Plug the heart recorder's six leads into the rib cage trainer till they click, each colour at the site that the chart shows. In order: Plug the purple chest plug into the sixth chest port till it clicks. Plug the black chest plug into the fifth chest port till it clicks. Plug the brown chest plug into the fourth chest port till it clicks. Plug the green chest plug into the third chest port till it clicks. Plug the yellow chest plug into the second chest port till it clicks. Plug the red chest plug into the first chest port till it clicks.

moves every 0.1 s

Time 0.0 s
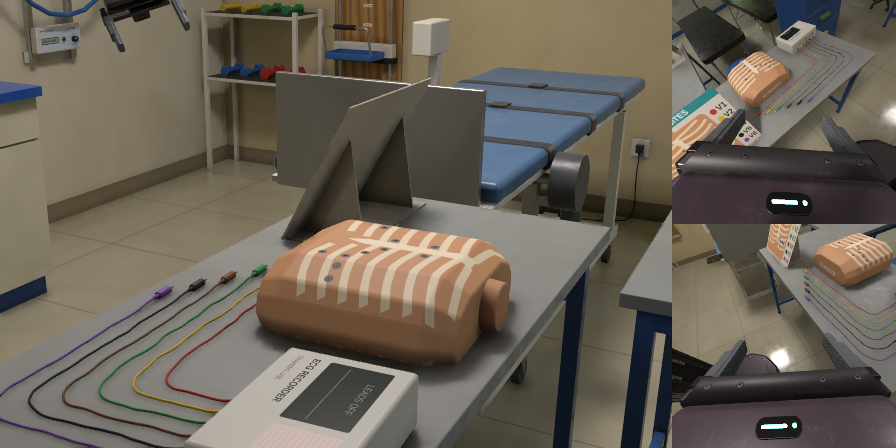C518 R342572543561557554564505423110e233496513 L422546648542561433409528468110e379432713

R499499500 L499499500
B502502502
B507507508
R500500501 L500500501 B514515517
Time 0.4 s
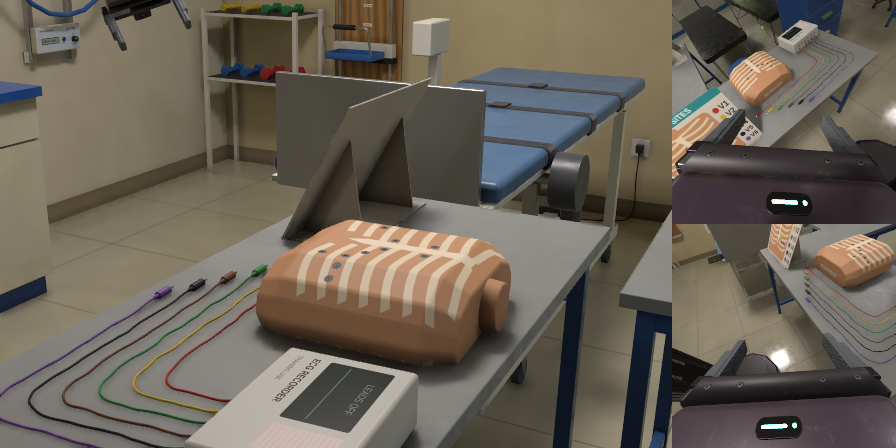C518 R345572544561557556565505424110e236496513 L423545651543561433410528467110e380432714

B521523525
B527530532
B532536539
B536541545
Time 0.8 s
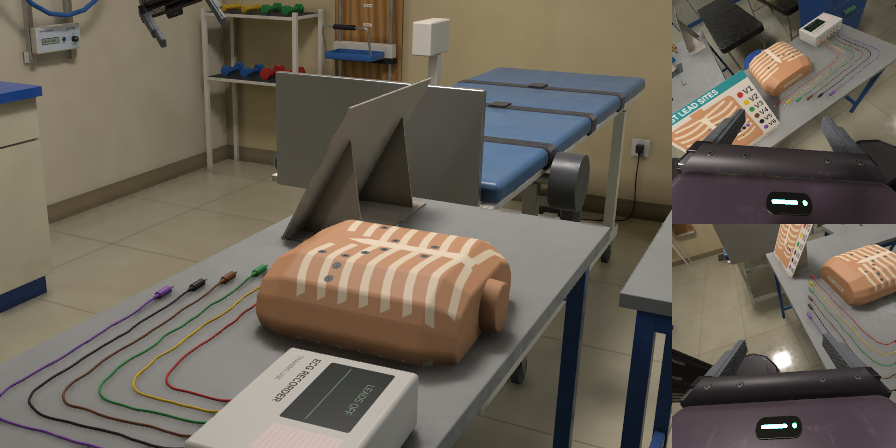C518 R373572554554557562573505432110e264496511 L439546669550561438414528457110e388432726

B539544549
B542548552
B543550554
B543550554
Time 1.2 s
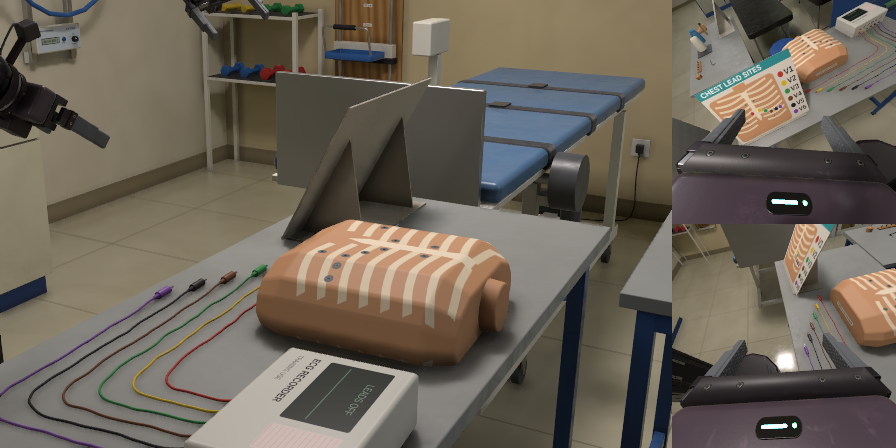C518 R411572575543557570583505444110e309496514 L458546698559561447422528444110e397432746

B543549554
B541547552
B539544548
B535540543
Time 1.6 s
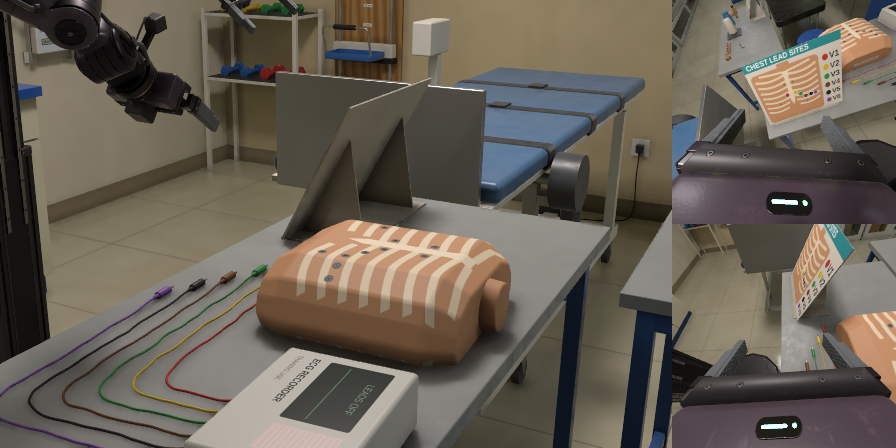C518 R444572601532557575591505458110e353496525 L471546730567561457431528433110e404431767

B531534538
B526528532
B520521524
B513514515
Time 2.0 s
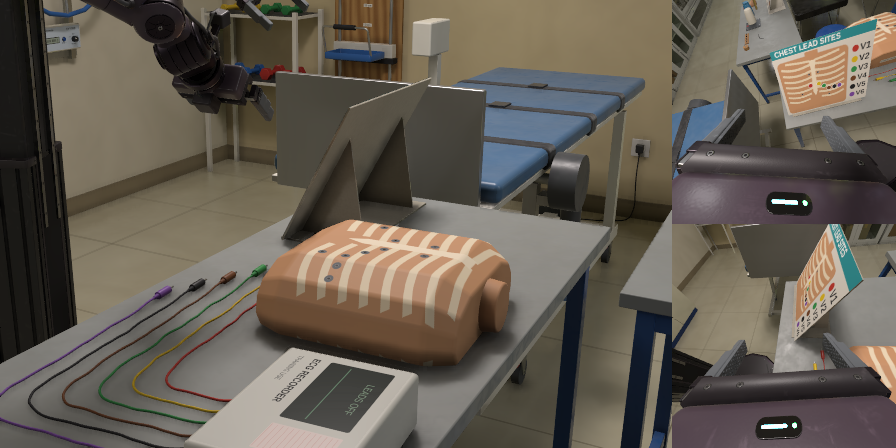C518 R461572618525557578594505466110e380495535 L477546749570561463438527427110e406431781

B506507507
hold
hold
hold
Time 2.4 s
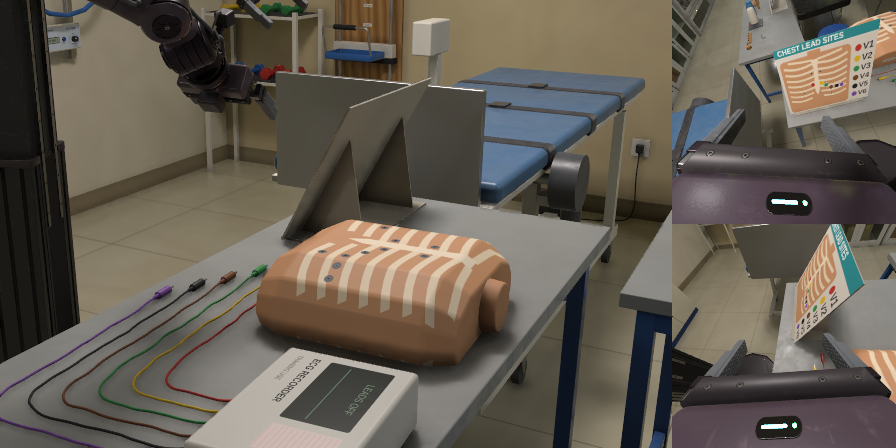C518 R461572618525557578594505467110e383495536 L476545749571561464438528427110e407431783

hold
hold
R494507494501504506494
R486515486503510513466
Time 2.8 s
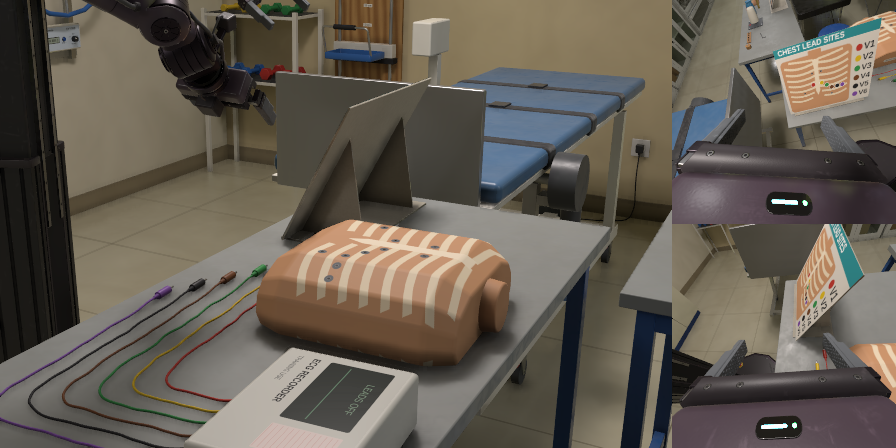C518 R460575616525558578592512462110e383495536 L477546750570561463438528426110e407432783

R482518482506518521500
R482519481508525529460
R483520482509528534460
R485519483508529534460
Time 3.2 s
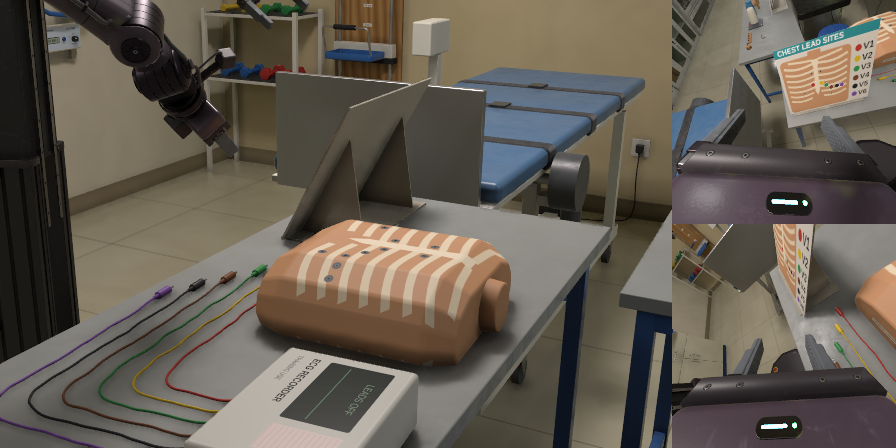C518 R453583608527560575557552437053e380492536 L476546749571561464438528426110e407432783

R485520483508530534465
R485520483508531534500
R484520484508531534500
R484521483508531533500
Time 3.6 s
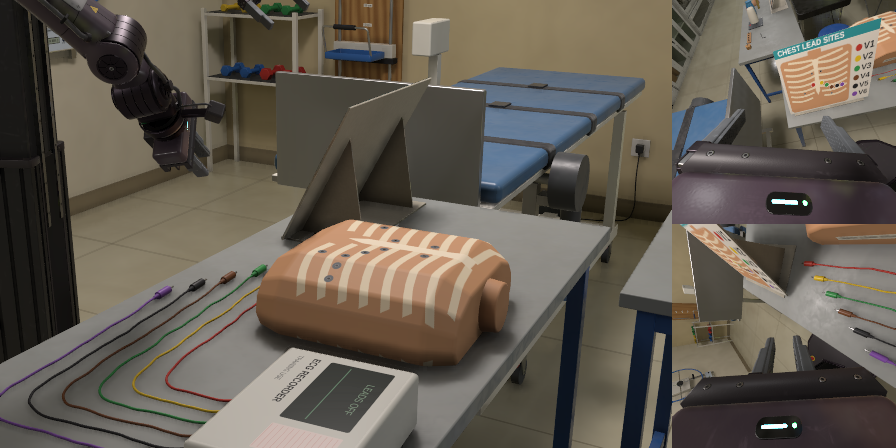C518 R447592601528566570491574433025e376492536 L476546750571561464438528426110e407432783

R485522483508532532500e488510506
R485522484507533532500
R485523485506533532500
R485524485506534531500
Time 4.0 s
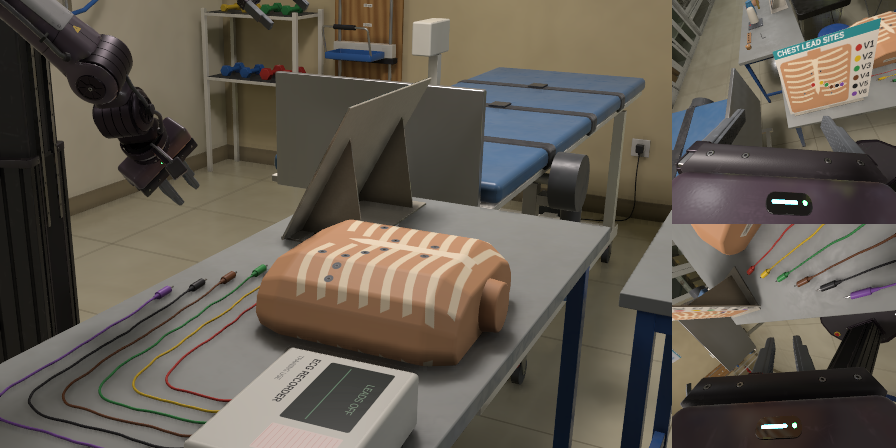C518 R441603594527573563429559462025e371496539 L476546749571561464438528426110e407432783

R486524485506535530500
R486524485506535529500
R487526486505535528500
R488527487505535527500
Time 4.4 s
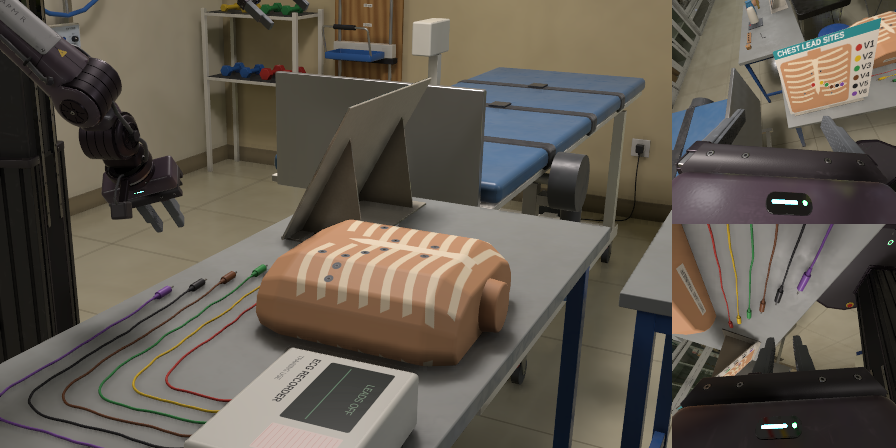C518 R435614587525580555403522513025e366503544 L476546749571561464438528426110e407432783

R490529488504531523500
R491530490502525517500
R494525494501514509500
R497517497500504503500
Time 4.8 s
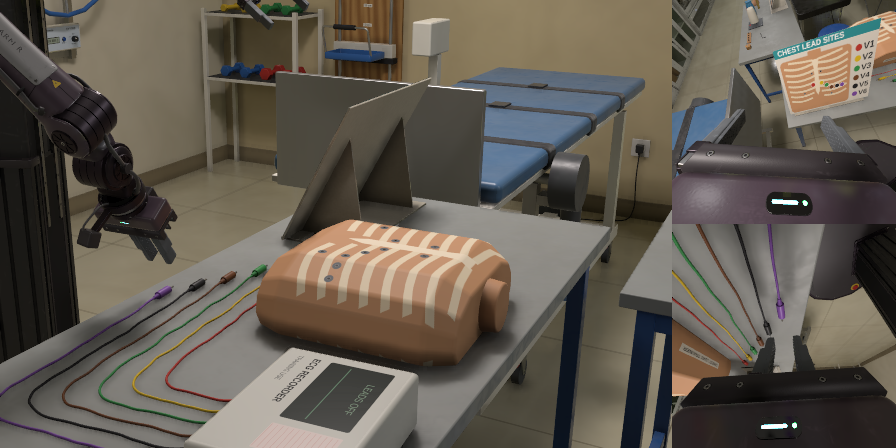C518 R432626584524583550410500543025e365512550 L476546749571561464438528426110e407432783

R498509499500500501500
hold
hold
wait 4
R498499500
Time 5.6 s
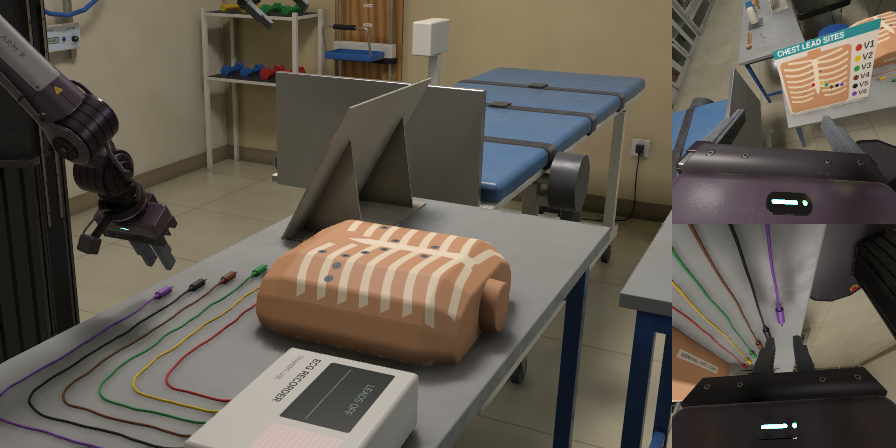C518 R432627583523583550409500542025e366513550 L476546749571561464438528426110e407432783

hold
hold
hold
R500509498
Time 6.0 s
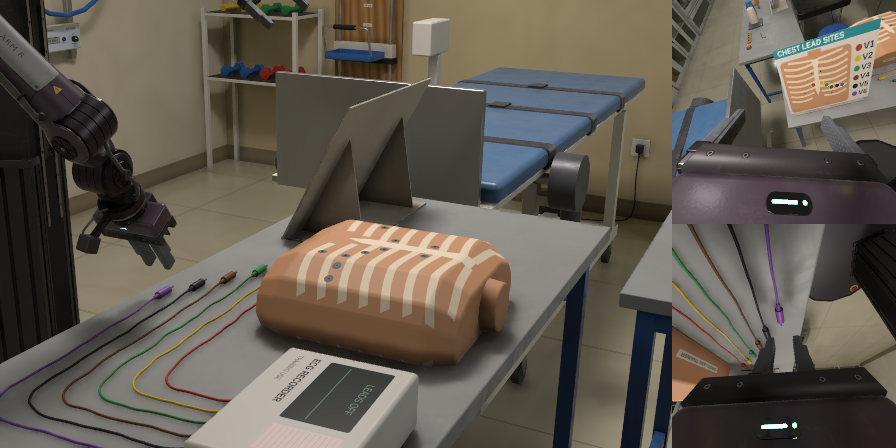C518 R432628583523583550409500542025e366513550 L476546749571561464438528426110e407432783

R500518496
R500519497
R500517498
R500514499
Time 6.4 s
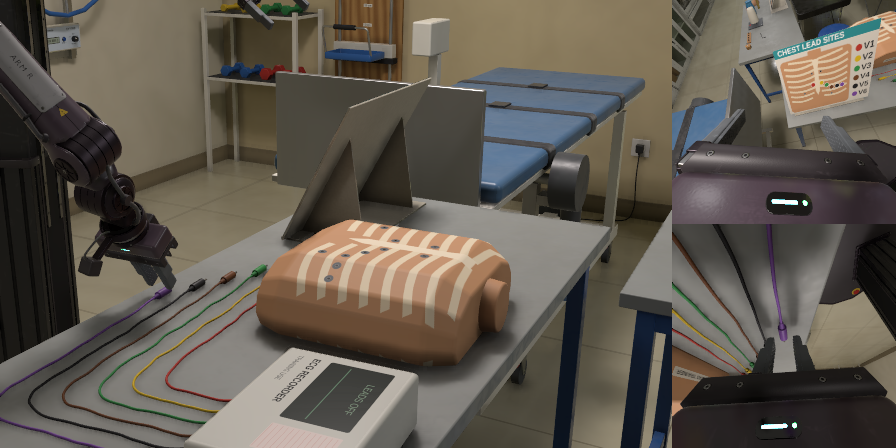C518 R432636582523583551409500542025e370518553 L476546749571561464438528426110e407432783

R499510499
R499507499
R499506500
hold
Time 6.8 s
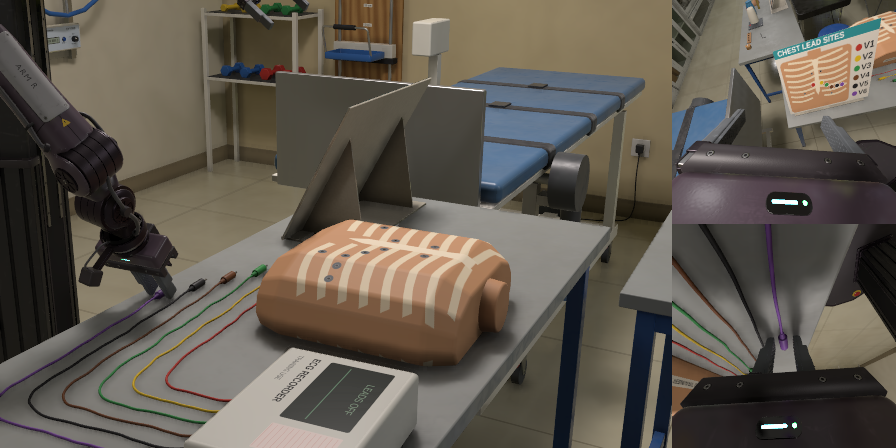C518 R432639582523583551409500542025e372521555 L476546749571561464438528426110e407432783

hold
hold
hold
R499501499
R499502499
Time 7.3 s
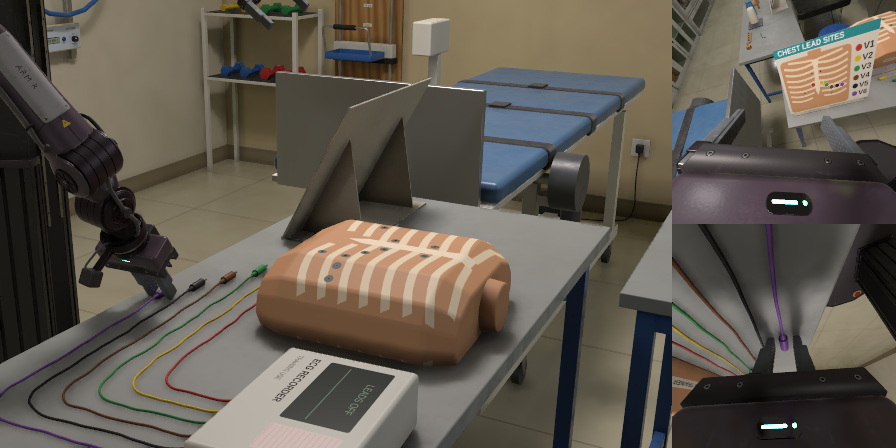C518 R432640582523583550409500542025e372521555 L476546750571561464438528426110e407432783

hold
hold
R500500502
R501499504
R501500504
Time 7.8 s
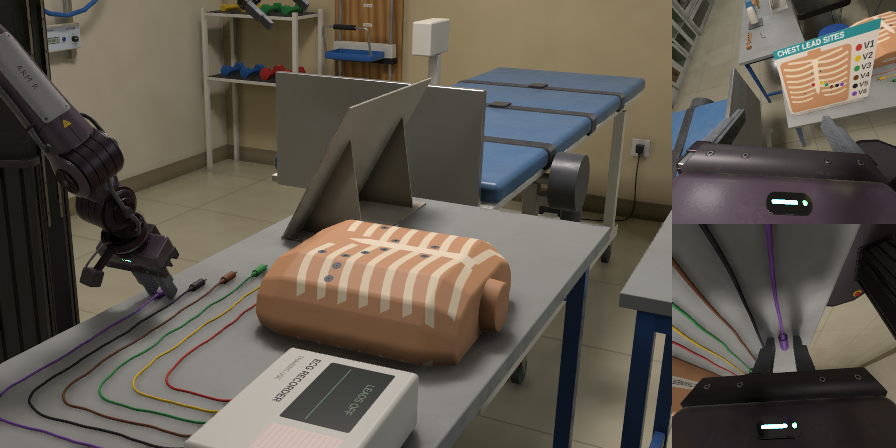C518 R432640583523583550409500542025e372521555 L476546749571561464438528426110e407432783

hold
L498499500
R499500500500500499475
hold
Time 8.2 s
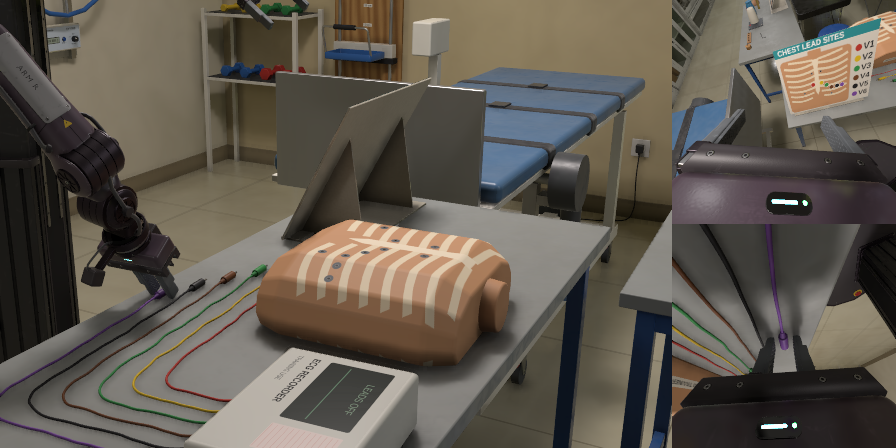C518 R432640583524583550409500542025e372521555 L476546749571561464438528426110e407432783

hold
hold
R501500500500500500500
hold
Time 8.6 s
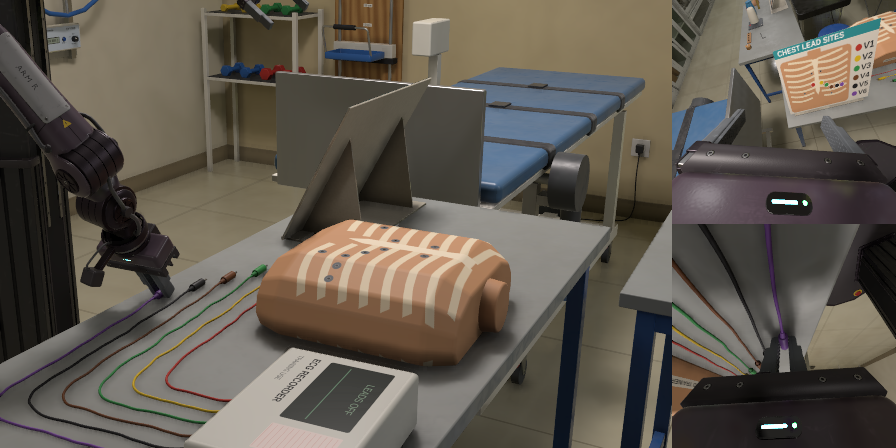C518 R432640583524583551409500542012e372522555 L476546749571561464438528426110e407432783

hold
hold
R500488499
R502475498499499498500
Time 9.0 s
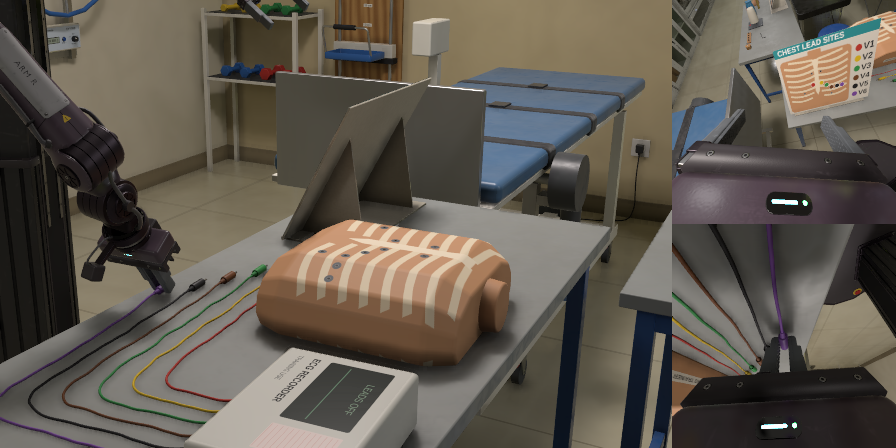C518 R433636583524583550409501542012e371520554 L476546749571561464438528426110e407432783

R509461490496494492500
R518452483492488484500e484465479
R528452476486483476500
R536458472480480470500
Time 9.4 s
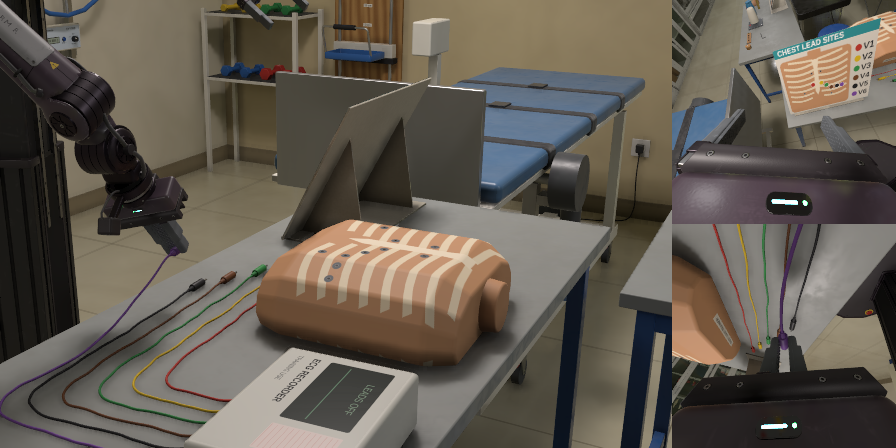C518 R443617574538582542407532520012e365506546 L476546749571561464438528426110e407432783

R541465468476479469500
R543470466474480471500
R543475466471482473500
R542480466468485475500
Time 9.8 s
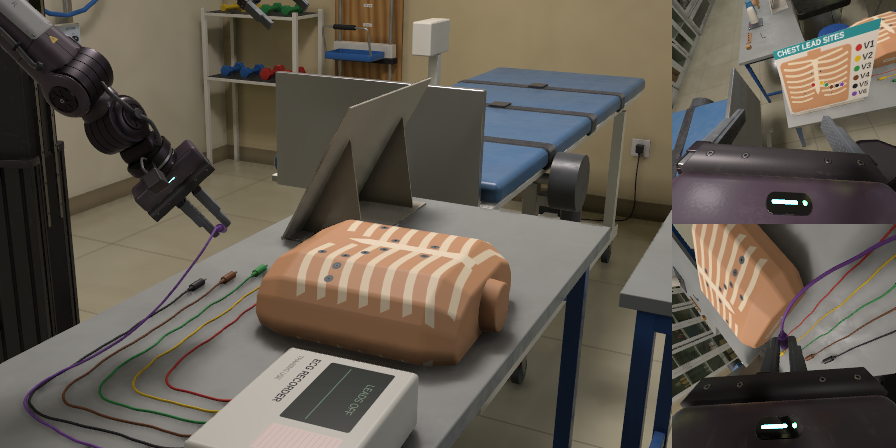C518 R462604560562575524430566473012e366498541 L476546749571561464438528426110e407432783

R543484466466488478500
R542487467465490481500
R541491469463493483500
R541495471463496486500
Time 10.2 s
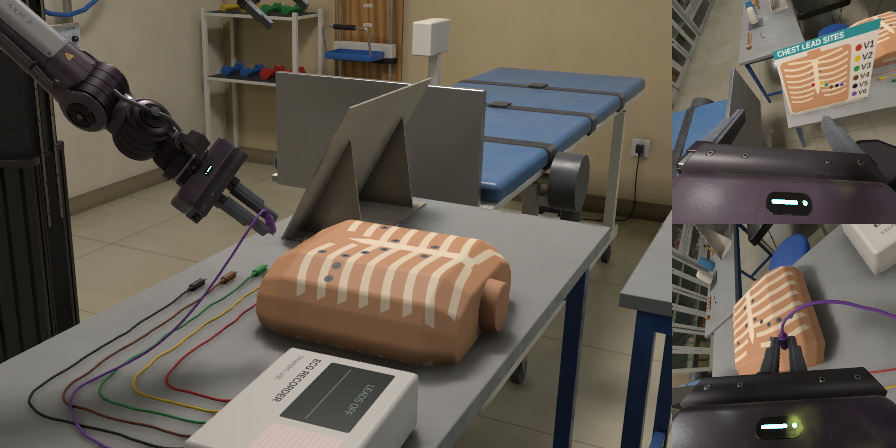C518 R481599546580560497455556430012e369504543 L476546749571561464438528426110e407432783

R538502475470499490500
R534507481479501494500
R525510490489501498500
R514511497
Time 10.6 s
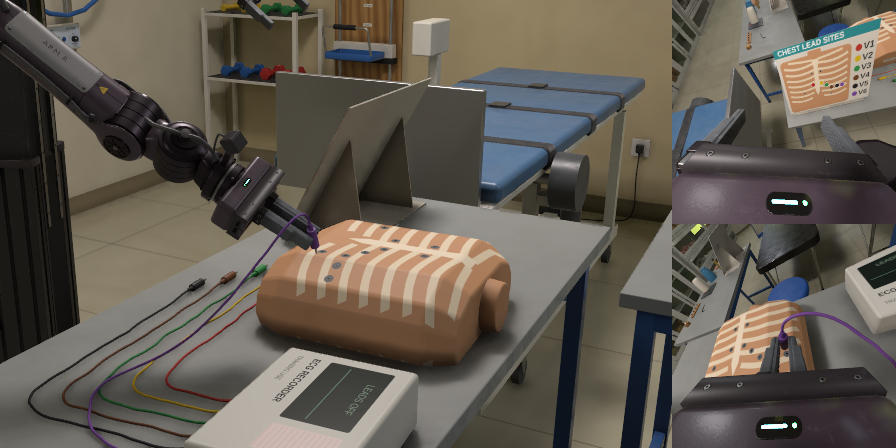C518 R494602539584551482459538417012e376518550 L477546749571561464438528426110e407432783

R505508500500500500500
R501503501
R500501501
hold
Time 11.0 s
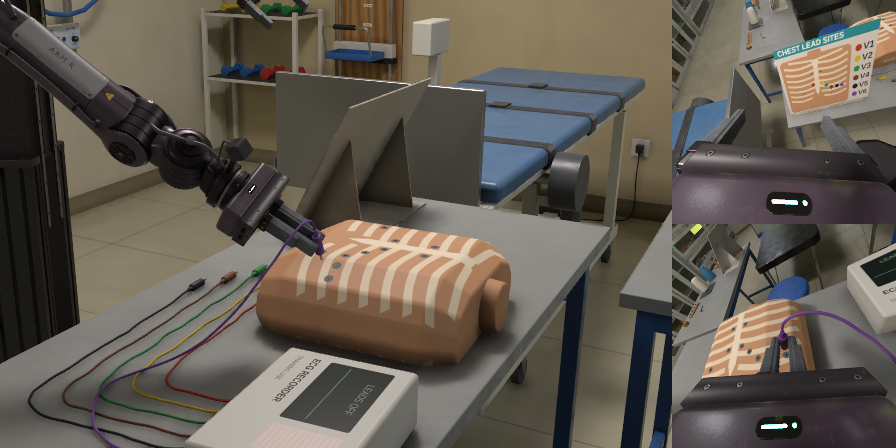C518 R495604539584551482459538417012e378520552 L476546749571561464438528426110e407432783

hold
hold
R501504501
R502509502499500499500
R502511504
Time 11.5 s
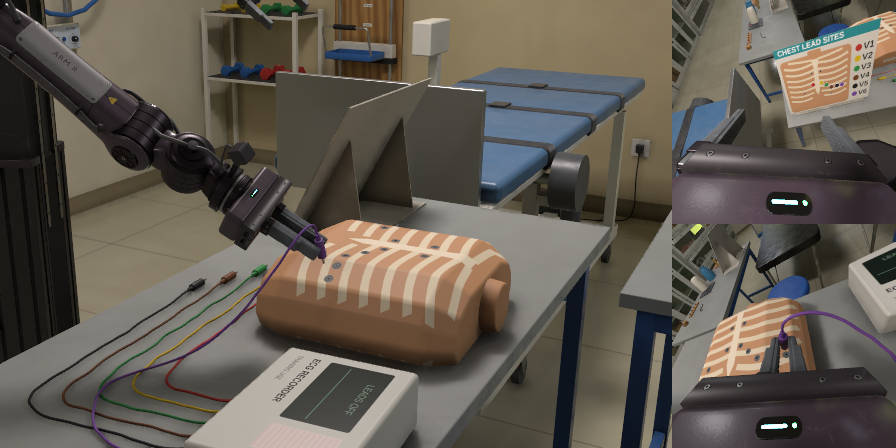C518 R496606539584551482459538417012e380522553 L476546749571561464438528426110e407432783

R502510504
R502509504
R502509504
R501506502
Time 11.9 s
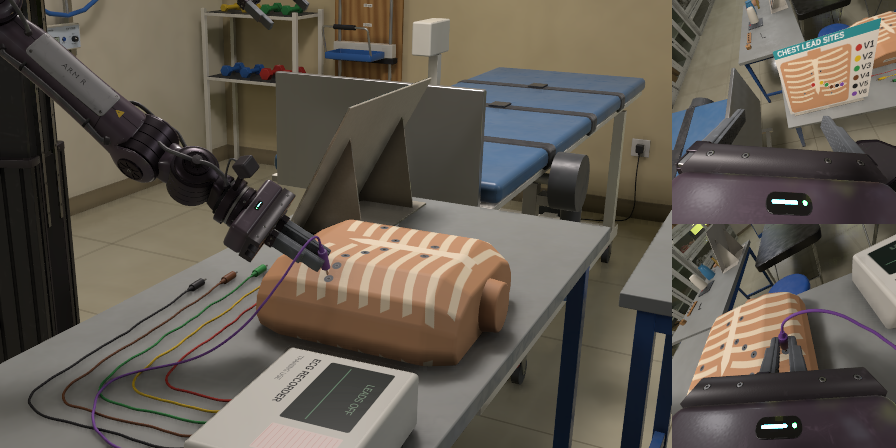C518 R498611541584551482459538417012e382525557 L476546749571561464438528426110e407432783

R499504501
R499503501
R500503501
R500504502
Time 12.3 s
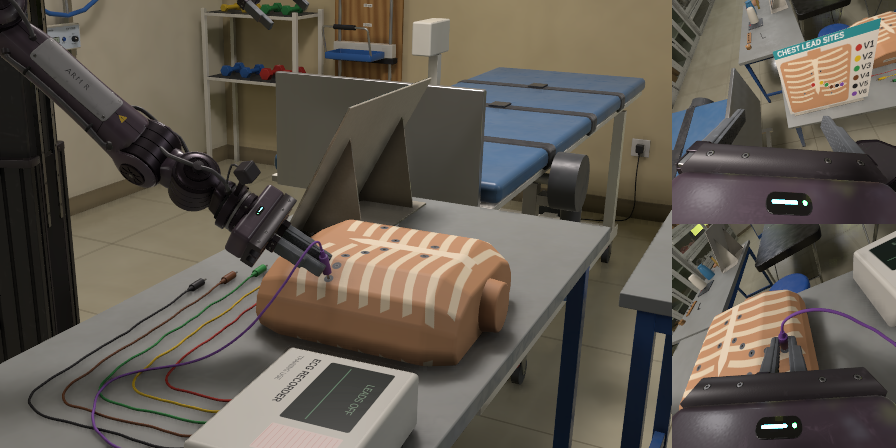C518 R498612541584550481459538417012e383526558 L476546749571561464438528426110e407432783

R500505503
hold
hold
hold
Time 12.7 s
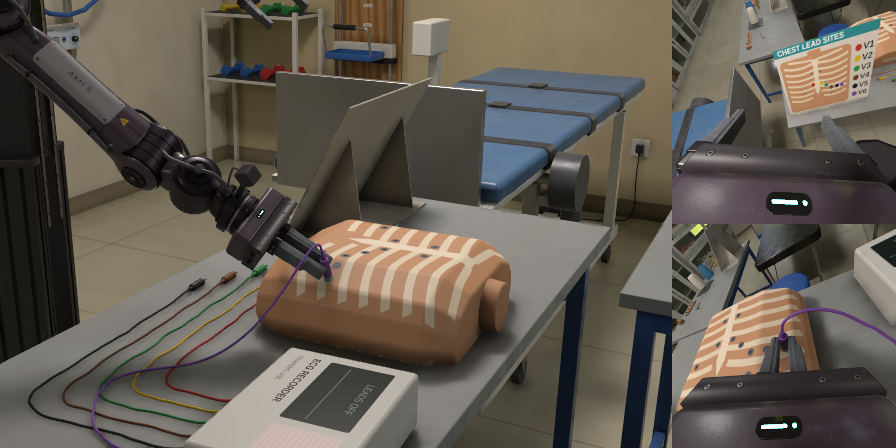C518 R498614542584550481459538417012e384527559 L476546749571561464438528427110e407432783

hold
R500505503
R501509504
R501511505
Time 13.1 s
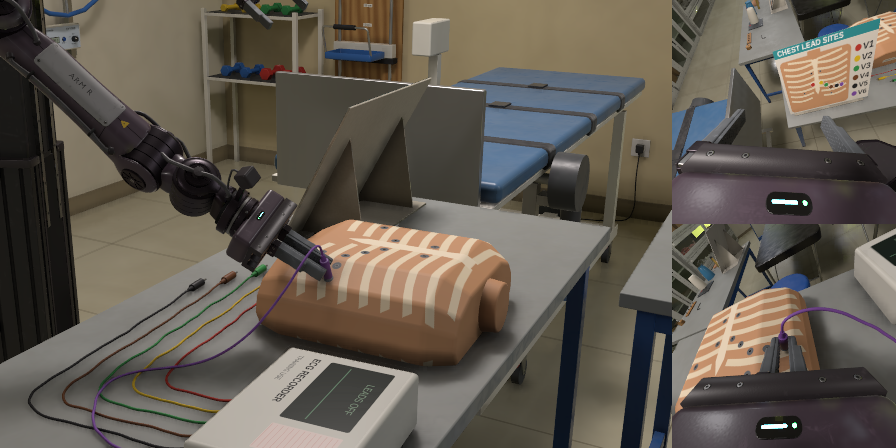C518 R498614542585549481459538417012e384528559 L476546750571561463438528426110e407432783

R502513505501500501500
R501512505
R501512505
hold
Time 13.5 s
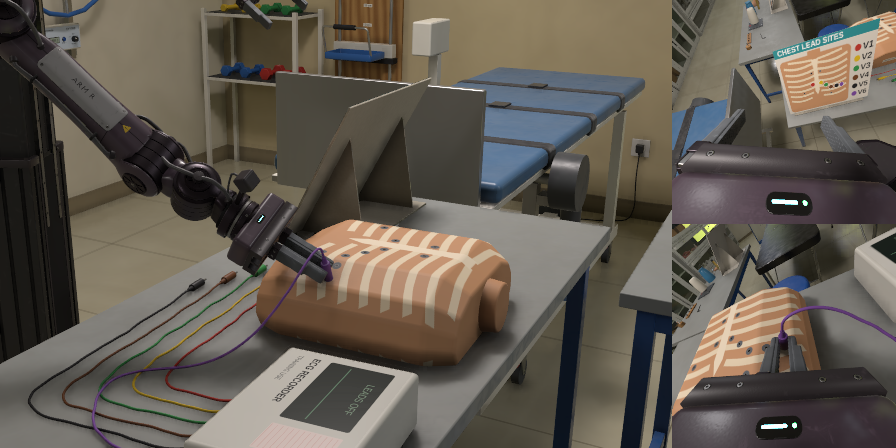C518 R498615542585548480459538417012e386529561 L476546750571560463438528426110e407432783

R500511504
R500507503
R499503502
R499500501
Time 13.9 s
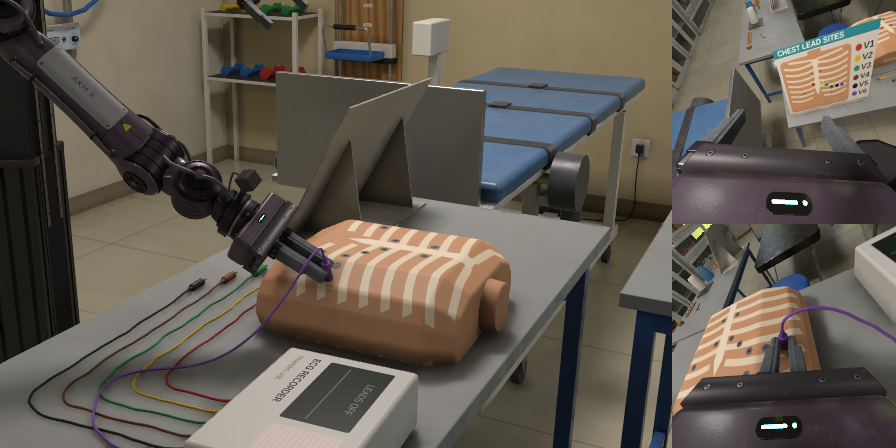C518 R499615542585549480459538417012e385529560 L476546749571561464438528426110e407432783

R498498501
hold
R499498501
hold
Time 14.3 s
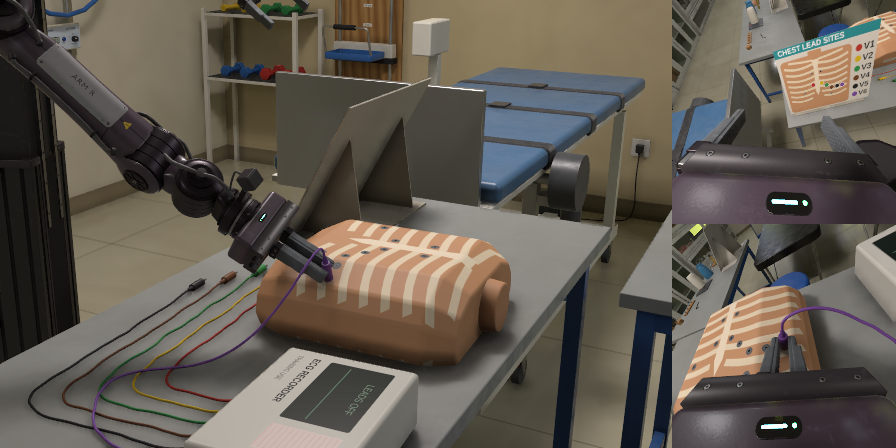C518 R499615542584550481459538417012e385528559 L476546749571561464438528426110e407431783

hold
R498498501500500500510
R498498501500500500507
hold
hold
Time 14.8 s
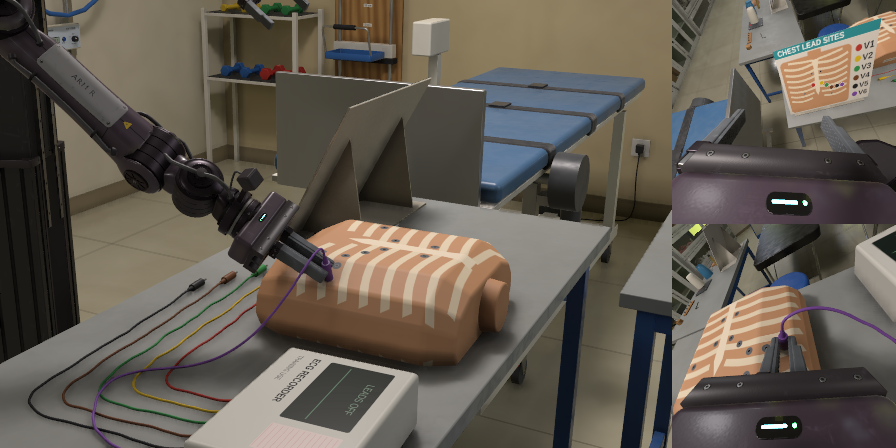C518 R499615542584551481458538417012e384528559 L476546749571561464438528426110e407431783

hold
hold
hold
hold
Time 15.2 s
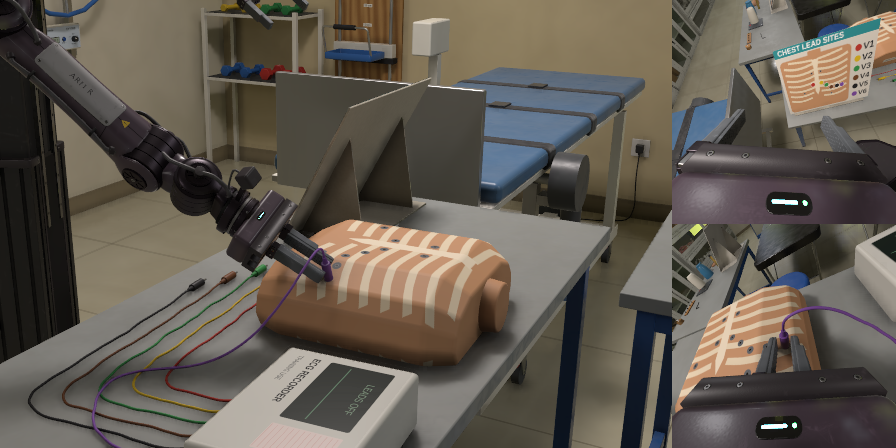C518 R498615542584551481458538417019e384528559 L476546750571561464438528426110e407432783

hold
hold
hold
R492493501
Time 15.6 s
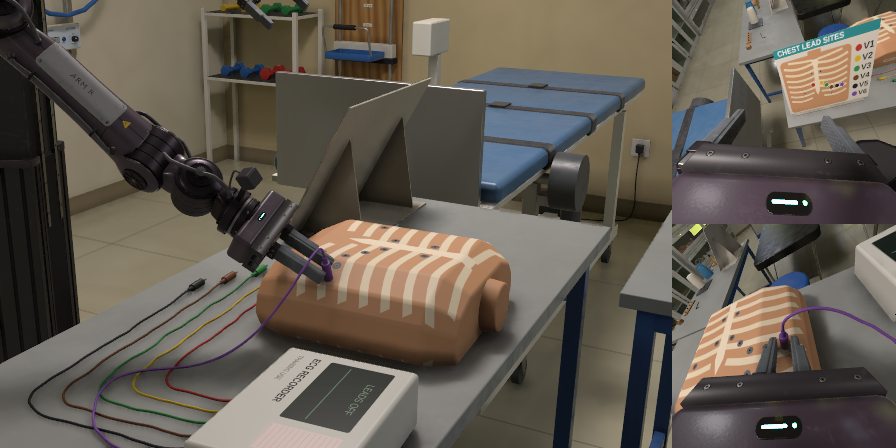C518 R498615542584551481458538417019e384528559 L476546749571561464438528426110e407432783

R484486504501500500500
R472481511504500500500
R464479518509500502505
R463484524521500505500e471469481
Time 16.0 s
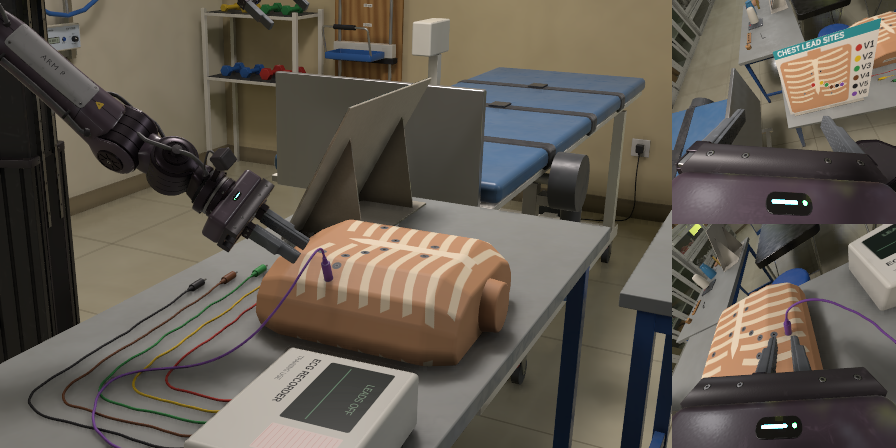C518 R487607547583553484457543420019e373519553 L476546749571561464438528426110e407432783

R467490527532501508506e480469482
R469495529536504512500
R470498530535507515500
R469501532534510518500
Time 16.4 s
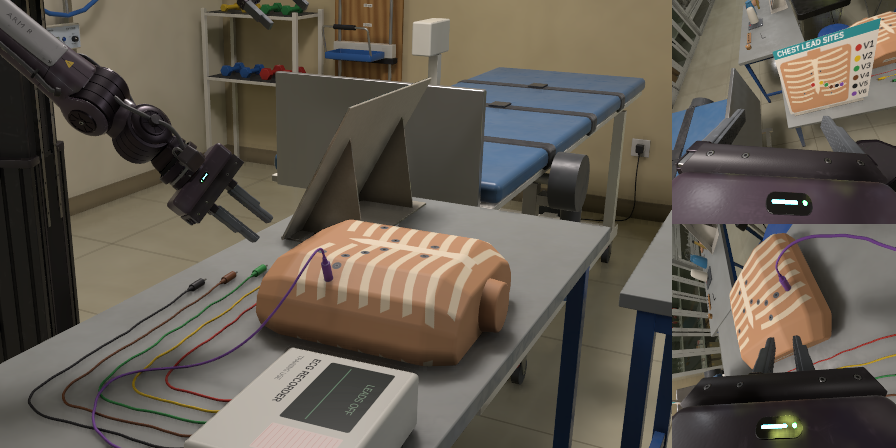C518 R473605560573568510444567452025e366507546 L476546749571561464438528426110e407432783

R468504533533512520500
R467507534532514522500
R467510534530516524500
R468515534527518526500
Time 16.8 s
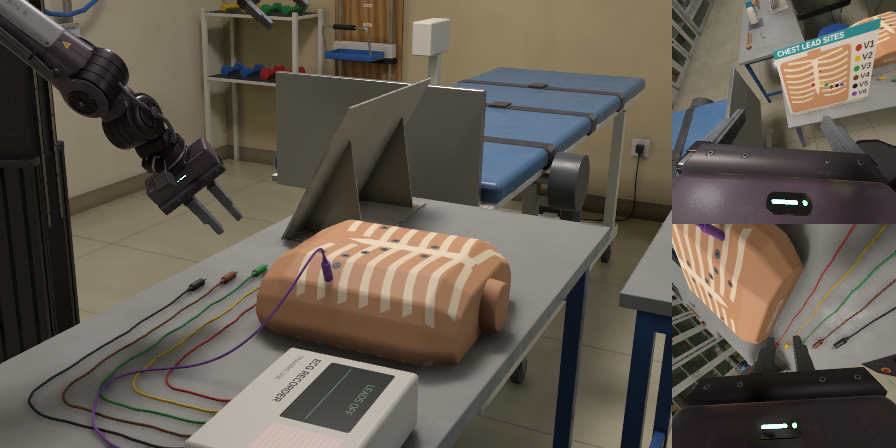C518 R459608574553579532417556498025e365504545 L476546749571561464438528426110e407432783

R470521534525520527500
R473527531522521527500
R476532527519520527500
R483534519513514520500
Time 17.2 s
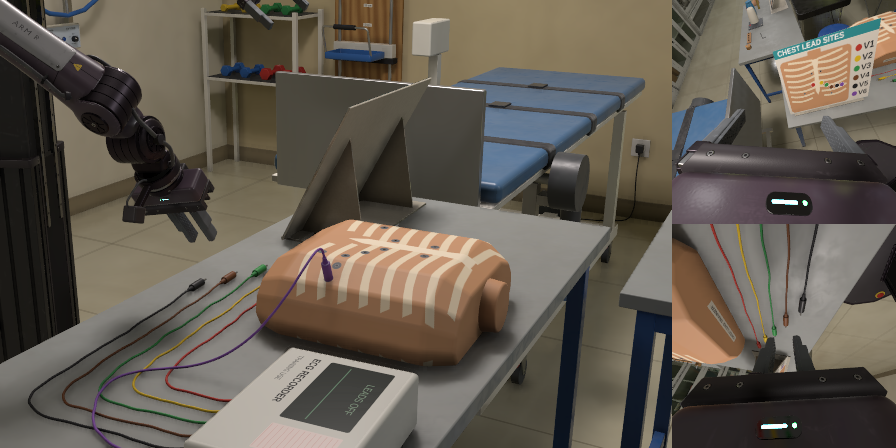C518 R447619588532583546409513538025e367515551 L476546749571561464438528426110e407432783

R490532512507508512500
R494524506503504506500
R497515501
R498507499
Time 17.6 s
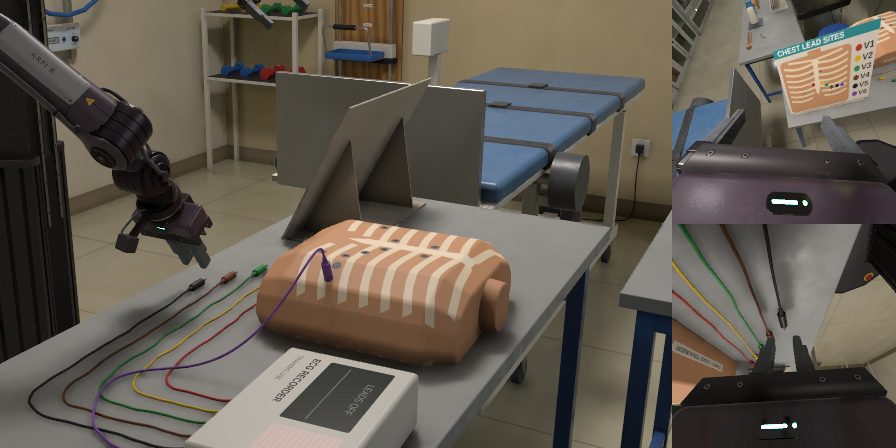C518 R445630591526583550411500546025e371522556 L476546749571561464438528426110e407432783

hold
hold
R500506500500498500500
R500513500500497500500
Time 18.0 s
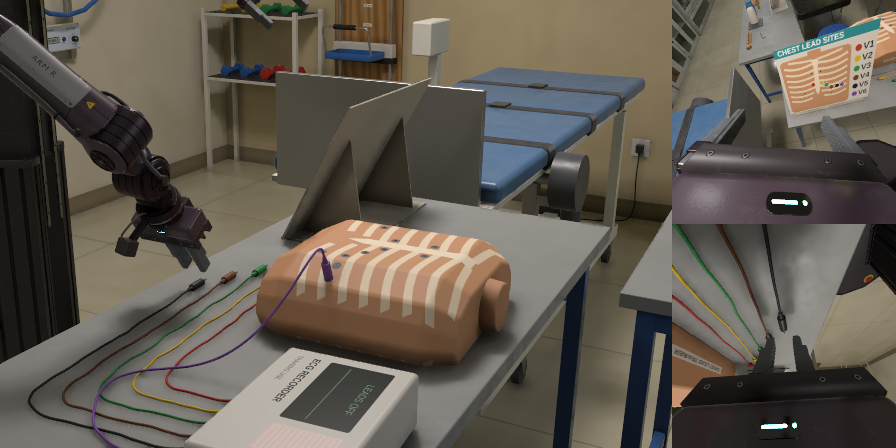C518 R445632591525583550411500545025e373523557 L476546750571561464438528426110e407432783

R499514500500497500500
R498512499500497500500
R499510499
R499508500
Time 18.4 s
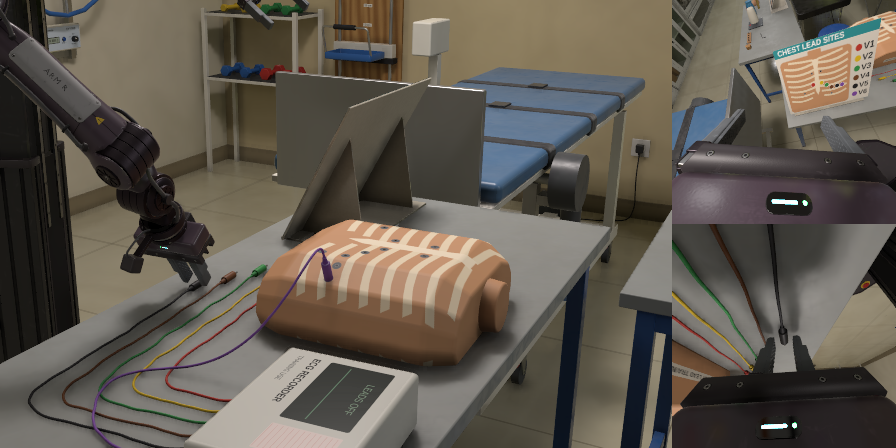C518 R445638591523583551409500541025e377526559 L476546749571561464438528426110e407432783

R499506500
R499504500
hold
hold
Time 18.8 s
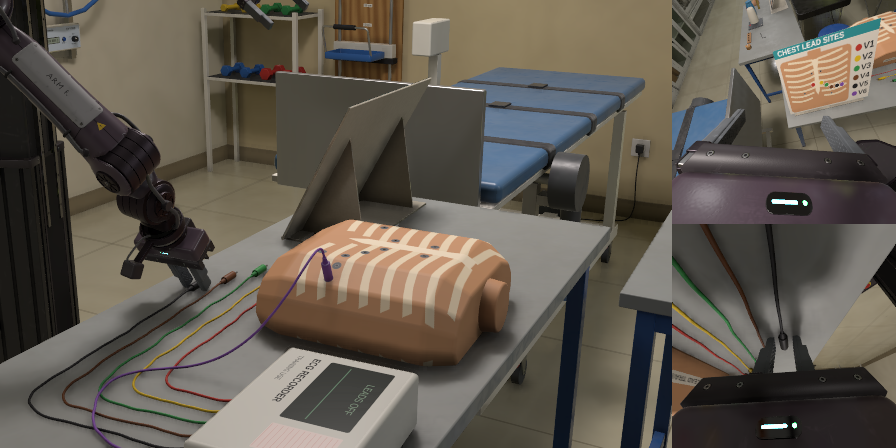C518 R445640591523583551409500542025e378527560 L476546750571561464438528426110e407432783

R499501500500499500475
hold
hold
hold
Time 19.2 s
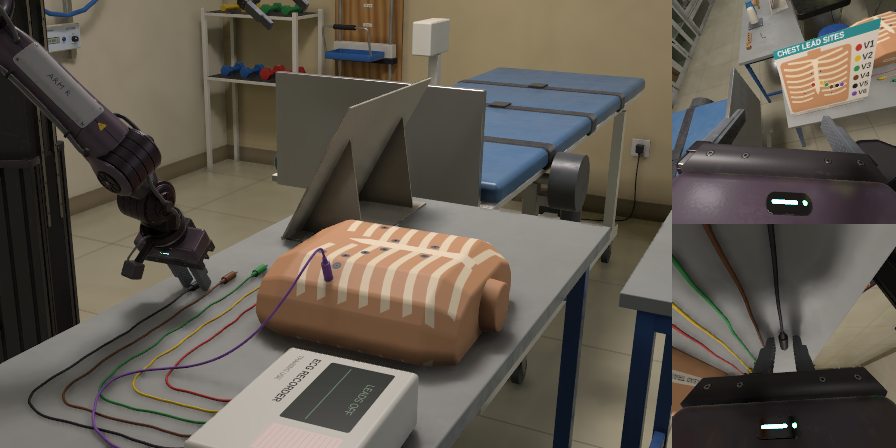C518 R445640591523583551409500541025e378527559 L476546750571561464438528426110e407432783

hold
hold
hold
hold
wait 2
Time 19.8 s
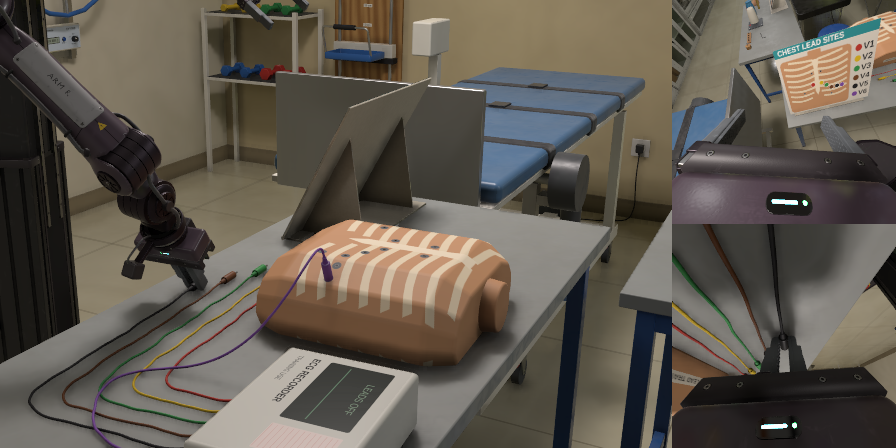C518 R445640591523583551409500541012e378527559 L476546750571561464438528426110e407432783

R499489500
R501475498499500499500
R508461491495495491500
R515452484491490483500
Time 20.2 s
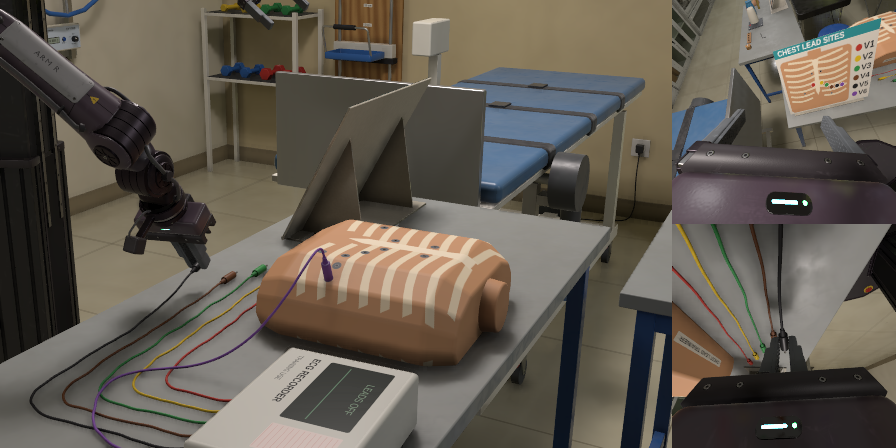C518 R447627588528583548407510536013e373521555 L476546750571561464438528426110e407432783

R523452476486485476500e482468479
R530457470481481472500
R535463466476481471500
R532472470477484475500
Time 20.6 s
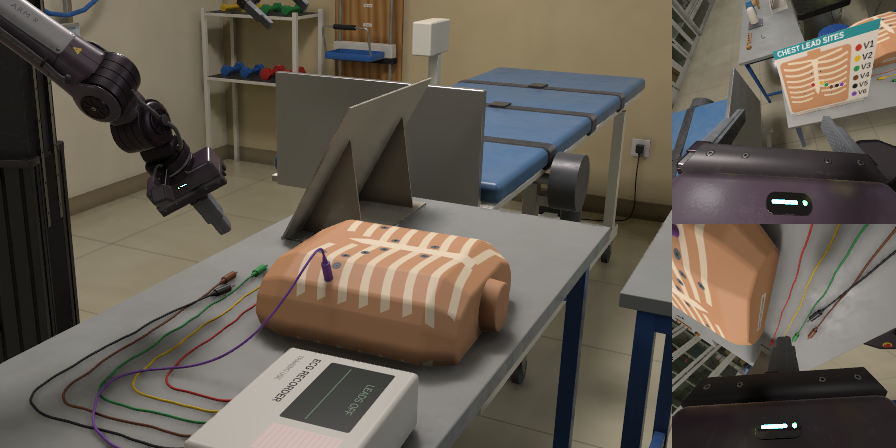C518 R461609575550580533415553501000e367507546 L476546749571561464438528426110e407432783

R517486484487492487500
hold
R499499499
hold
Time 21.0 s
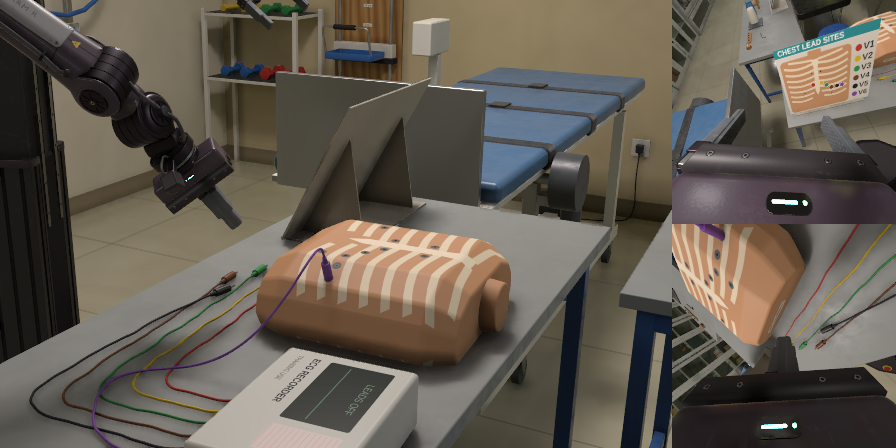C518 R464607573554579530419558493000e367505544 L476546749571561464438528426110e407432783

R498500501
R495504508504504503500
R491509515510510507510
R489515519516517512500
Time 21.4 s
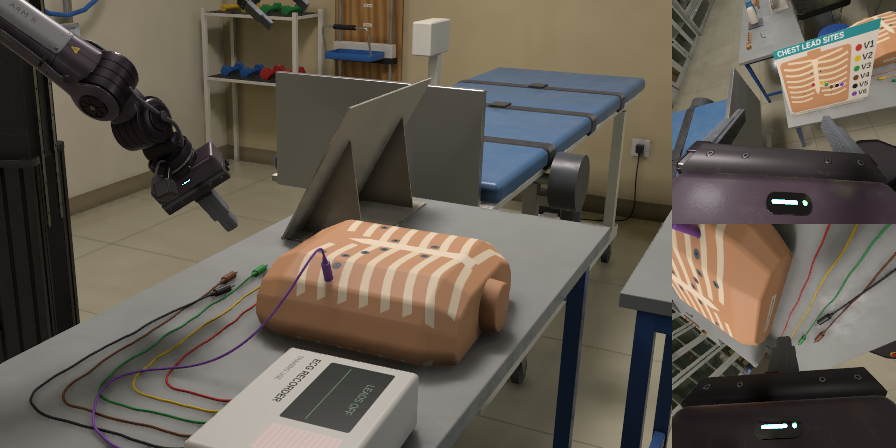C518 R461610577551580532415552508000e366507546 L476546749571561464438528426110e407432783

R488520519521522517519
R488526518523525520500
R491529514521526521521
R494529510518523520500
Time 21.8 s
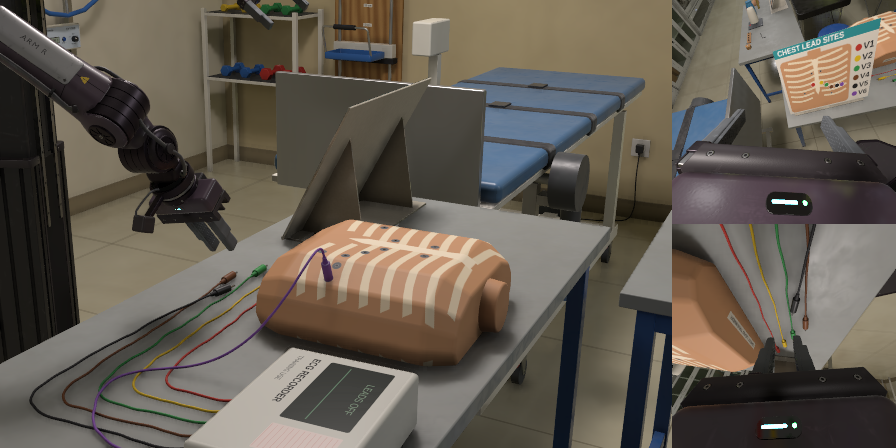C518 R457622584541582541416516553025e368518554 L476546749571561464438528426110e407432783

R496527506514519516500
R497522503507511509500
R497515501502503503500
R498507500500500501500
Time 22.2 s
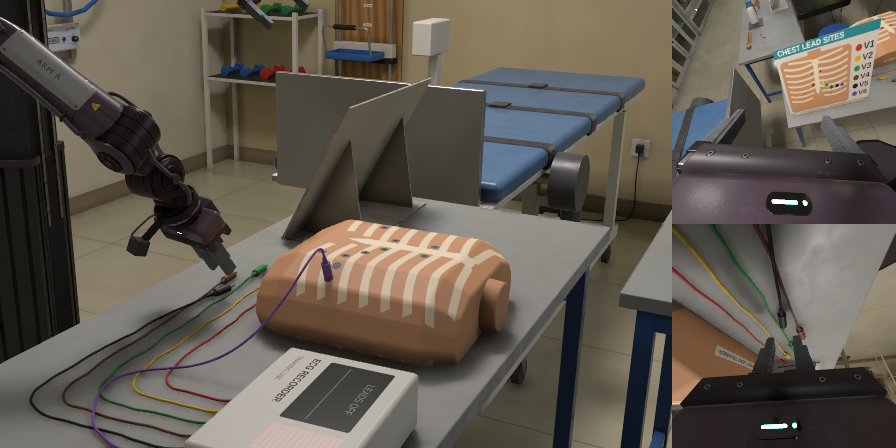C518 R456631585537582544424500564025e373525559 L476546750571561464438528426110e407432783

hold
hold
hold
R499507499
R499514499
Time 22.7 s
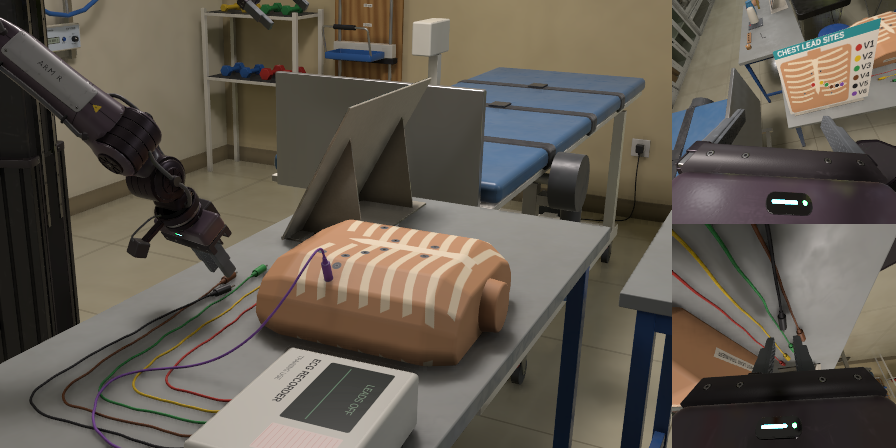C518 R456632585536582543423500564025e374526560 L476546750571561464438528426110e407432783

R499514499
R499512499
R499510500
R500507500500501499500
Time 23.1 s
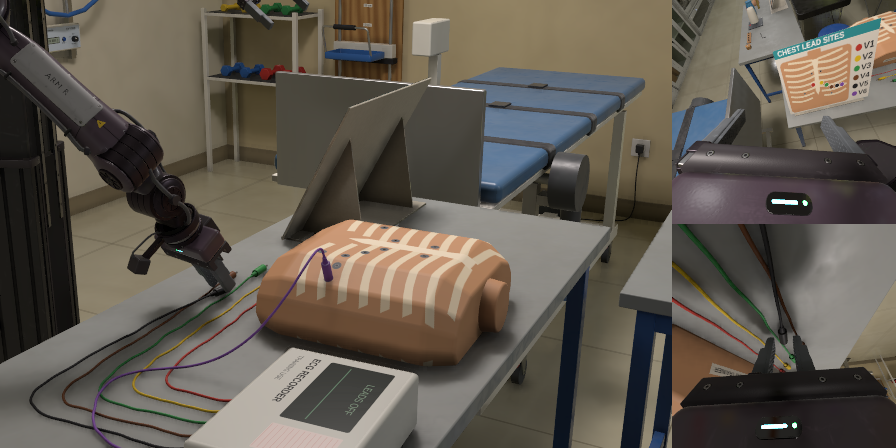C518 R456638585536582544423500564025e377529562 L476546749571561464438528426110e407432783

R499506499
R498505499
hold
R499503499499500501475
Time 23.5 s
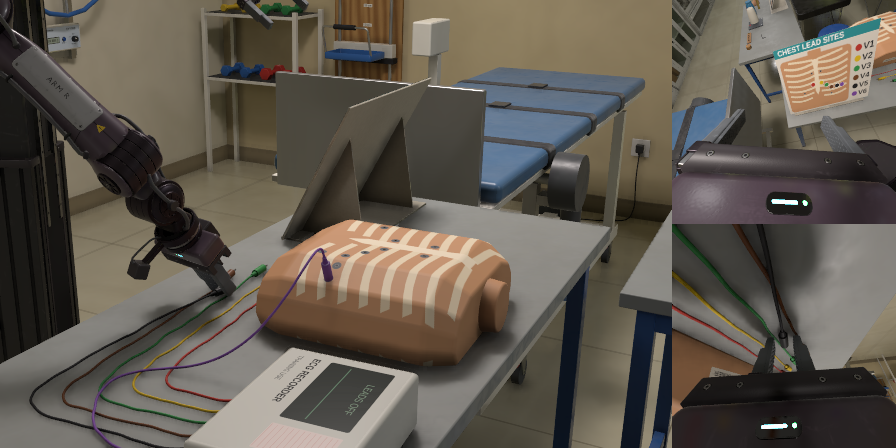C518 R456639585538582544424500565026e378529563 L476546750571561464438528426110e407432783

hold
hold
R499503499500500500500
hold
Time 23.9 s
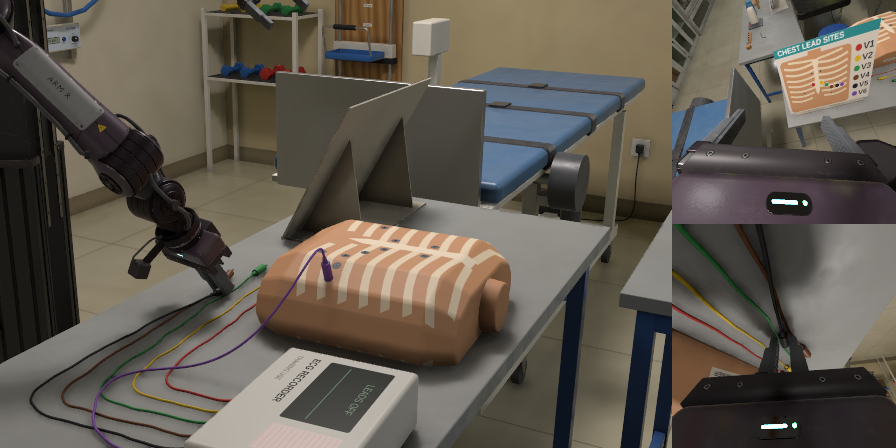C518 R456639585537582544424500565013e378529563 L476546750571561464438528426110e407432783

hold
hold
hold
hold
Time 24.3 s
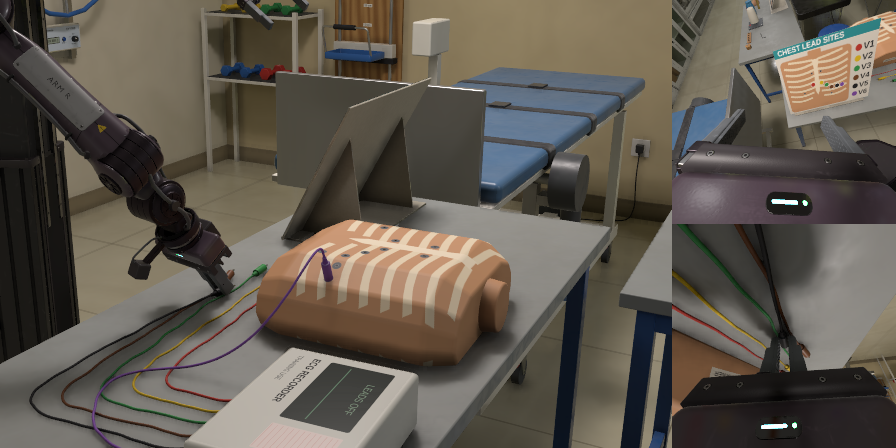C518 R456639585537582544424500565012e378529563 L476546750571561464438528426110e407432783

hold
R498491499
R499478498498499499500
R505464493493493493500
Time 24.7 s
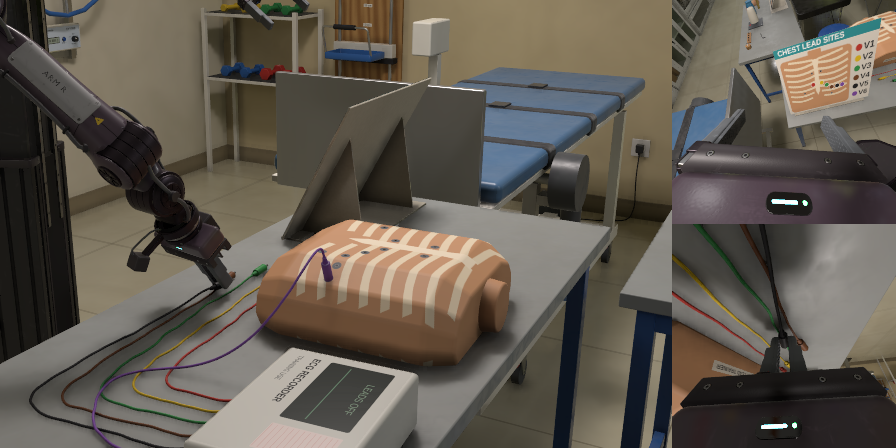C518 R456635585537582543424501564012e375527561 L477546750571561464438528426110e407432783

R510454487487486486500
R515454481480480480500
R519459477475477477500
R524464474472477477500
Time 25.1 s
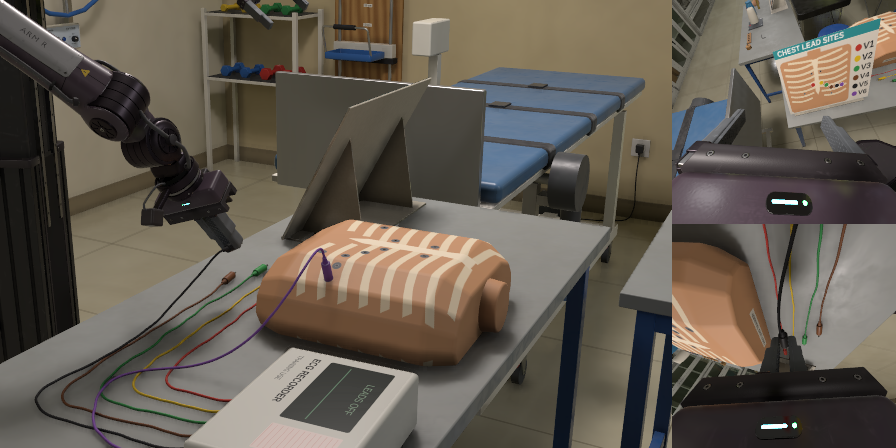C518 R463616577549581531415538535012e368514550 L476546749571561464438528426110e407432783

R526469472470477479500
R528473470468479481500
R528477469466481482500
R529480469464483484500
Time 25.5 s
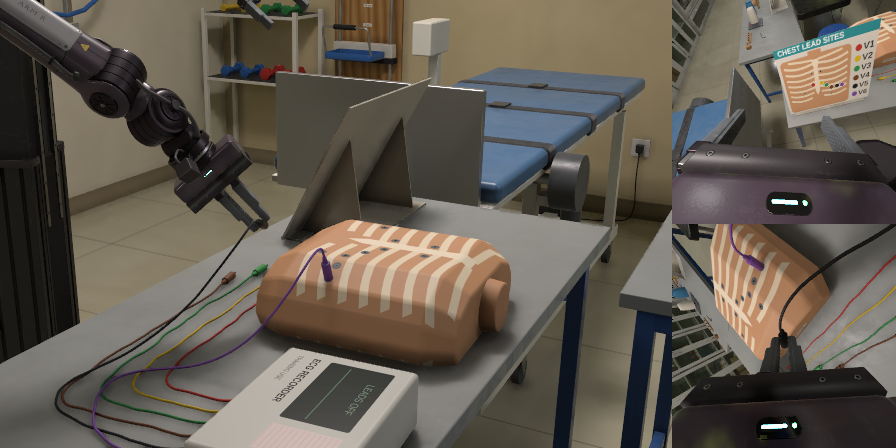C518 R475604564566574512428567482012e369507545 L476546749571561464438528426110e407432783

R529484469463485487500
R529488469462488489500
R530492471463491492500
R530499475469494495500
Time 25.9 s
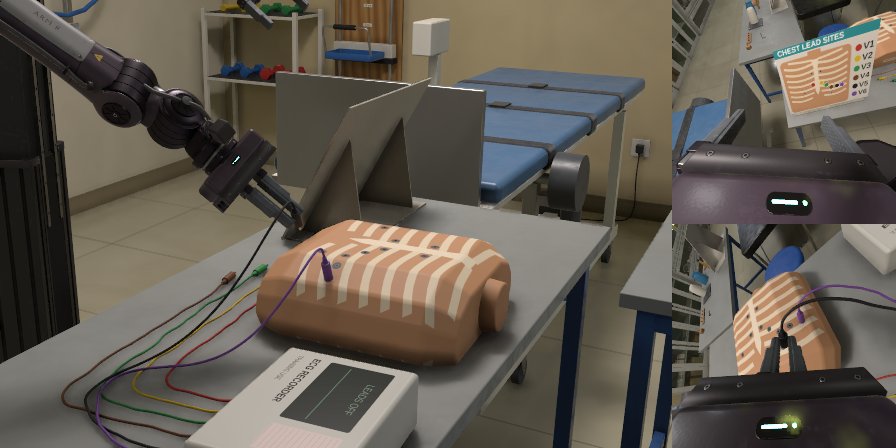C518 R489598550577562487447552434012e374511546 L476546749571561464438528426110e407432783

R527505480477496497500
R519509489488498498500
R511510497496500499500
R505507499
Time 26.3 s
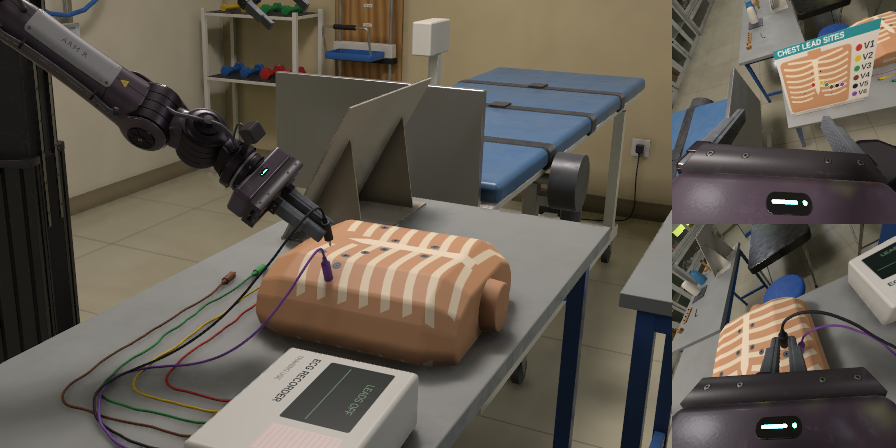C518 R499601545580555476451538422012e381519551 L477546749571561464438528426110e407432783

R501503500
hold
hold
hold
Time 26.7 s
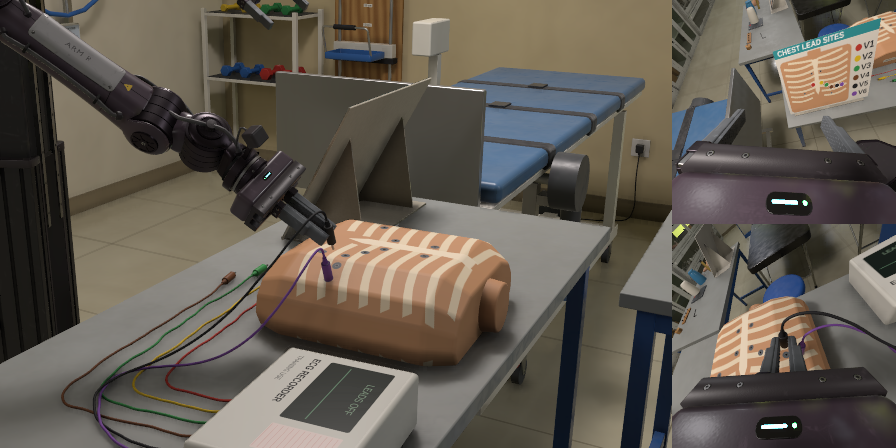C518 R499602545580555476451538422012e382520551 L476546749571561464438528426110e407431783

R499500500
hold
R499501501
R500504502
R500508503
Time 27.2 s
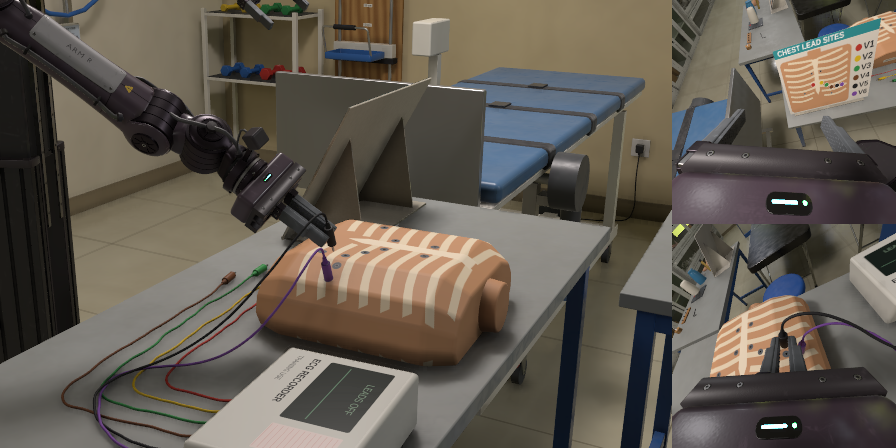C518 R499603545580555476451538422012e382521552 L476546749571561464438528426110e407432783

R500509504
R501508504
R501508503
R500507503500500499500
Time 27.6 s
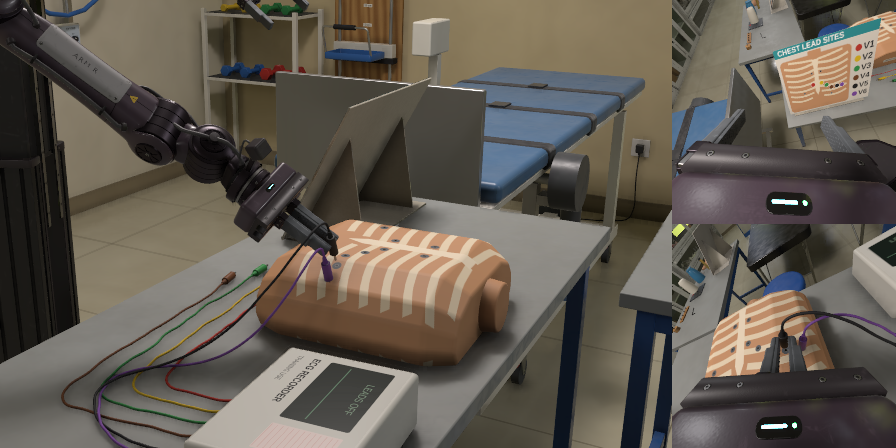C518 R500608547580555476450538422012e384524555 L476546749571561464438528426110e407432783

R499505502
R500502501
R500503501
R500504502
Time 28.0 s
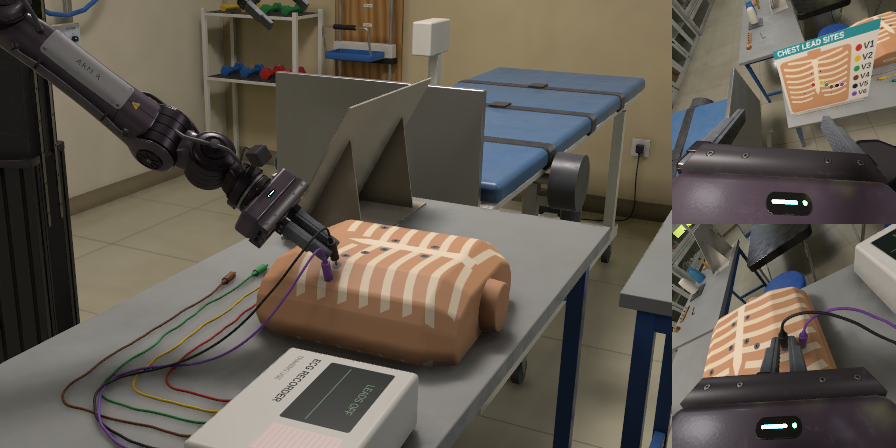C518 R500610547580554476451538422012e385525556 L476546749571561464438528426110e407432783

R500504503
R500504503
R499504502
R499503502
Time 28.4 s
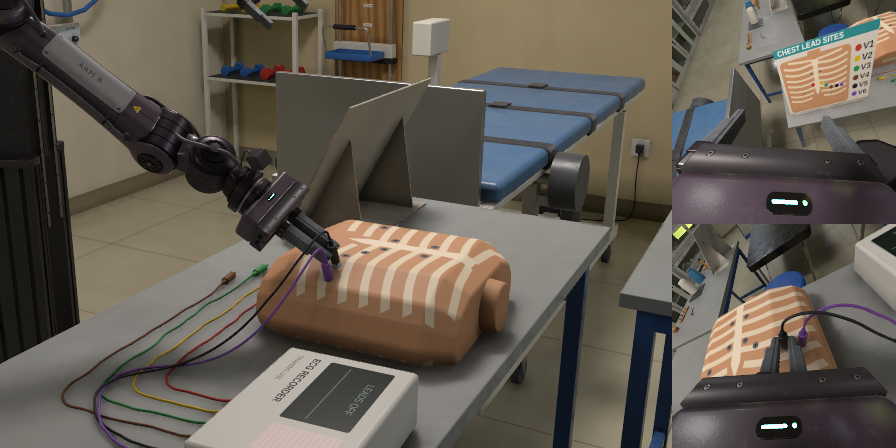C518 R500611548581554476451539422012e385526557 L476546749571561464438528426110e407432783

R499501502500500501500
hold
hold
R500505503
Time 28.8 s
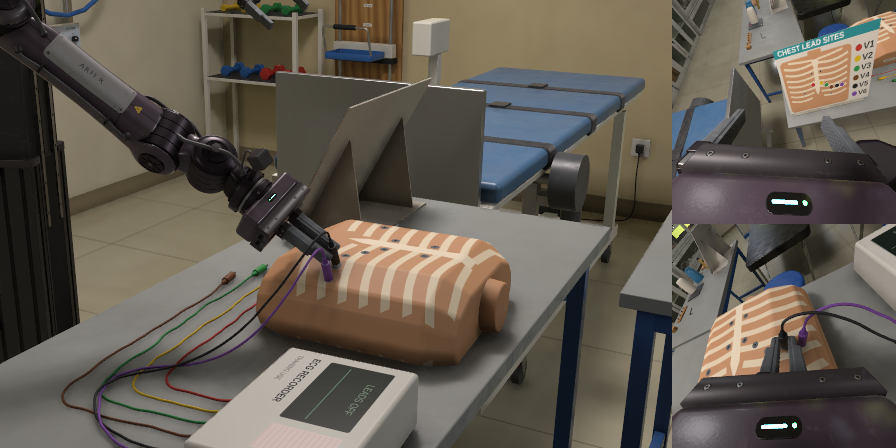C518 R500611548580555475450538422012e385526557 L476546749571561464438528426110e407432783

R501509504
R501511505
R501513506
R501512505
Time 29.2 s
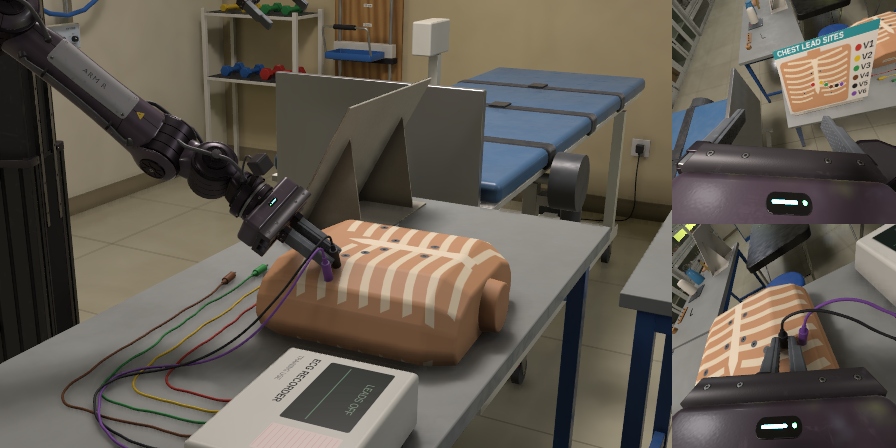C518 R501612548581553474450538422012e387528559 L476546750571561463438528427110e407432783

R500512505
hold
R500511505
R499507503
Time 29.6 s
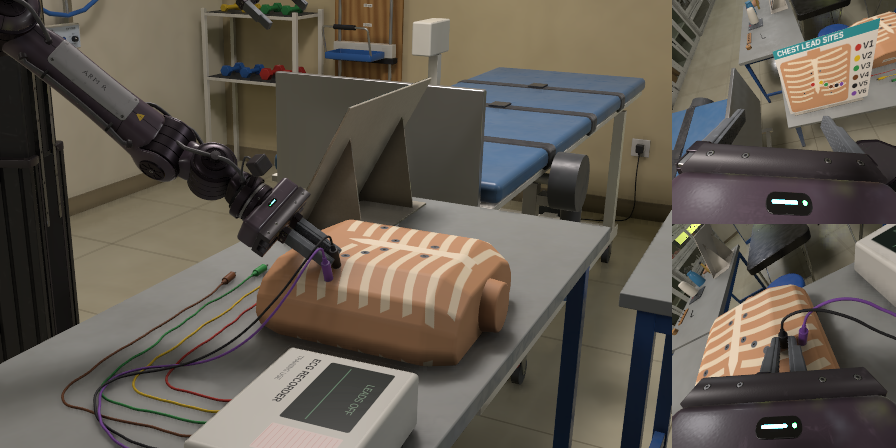C518 R501612548581552474450538422012e387528560 L476546750571561463438528426110e407432783

R498503502
R498500501
R498498501
hold
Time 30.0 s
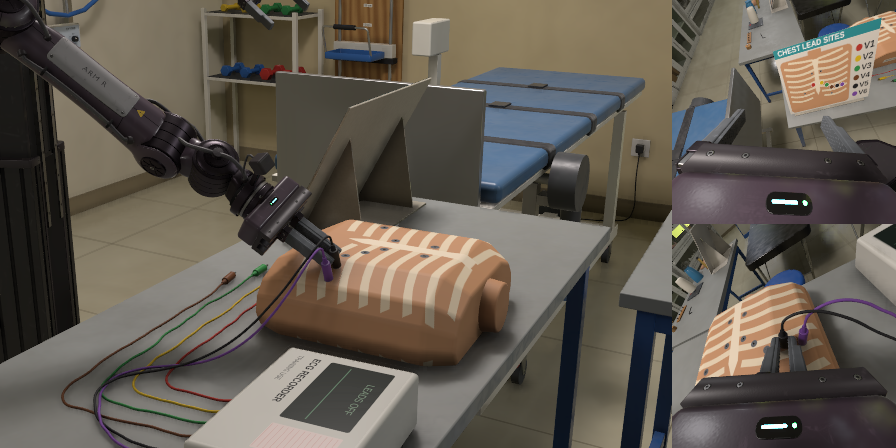C518 R501612548580555475450538422012e386527558 L477546749571561464438528426110e407432783

R498497501
hold
hold
R498497501500500499510
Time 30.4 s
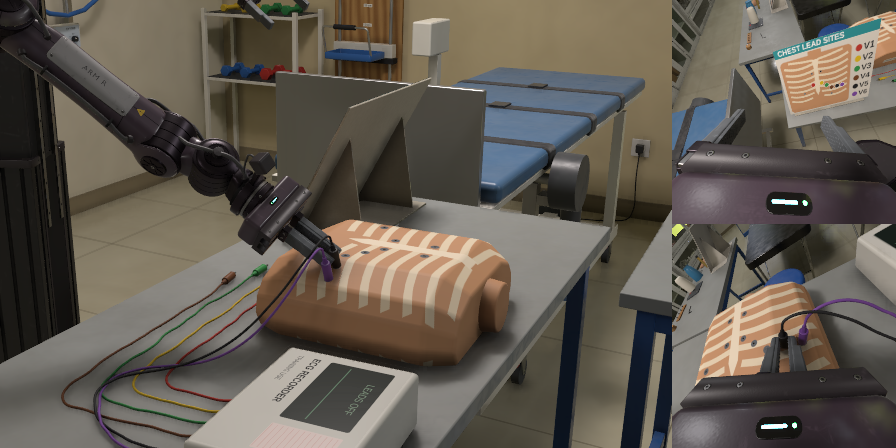C518 R501612548580555476450538422012e386527558 L477546749571561464438528426110e407431783

R498497500500500499507
hold
hold
hold
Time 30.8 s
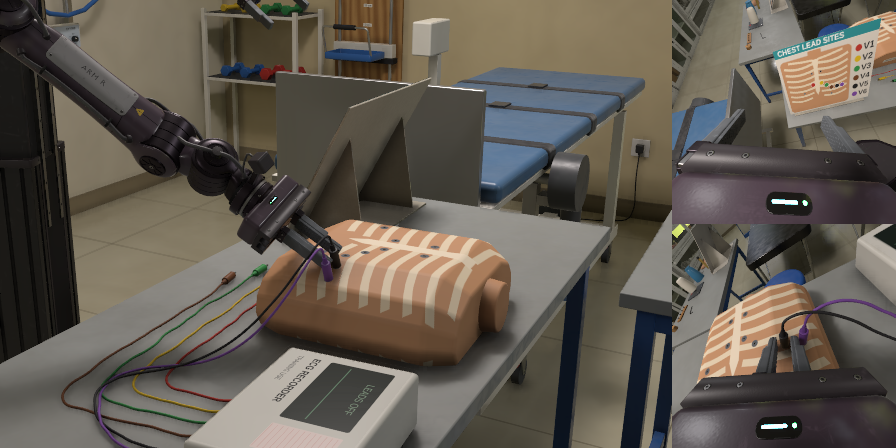C518 R501612548580555476450538422019e386527558 L476546749571561464438528426110e407431783

R499499500
R500500500
hold
hold
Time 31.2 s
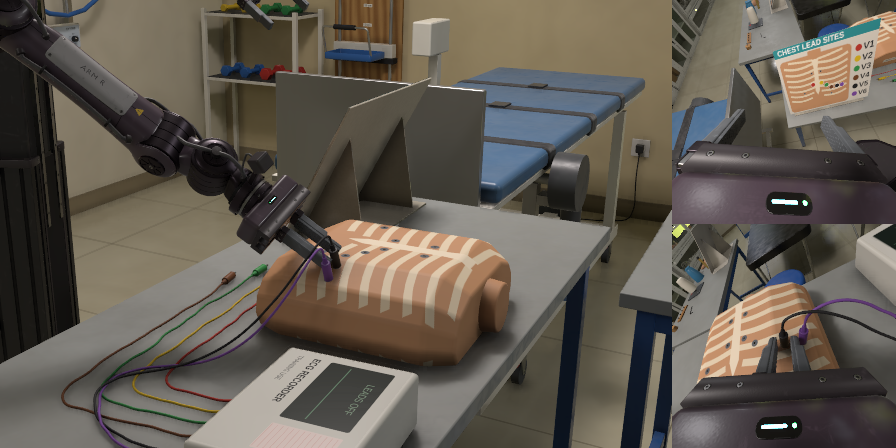C518 R501612548580555476450538422019e386527558 L476546749571561464438528426110e407432783

hold
hold
R492493502
R485486505501500500500
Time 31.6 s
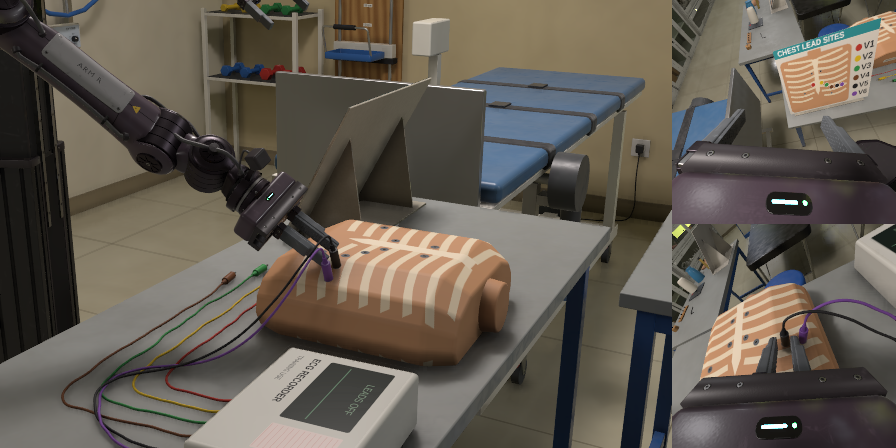C518 R499610549580555476450538422019e385526557 L476546750571561464438528426110e407432783

R475481512504500500500e476485488
R468479520509500501505e471479485
R467484526520500503500
R471491530531501506507
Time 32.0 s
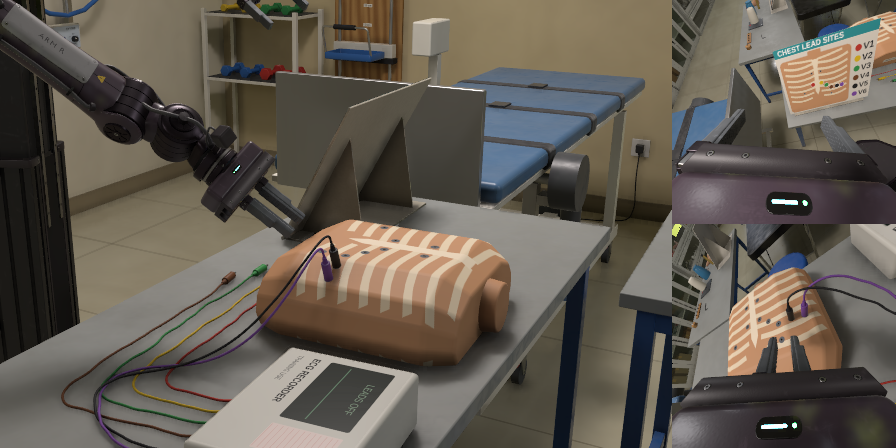C518 R486603559578561489448553433019e373516550 L476546750571561463438528426110e407432783

R474497531535503509500
R474500532535506512500
R474503534535508515500
R474506535534510517500
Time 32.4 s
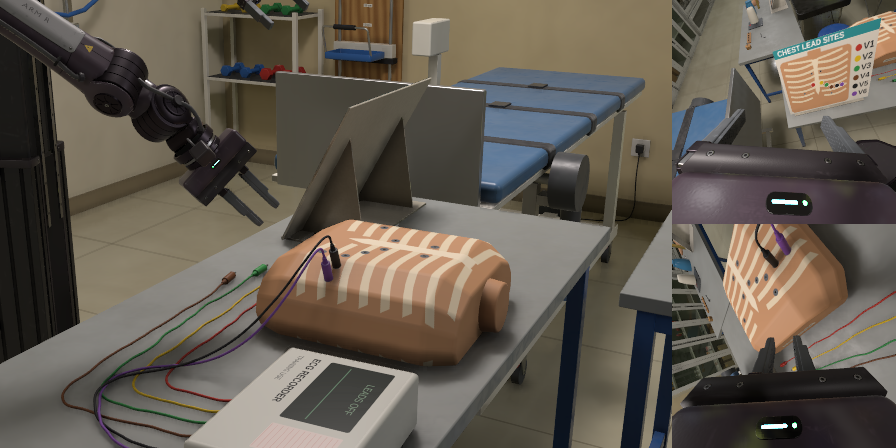C518 R475603573565574517431567472026e370508545 L476546749571561464438528426110e407432783

R474510535532513520500
R474514536530514522500
R475519535527516524500
R477524534524517527500
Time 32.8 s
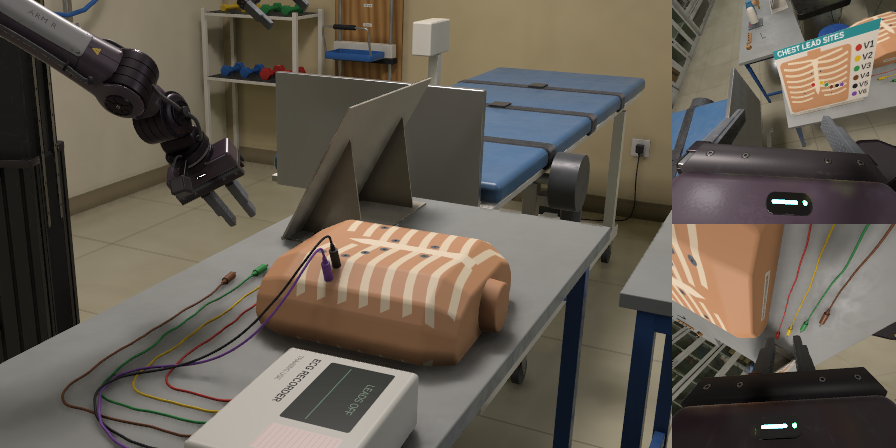C518 R463611588545581538411542516026e370512548 L476546749571561464438528426110e407432783

R480530530522517528500
R484533525519517527500
R488533518512513520500
R492531511506507512500
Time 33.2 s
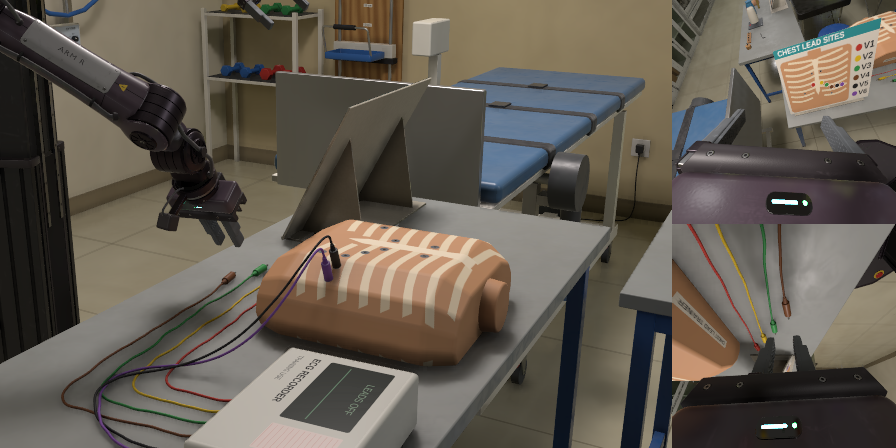C518 R457625598526583550409503541026e377524556 L477546750571561464438528426110e407432783

R495524505503503506500
R498514502
R499506500
hold
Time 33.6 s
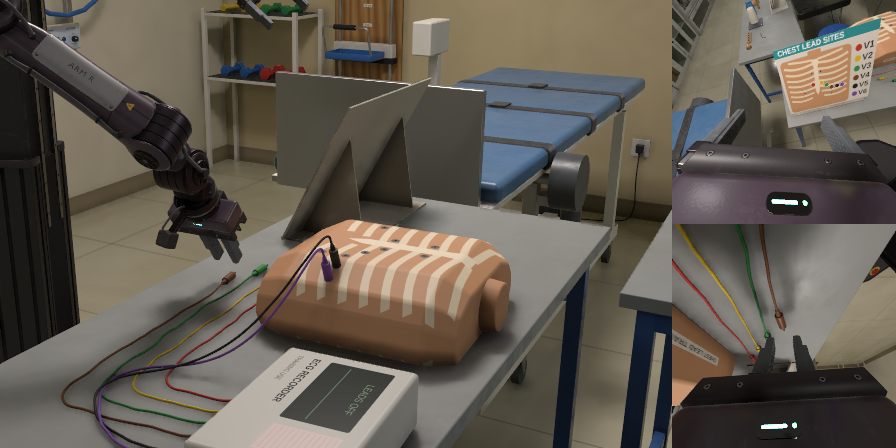C518 R457631599524583551410499543026e381528560 L476546750571561464438528426110e407432783

R499500499
hold
R499501499
R500506498500496499500
R500512498500493499500
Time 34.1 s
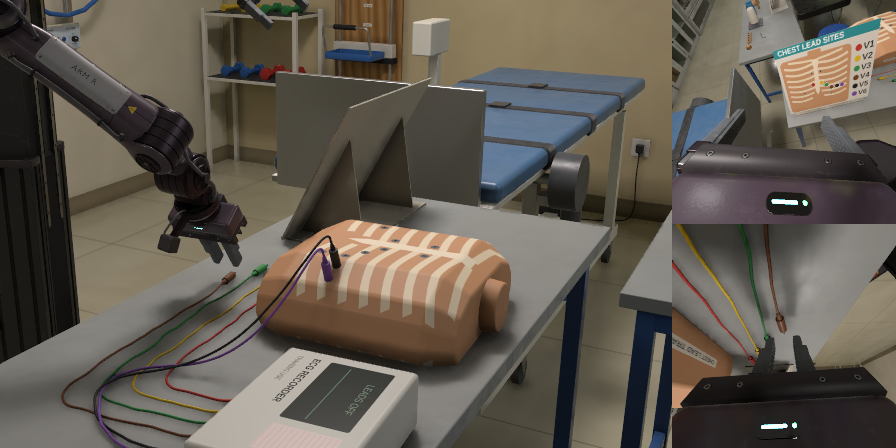C518 R457633599522583552408500539026e382528560 L476546750571561464438528426110e407432783

R500514498500493500500
R499512499500493500500
R499510500500495500500
R499508500
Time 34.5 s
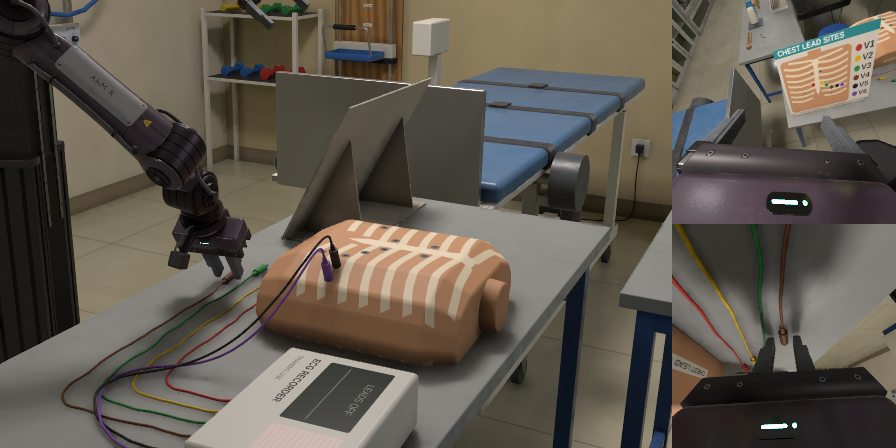C518 R457638599518582554405500531026e389530562 L476546750571561464438528426110e407432783

R499506499
R498504499
R499502500
hold
hold
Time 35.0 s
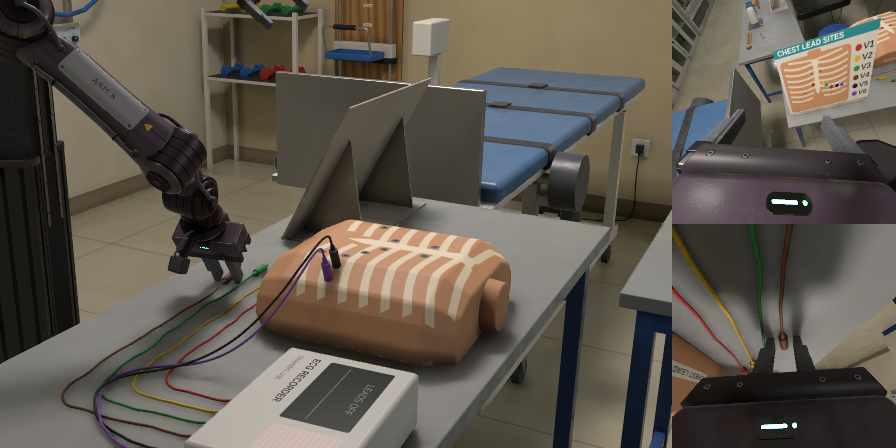C518 R457640598518582554405500531026e391531563 L476546750571561464438528426110e407432783

R499501500500500500475
hold
hold
hold
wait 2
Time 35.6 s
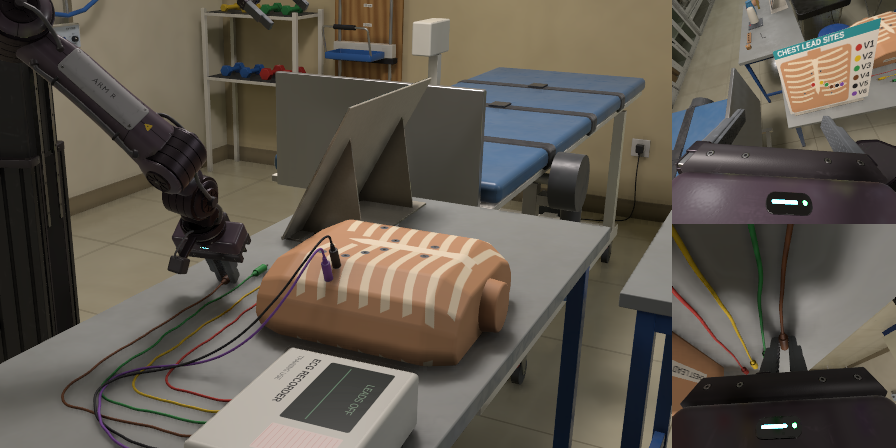C518 R457640598518582554405500531012e391531563 L476546750571561464438528426110e407432783

hold
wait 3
R500489500
R501476499499499498500
R506463493496495491500
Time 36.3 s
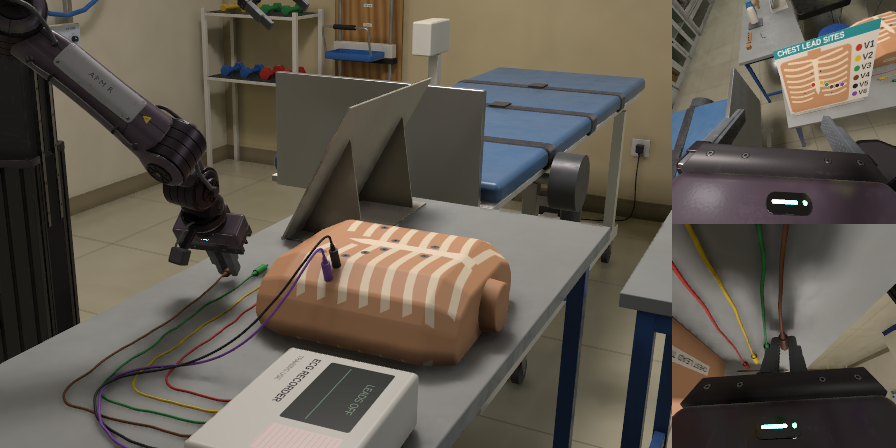C518 R457635598518583553405501531012e388529560 L477546750571561464438528426110e407432783

R511455488492491482500
R516455484487486474500
R520459481482483470500
R525465477478483471500
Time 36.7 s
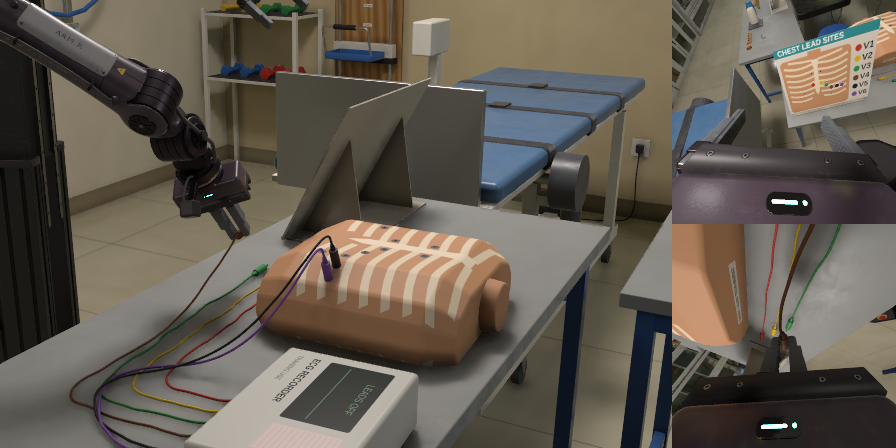C518 R464616592538582542408539508012e377517550 L476546749571561464438528426110e407432783

R527469476475484473500e489480488
R528473475471485475500
R528476474468486478500
R528478474466488482500
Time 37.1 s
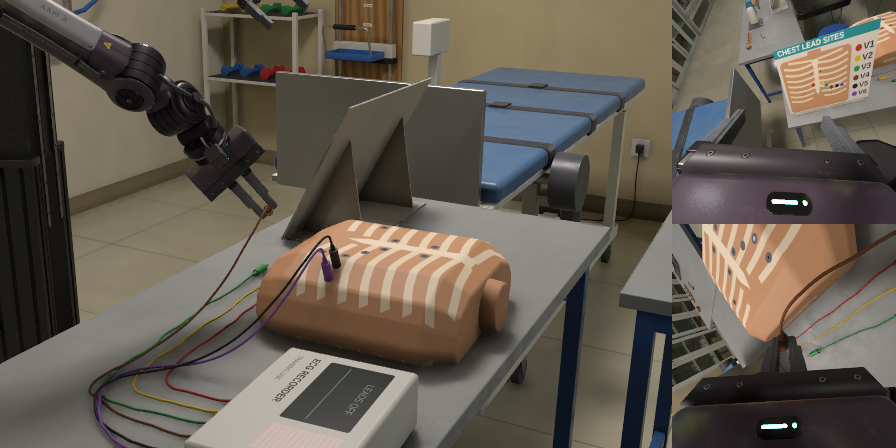C518 R477604581561577520431563464012e374509545 L476546749571561464438528426110e407432783

R528481473464490486500
R528484473463492489500
R528487474462494493500
R528491473461497497500
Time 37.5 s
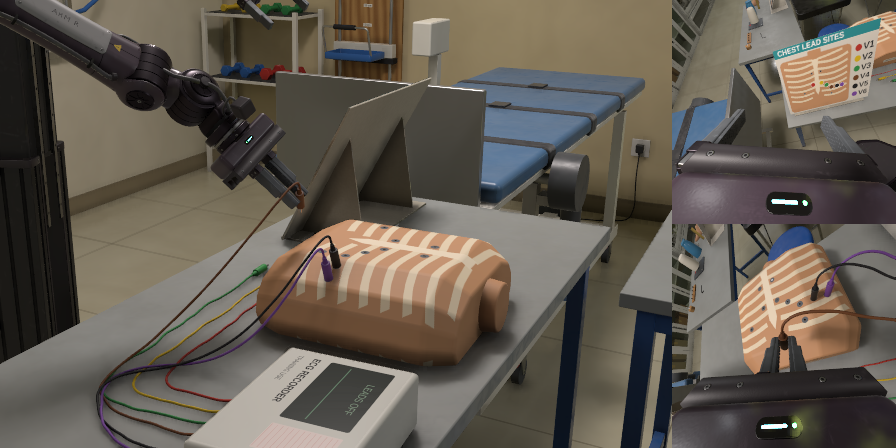C518 R490596569573568488448542425012e378513546 L476546749571561464438528426110e407432783

R528494474463499500500
R527499476470500502500
R525505477479501503500
R518509484489501502500
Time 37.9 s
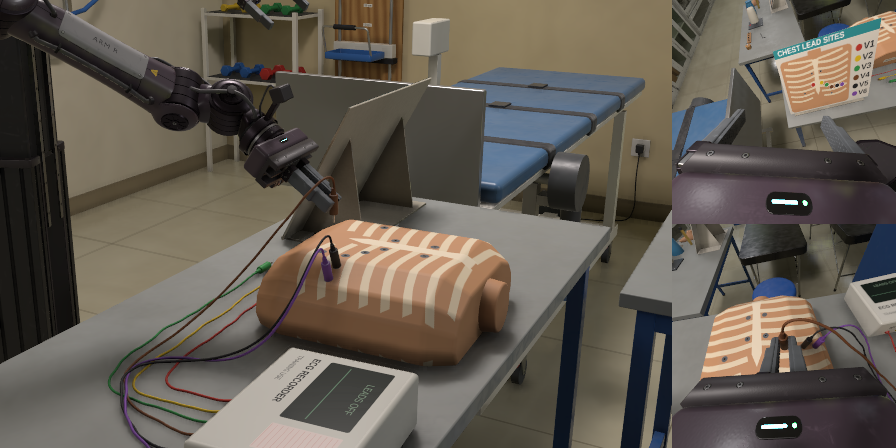C518 R502596558571557459448503414012e389523553 L476546750571561464438528426110e407432783

R510510492496501501500
R503507497
R500503499
hold
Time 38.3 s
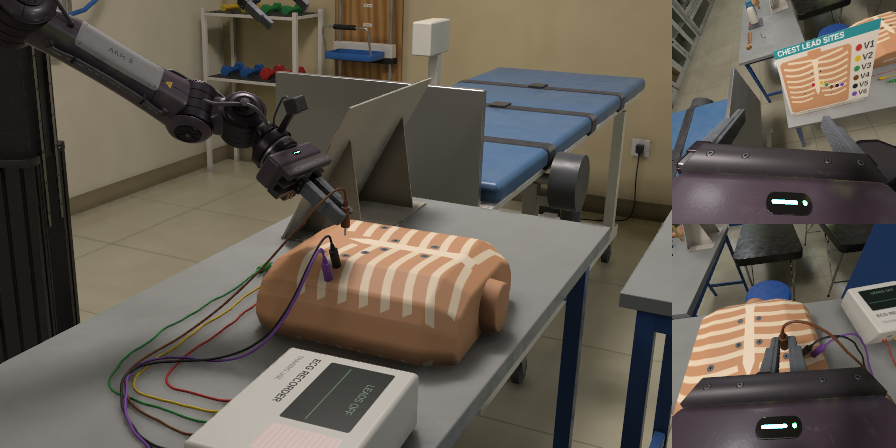C518 R505599556570556457448500415012e392525556 L476546750571561464438528426110e407431783

R500500500
hold
hold
R499504500500500499500
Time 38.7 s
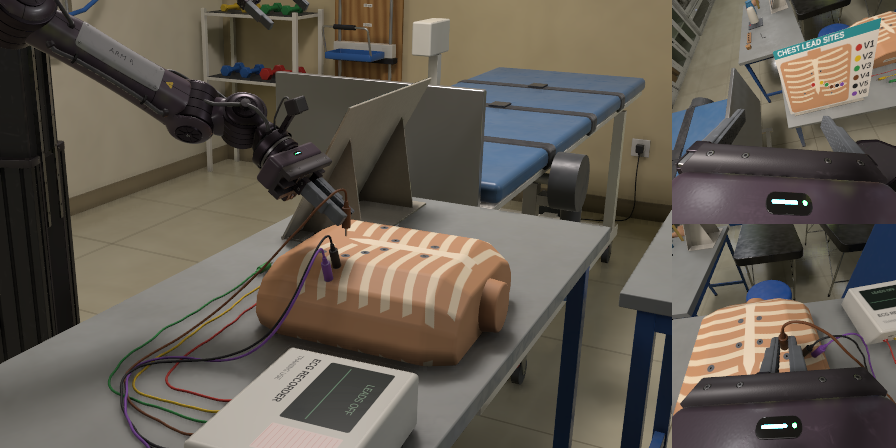C518 R505600556570556457448500415012e393525556 L476546750571561464438528426110e407432783

R498508500
R498510500
R499510500499500499500
R499509500
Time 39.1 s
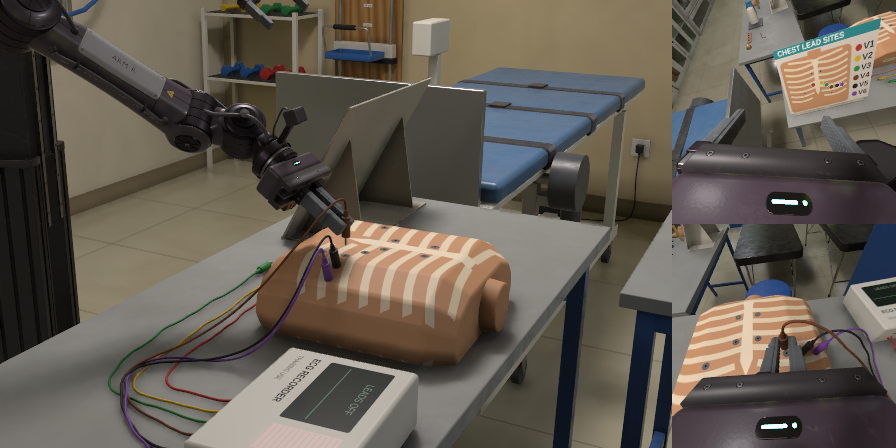C518 R505604556571555456448500415012e394527558 L476546750571561464438528426110e407432783

R499508499
R499506500
R498504500
R499503500
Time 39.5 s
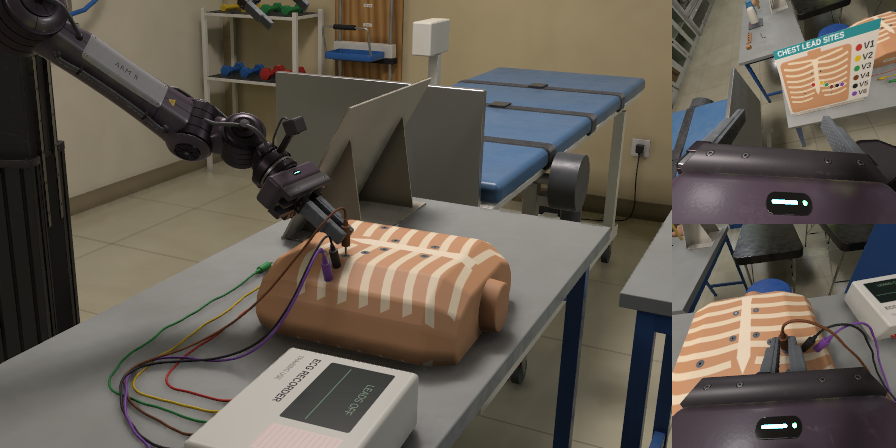C518 R505607556571555456448500415012e394528560 L476546750571561464438528426110e407432783

R499503499
R499505500
R499506500
R499505501
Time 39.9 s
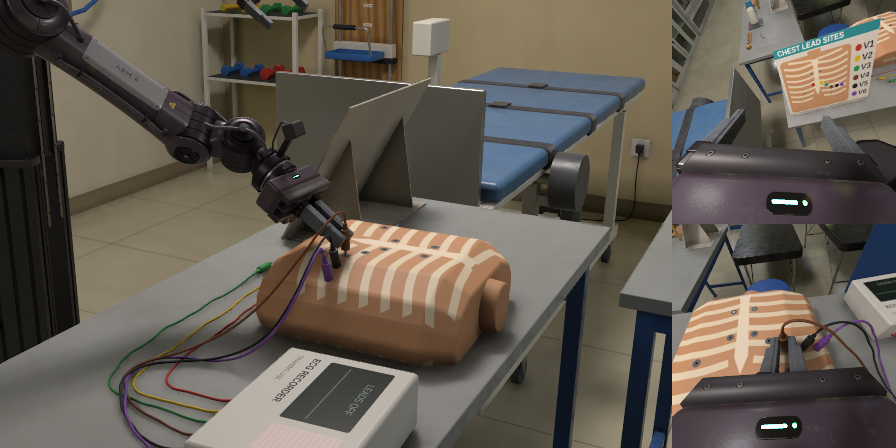C518 R505608556571554456447500415012e395529561 L476546750571561464438528426110e407432783

hold
hold
hold
R499505501
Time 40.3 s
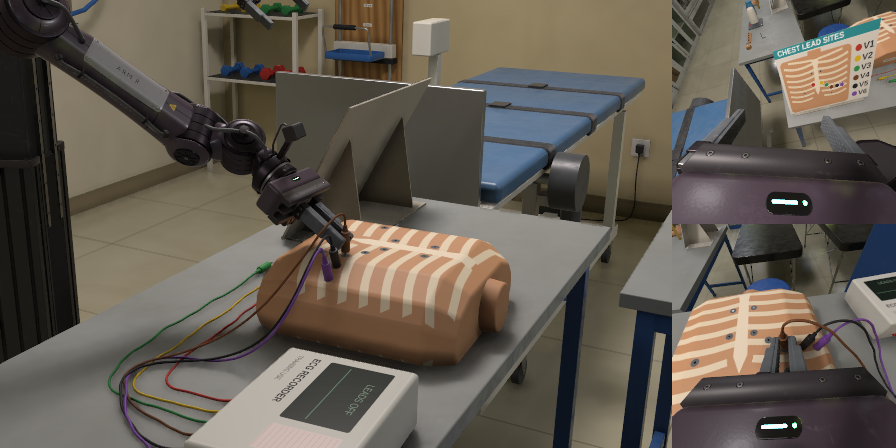C518 R505609556571554456447500415012e395529561 L476546750571561464438528426110e407432783

R499509500
R499512500
R499514500
R499513500
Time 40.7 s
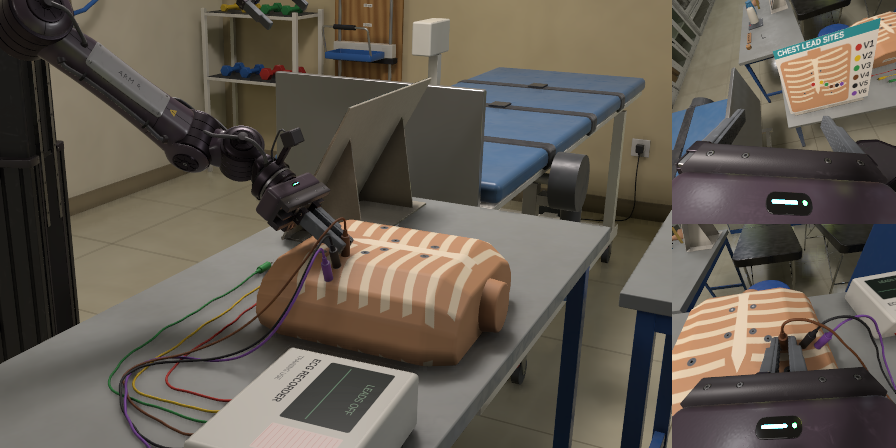C518 R505610556572553455447500415012e396530563 L476546750571561463438528426110e407432783

R499513501
hold
R499511501
R499507501
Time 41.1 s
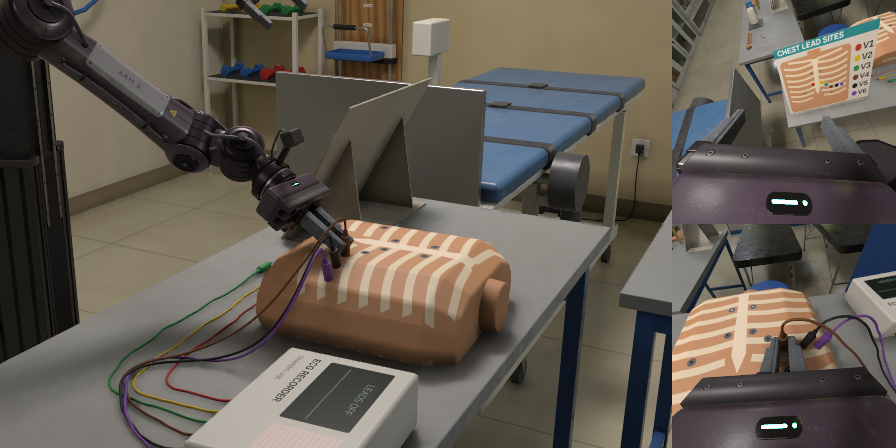C518 R505610555572553455447500415012e397531563 L476546750571561463438528426110e407432783

R498503501
R498500501
R498497501
hold
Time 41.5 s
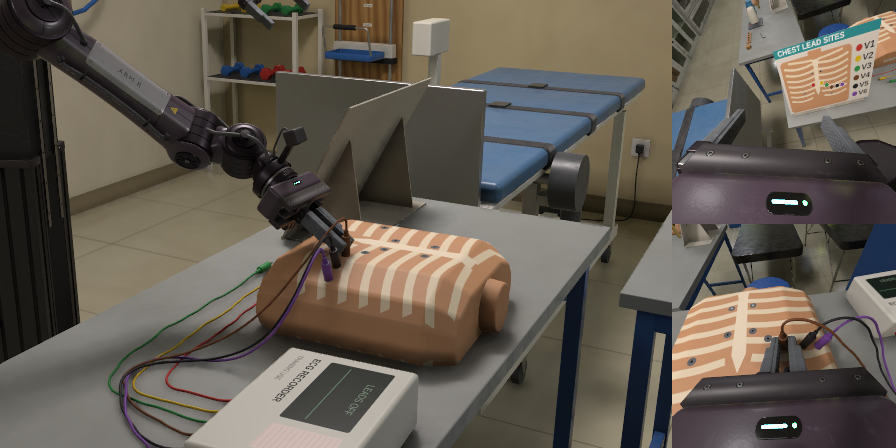C518 R505610555571555456448500415012e396530562 L477546749571561464438528426110e407432783

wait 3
R498497501500500500510
R498497501500500500507
hold
hold
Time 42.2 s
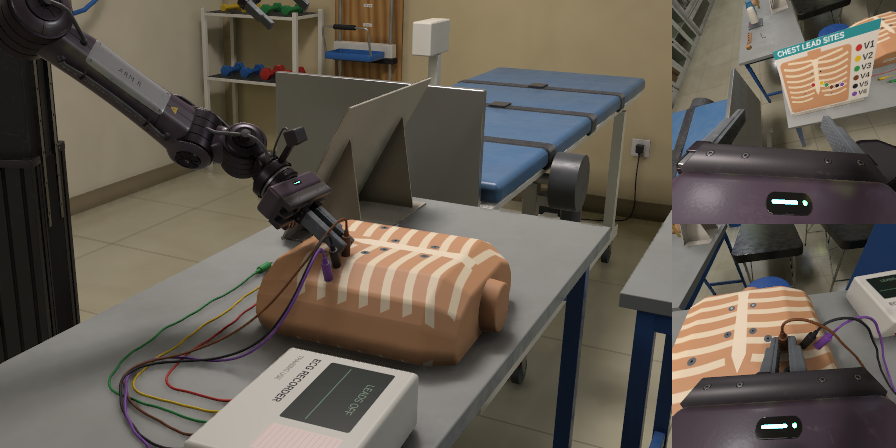C518 R505610555571555456448500415012e396529562 L476546749571561464438528426110e407431783

hold
hold
hold
hold
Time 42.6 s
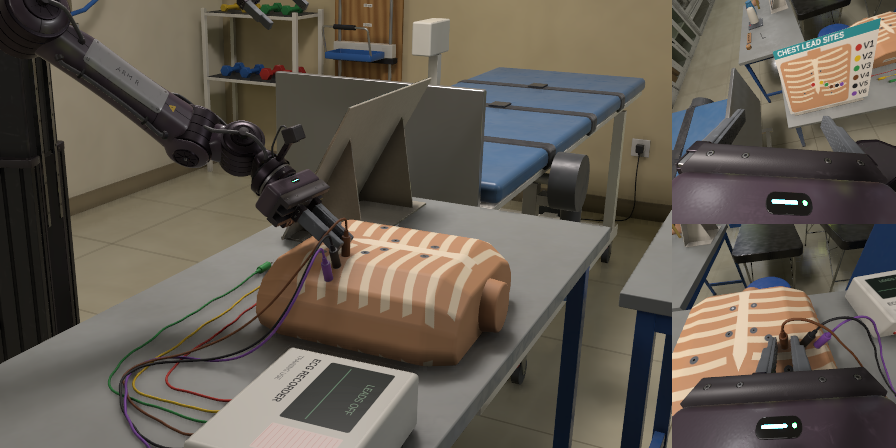C518 R505610556571555456448500415019e395529561 L476546750571561463438528426110e407431783

hold
hold
R494493503
R487486508501500500500
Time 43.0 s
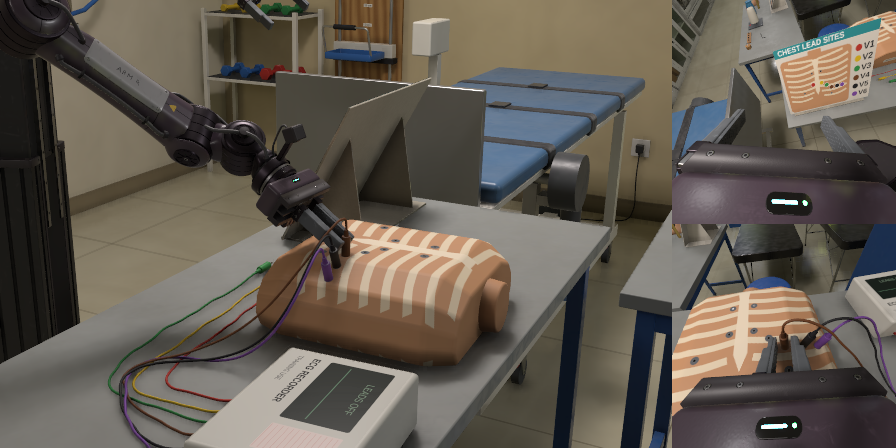C518 R504609556571555456448500415019e395529561 L476546750571561464438528426110e407432783

R478481516504499499500
R472480524510499498504
R473485527521500497500
R478492527531502496506
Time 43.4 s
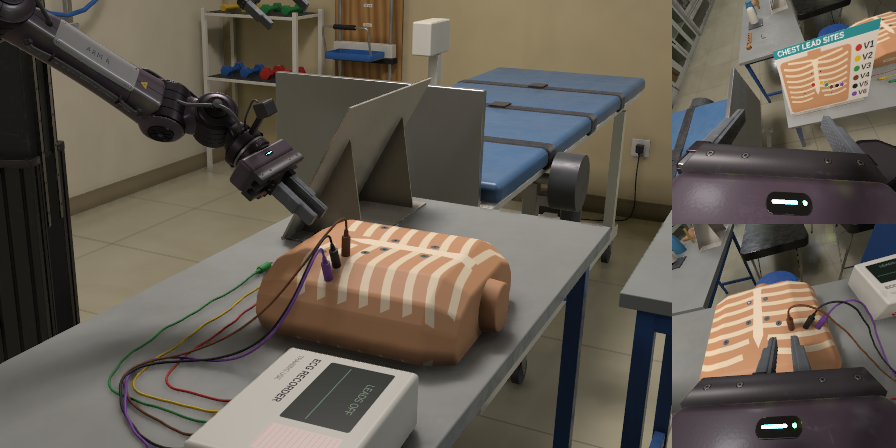C518 R494601566573560467448516416019e384522553 L476546750571561463438528426110e407432783

R480498528536504498500
R481501528538505501500
R482503528538507505500
R482506529537509508500
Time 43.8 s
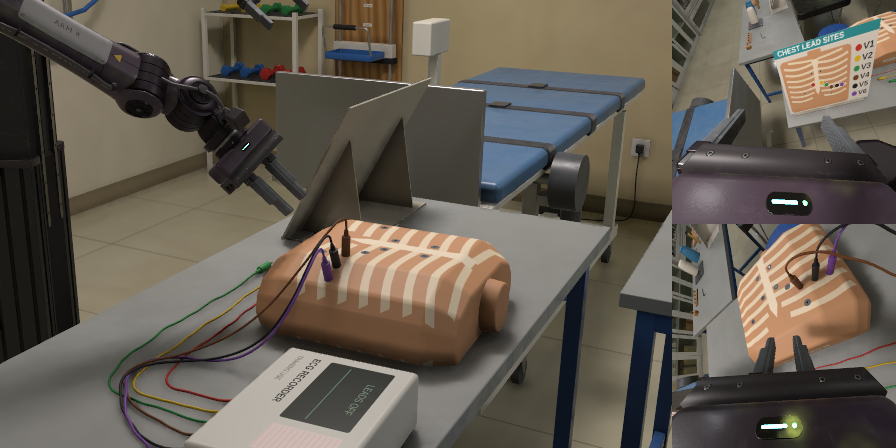C518 R486601578570571497442556441025e376515548 L476546749571561464438528426110e407432783

R481509530536511511500e492501503
R481510530535513514500
R482513529532515517500
R483517528530515520500
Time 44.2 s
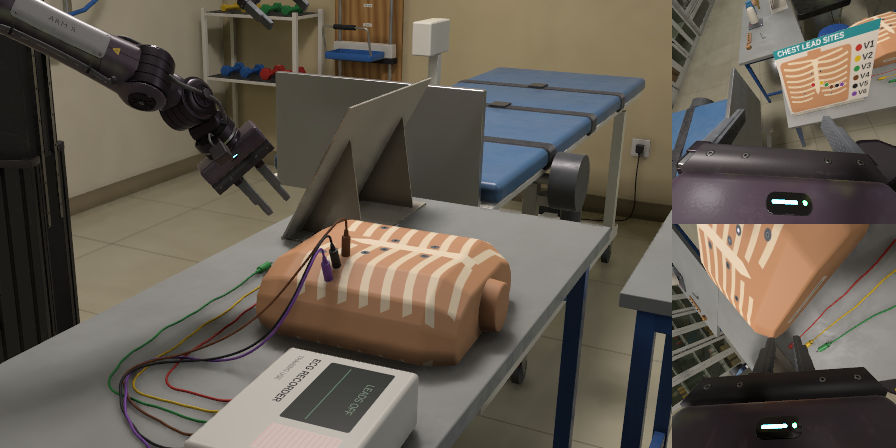C518 R478606591557578524422561487025e374517551 L476546750571561464438528426110e407432783

R484521527528516522500
R486524525526518524500
R487527522523518526500
R489529519520517526500
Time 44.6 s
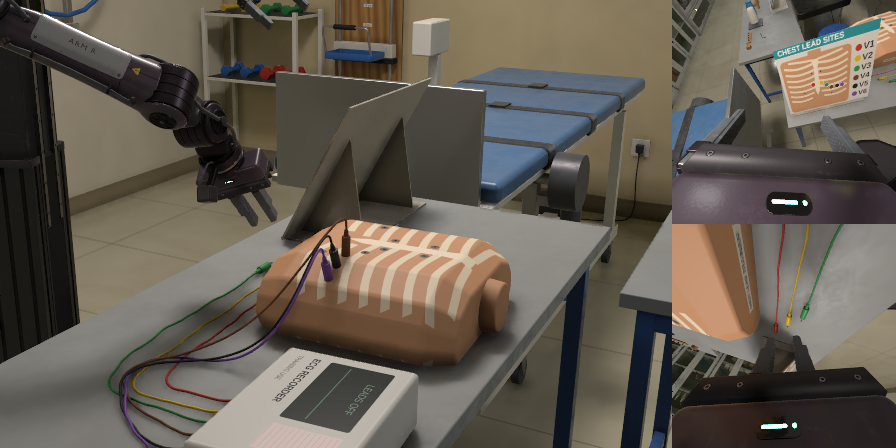C518 R471616603537582544408526529025e380526558 L476546750571561464438528426110e407432783

R492531514513513521500
R495530509507508513500
R496523504503503506500
R498514501501501502500
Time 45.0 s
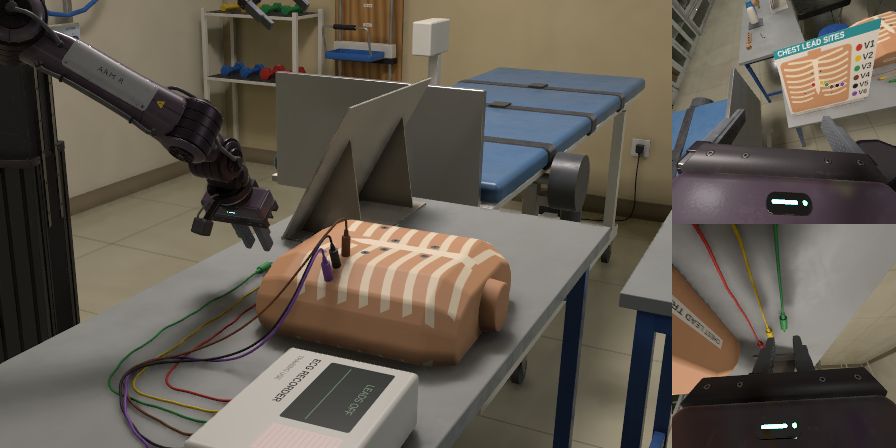C518 R469629607525582551410501543025e388533566 L476546750571561464438528426110e407432783

R498506499
R499501499
hold
hold
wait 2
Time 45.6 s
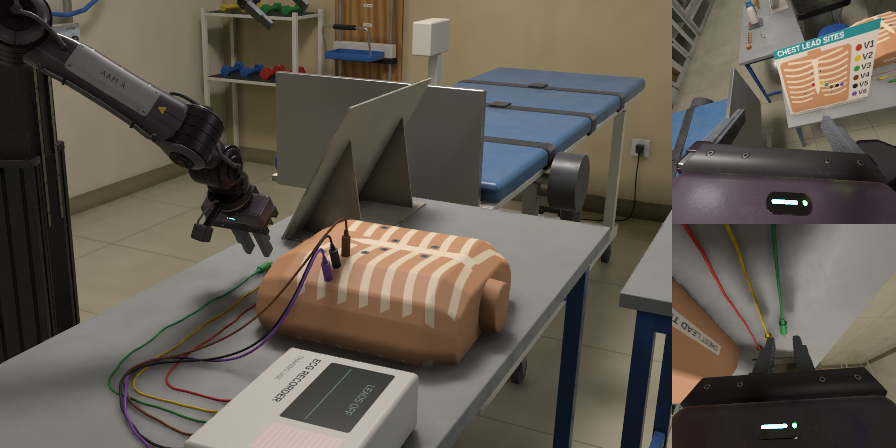C518 R469631607525583551410500543025e389533566 L476546750571561464438528426110e407432783

R501506504
R503512508500501500500
R503513508
R502512506
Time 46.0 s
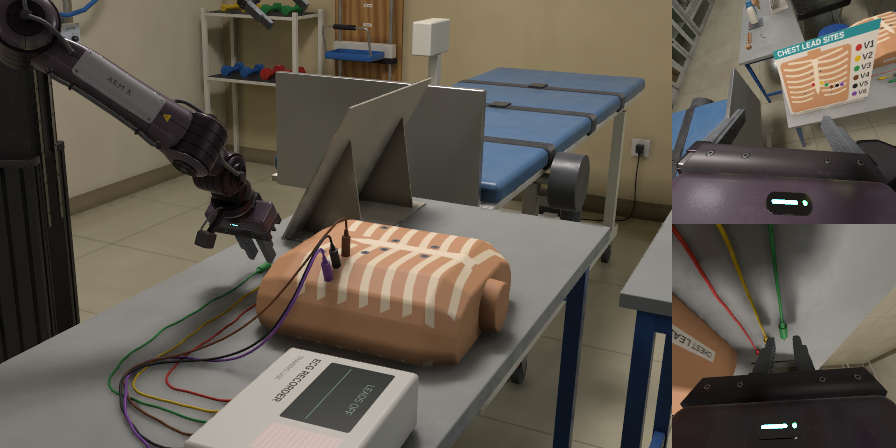C518 R470635610525583551410500544025e392535569 L476546750571561464438528426110e407432783

R501511503
R500509501
R499506500
R499504499
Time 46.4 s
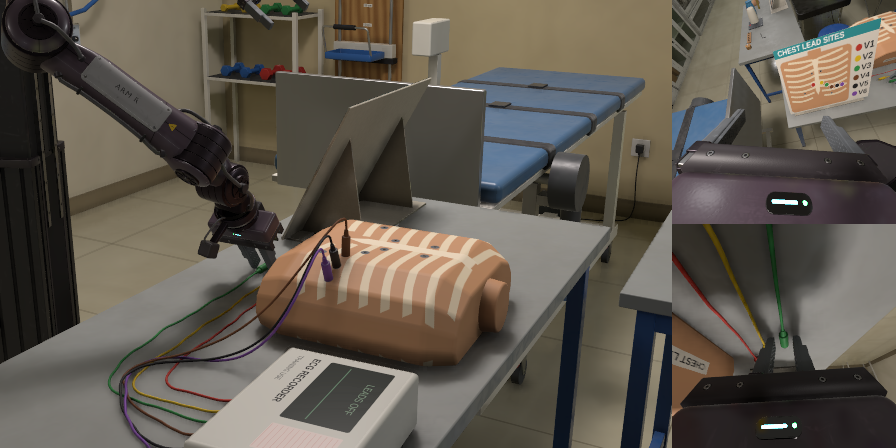C518 R471639611525583551410500544025e394536572 L476546750571561464438528426110e407432783

R499503500
hold
R499501500500501500500
R499501500500501500475
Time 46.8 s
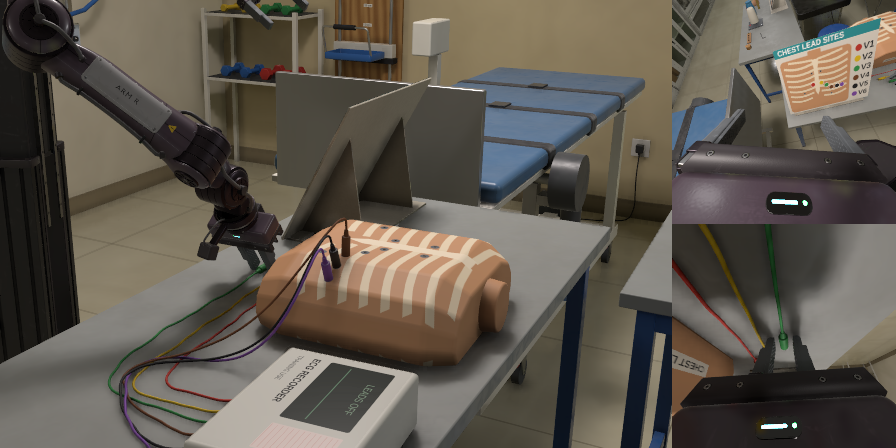C518 R471640611525583551411500545025e395536572 L476546750571561464438528426110e407432783

hold
hold
hold
hold
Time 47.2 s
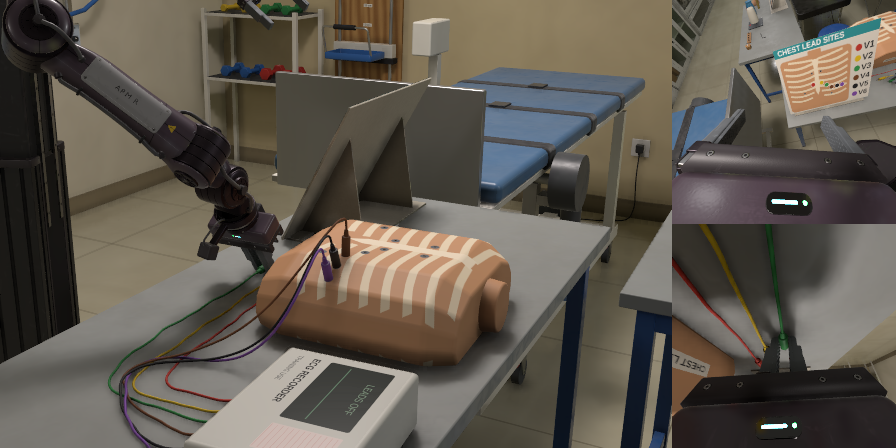C518 R471640611526583550411500545012e394536572 L476546750571561464438528426110e407432783

hold
hold
hold
R499489500
R500476498499499499500
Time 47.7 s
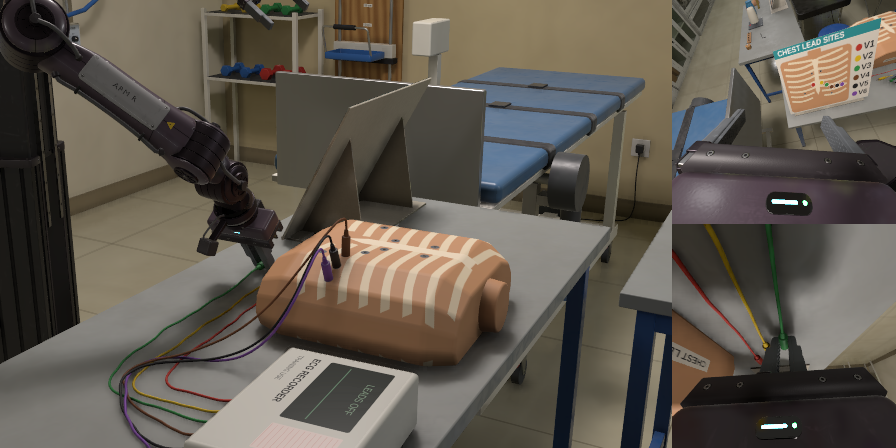C518 R471636611526583550411500545012e393536571 L476546750571561464438528426110e407432783

R505462491495496491500
R509454485490492483500
R514455480483489477500
R519459476477486474500
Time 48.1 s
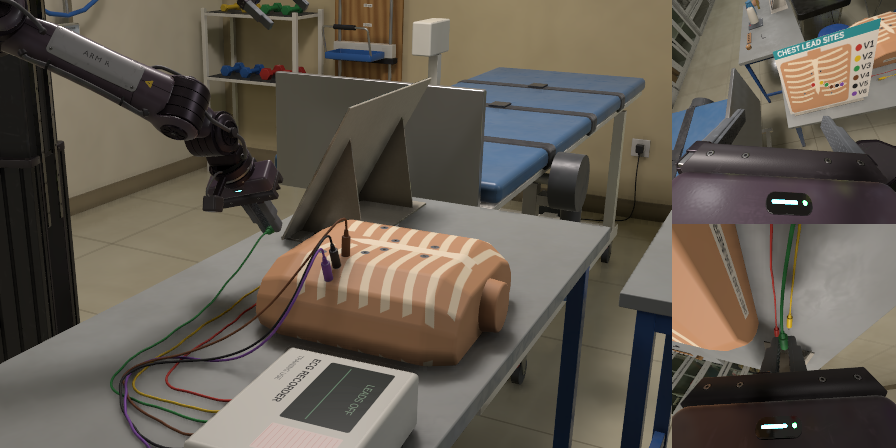C518 R476618604542582538410533529012e382529561 L476546750571561463438528426110e407432783

R522465472472486475500
R524469470469487478500e491486486
R524473470466487482500
R524476469464488486500
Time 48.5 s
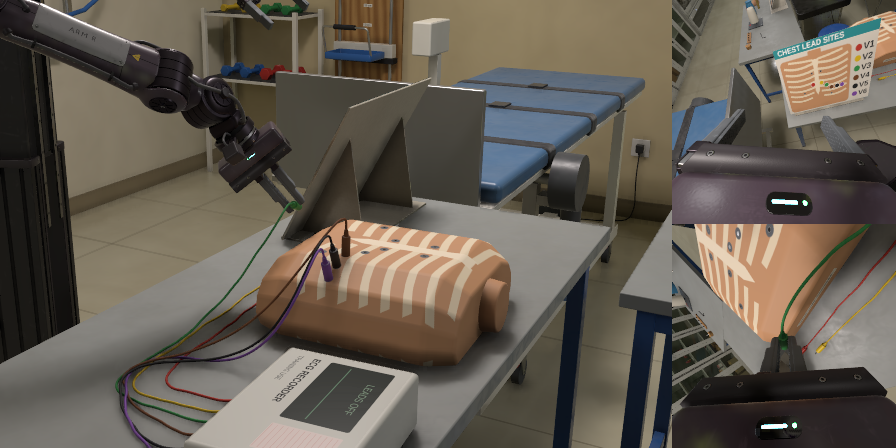C518 R487605591562578510423563486012e378522554 L476546750571561464438528426110e407432783

R524479468462490490500
R524482468461492494500
R524485468461495499500
R524487467462497503500
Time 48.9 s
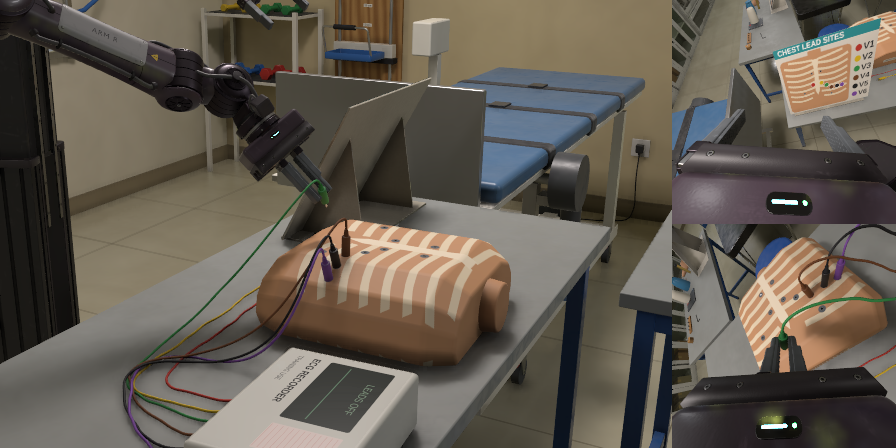C518 R498597577567569474431546444012e387522553 L476546750571561464438528426110e407432783

R524491468463499507500
R523495468465501510500
R523499470472503510500
R522503472480503509500
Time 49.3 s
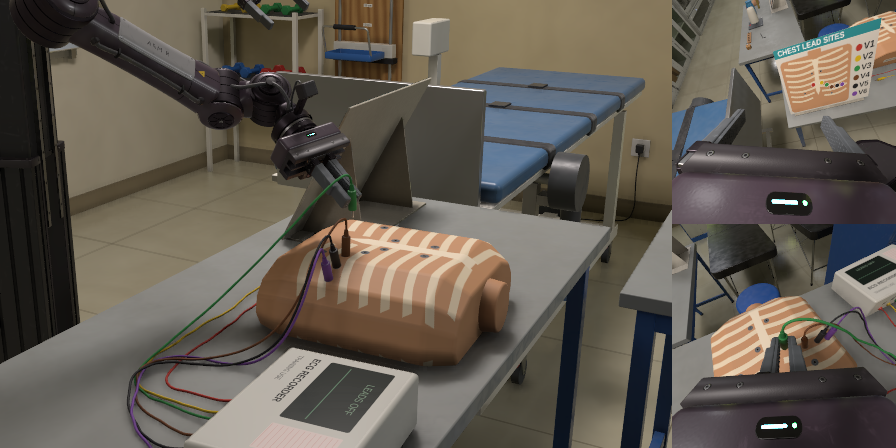C518 R509596563558558442426506433012e405525558 L477546750571561464438528426110e407432783

R515508481489502505500
R507510489
R502507495
R500502498
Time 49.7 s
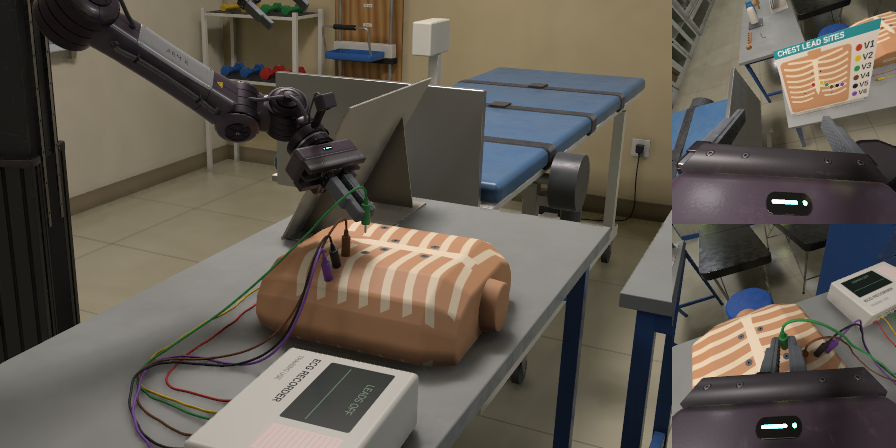C518 R512599559555556438425500434012e411526562 L476546750571561464438528426110e407431783

hold
hold
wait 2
R499500499
hold
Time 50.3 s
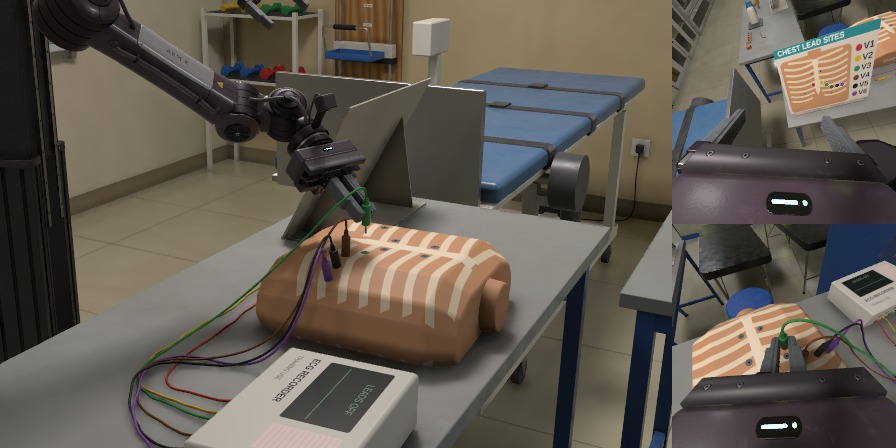C518 R512600559555556438425500433012e411526562 L476546750571561464438528426110e407431783

hold
R499504500
R499508500
R499510500499500499500
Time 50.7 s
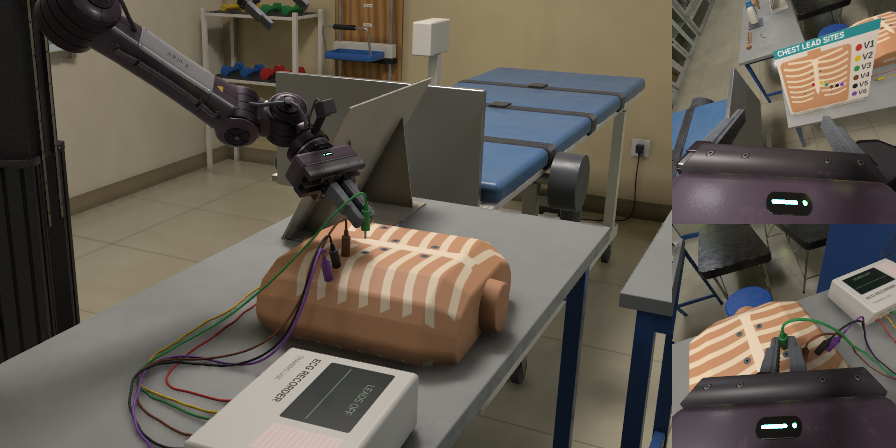C518 R512602559555556438425500433012e412527564 L476546750571561464438528426110e407431783

R499509500
R498509500
R498508499
R499506500
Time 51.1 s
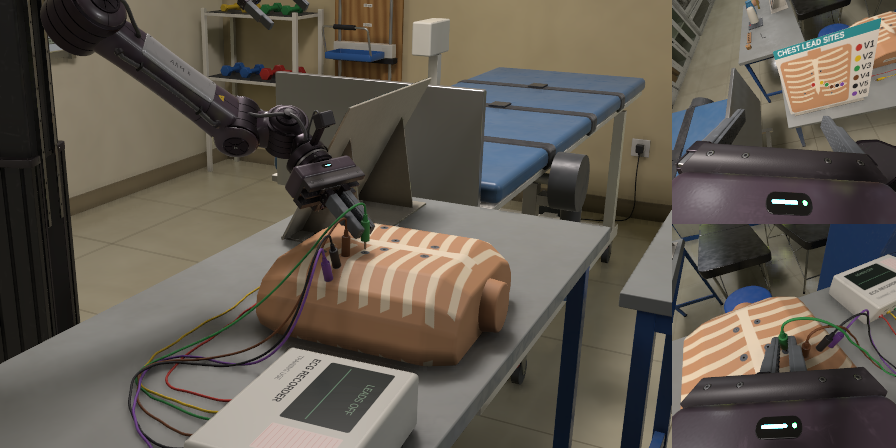C518 R512606559556555438425500433012e413528566 L476546750571561464438528426110e407431783

R499504500
R499503499
R499504499
R499506499
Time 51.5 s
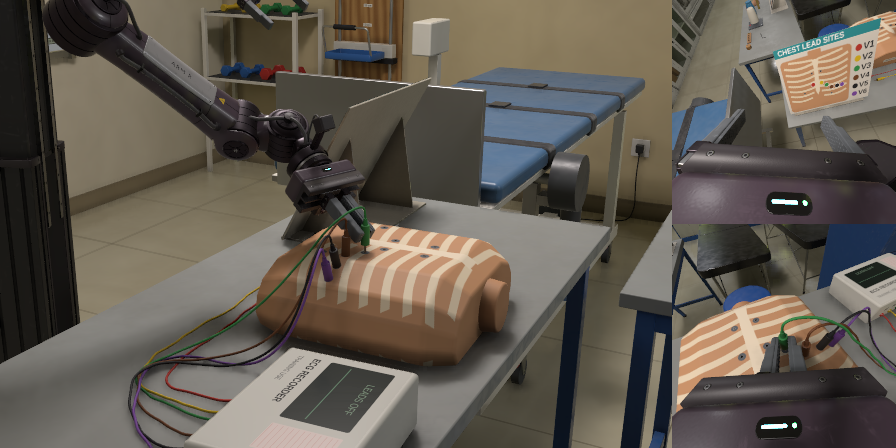C518 R512608559556554437425500434012e413529567 L476546750571561464438528426110e407431783

R499506500
R499505501
hold
hold
hold
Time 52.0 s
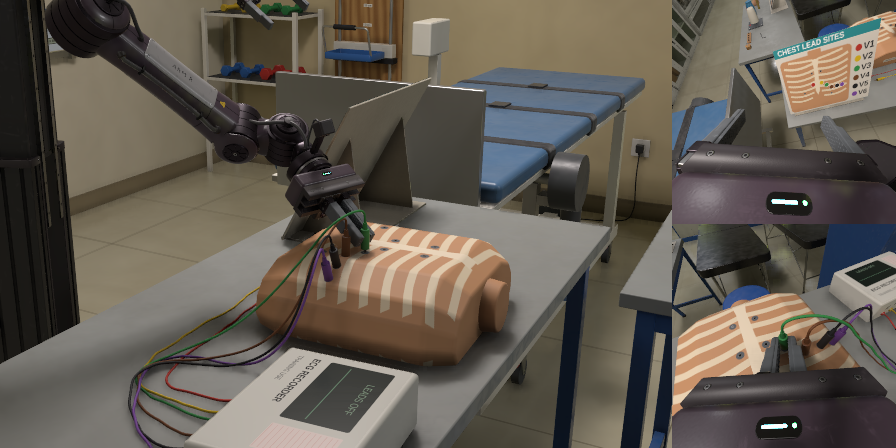C518 R512609559556554437425500434012e414530568 L476546750571561464438528426110e407432783

R499505500
R499509500
R499512500
R499514500
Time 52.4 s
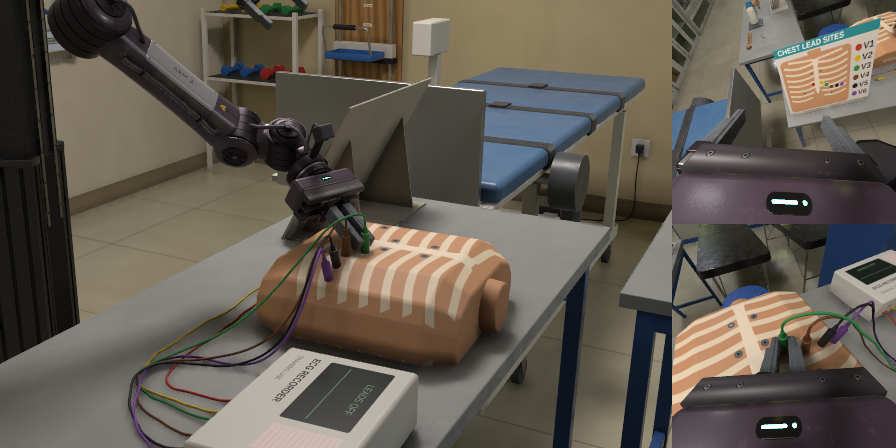C518 R512611559556553437425501434012e415530570 L476546750571561463438528426110e407432783

R499512500
R499513501
hold
R499511500
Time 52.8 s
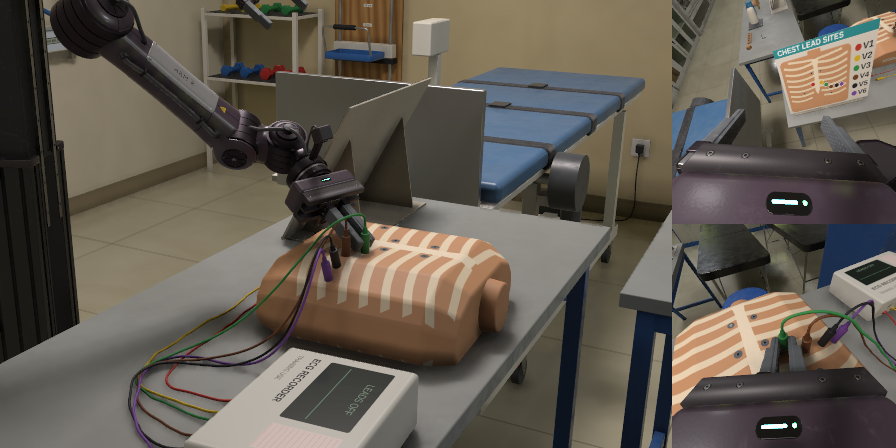C518 R512611559556552436425501434012e415531571 L476546750571561463438528426110e407432783

R499506501
R499502501
R499499501
R499497501
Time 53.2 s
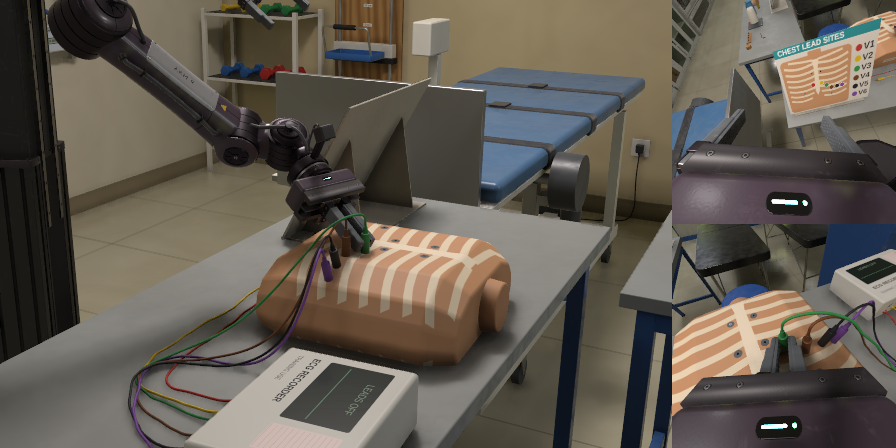C518 R512611559555555437425500434012e414530569 L477546749571561464438528426110e407432783

R499496501
hold
hold
R499501501
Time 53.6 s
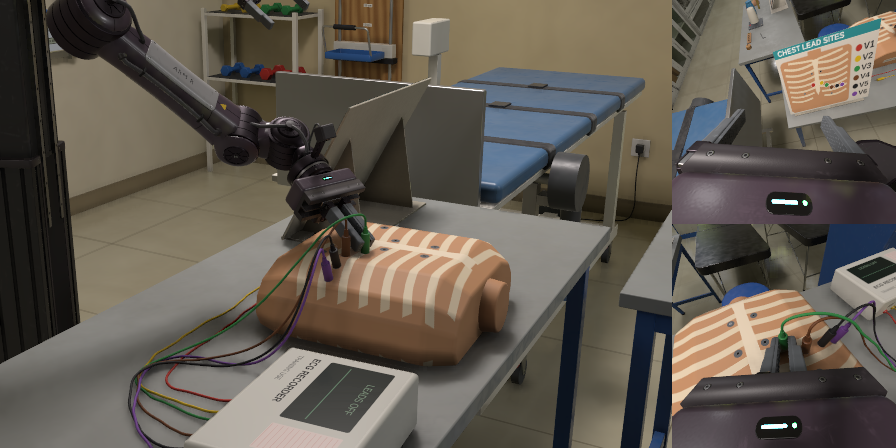C518 R512611559555555438425500434012e414530569 L476546749571561464438528426110e407431783

R499505501
R499507501
R499508501
R499505501
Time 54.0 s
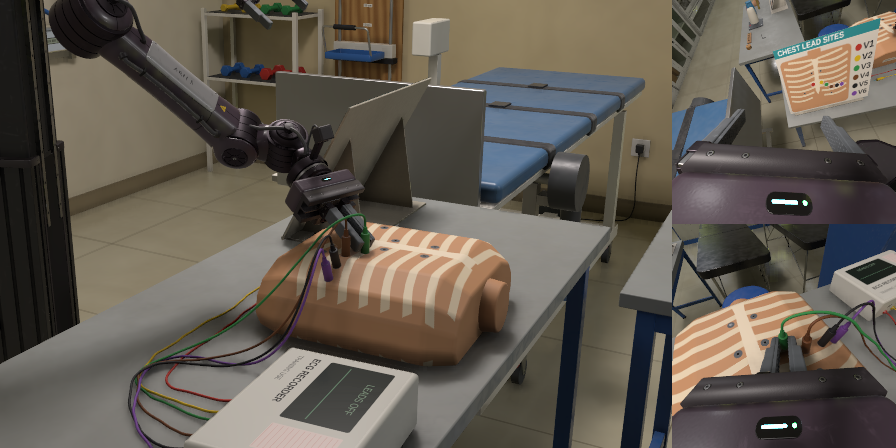C518 R512611559556553437425500434012e415530570 L476546750571561463438528426110e407432783

R499502501
R499501501
hold
hold
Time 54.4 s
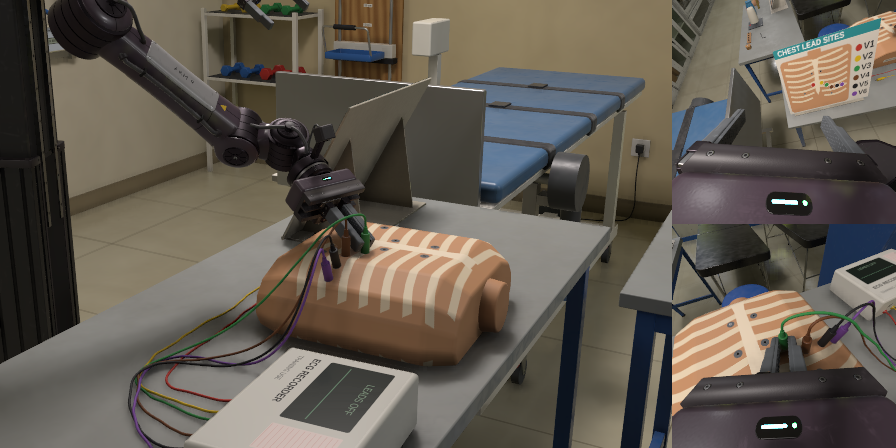C518 R512611559556554437425500434012e414530569 L476546750571561464438528426110e407432783

hold
R499501501500500500510
R499501501500500500507
hold
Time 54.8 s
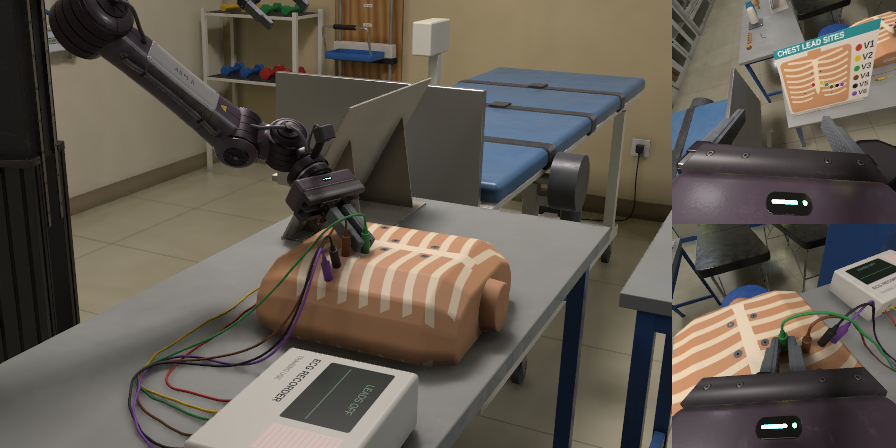C518 R512611559556554437425500434012e415530570 L476546750571561464438528426110e407431783

hold
hold
hold
hold
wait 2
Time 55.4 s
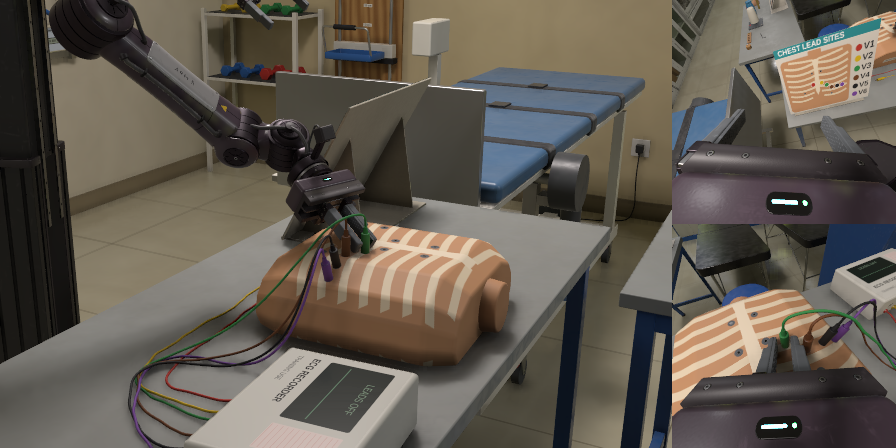C518 R512611559556554437425500434019e415530570 L476546750571561464438528426110e407431783

R494493504
R489487511501500500500
R483482521504499498500
R478479529509498496504
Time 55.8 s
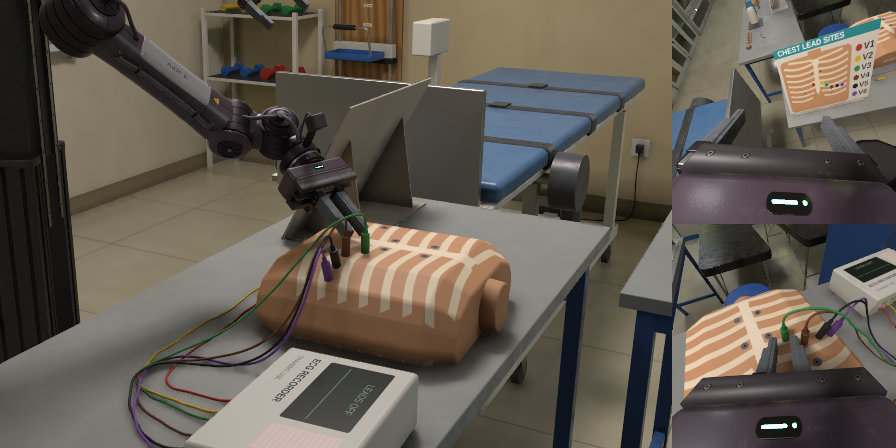C518 R508606565557556439426503433019e411529566 L477546750571561464438528426110e407431783

R478485531519497492500
R481491529528497488506
R483496528533499489500
R485499528536501492500
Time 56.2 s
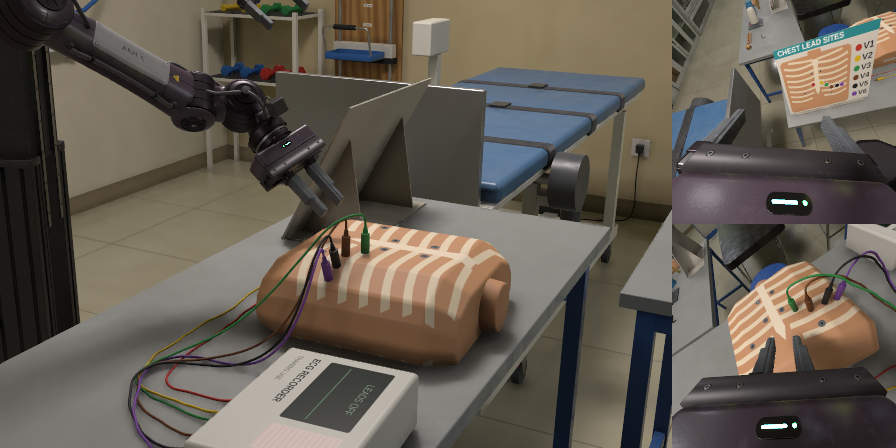C518 R499602578567565464430537439025e395526557 L476546750571561463438528426110e407431783

R485501529537503496500
R485503530538504500500
R484507530538507503500
R483510531537509507500
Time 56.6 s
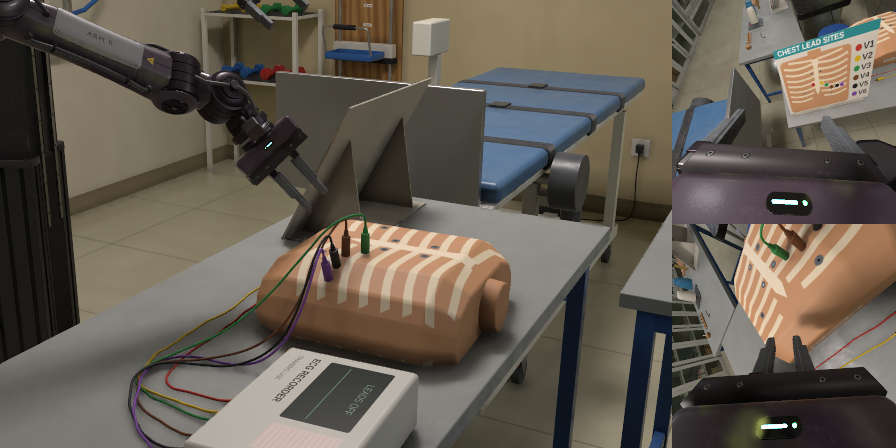C518 R493603591566575499428564474025e383523555 L476546750571561464438528426110e407432783

R484512531536510512500
R484515530534511515500
R484519529532512519500
R485523527529513522500
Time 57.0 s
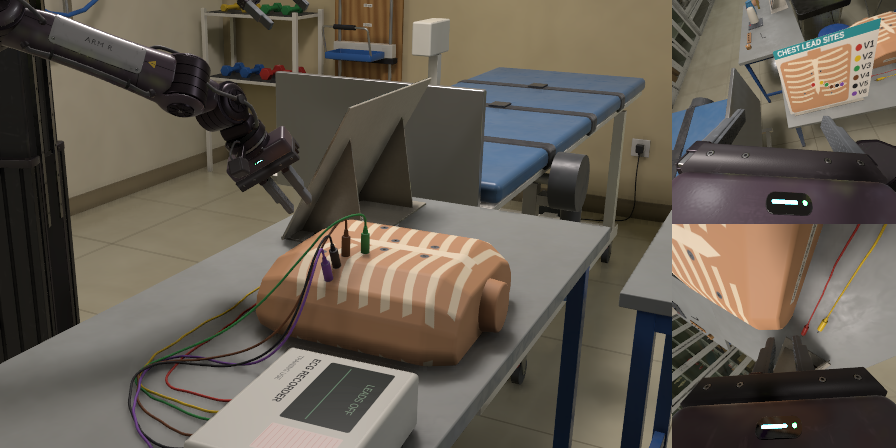C518 R486610605552581529414548518025e383528560 L476546750571561464438528426110e407432783

R488527523526513525500
R490531520522512525500
R493531515515509520500
R494530510509506514500
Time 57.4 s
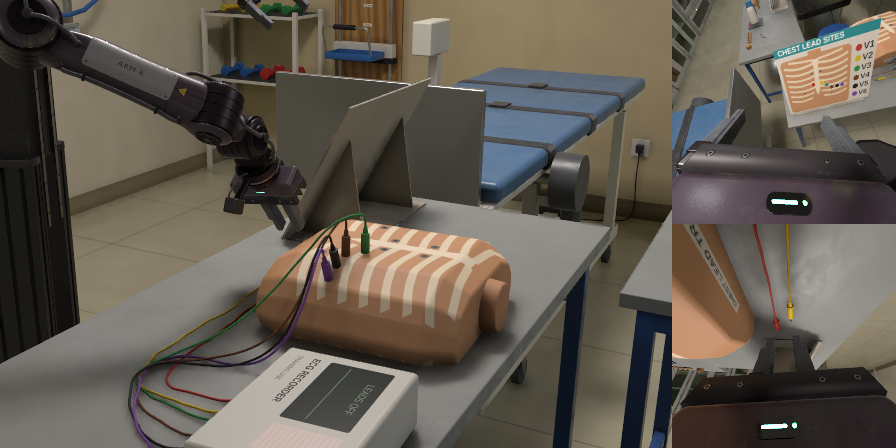C518 R482623614530582548410507543025e394535569 L476546750571561464438528426110e407432783

R496523504
R498514501501500502500
R498507499
hold
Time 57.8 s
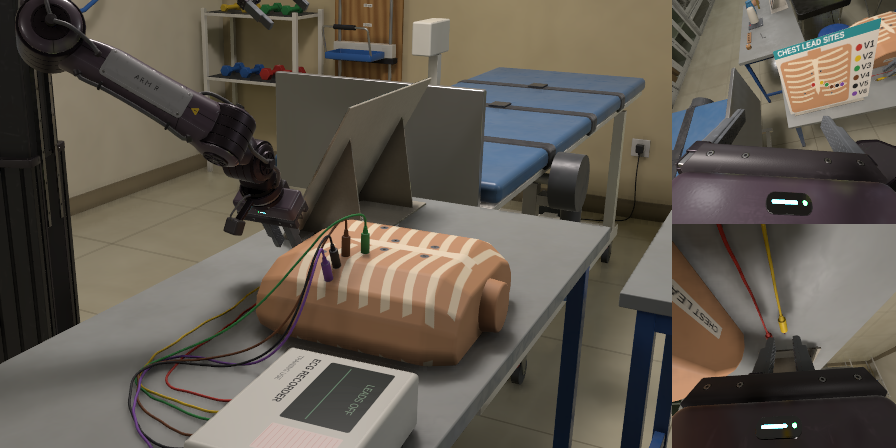C518 R481631615526582551411500545025e399536573 L476546750571561464438528426110e407431783

hold
hold
hold
R501506502500499499500
R502512505500498499500
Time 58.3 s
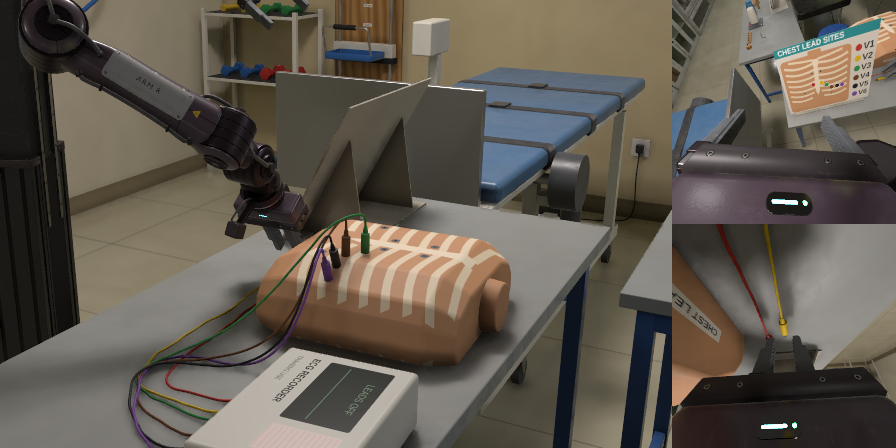C518 R482633616526582551410500544025e400536573 L476546750571561464438528426110e407432783

R501513505500497500500
R501512503500497500500
R500510501500498500500
R499508501
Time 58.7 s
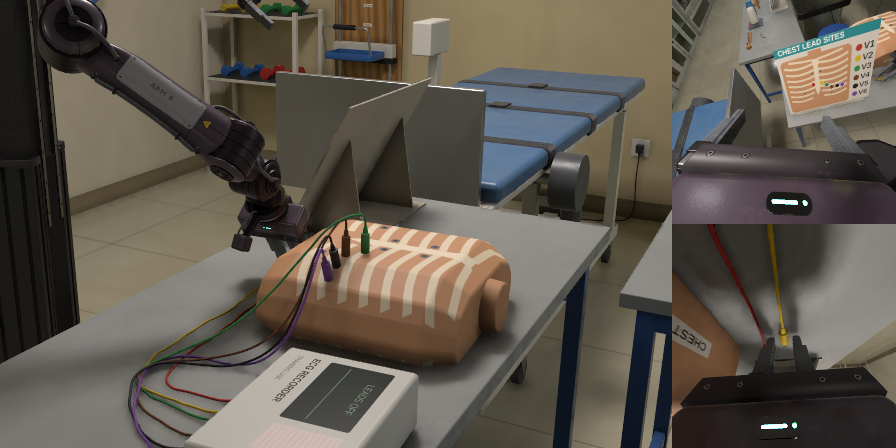C518 R482638617524582552409500541025e405537577 L476546750571561464438528426110e407432783

R499506500
R499504500
R499502499
hold
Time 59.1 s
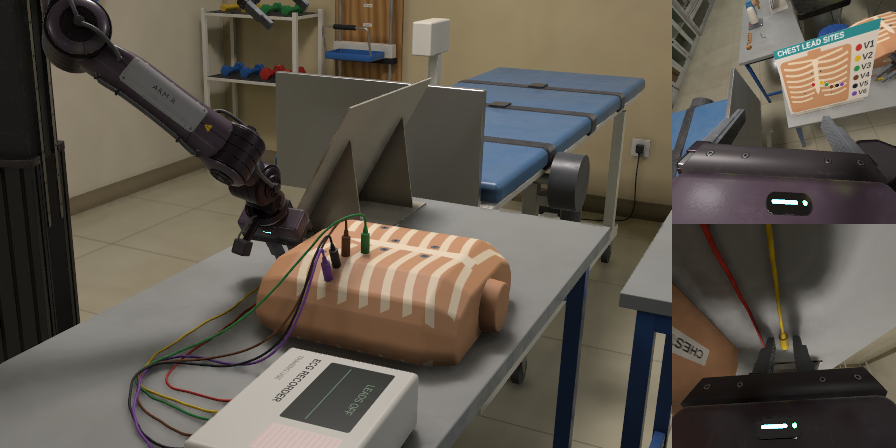C518 R482640617524582552409500541025e407537578 L476546750571561464438528426110e407431783

hold
R499501499500500500475
hold
hold
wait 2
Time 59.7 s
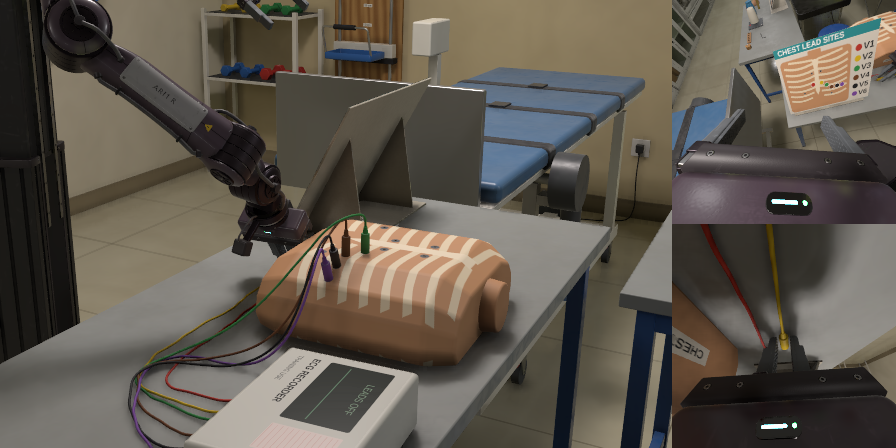C518 R482640617523582552409500541012e407537578 L476546750571561464438528426110e407432783

hold
hold
hold
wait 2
R499490500
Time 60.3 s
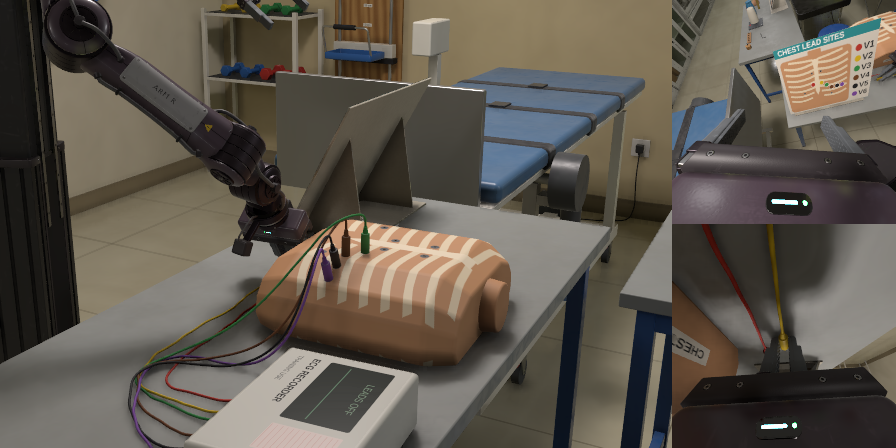C518 R482639617523582552409500541012e407537578 L476546750571561464438528426110e407432783

R499477499499500499500
R502462495498498496500
R504452490496496492500
R509450483489493483500
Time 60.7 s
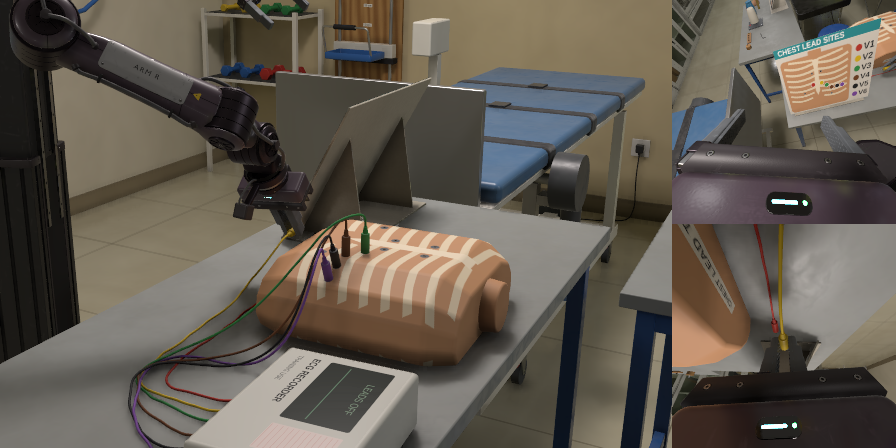C518 R484622614529583548408511537012e398535570 L476546750571561463438528426110e407431783

R512454479483489475500e468486475
R515458476478488473500
R518463473474488475500
R520467471471488479500
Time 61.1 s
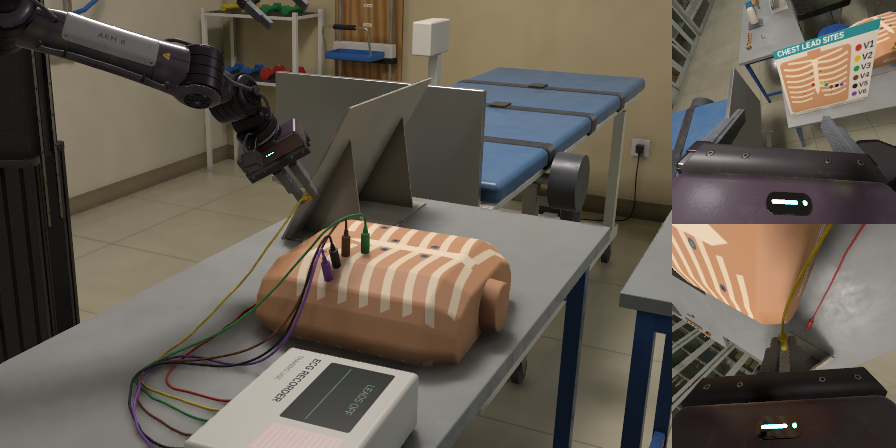C518 R492604603554580527416554508012e386528559 L476546750571561463438528426110e407432783

R521471469468489482500
R521476468466490486500
R520479467465491490500
R521482466464493494500
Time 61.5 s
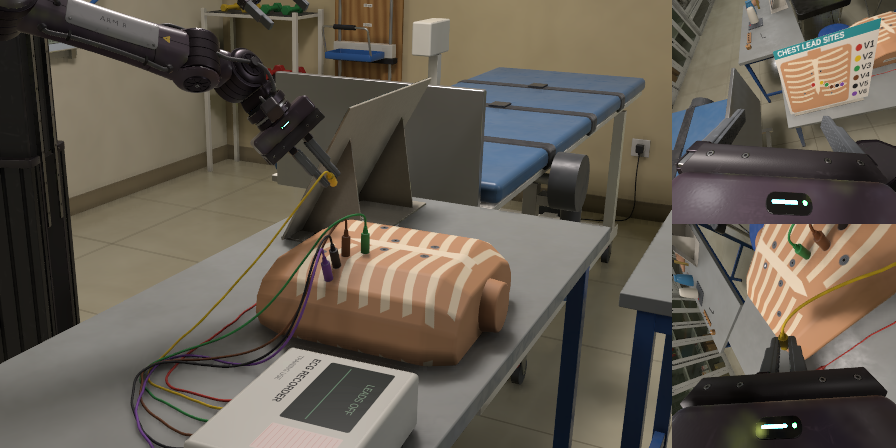C518 R501594589567574495429561464012e388522553 L476546750571561464438528426110e407432783

R521486466464495498500
R521490466464497502500
R522495466464498505500
R522501466466500509500
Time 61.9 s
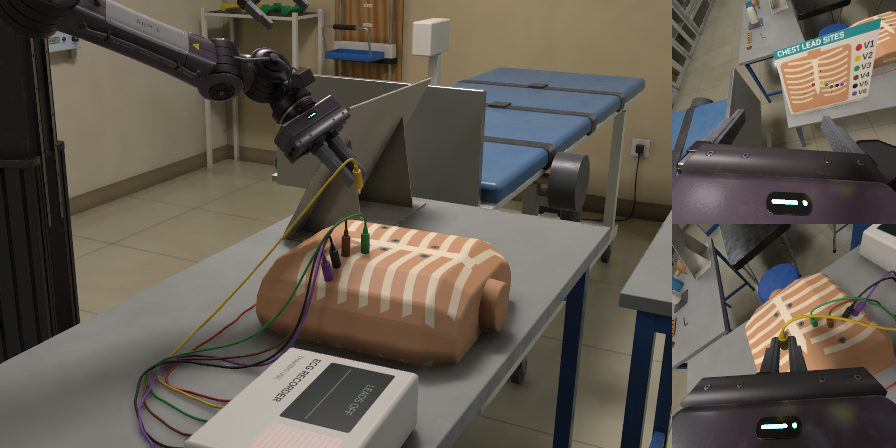C518 R511591574564565460430529435012e402521553 L476546750571561464438528426110e407432783

R521506468469503511500
R518512473477503509500
R514516478486503506500
R508516486494502503500
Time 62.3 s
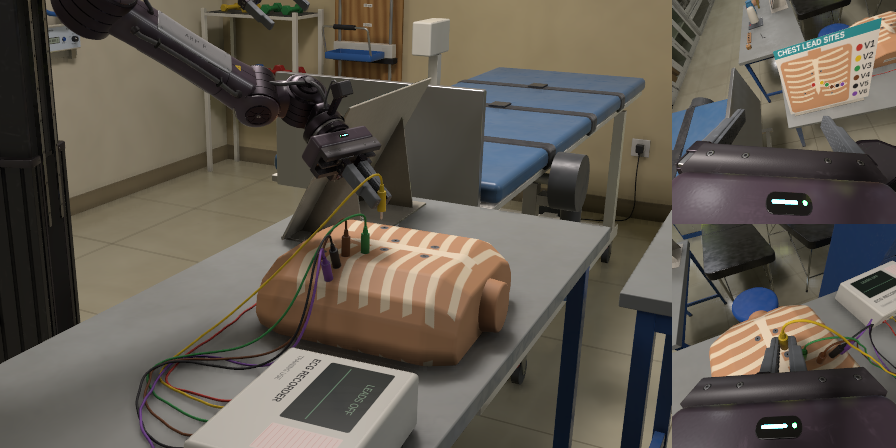C518 R519597563555557438425501434012e418522561 L477546750571561464438528426110e407431783

R503512494
R500507498
R499503499
hold
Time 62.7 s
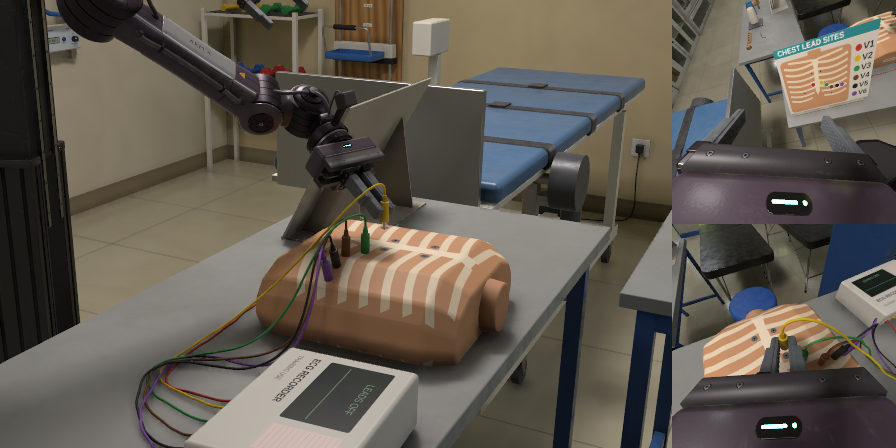C518 R519600562554557438425500434012e420523564 L476546750571561464438528426110e407431783

hold
hold
R499506500499500500500
R499513500499500499500
R499514500499499499500
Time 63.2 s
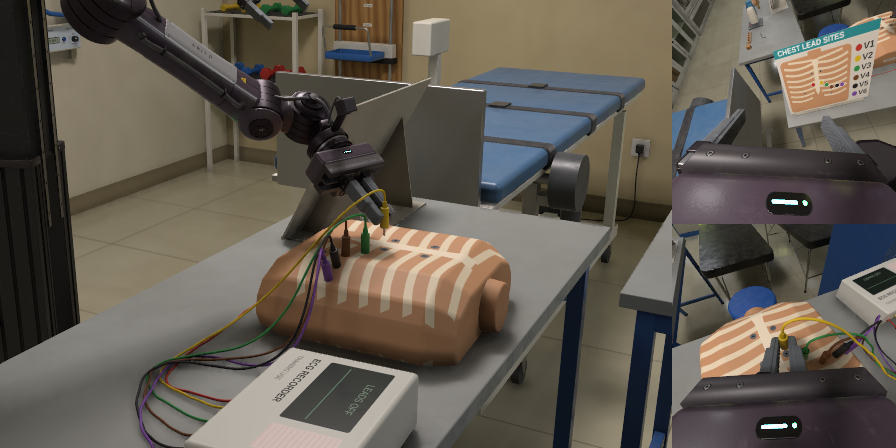C518 R519603563555556438425500434012e421524566 L476546750571561464438528426110e407431783

R499511500
R498508500500500499500
R498505500
R499504499500500500500
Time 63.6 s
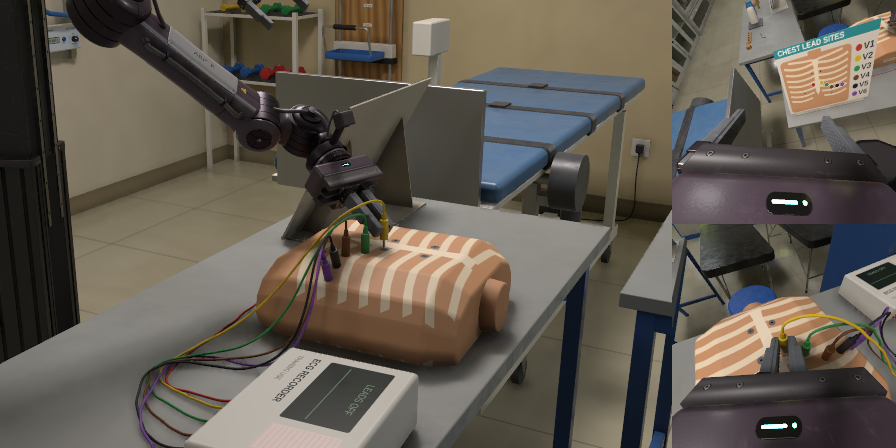C518 R519607563556555438425500434012e421526568 L476546750571561464438528426110e407431783

R499504499
R499505499
R499506500
R499505501
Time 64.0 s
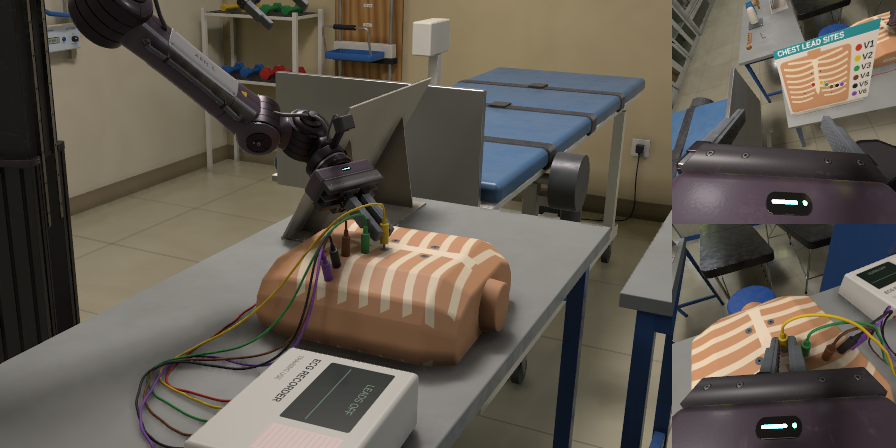C518 R519608562555555437425500434012e422526569 L476546750571561463438528426110e407432783

hold
hold
hold
R499505501
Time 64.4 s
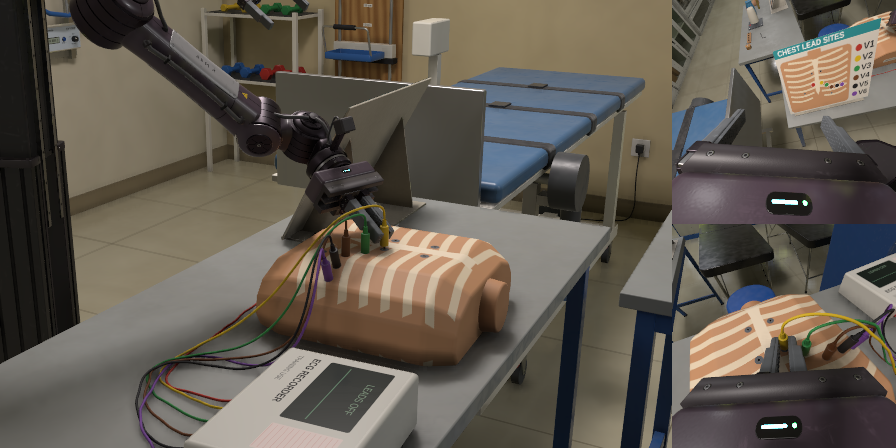C518 R519609562555555437425500434012e422526570 L476546750571561464438528426110e407431783

R499509500
R499511500
R499513500
R499512500
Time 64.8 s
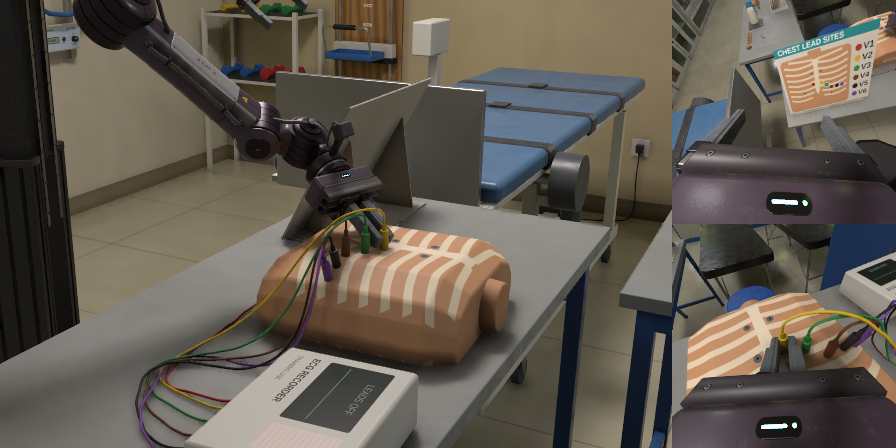C518 R520610562556554437425500434012e423527572 L476546750571561463438528426110e407432783

R499512500
hold
R499511500
R499507500
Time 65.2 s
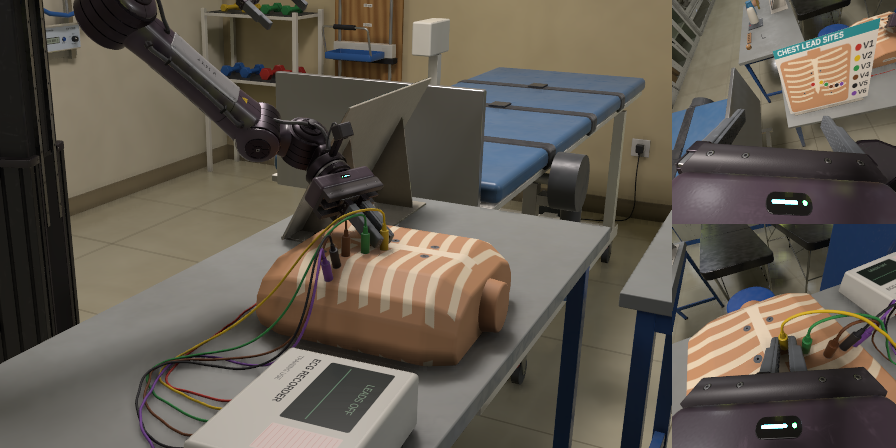C518 R520611562556553436425501434012e423528573 L476546750571561463438528426110e407432783

R498502500
R498499500
R498497501
hold
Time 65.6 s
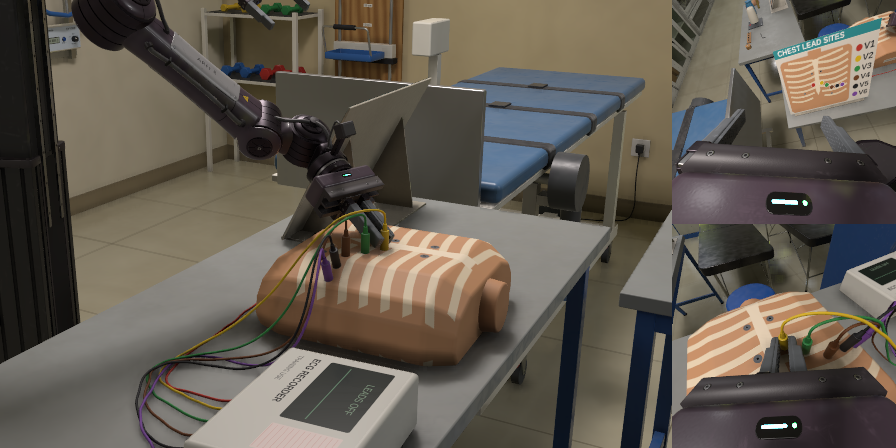C518 R520611562555555438425500434012e422527570 L477546749571561464438528426110e407432783

hold
hold
hold
R499497501500500500510
R499497501500500500507
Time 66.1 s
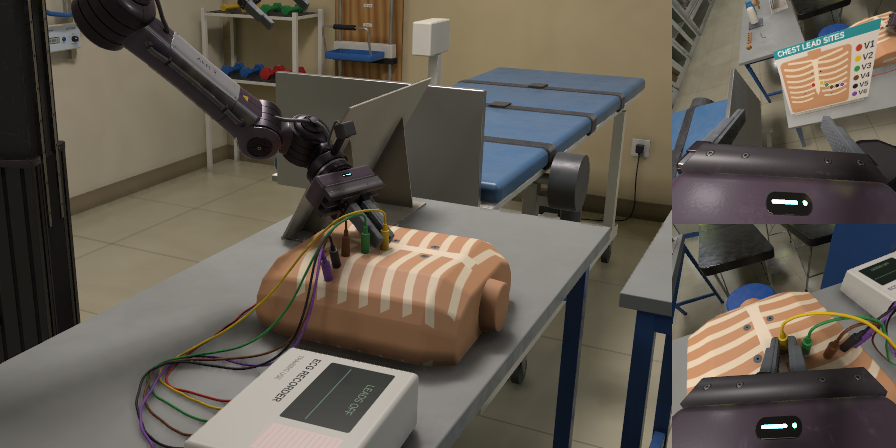C518 R520611562555556438425500433012e422527570 L477546749571561464438528426110e407431783

hold
hold
R498498499
hold
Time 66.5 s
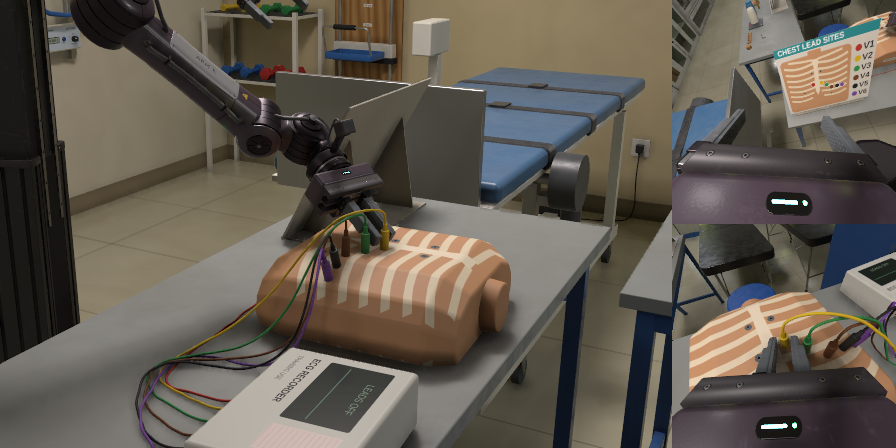C518 R519610563555555438425500433019e422527570 L476546750571561464438528426110e407431783

hold
hold
hold
hold
hold
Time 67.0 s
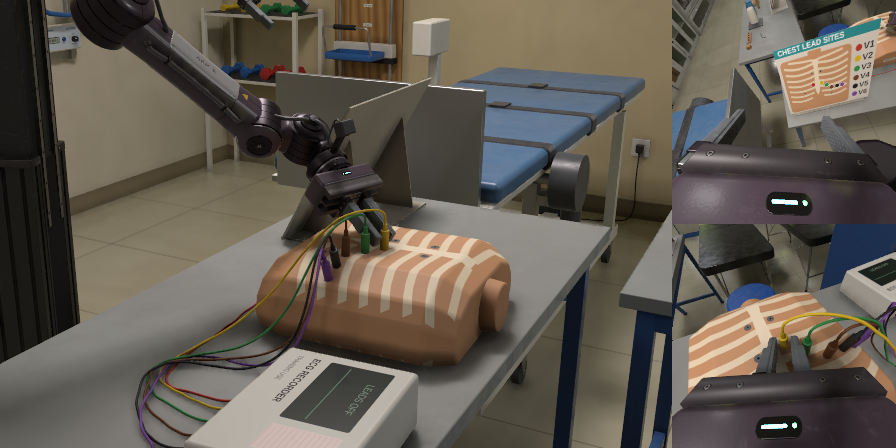C518 R519610562555555438425500433019e422527570 L476546750571561464438528426110e407431783

R494493504
R489486511501500499503
R484482522504500498500
R479481531508501496507
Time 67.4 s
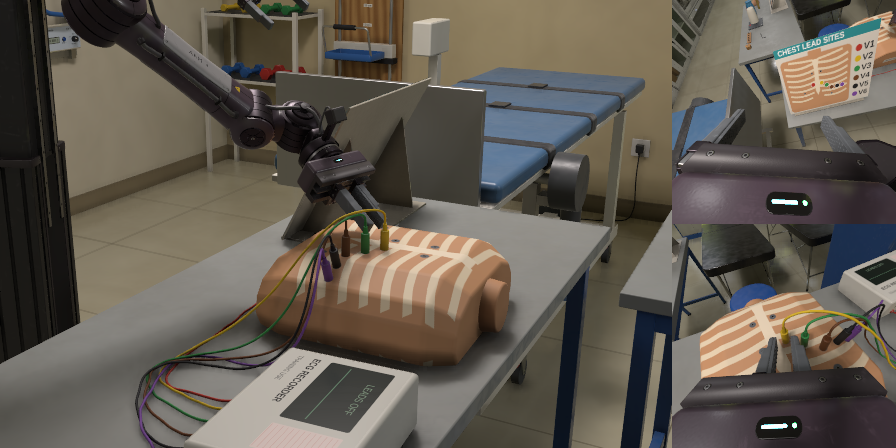C518 R516605568556556440425503433019e419525566 L476546750571561464438528426110e407431783

R480486534519502491500
R484492533529503486506
R486496531534505486500
R487499531536507489500
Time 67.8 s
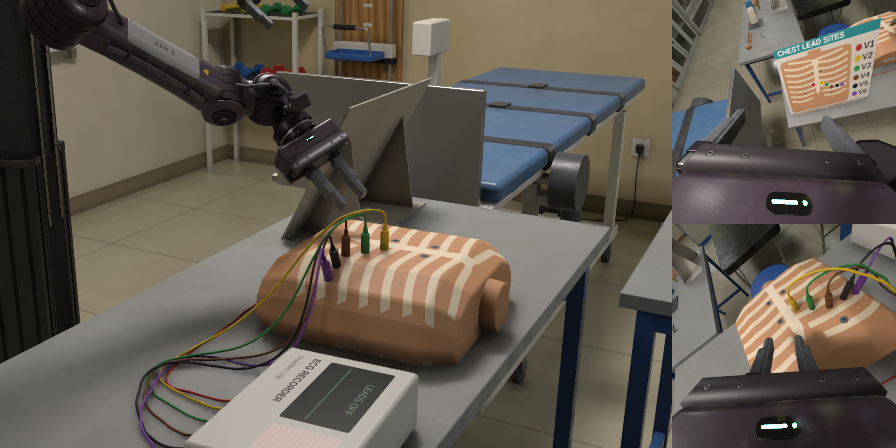C518 R508601583564566461426539446030e406526560 L476546750571561463438528426110e407431783

R487502531537509492500
R487505532537511495500
R488508534537512498500
R488510534537514501500
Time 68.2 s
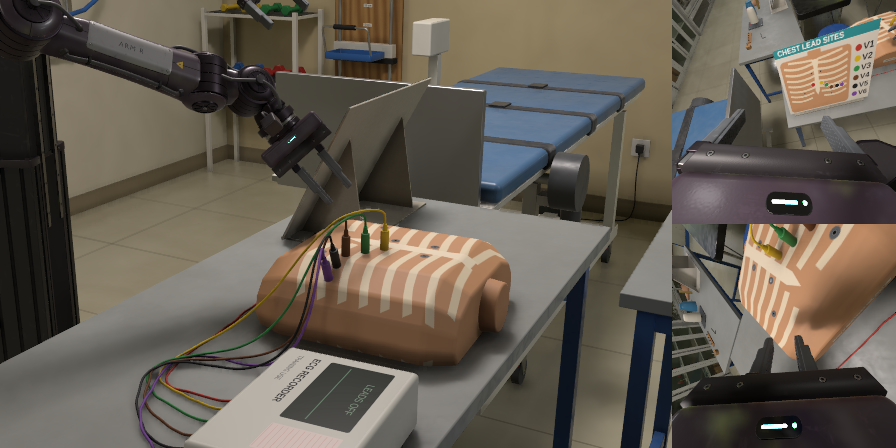C518 R503603598566575490425565489030e391531563 L476546750571561464438528426110e407432783

R488513532536516505500
R488516532535517508500e487517531
R489521531534518511500
R489524529533518514500
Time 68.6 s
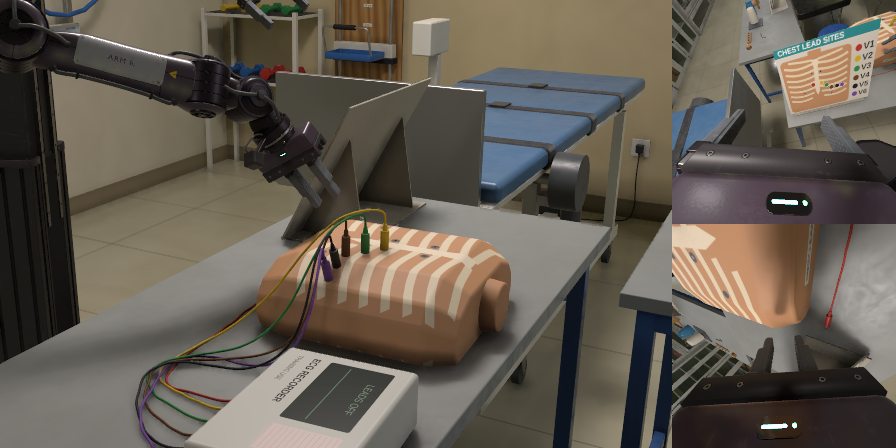C518 R498610612557580516422547541030e385538576 L476546750571561464438528426110e407432783

R491527525531518516500
R492530521528518517500
R494532515520514514500
R496530510512508509500
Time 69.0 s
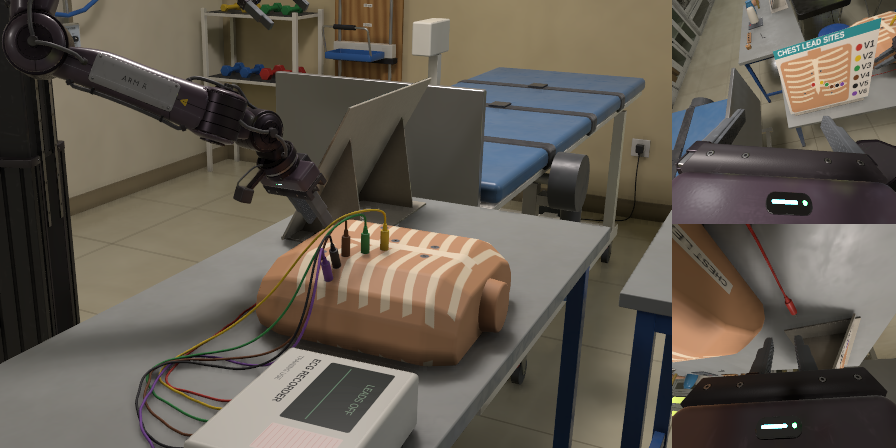C518 R495624622545582536431506572030e391542588 L476546750571561464438528426110e407432783

R498522504505504504500
R498514501501501501500
R498507499
hold
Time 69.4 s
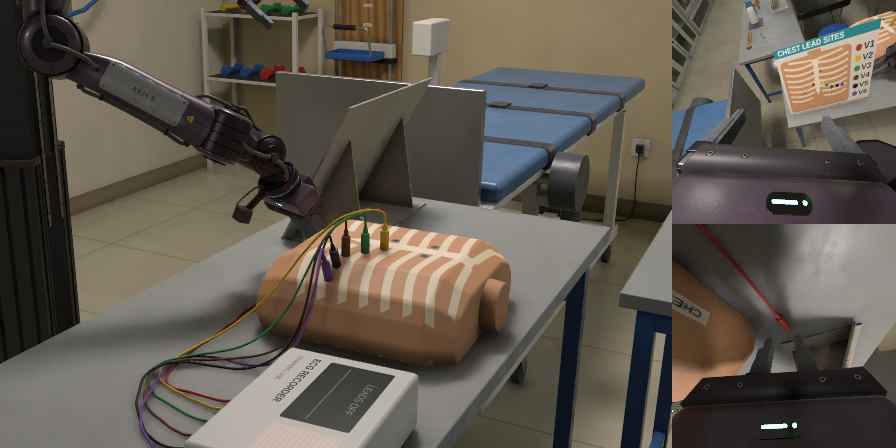C518 R494631623543582538433500575030e394543591 L476546750571561464438528426110e407431783

hold
R499499499
R499500499
R499506500500499500500
R499512500
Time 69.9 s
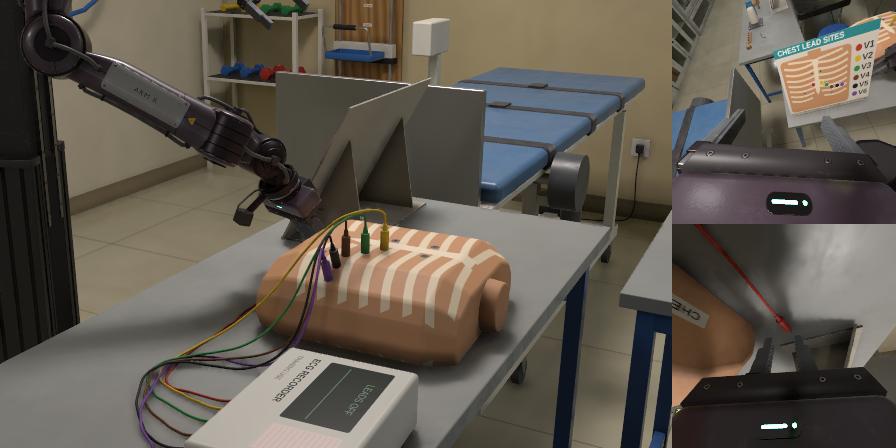C518 R494633623543582539433500574030e395543591 L476546750571561464438528426110e407431783

R498514500500499500500
R498512500
R499509500500499500500
R498508500
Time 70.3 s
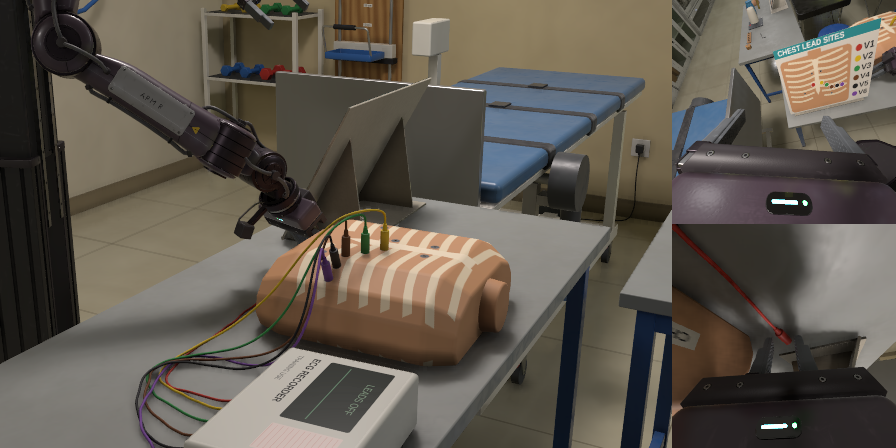C518 R494638623542582539432500573030e399543592 L476546750571561464438528426110e407431783

R499506499
R499504499
R499502499
hold
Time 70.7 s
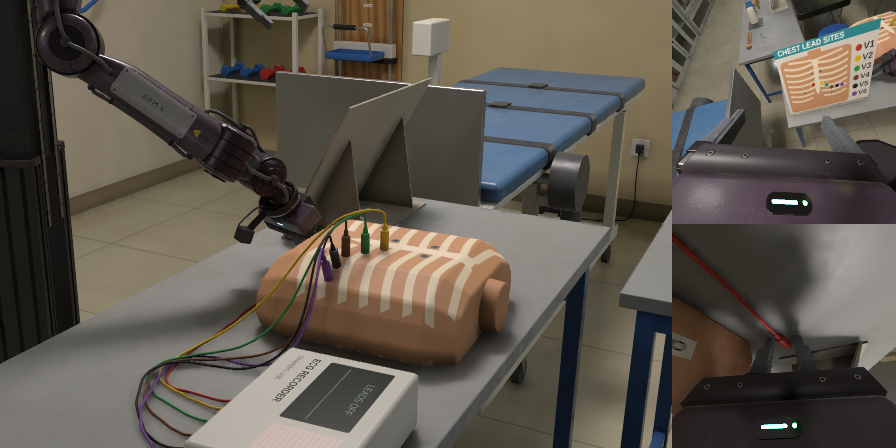C518 R494640623542582539432500573030e400543592 L476546750571561464438528426110e407431783

R499501499500500500470
hold
hold
hold
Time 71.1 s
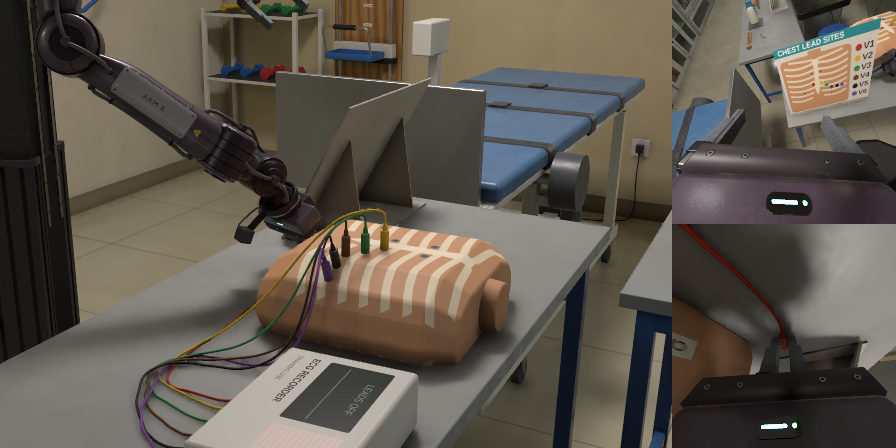C518 R494640623542582540431500573012e400543592 L476546750571561464438528426110e407432783

hold
hold
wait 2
R499490499
R499477498
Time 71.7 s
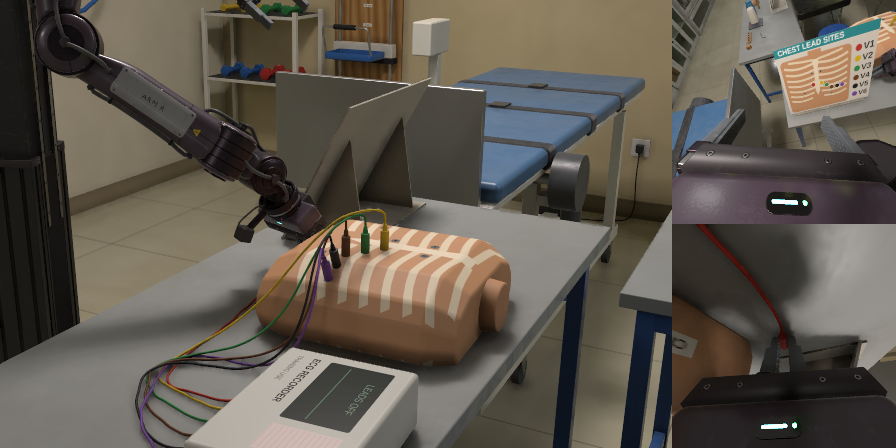C518 R494638623542582539432500573012e399543592 L476546750571561464438528426110e407432783

R502462495497497497500
R503453492493493493500
R506453486484486487500
R508457483477479483500e486492473
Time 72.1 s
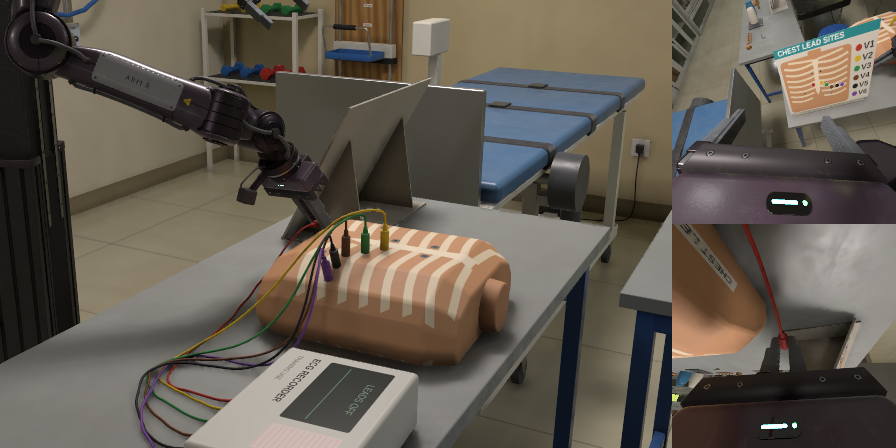C518 R496620619547582533425517563012e390541584 L476546750571561463438528426110e407431783

R510461480473476482500
R512465477471476483500
R514468474469477484500
R515471472468478486500
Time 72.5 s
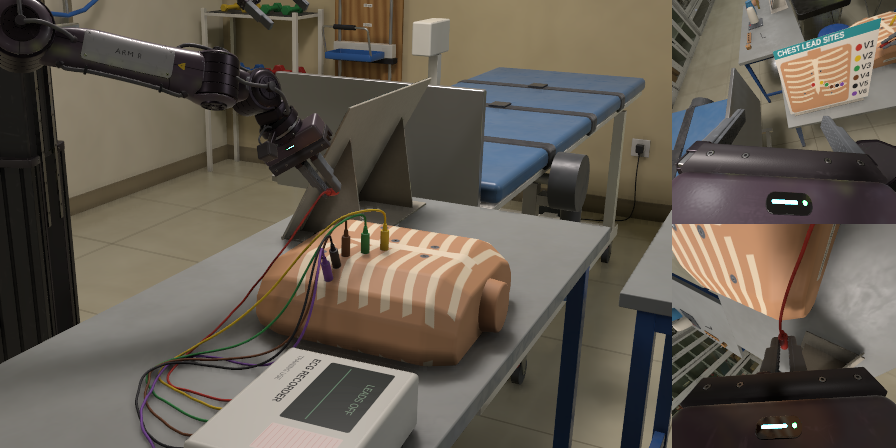C518 R501604610559579516419556517012e389535570 L476546750571561463438528426110e407432783

R515474470467479489500
R516477469465481491500
R517481468464482493500
R518484466464483495500
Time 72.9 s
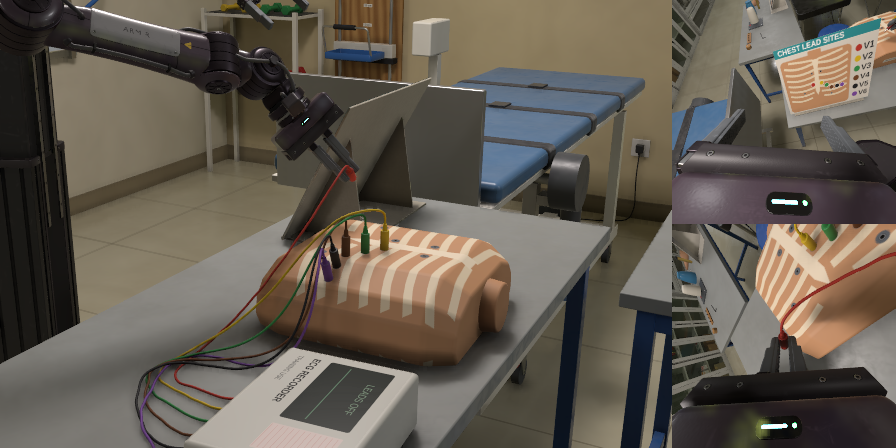C518 R509594596568573495431561461012e395527558 L476546750571561464438528426110e407432783

R518489466463485498500
R518494466463487501500
R519499467463489503500
R518505469465491505500
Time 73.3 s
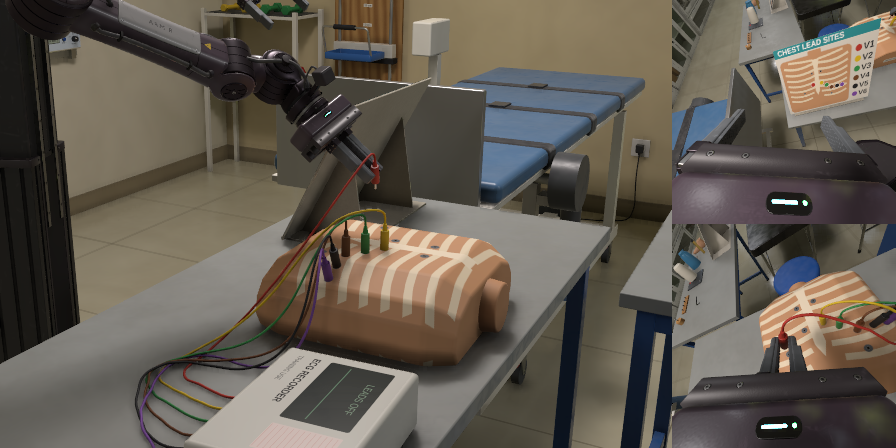C518 R518591582571564470444526422012e407521555 L476546750571561464438528426110e407431783

R516513474474495504500
R513518480484497503500
R507516489492498502500
R502511495
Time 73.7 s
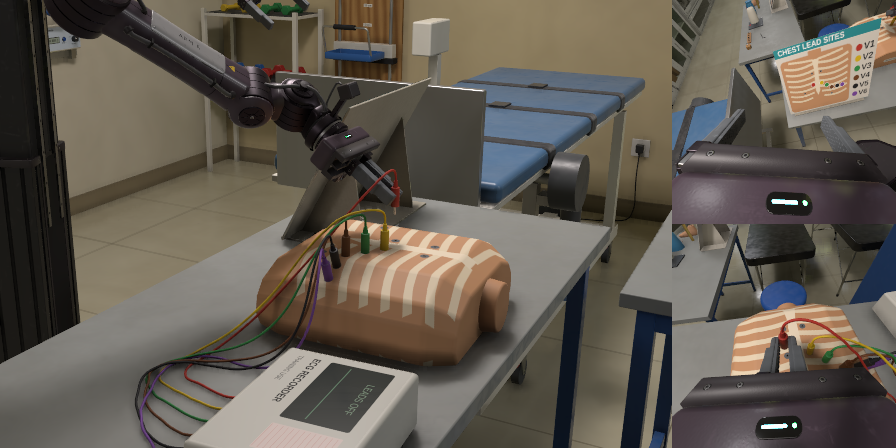C518 R524598573570557457448500415012e417522560 L477546750571561464438528426110e407431783

R500507498
hold
R499501500
hold
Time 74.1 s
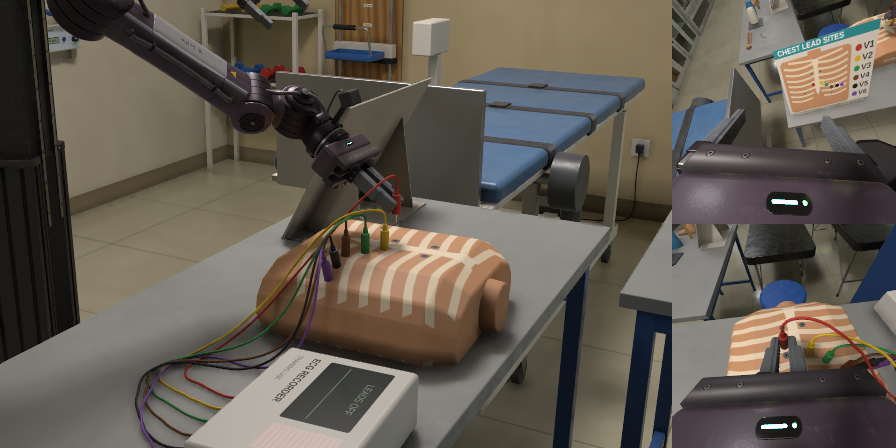C518 R524600572570557457448500414012e417523561 L476546750571561464438528426110e407431783

hold
hold
R499504499500500499500
R499508499499500498500
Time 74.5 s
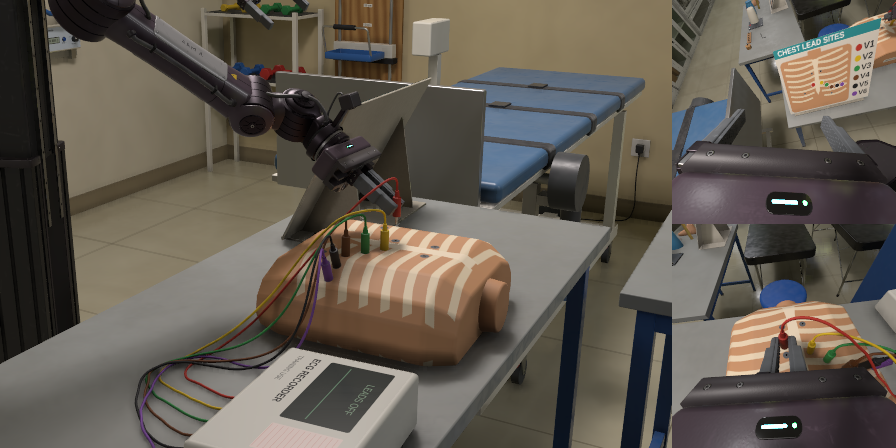C518 R524602572571556457448500415012e417523562 L476546750571561464438528426110e407431783

R499510500
R499509500499500499500
R498509500499500499500
R498508500
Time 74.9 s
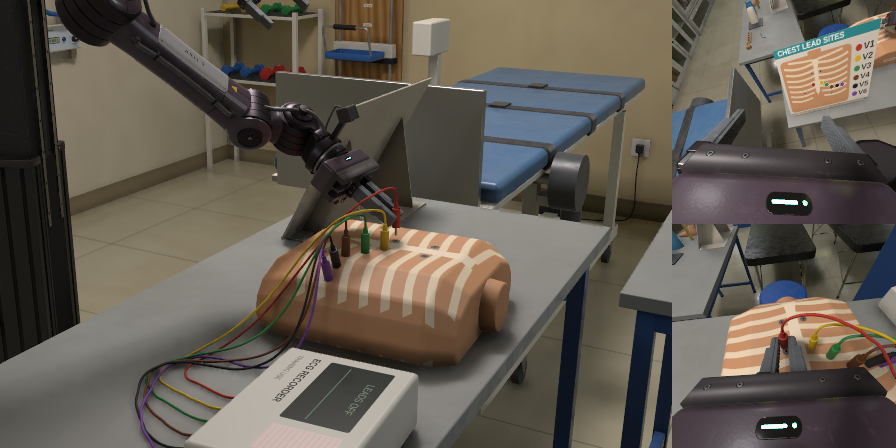C518 R524606572572555456448500414012e419525565 L476546750571561464438528426110e407431783

R499506499
R499504499
R499503500
R498504499
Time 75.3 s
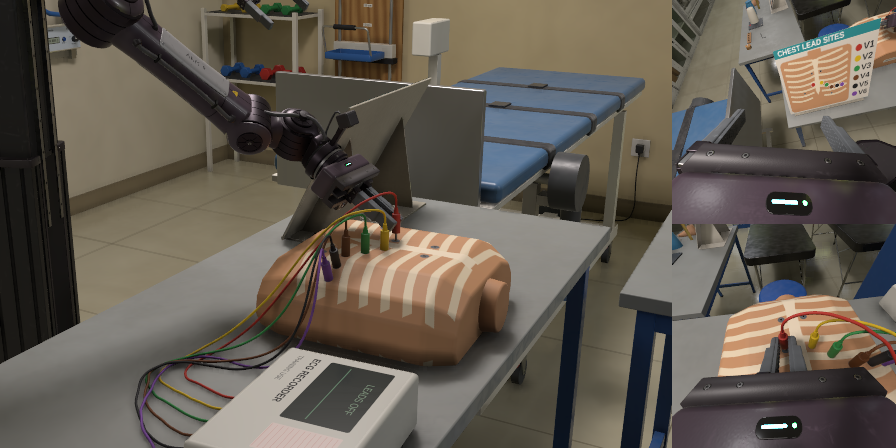C518 R524608572572554456448500415012e419526566 L476546750571561464438528426110e407431783

R498505500
R499507500
hold
hold
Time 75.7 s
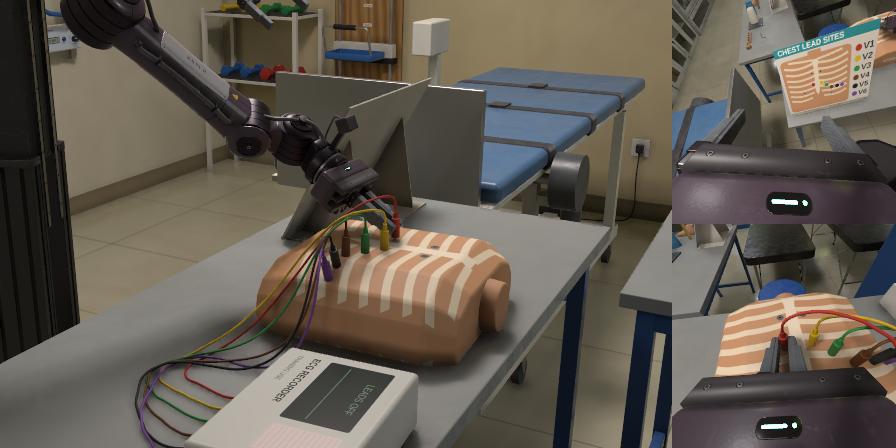C518 R524609572572554456448500415012e420526568 L476546750571561464438528426110e407432783

R499501500501500500500
hold
R499502500
R499506500
R499510500
R499512500
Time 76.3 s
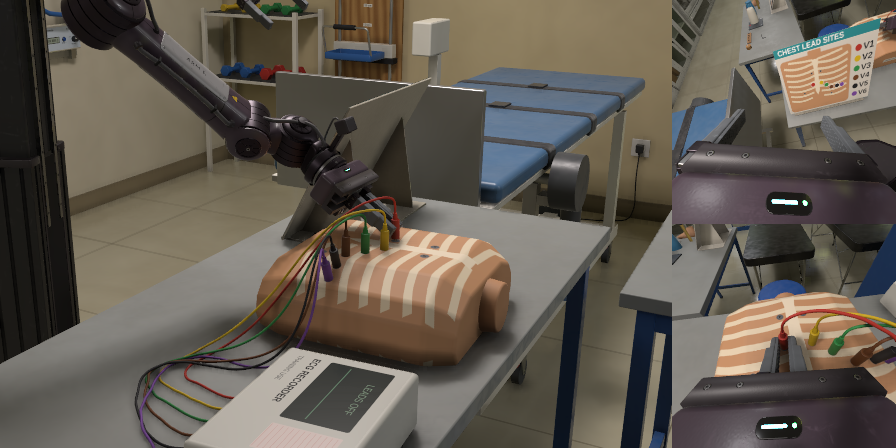C518 R524610572572553456447500415012e420527569 L476546750571561463438528426110e407432783

R499514500
R499512500
R499513500
hold
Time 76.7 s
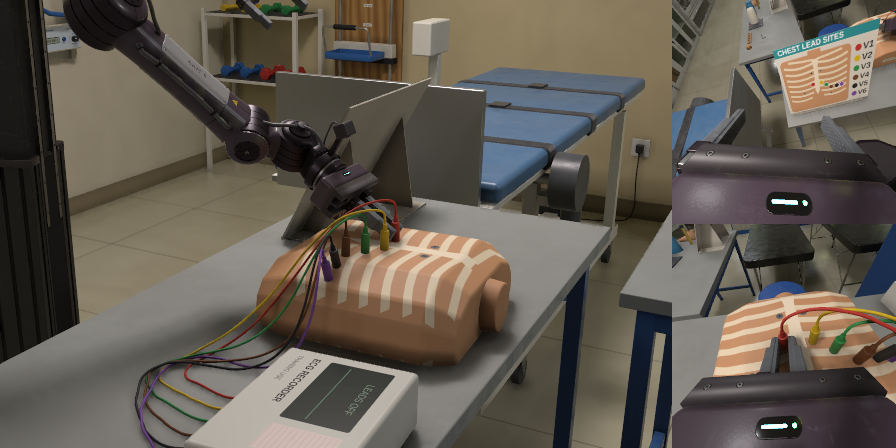C518 R524611572573552455447501415012e421528571 L476546750571561463438528426110e407432783

R499512500
R498508500
R498503500
R498500500
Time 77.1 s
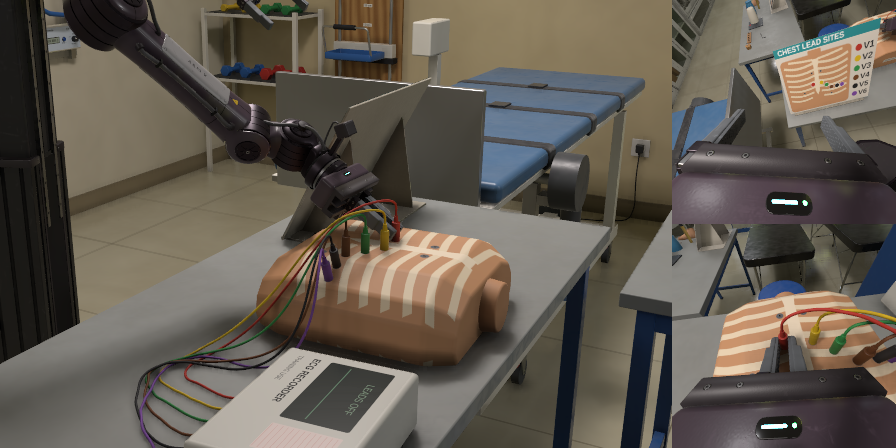C518 R525611572572553456448500415012e420527569 L476546750571561464438528426110e407432783

R498498500
hold
hold
hold
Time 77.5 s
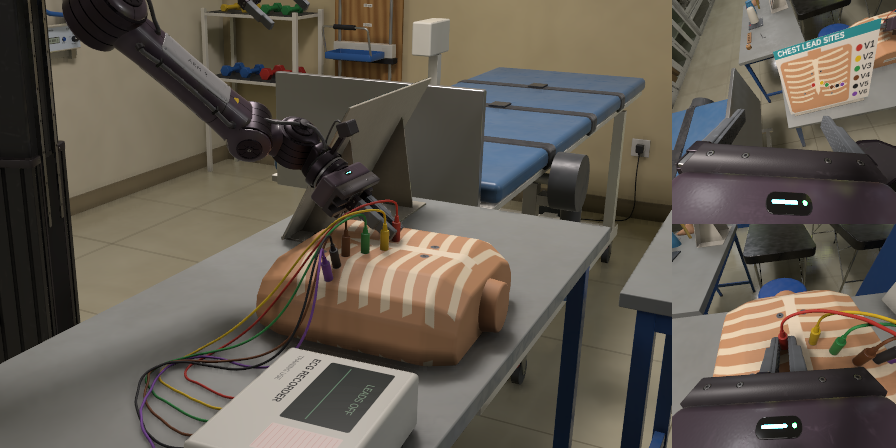C518 R525611572572554456448500415012e420527568 L477546750571561464438528426110e407431783

hold
R498498501500500500510
R498498501500500500507
hold
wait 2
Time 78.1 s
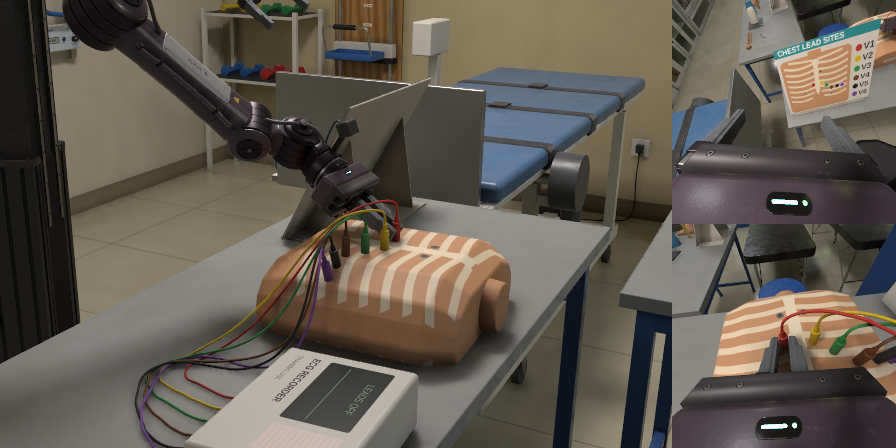C518 R525611572572554456448500415019e420527568 L476546750571561464438528426110e407431783

hold
R499498499
R494495502
R487490506500500500507
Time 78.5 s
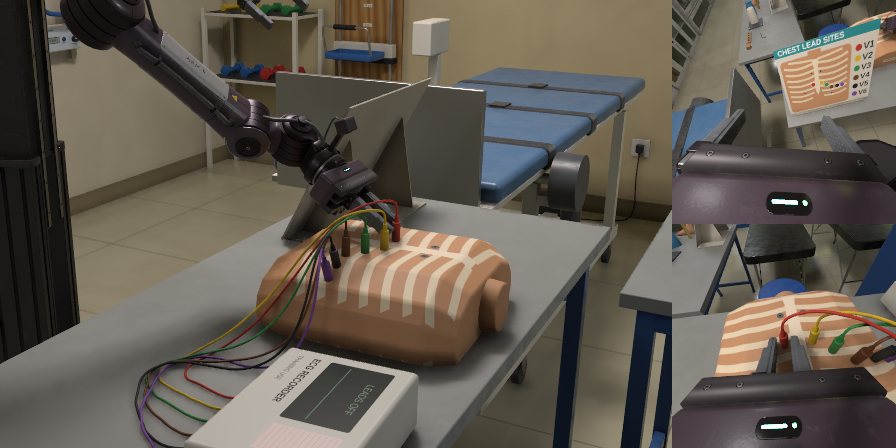C518 R523609573572555456448500415019e419526567 L476546750571561464438528426110e407431783

R480484511502500503500
R476479513504500506534
R477476513506500509500
R479474512508500512540
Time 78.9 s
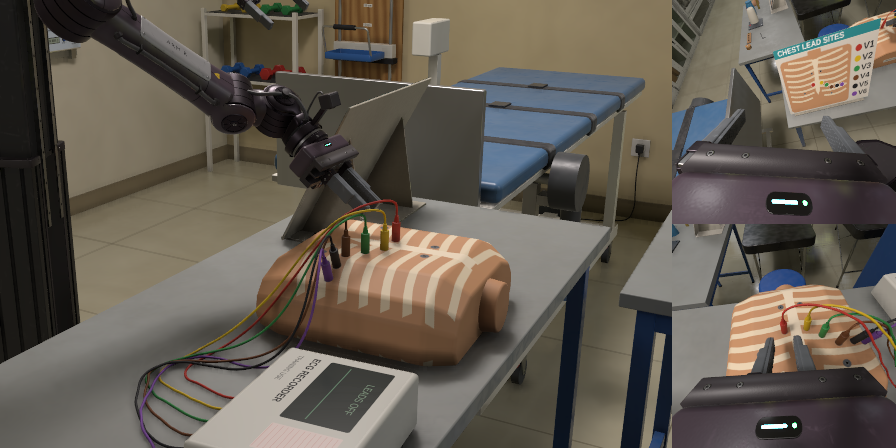C518 R514601579567563460448500415034e412522558 L476546750571561463438528426110e407431783

R479469512508500514540
R478464513508500513540
R479461512506500509500e473511504
R482462509504501506500e476515511
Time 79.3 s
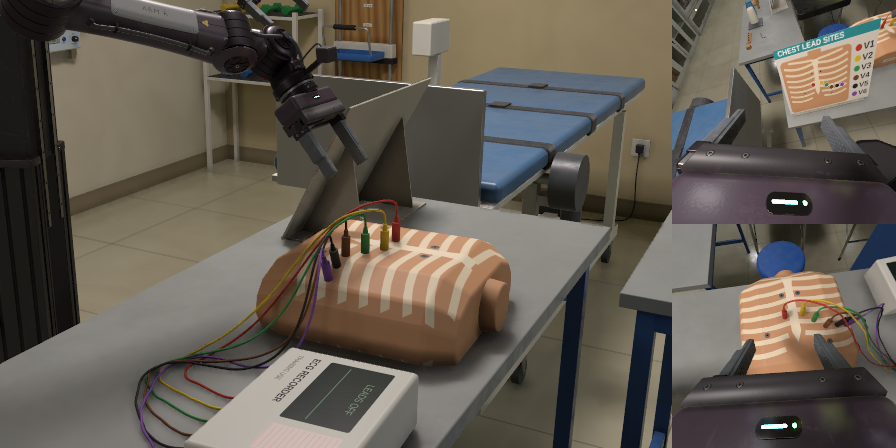C518 R505586584554577468448500414089e401523555 L476546750571561464438528426110e407432783

R487469505502501504500
R492477502
R496488501
hold
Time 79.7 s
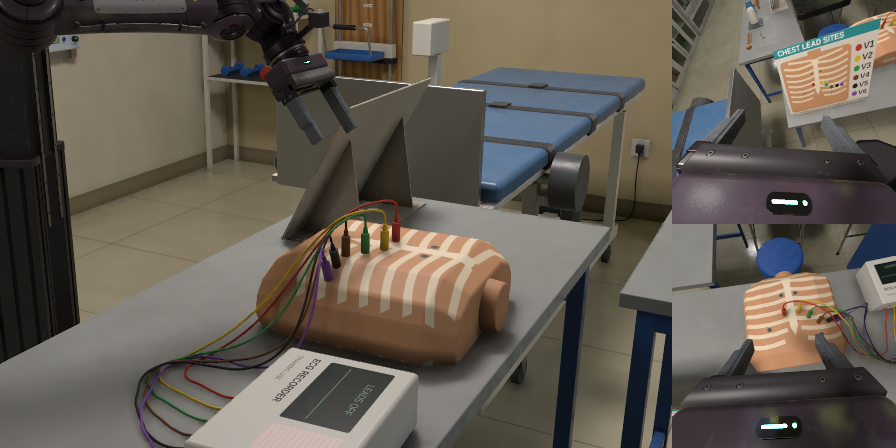C518 R501576586551580469448500415088e396527558 L476546750571561463438528426110e407432783

hold
hold
hold
hold
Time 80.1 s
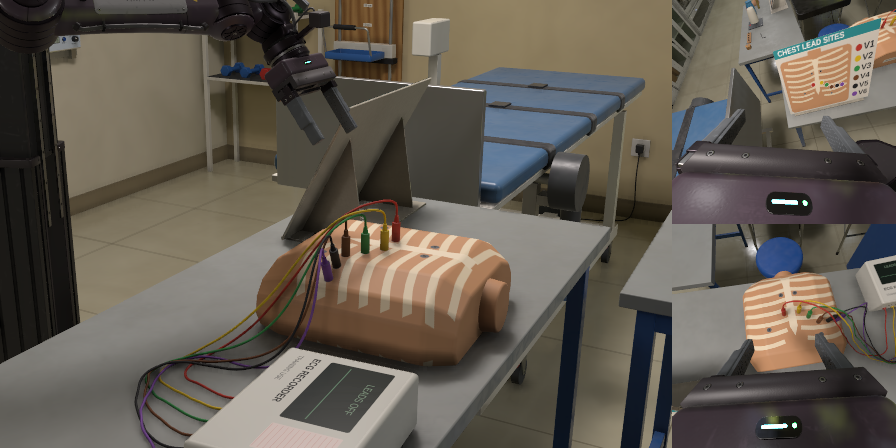C518 R501576586551580468448500415088e396527558 L476546750571561464438528426110e407432783

hold
hold
hold
hold
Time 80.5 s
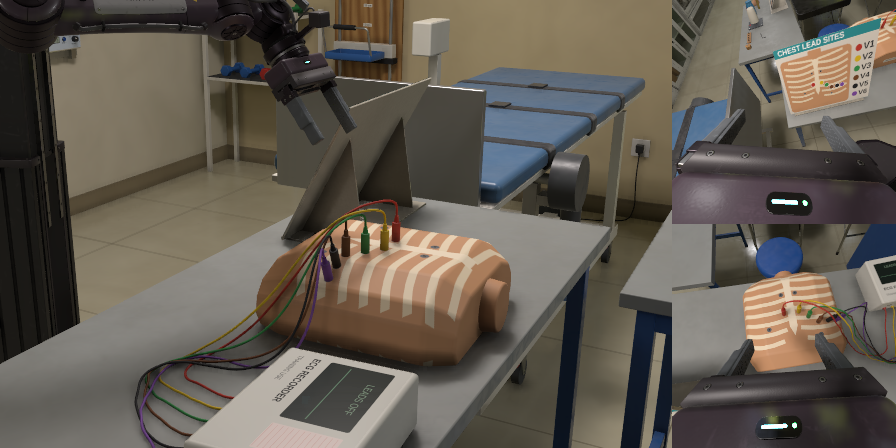C518 R501576586551580468448500415088e396527558 L476546750571561464438528426110e407431783

hold
hold
hold
hold
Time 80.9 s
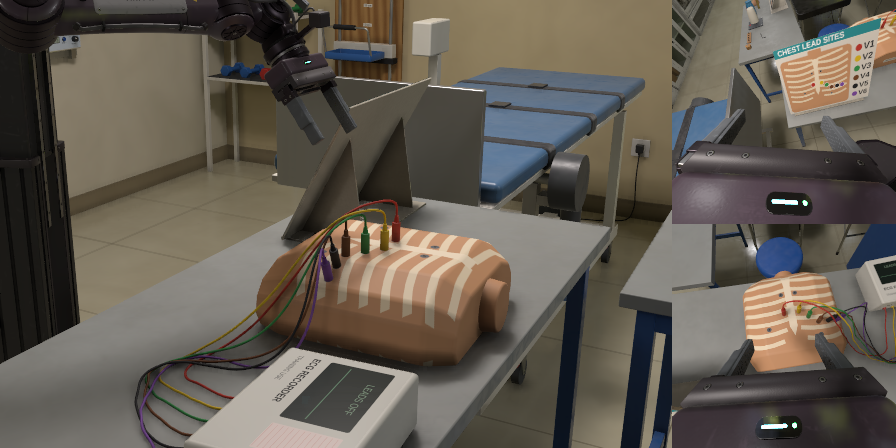C518 R501576586551580468448500415088e396527558 L476546750571561464438528426110e407431783

done
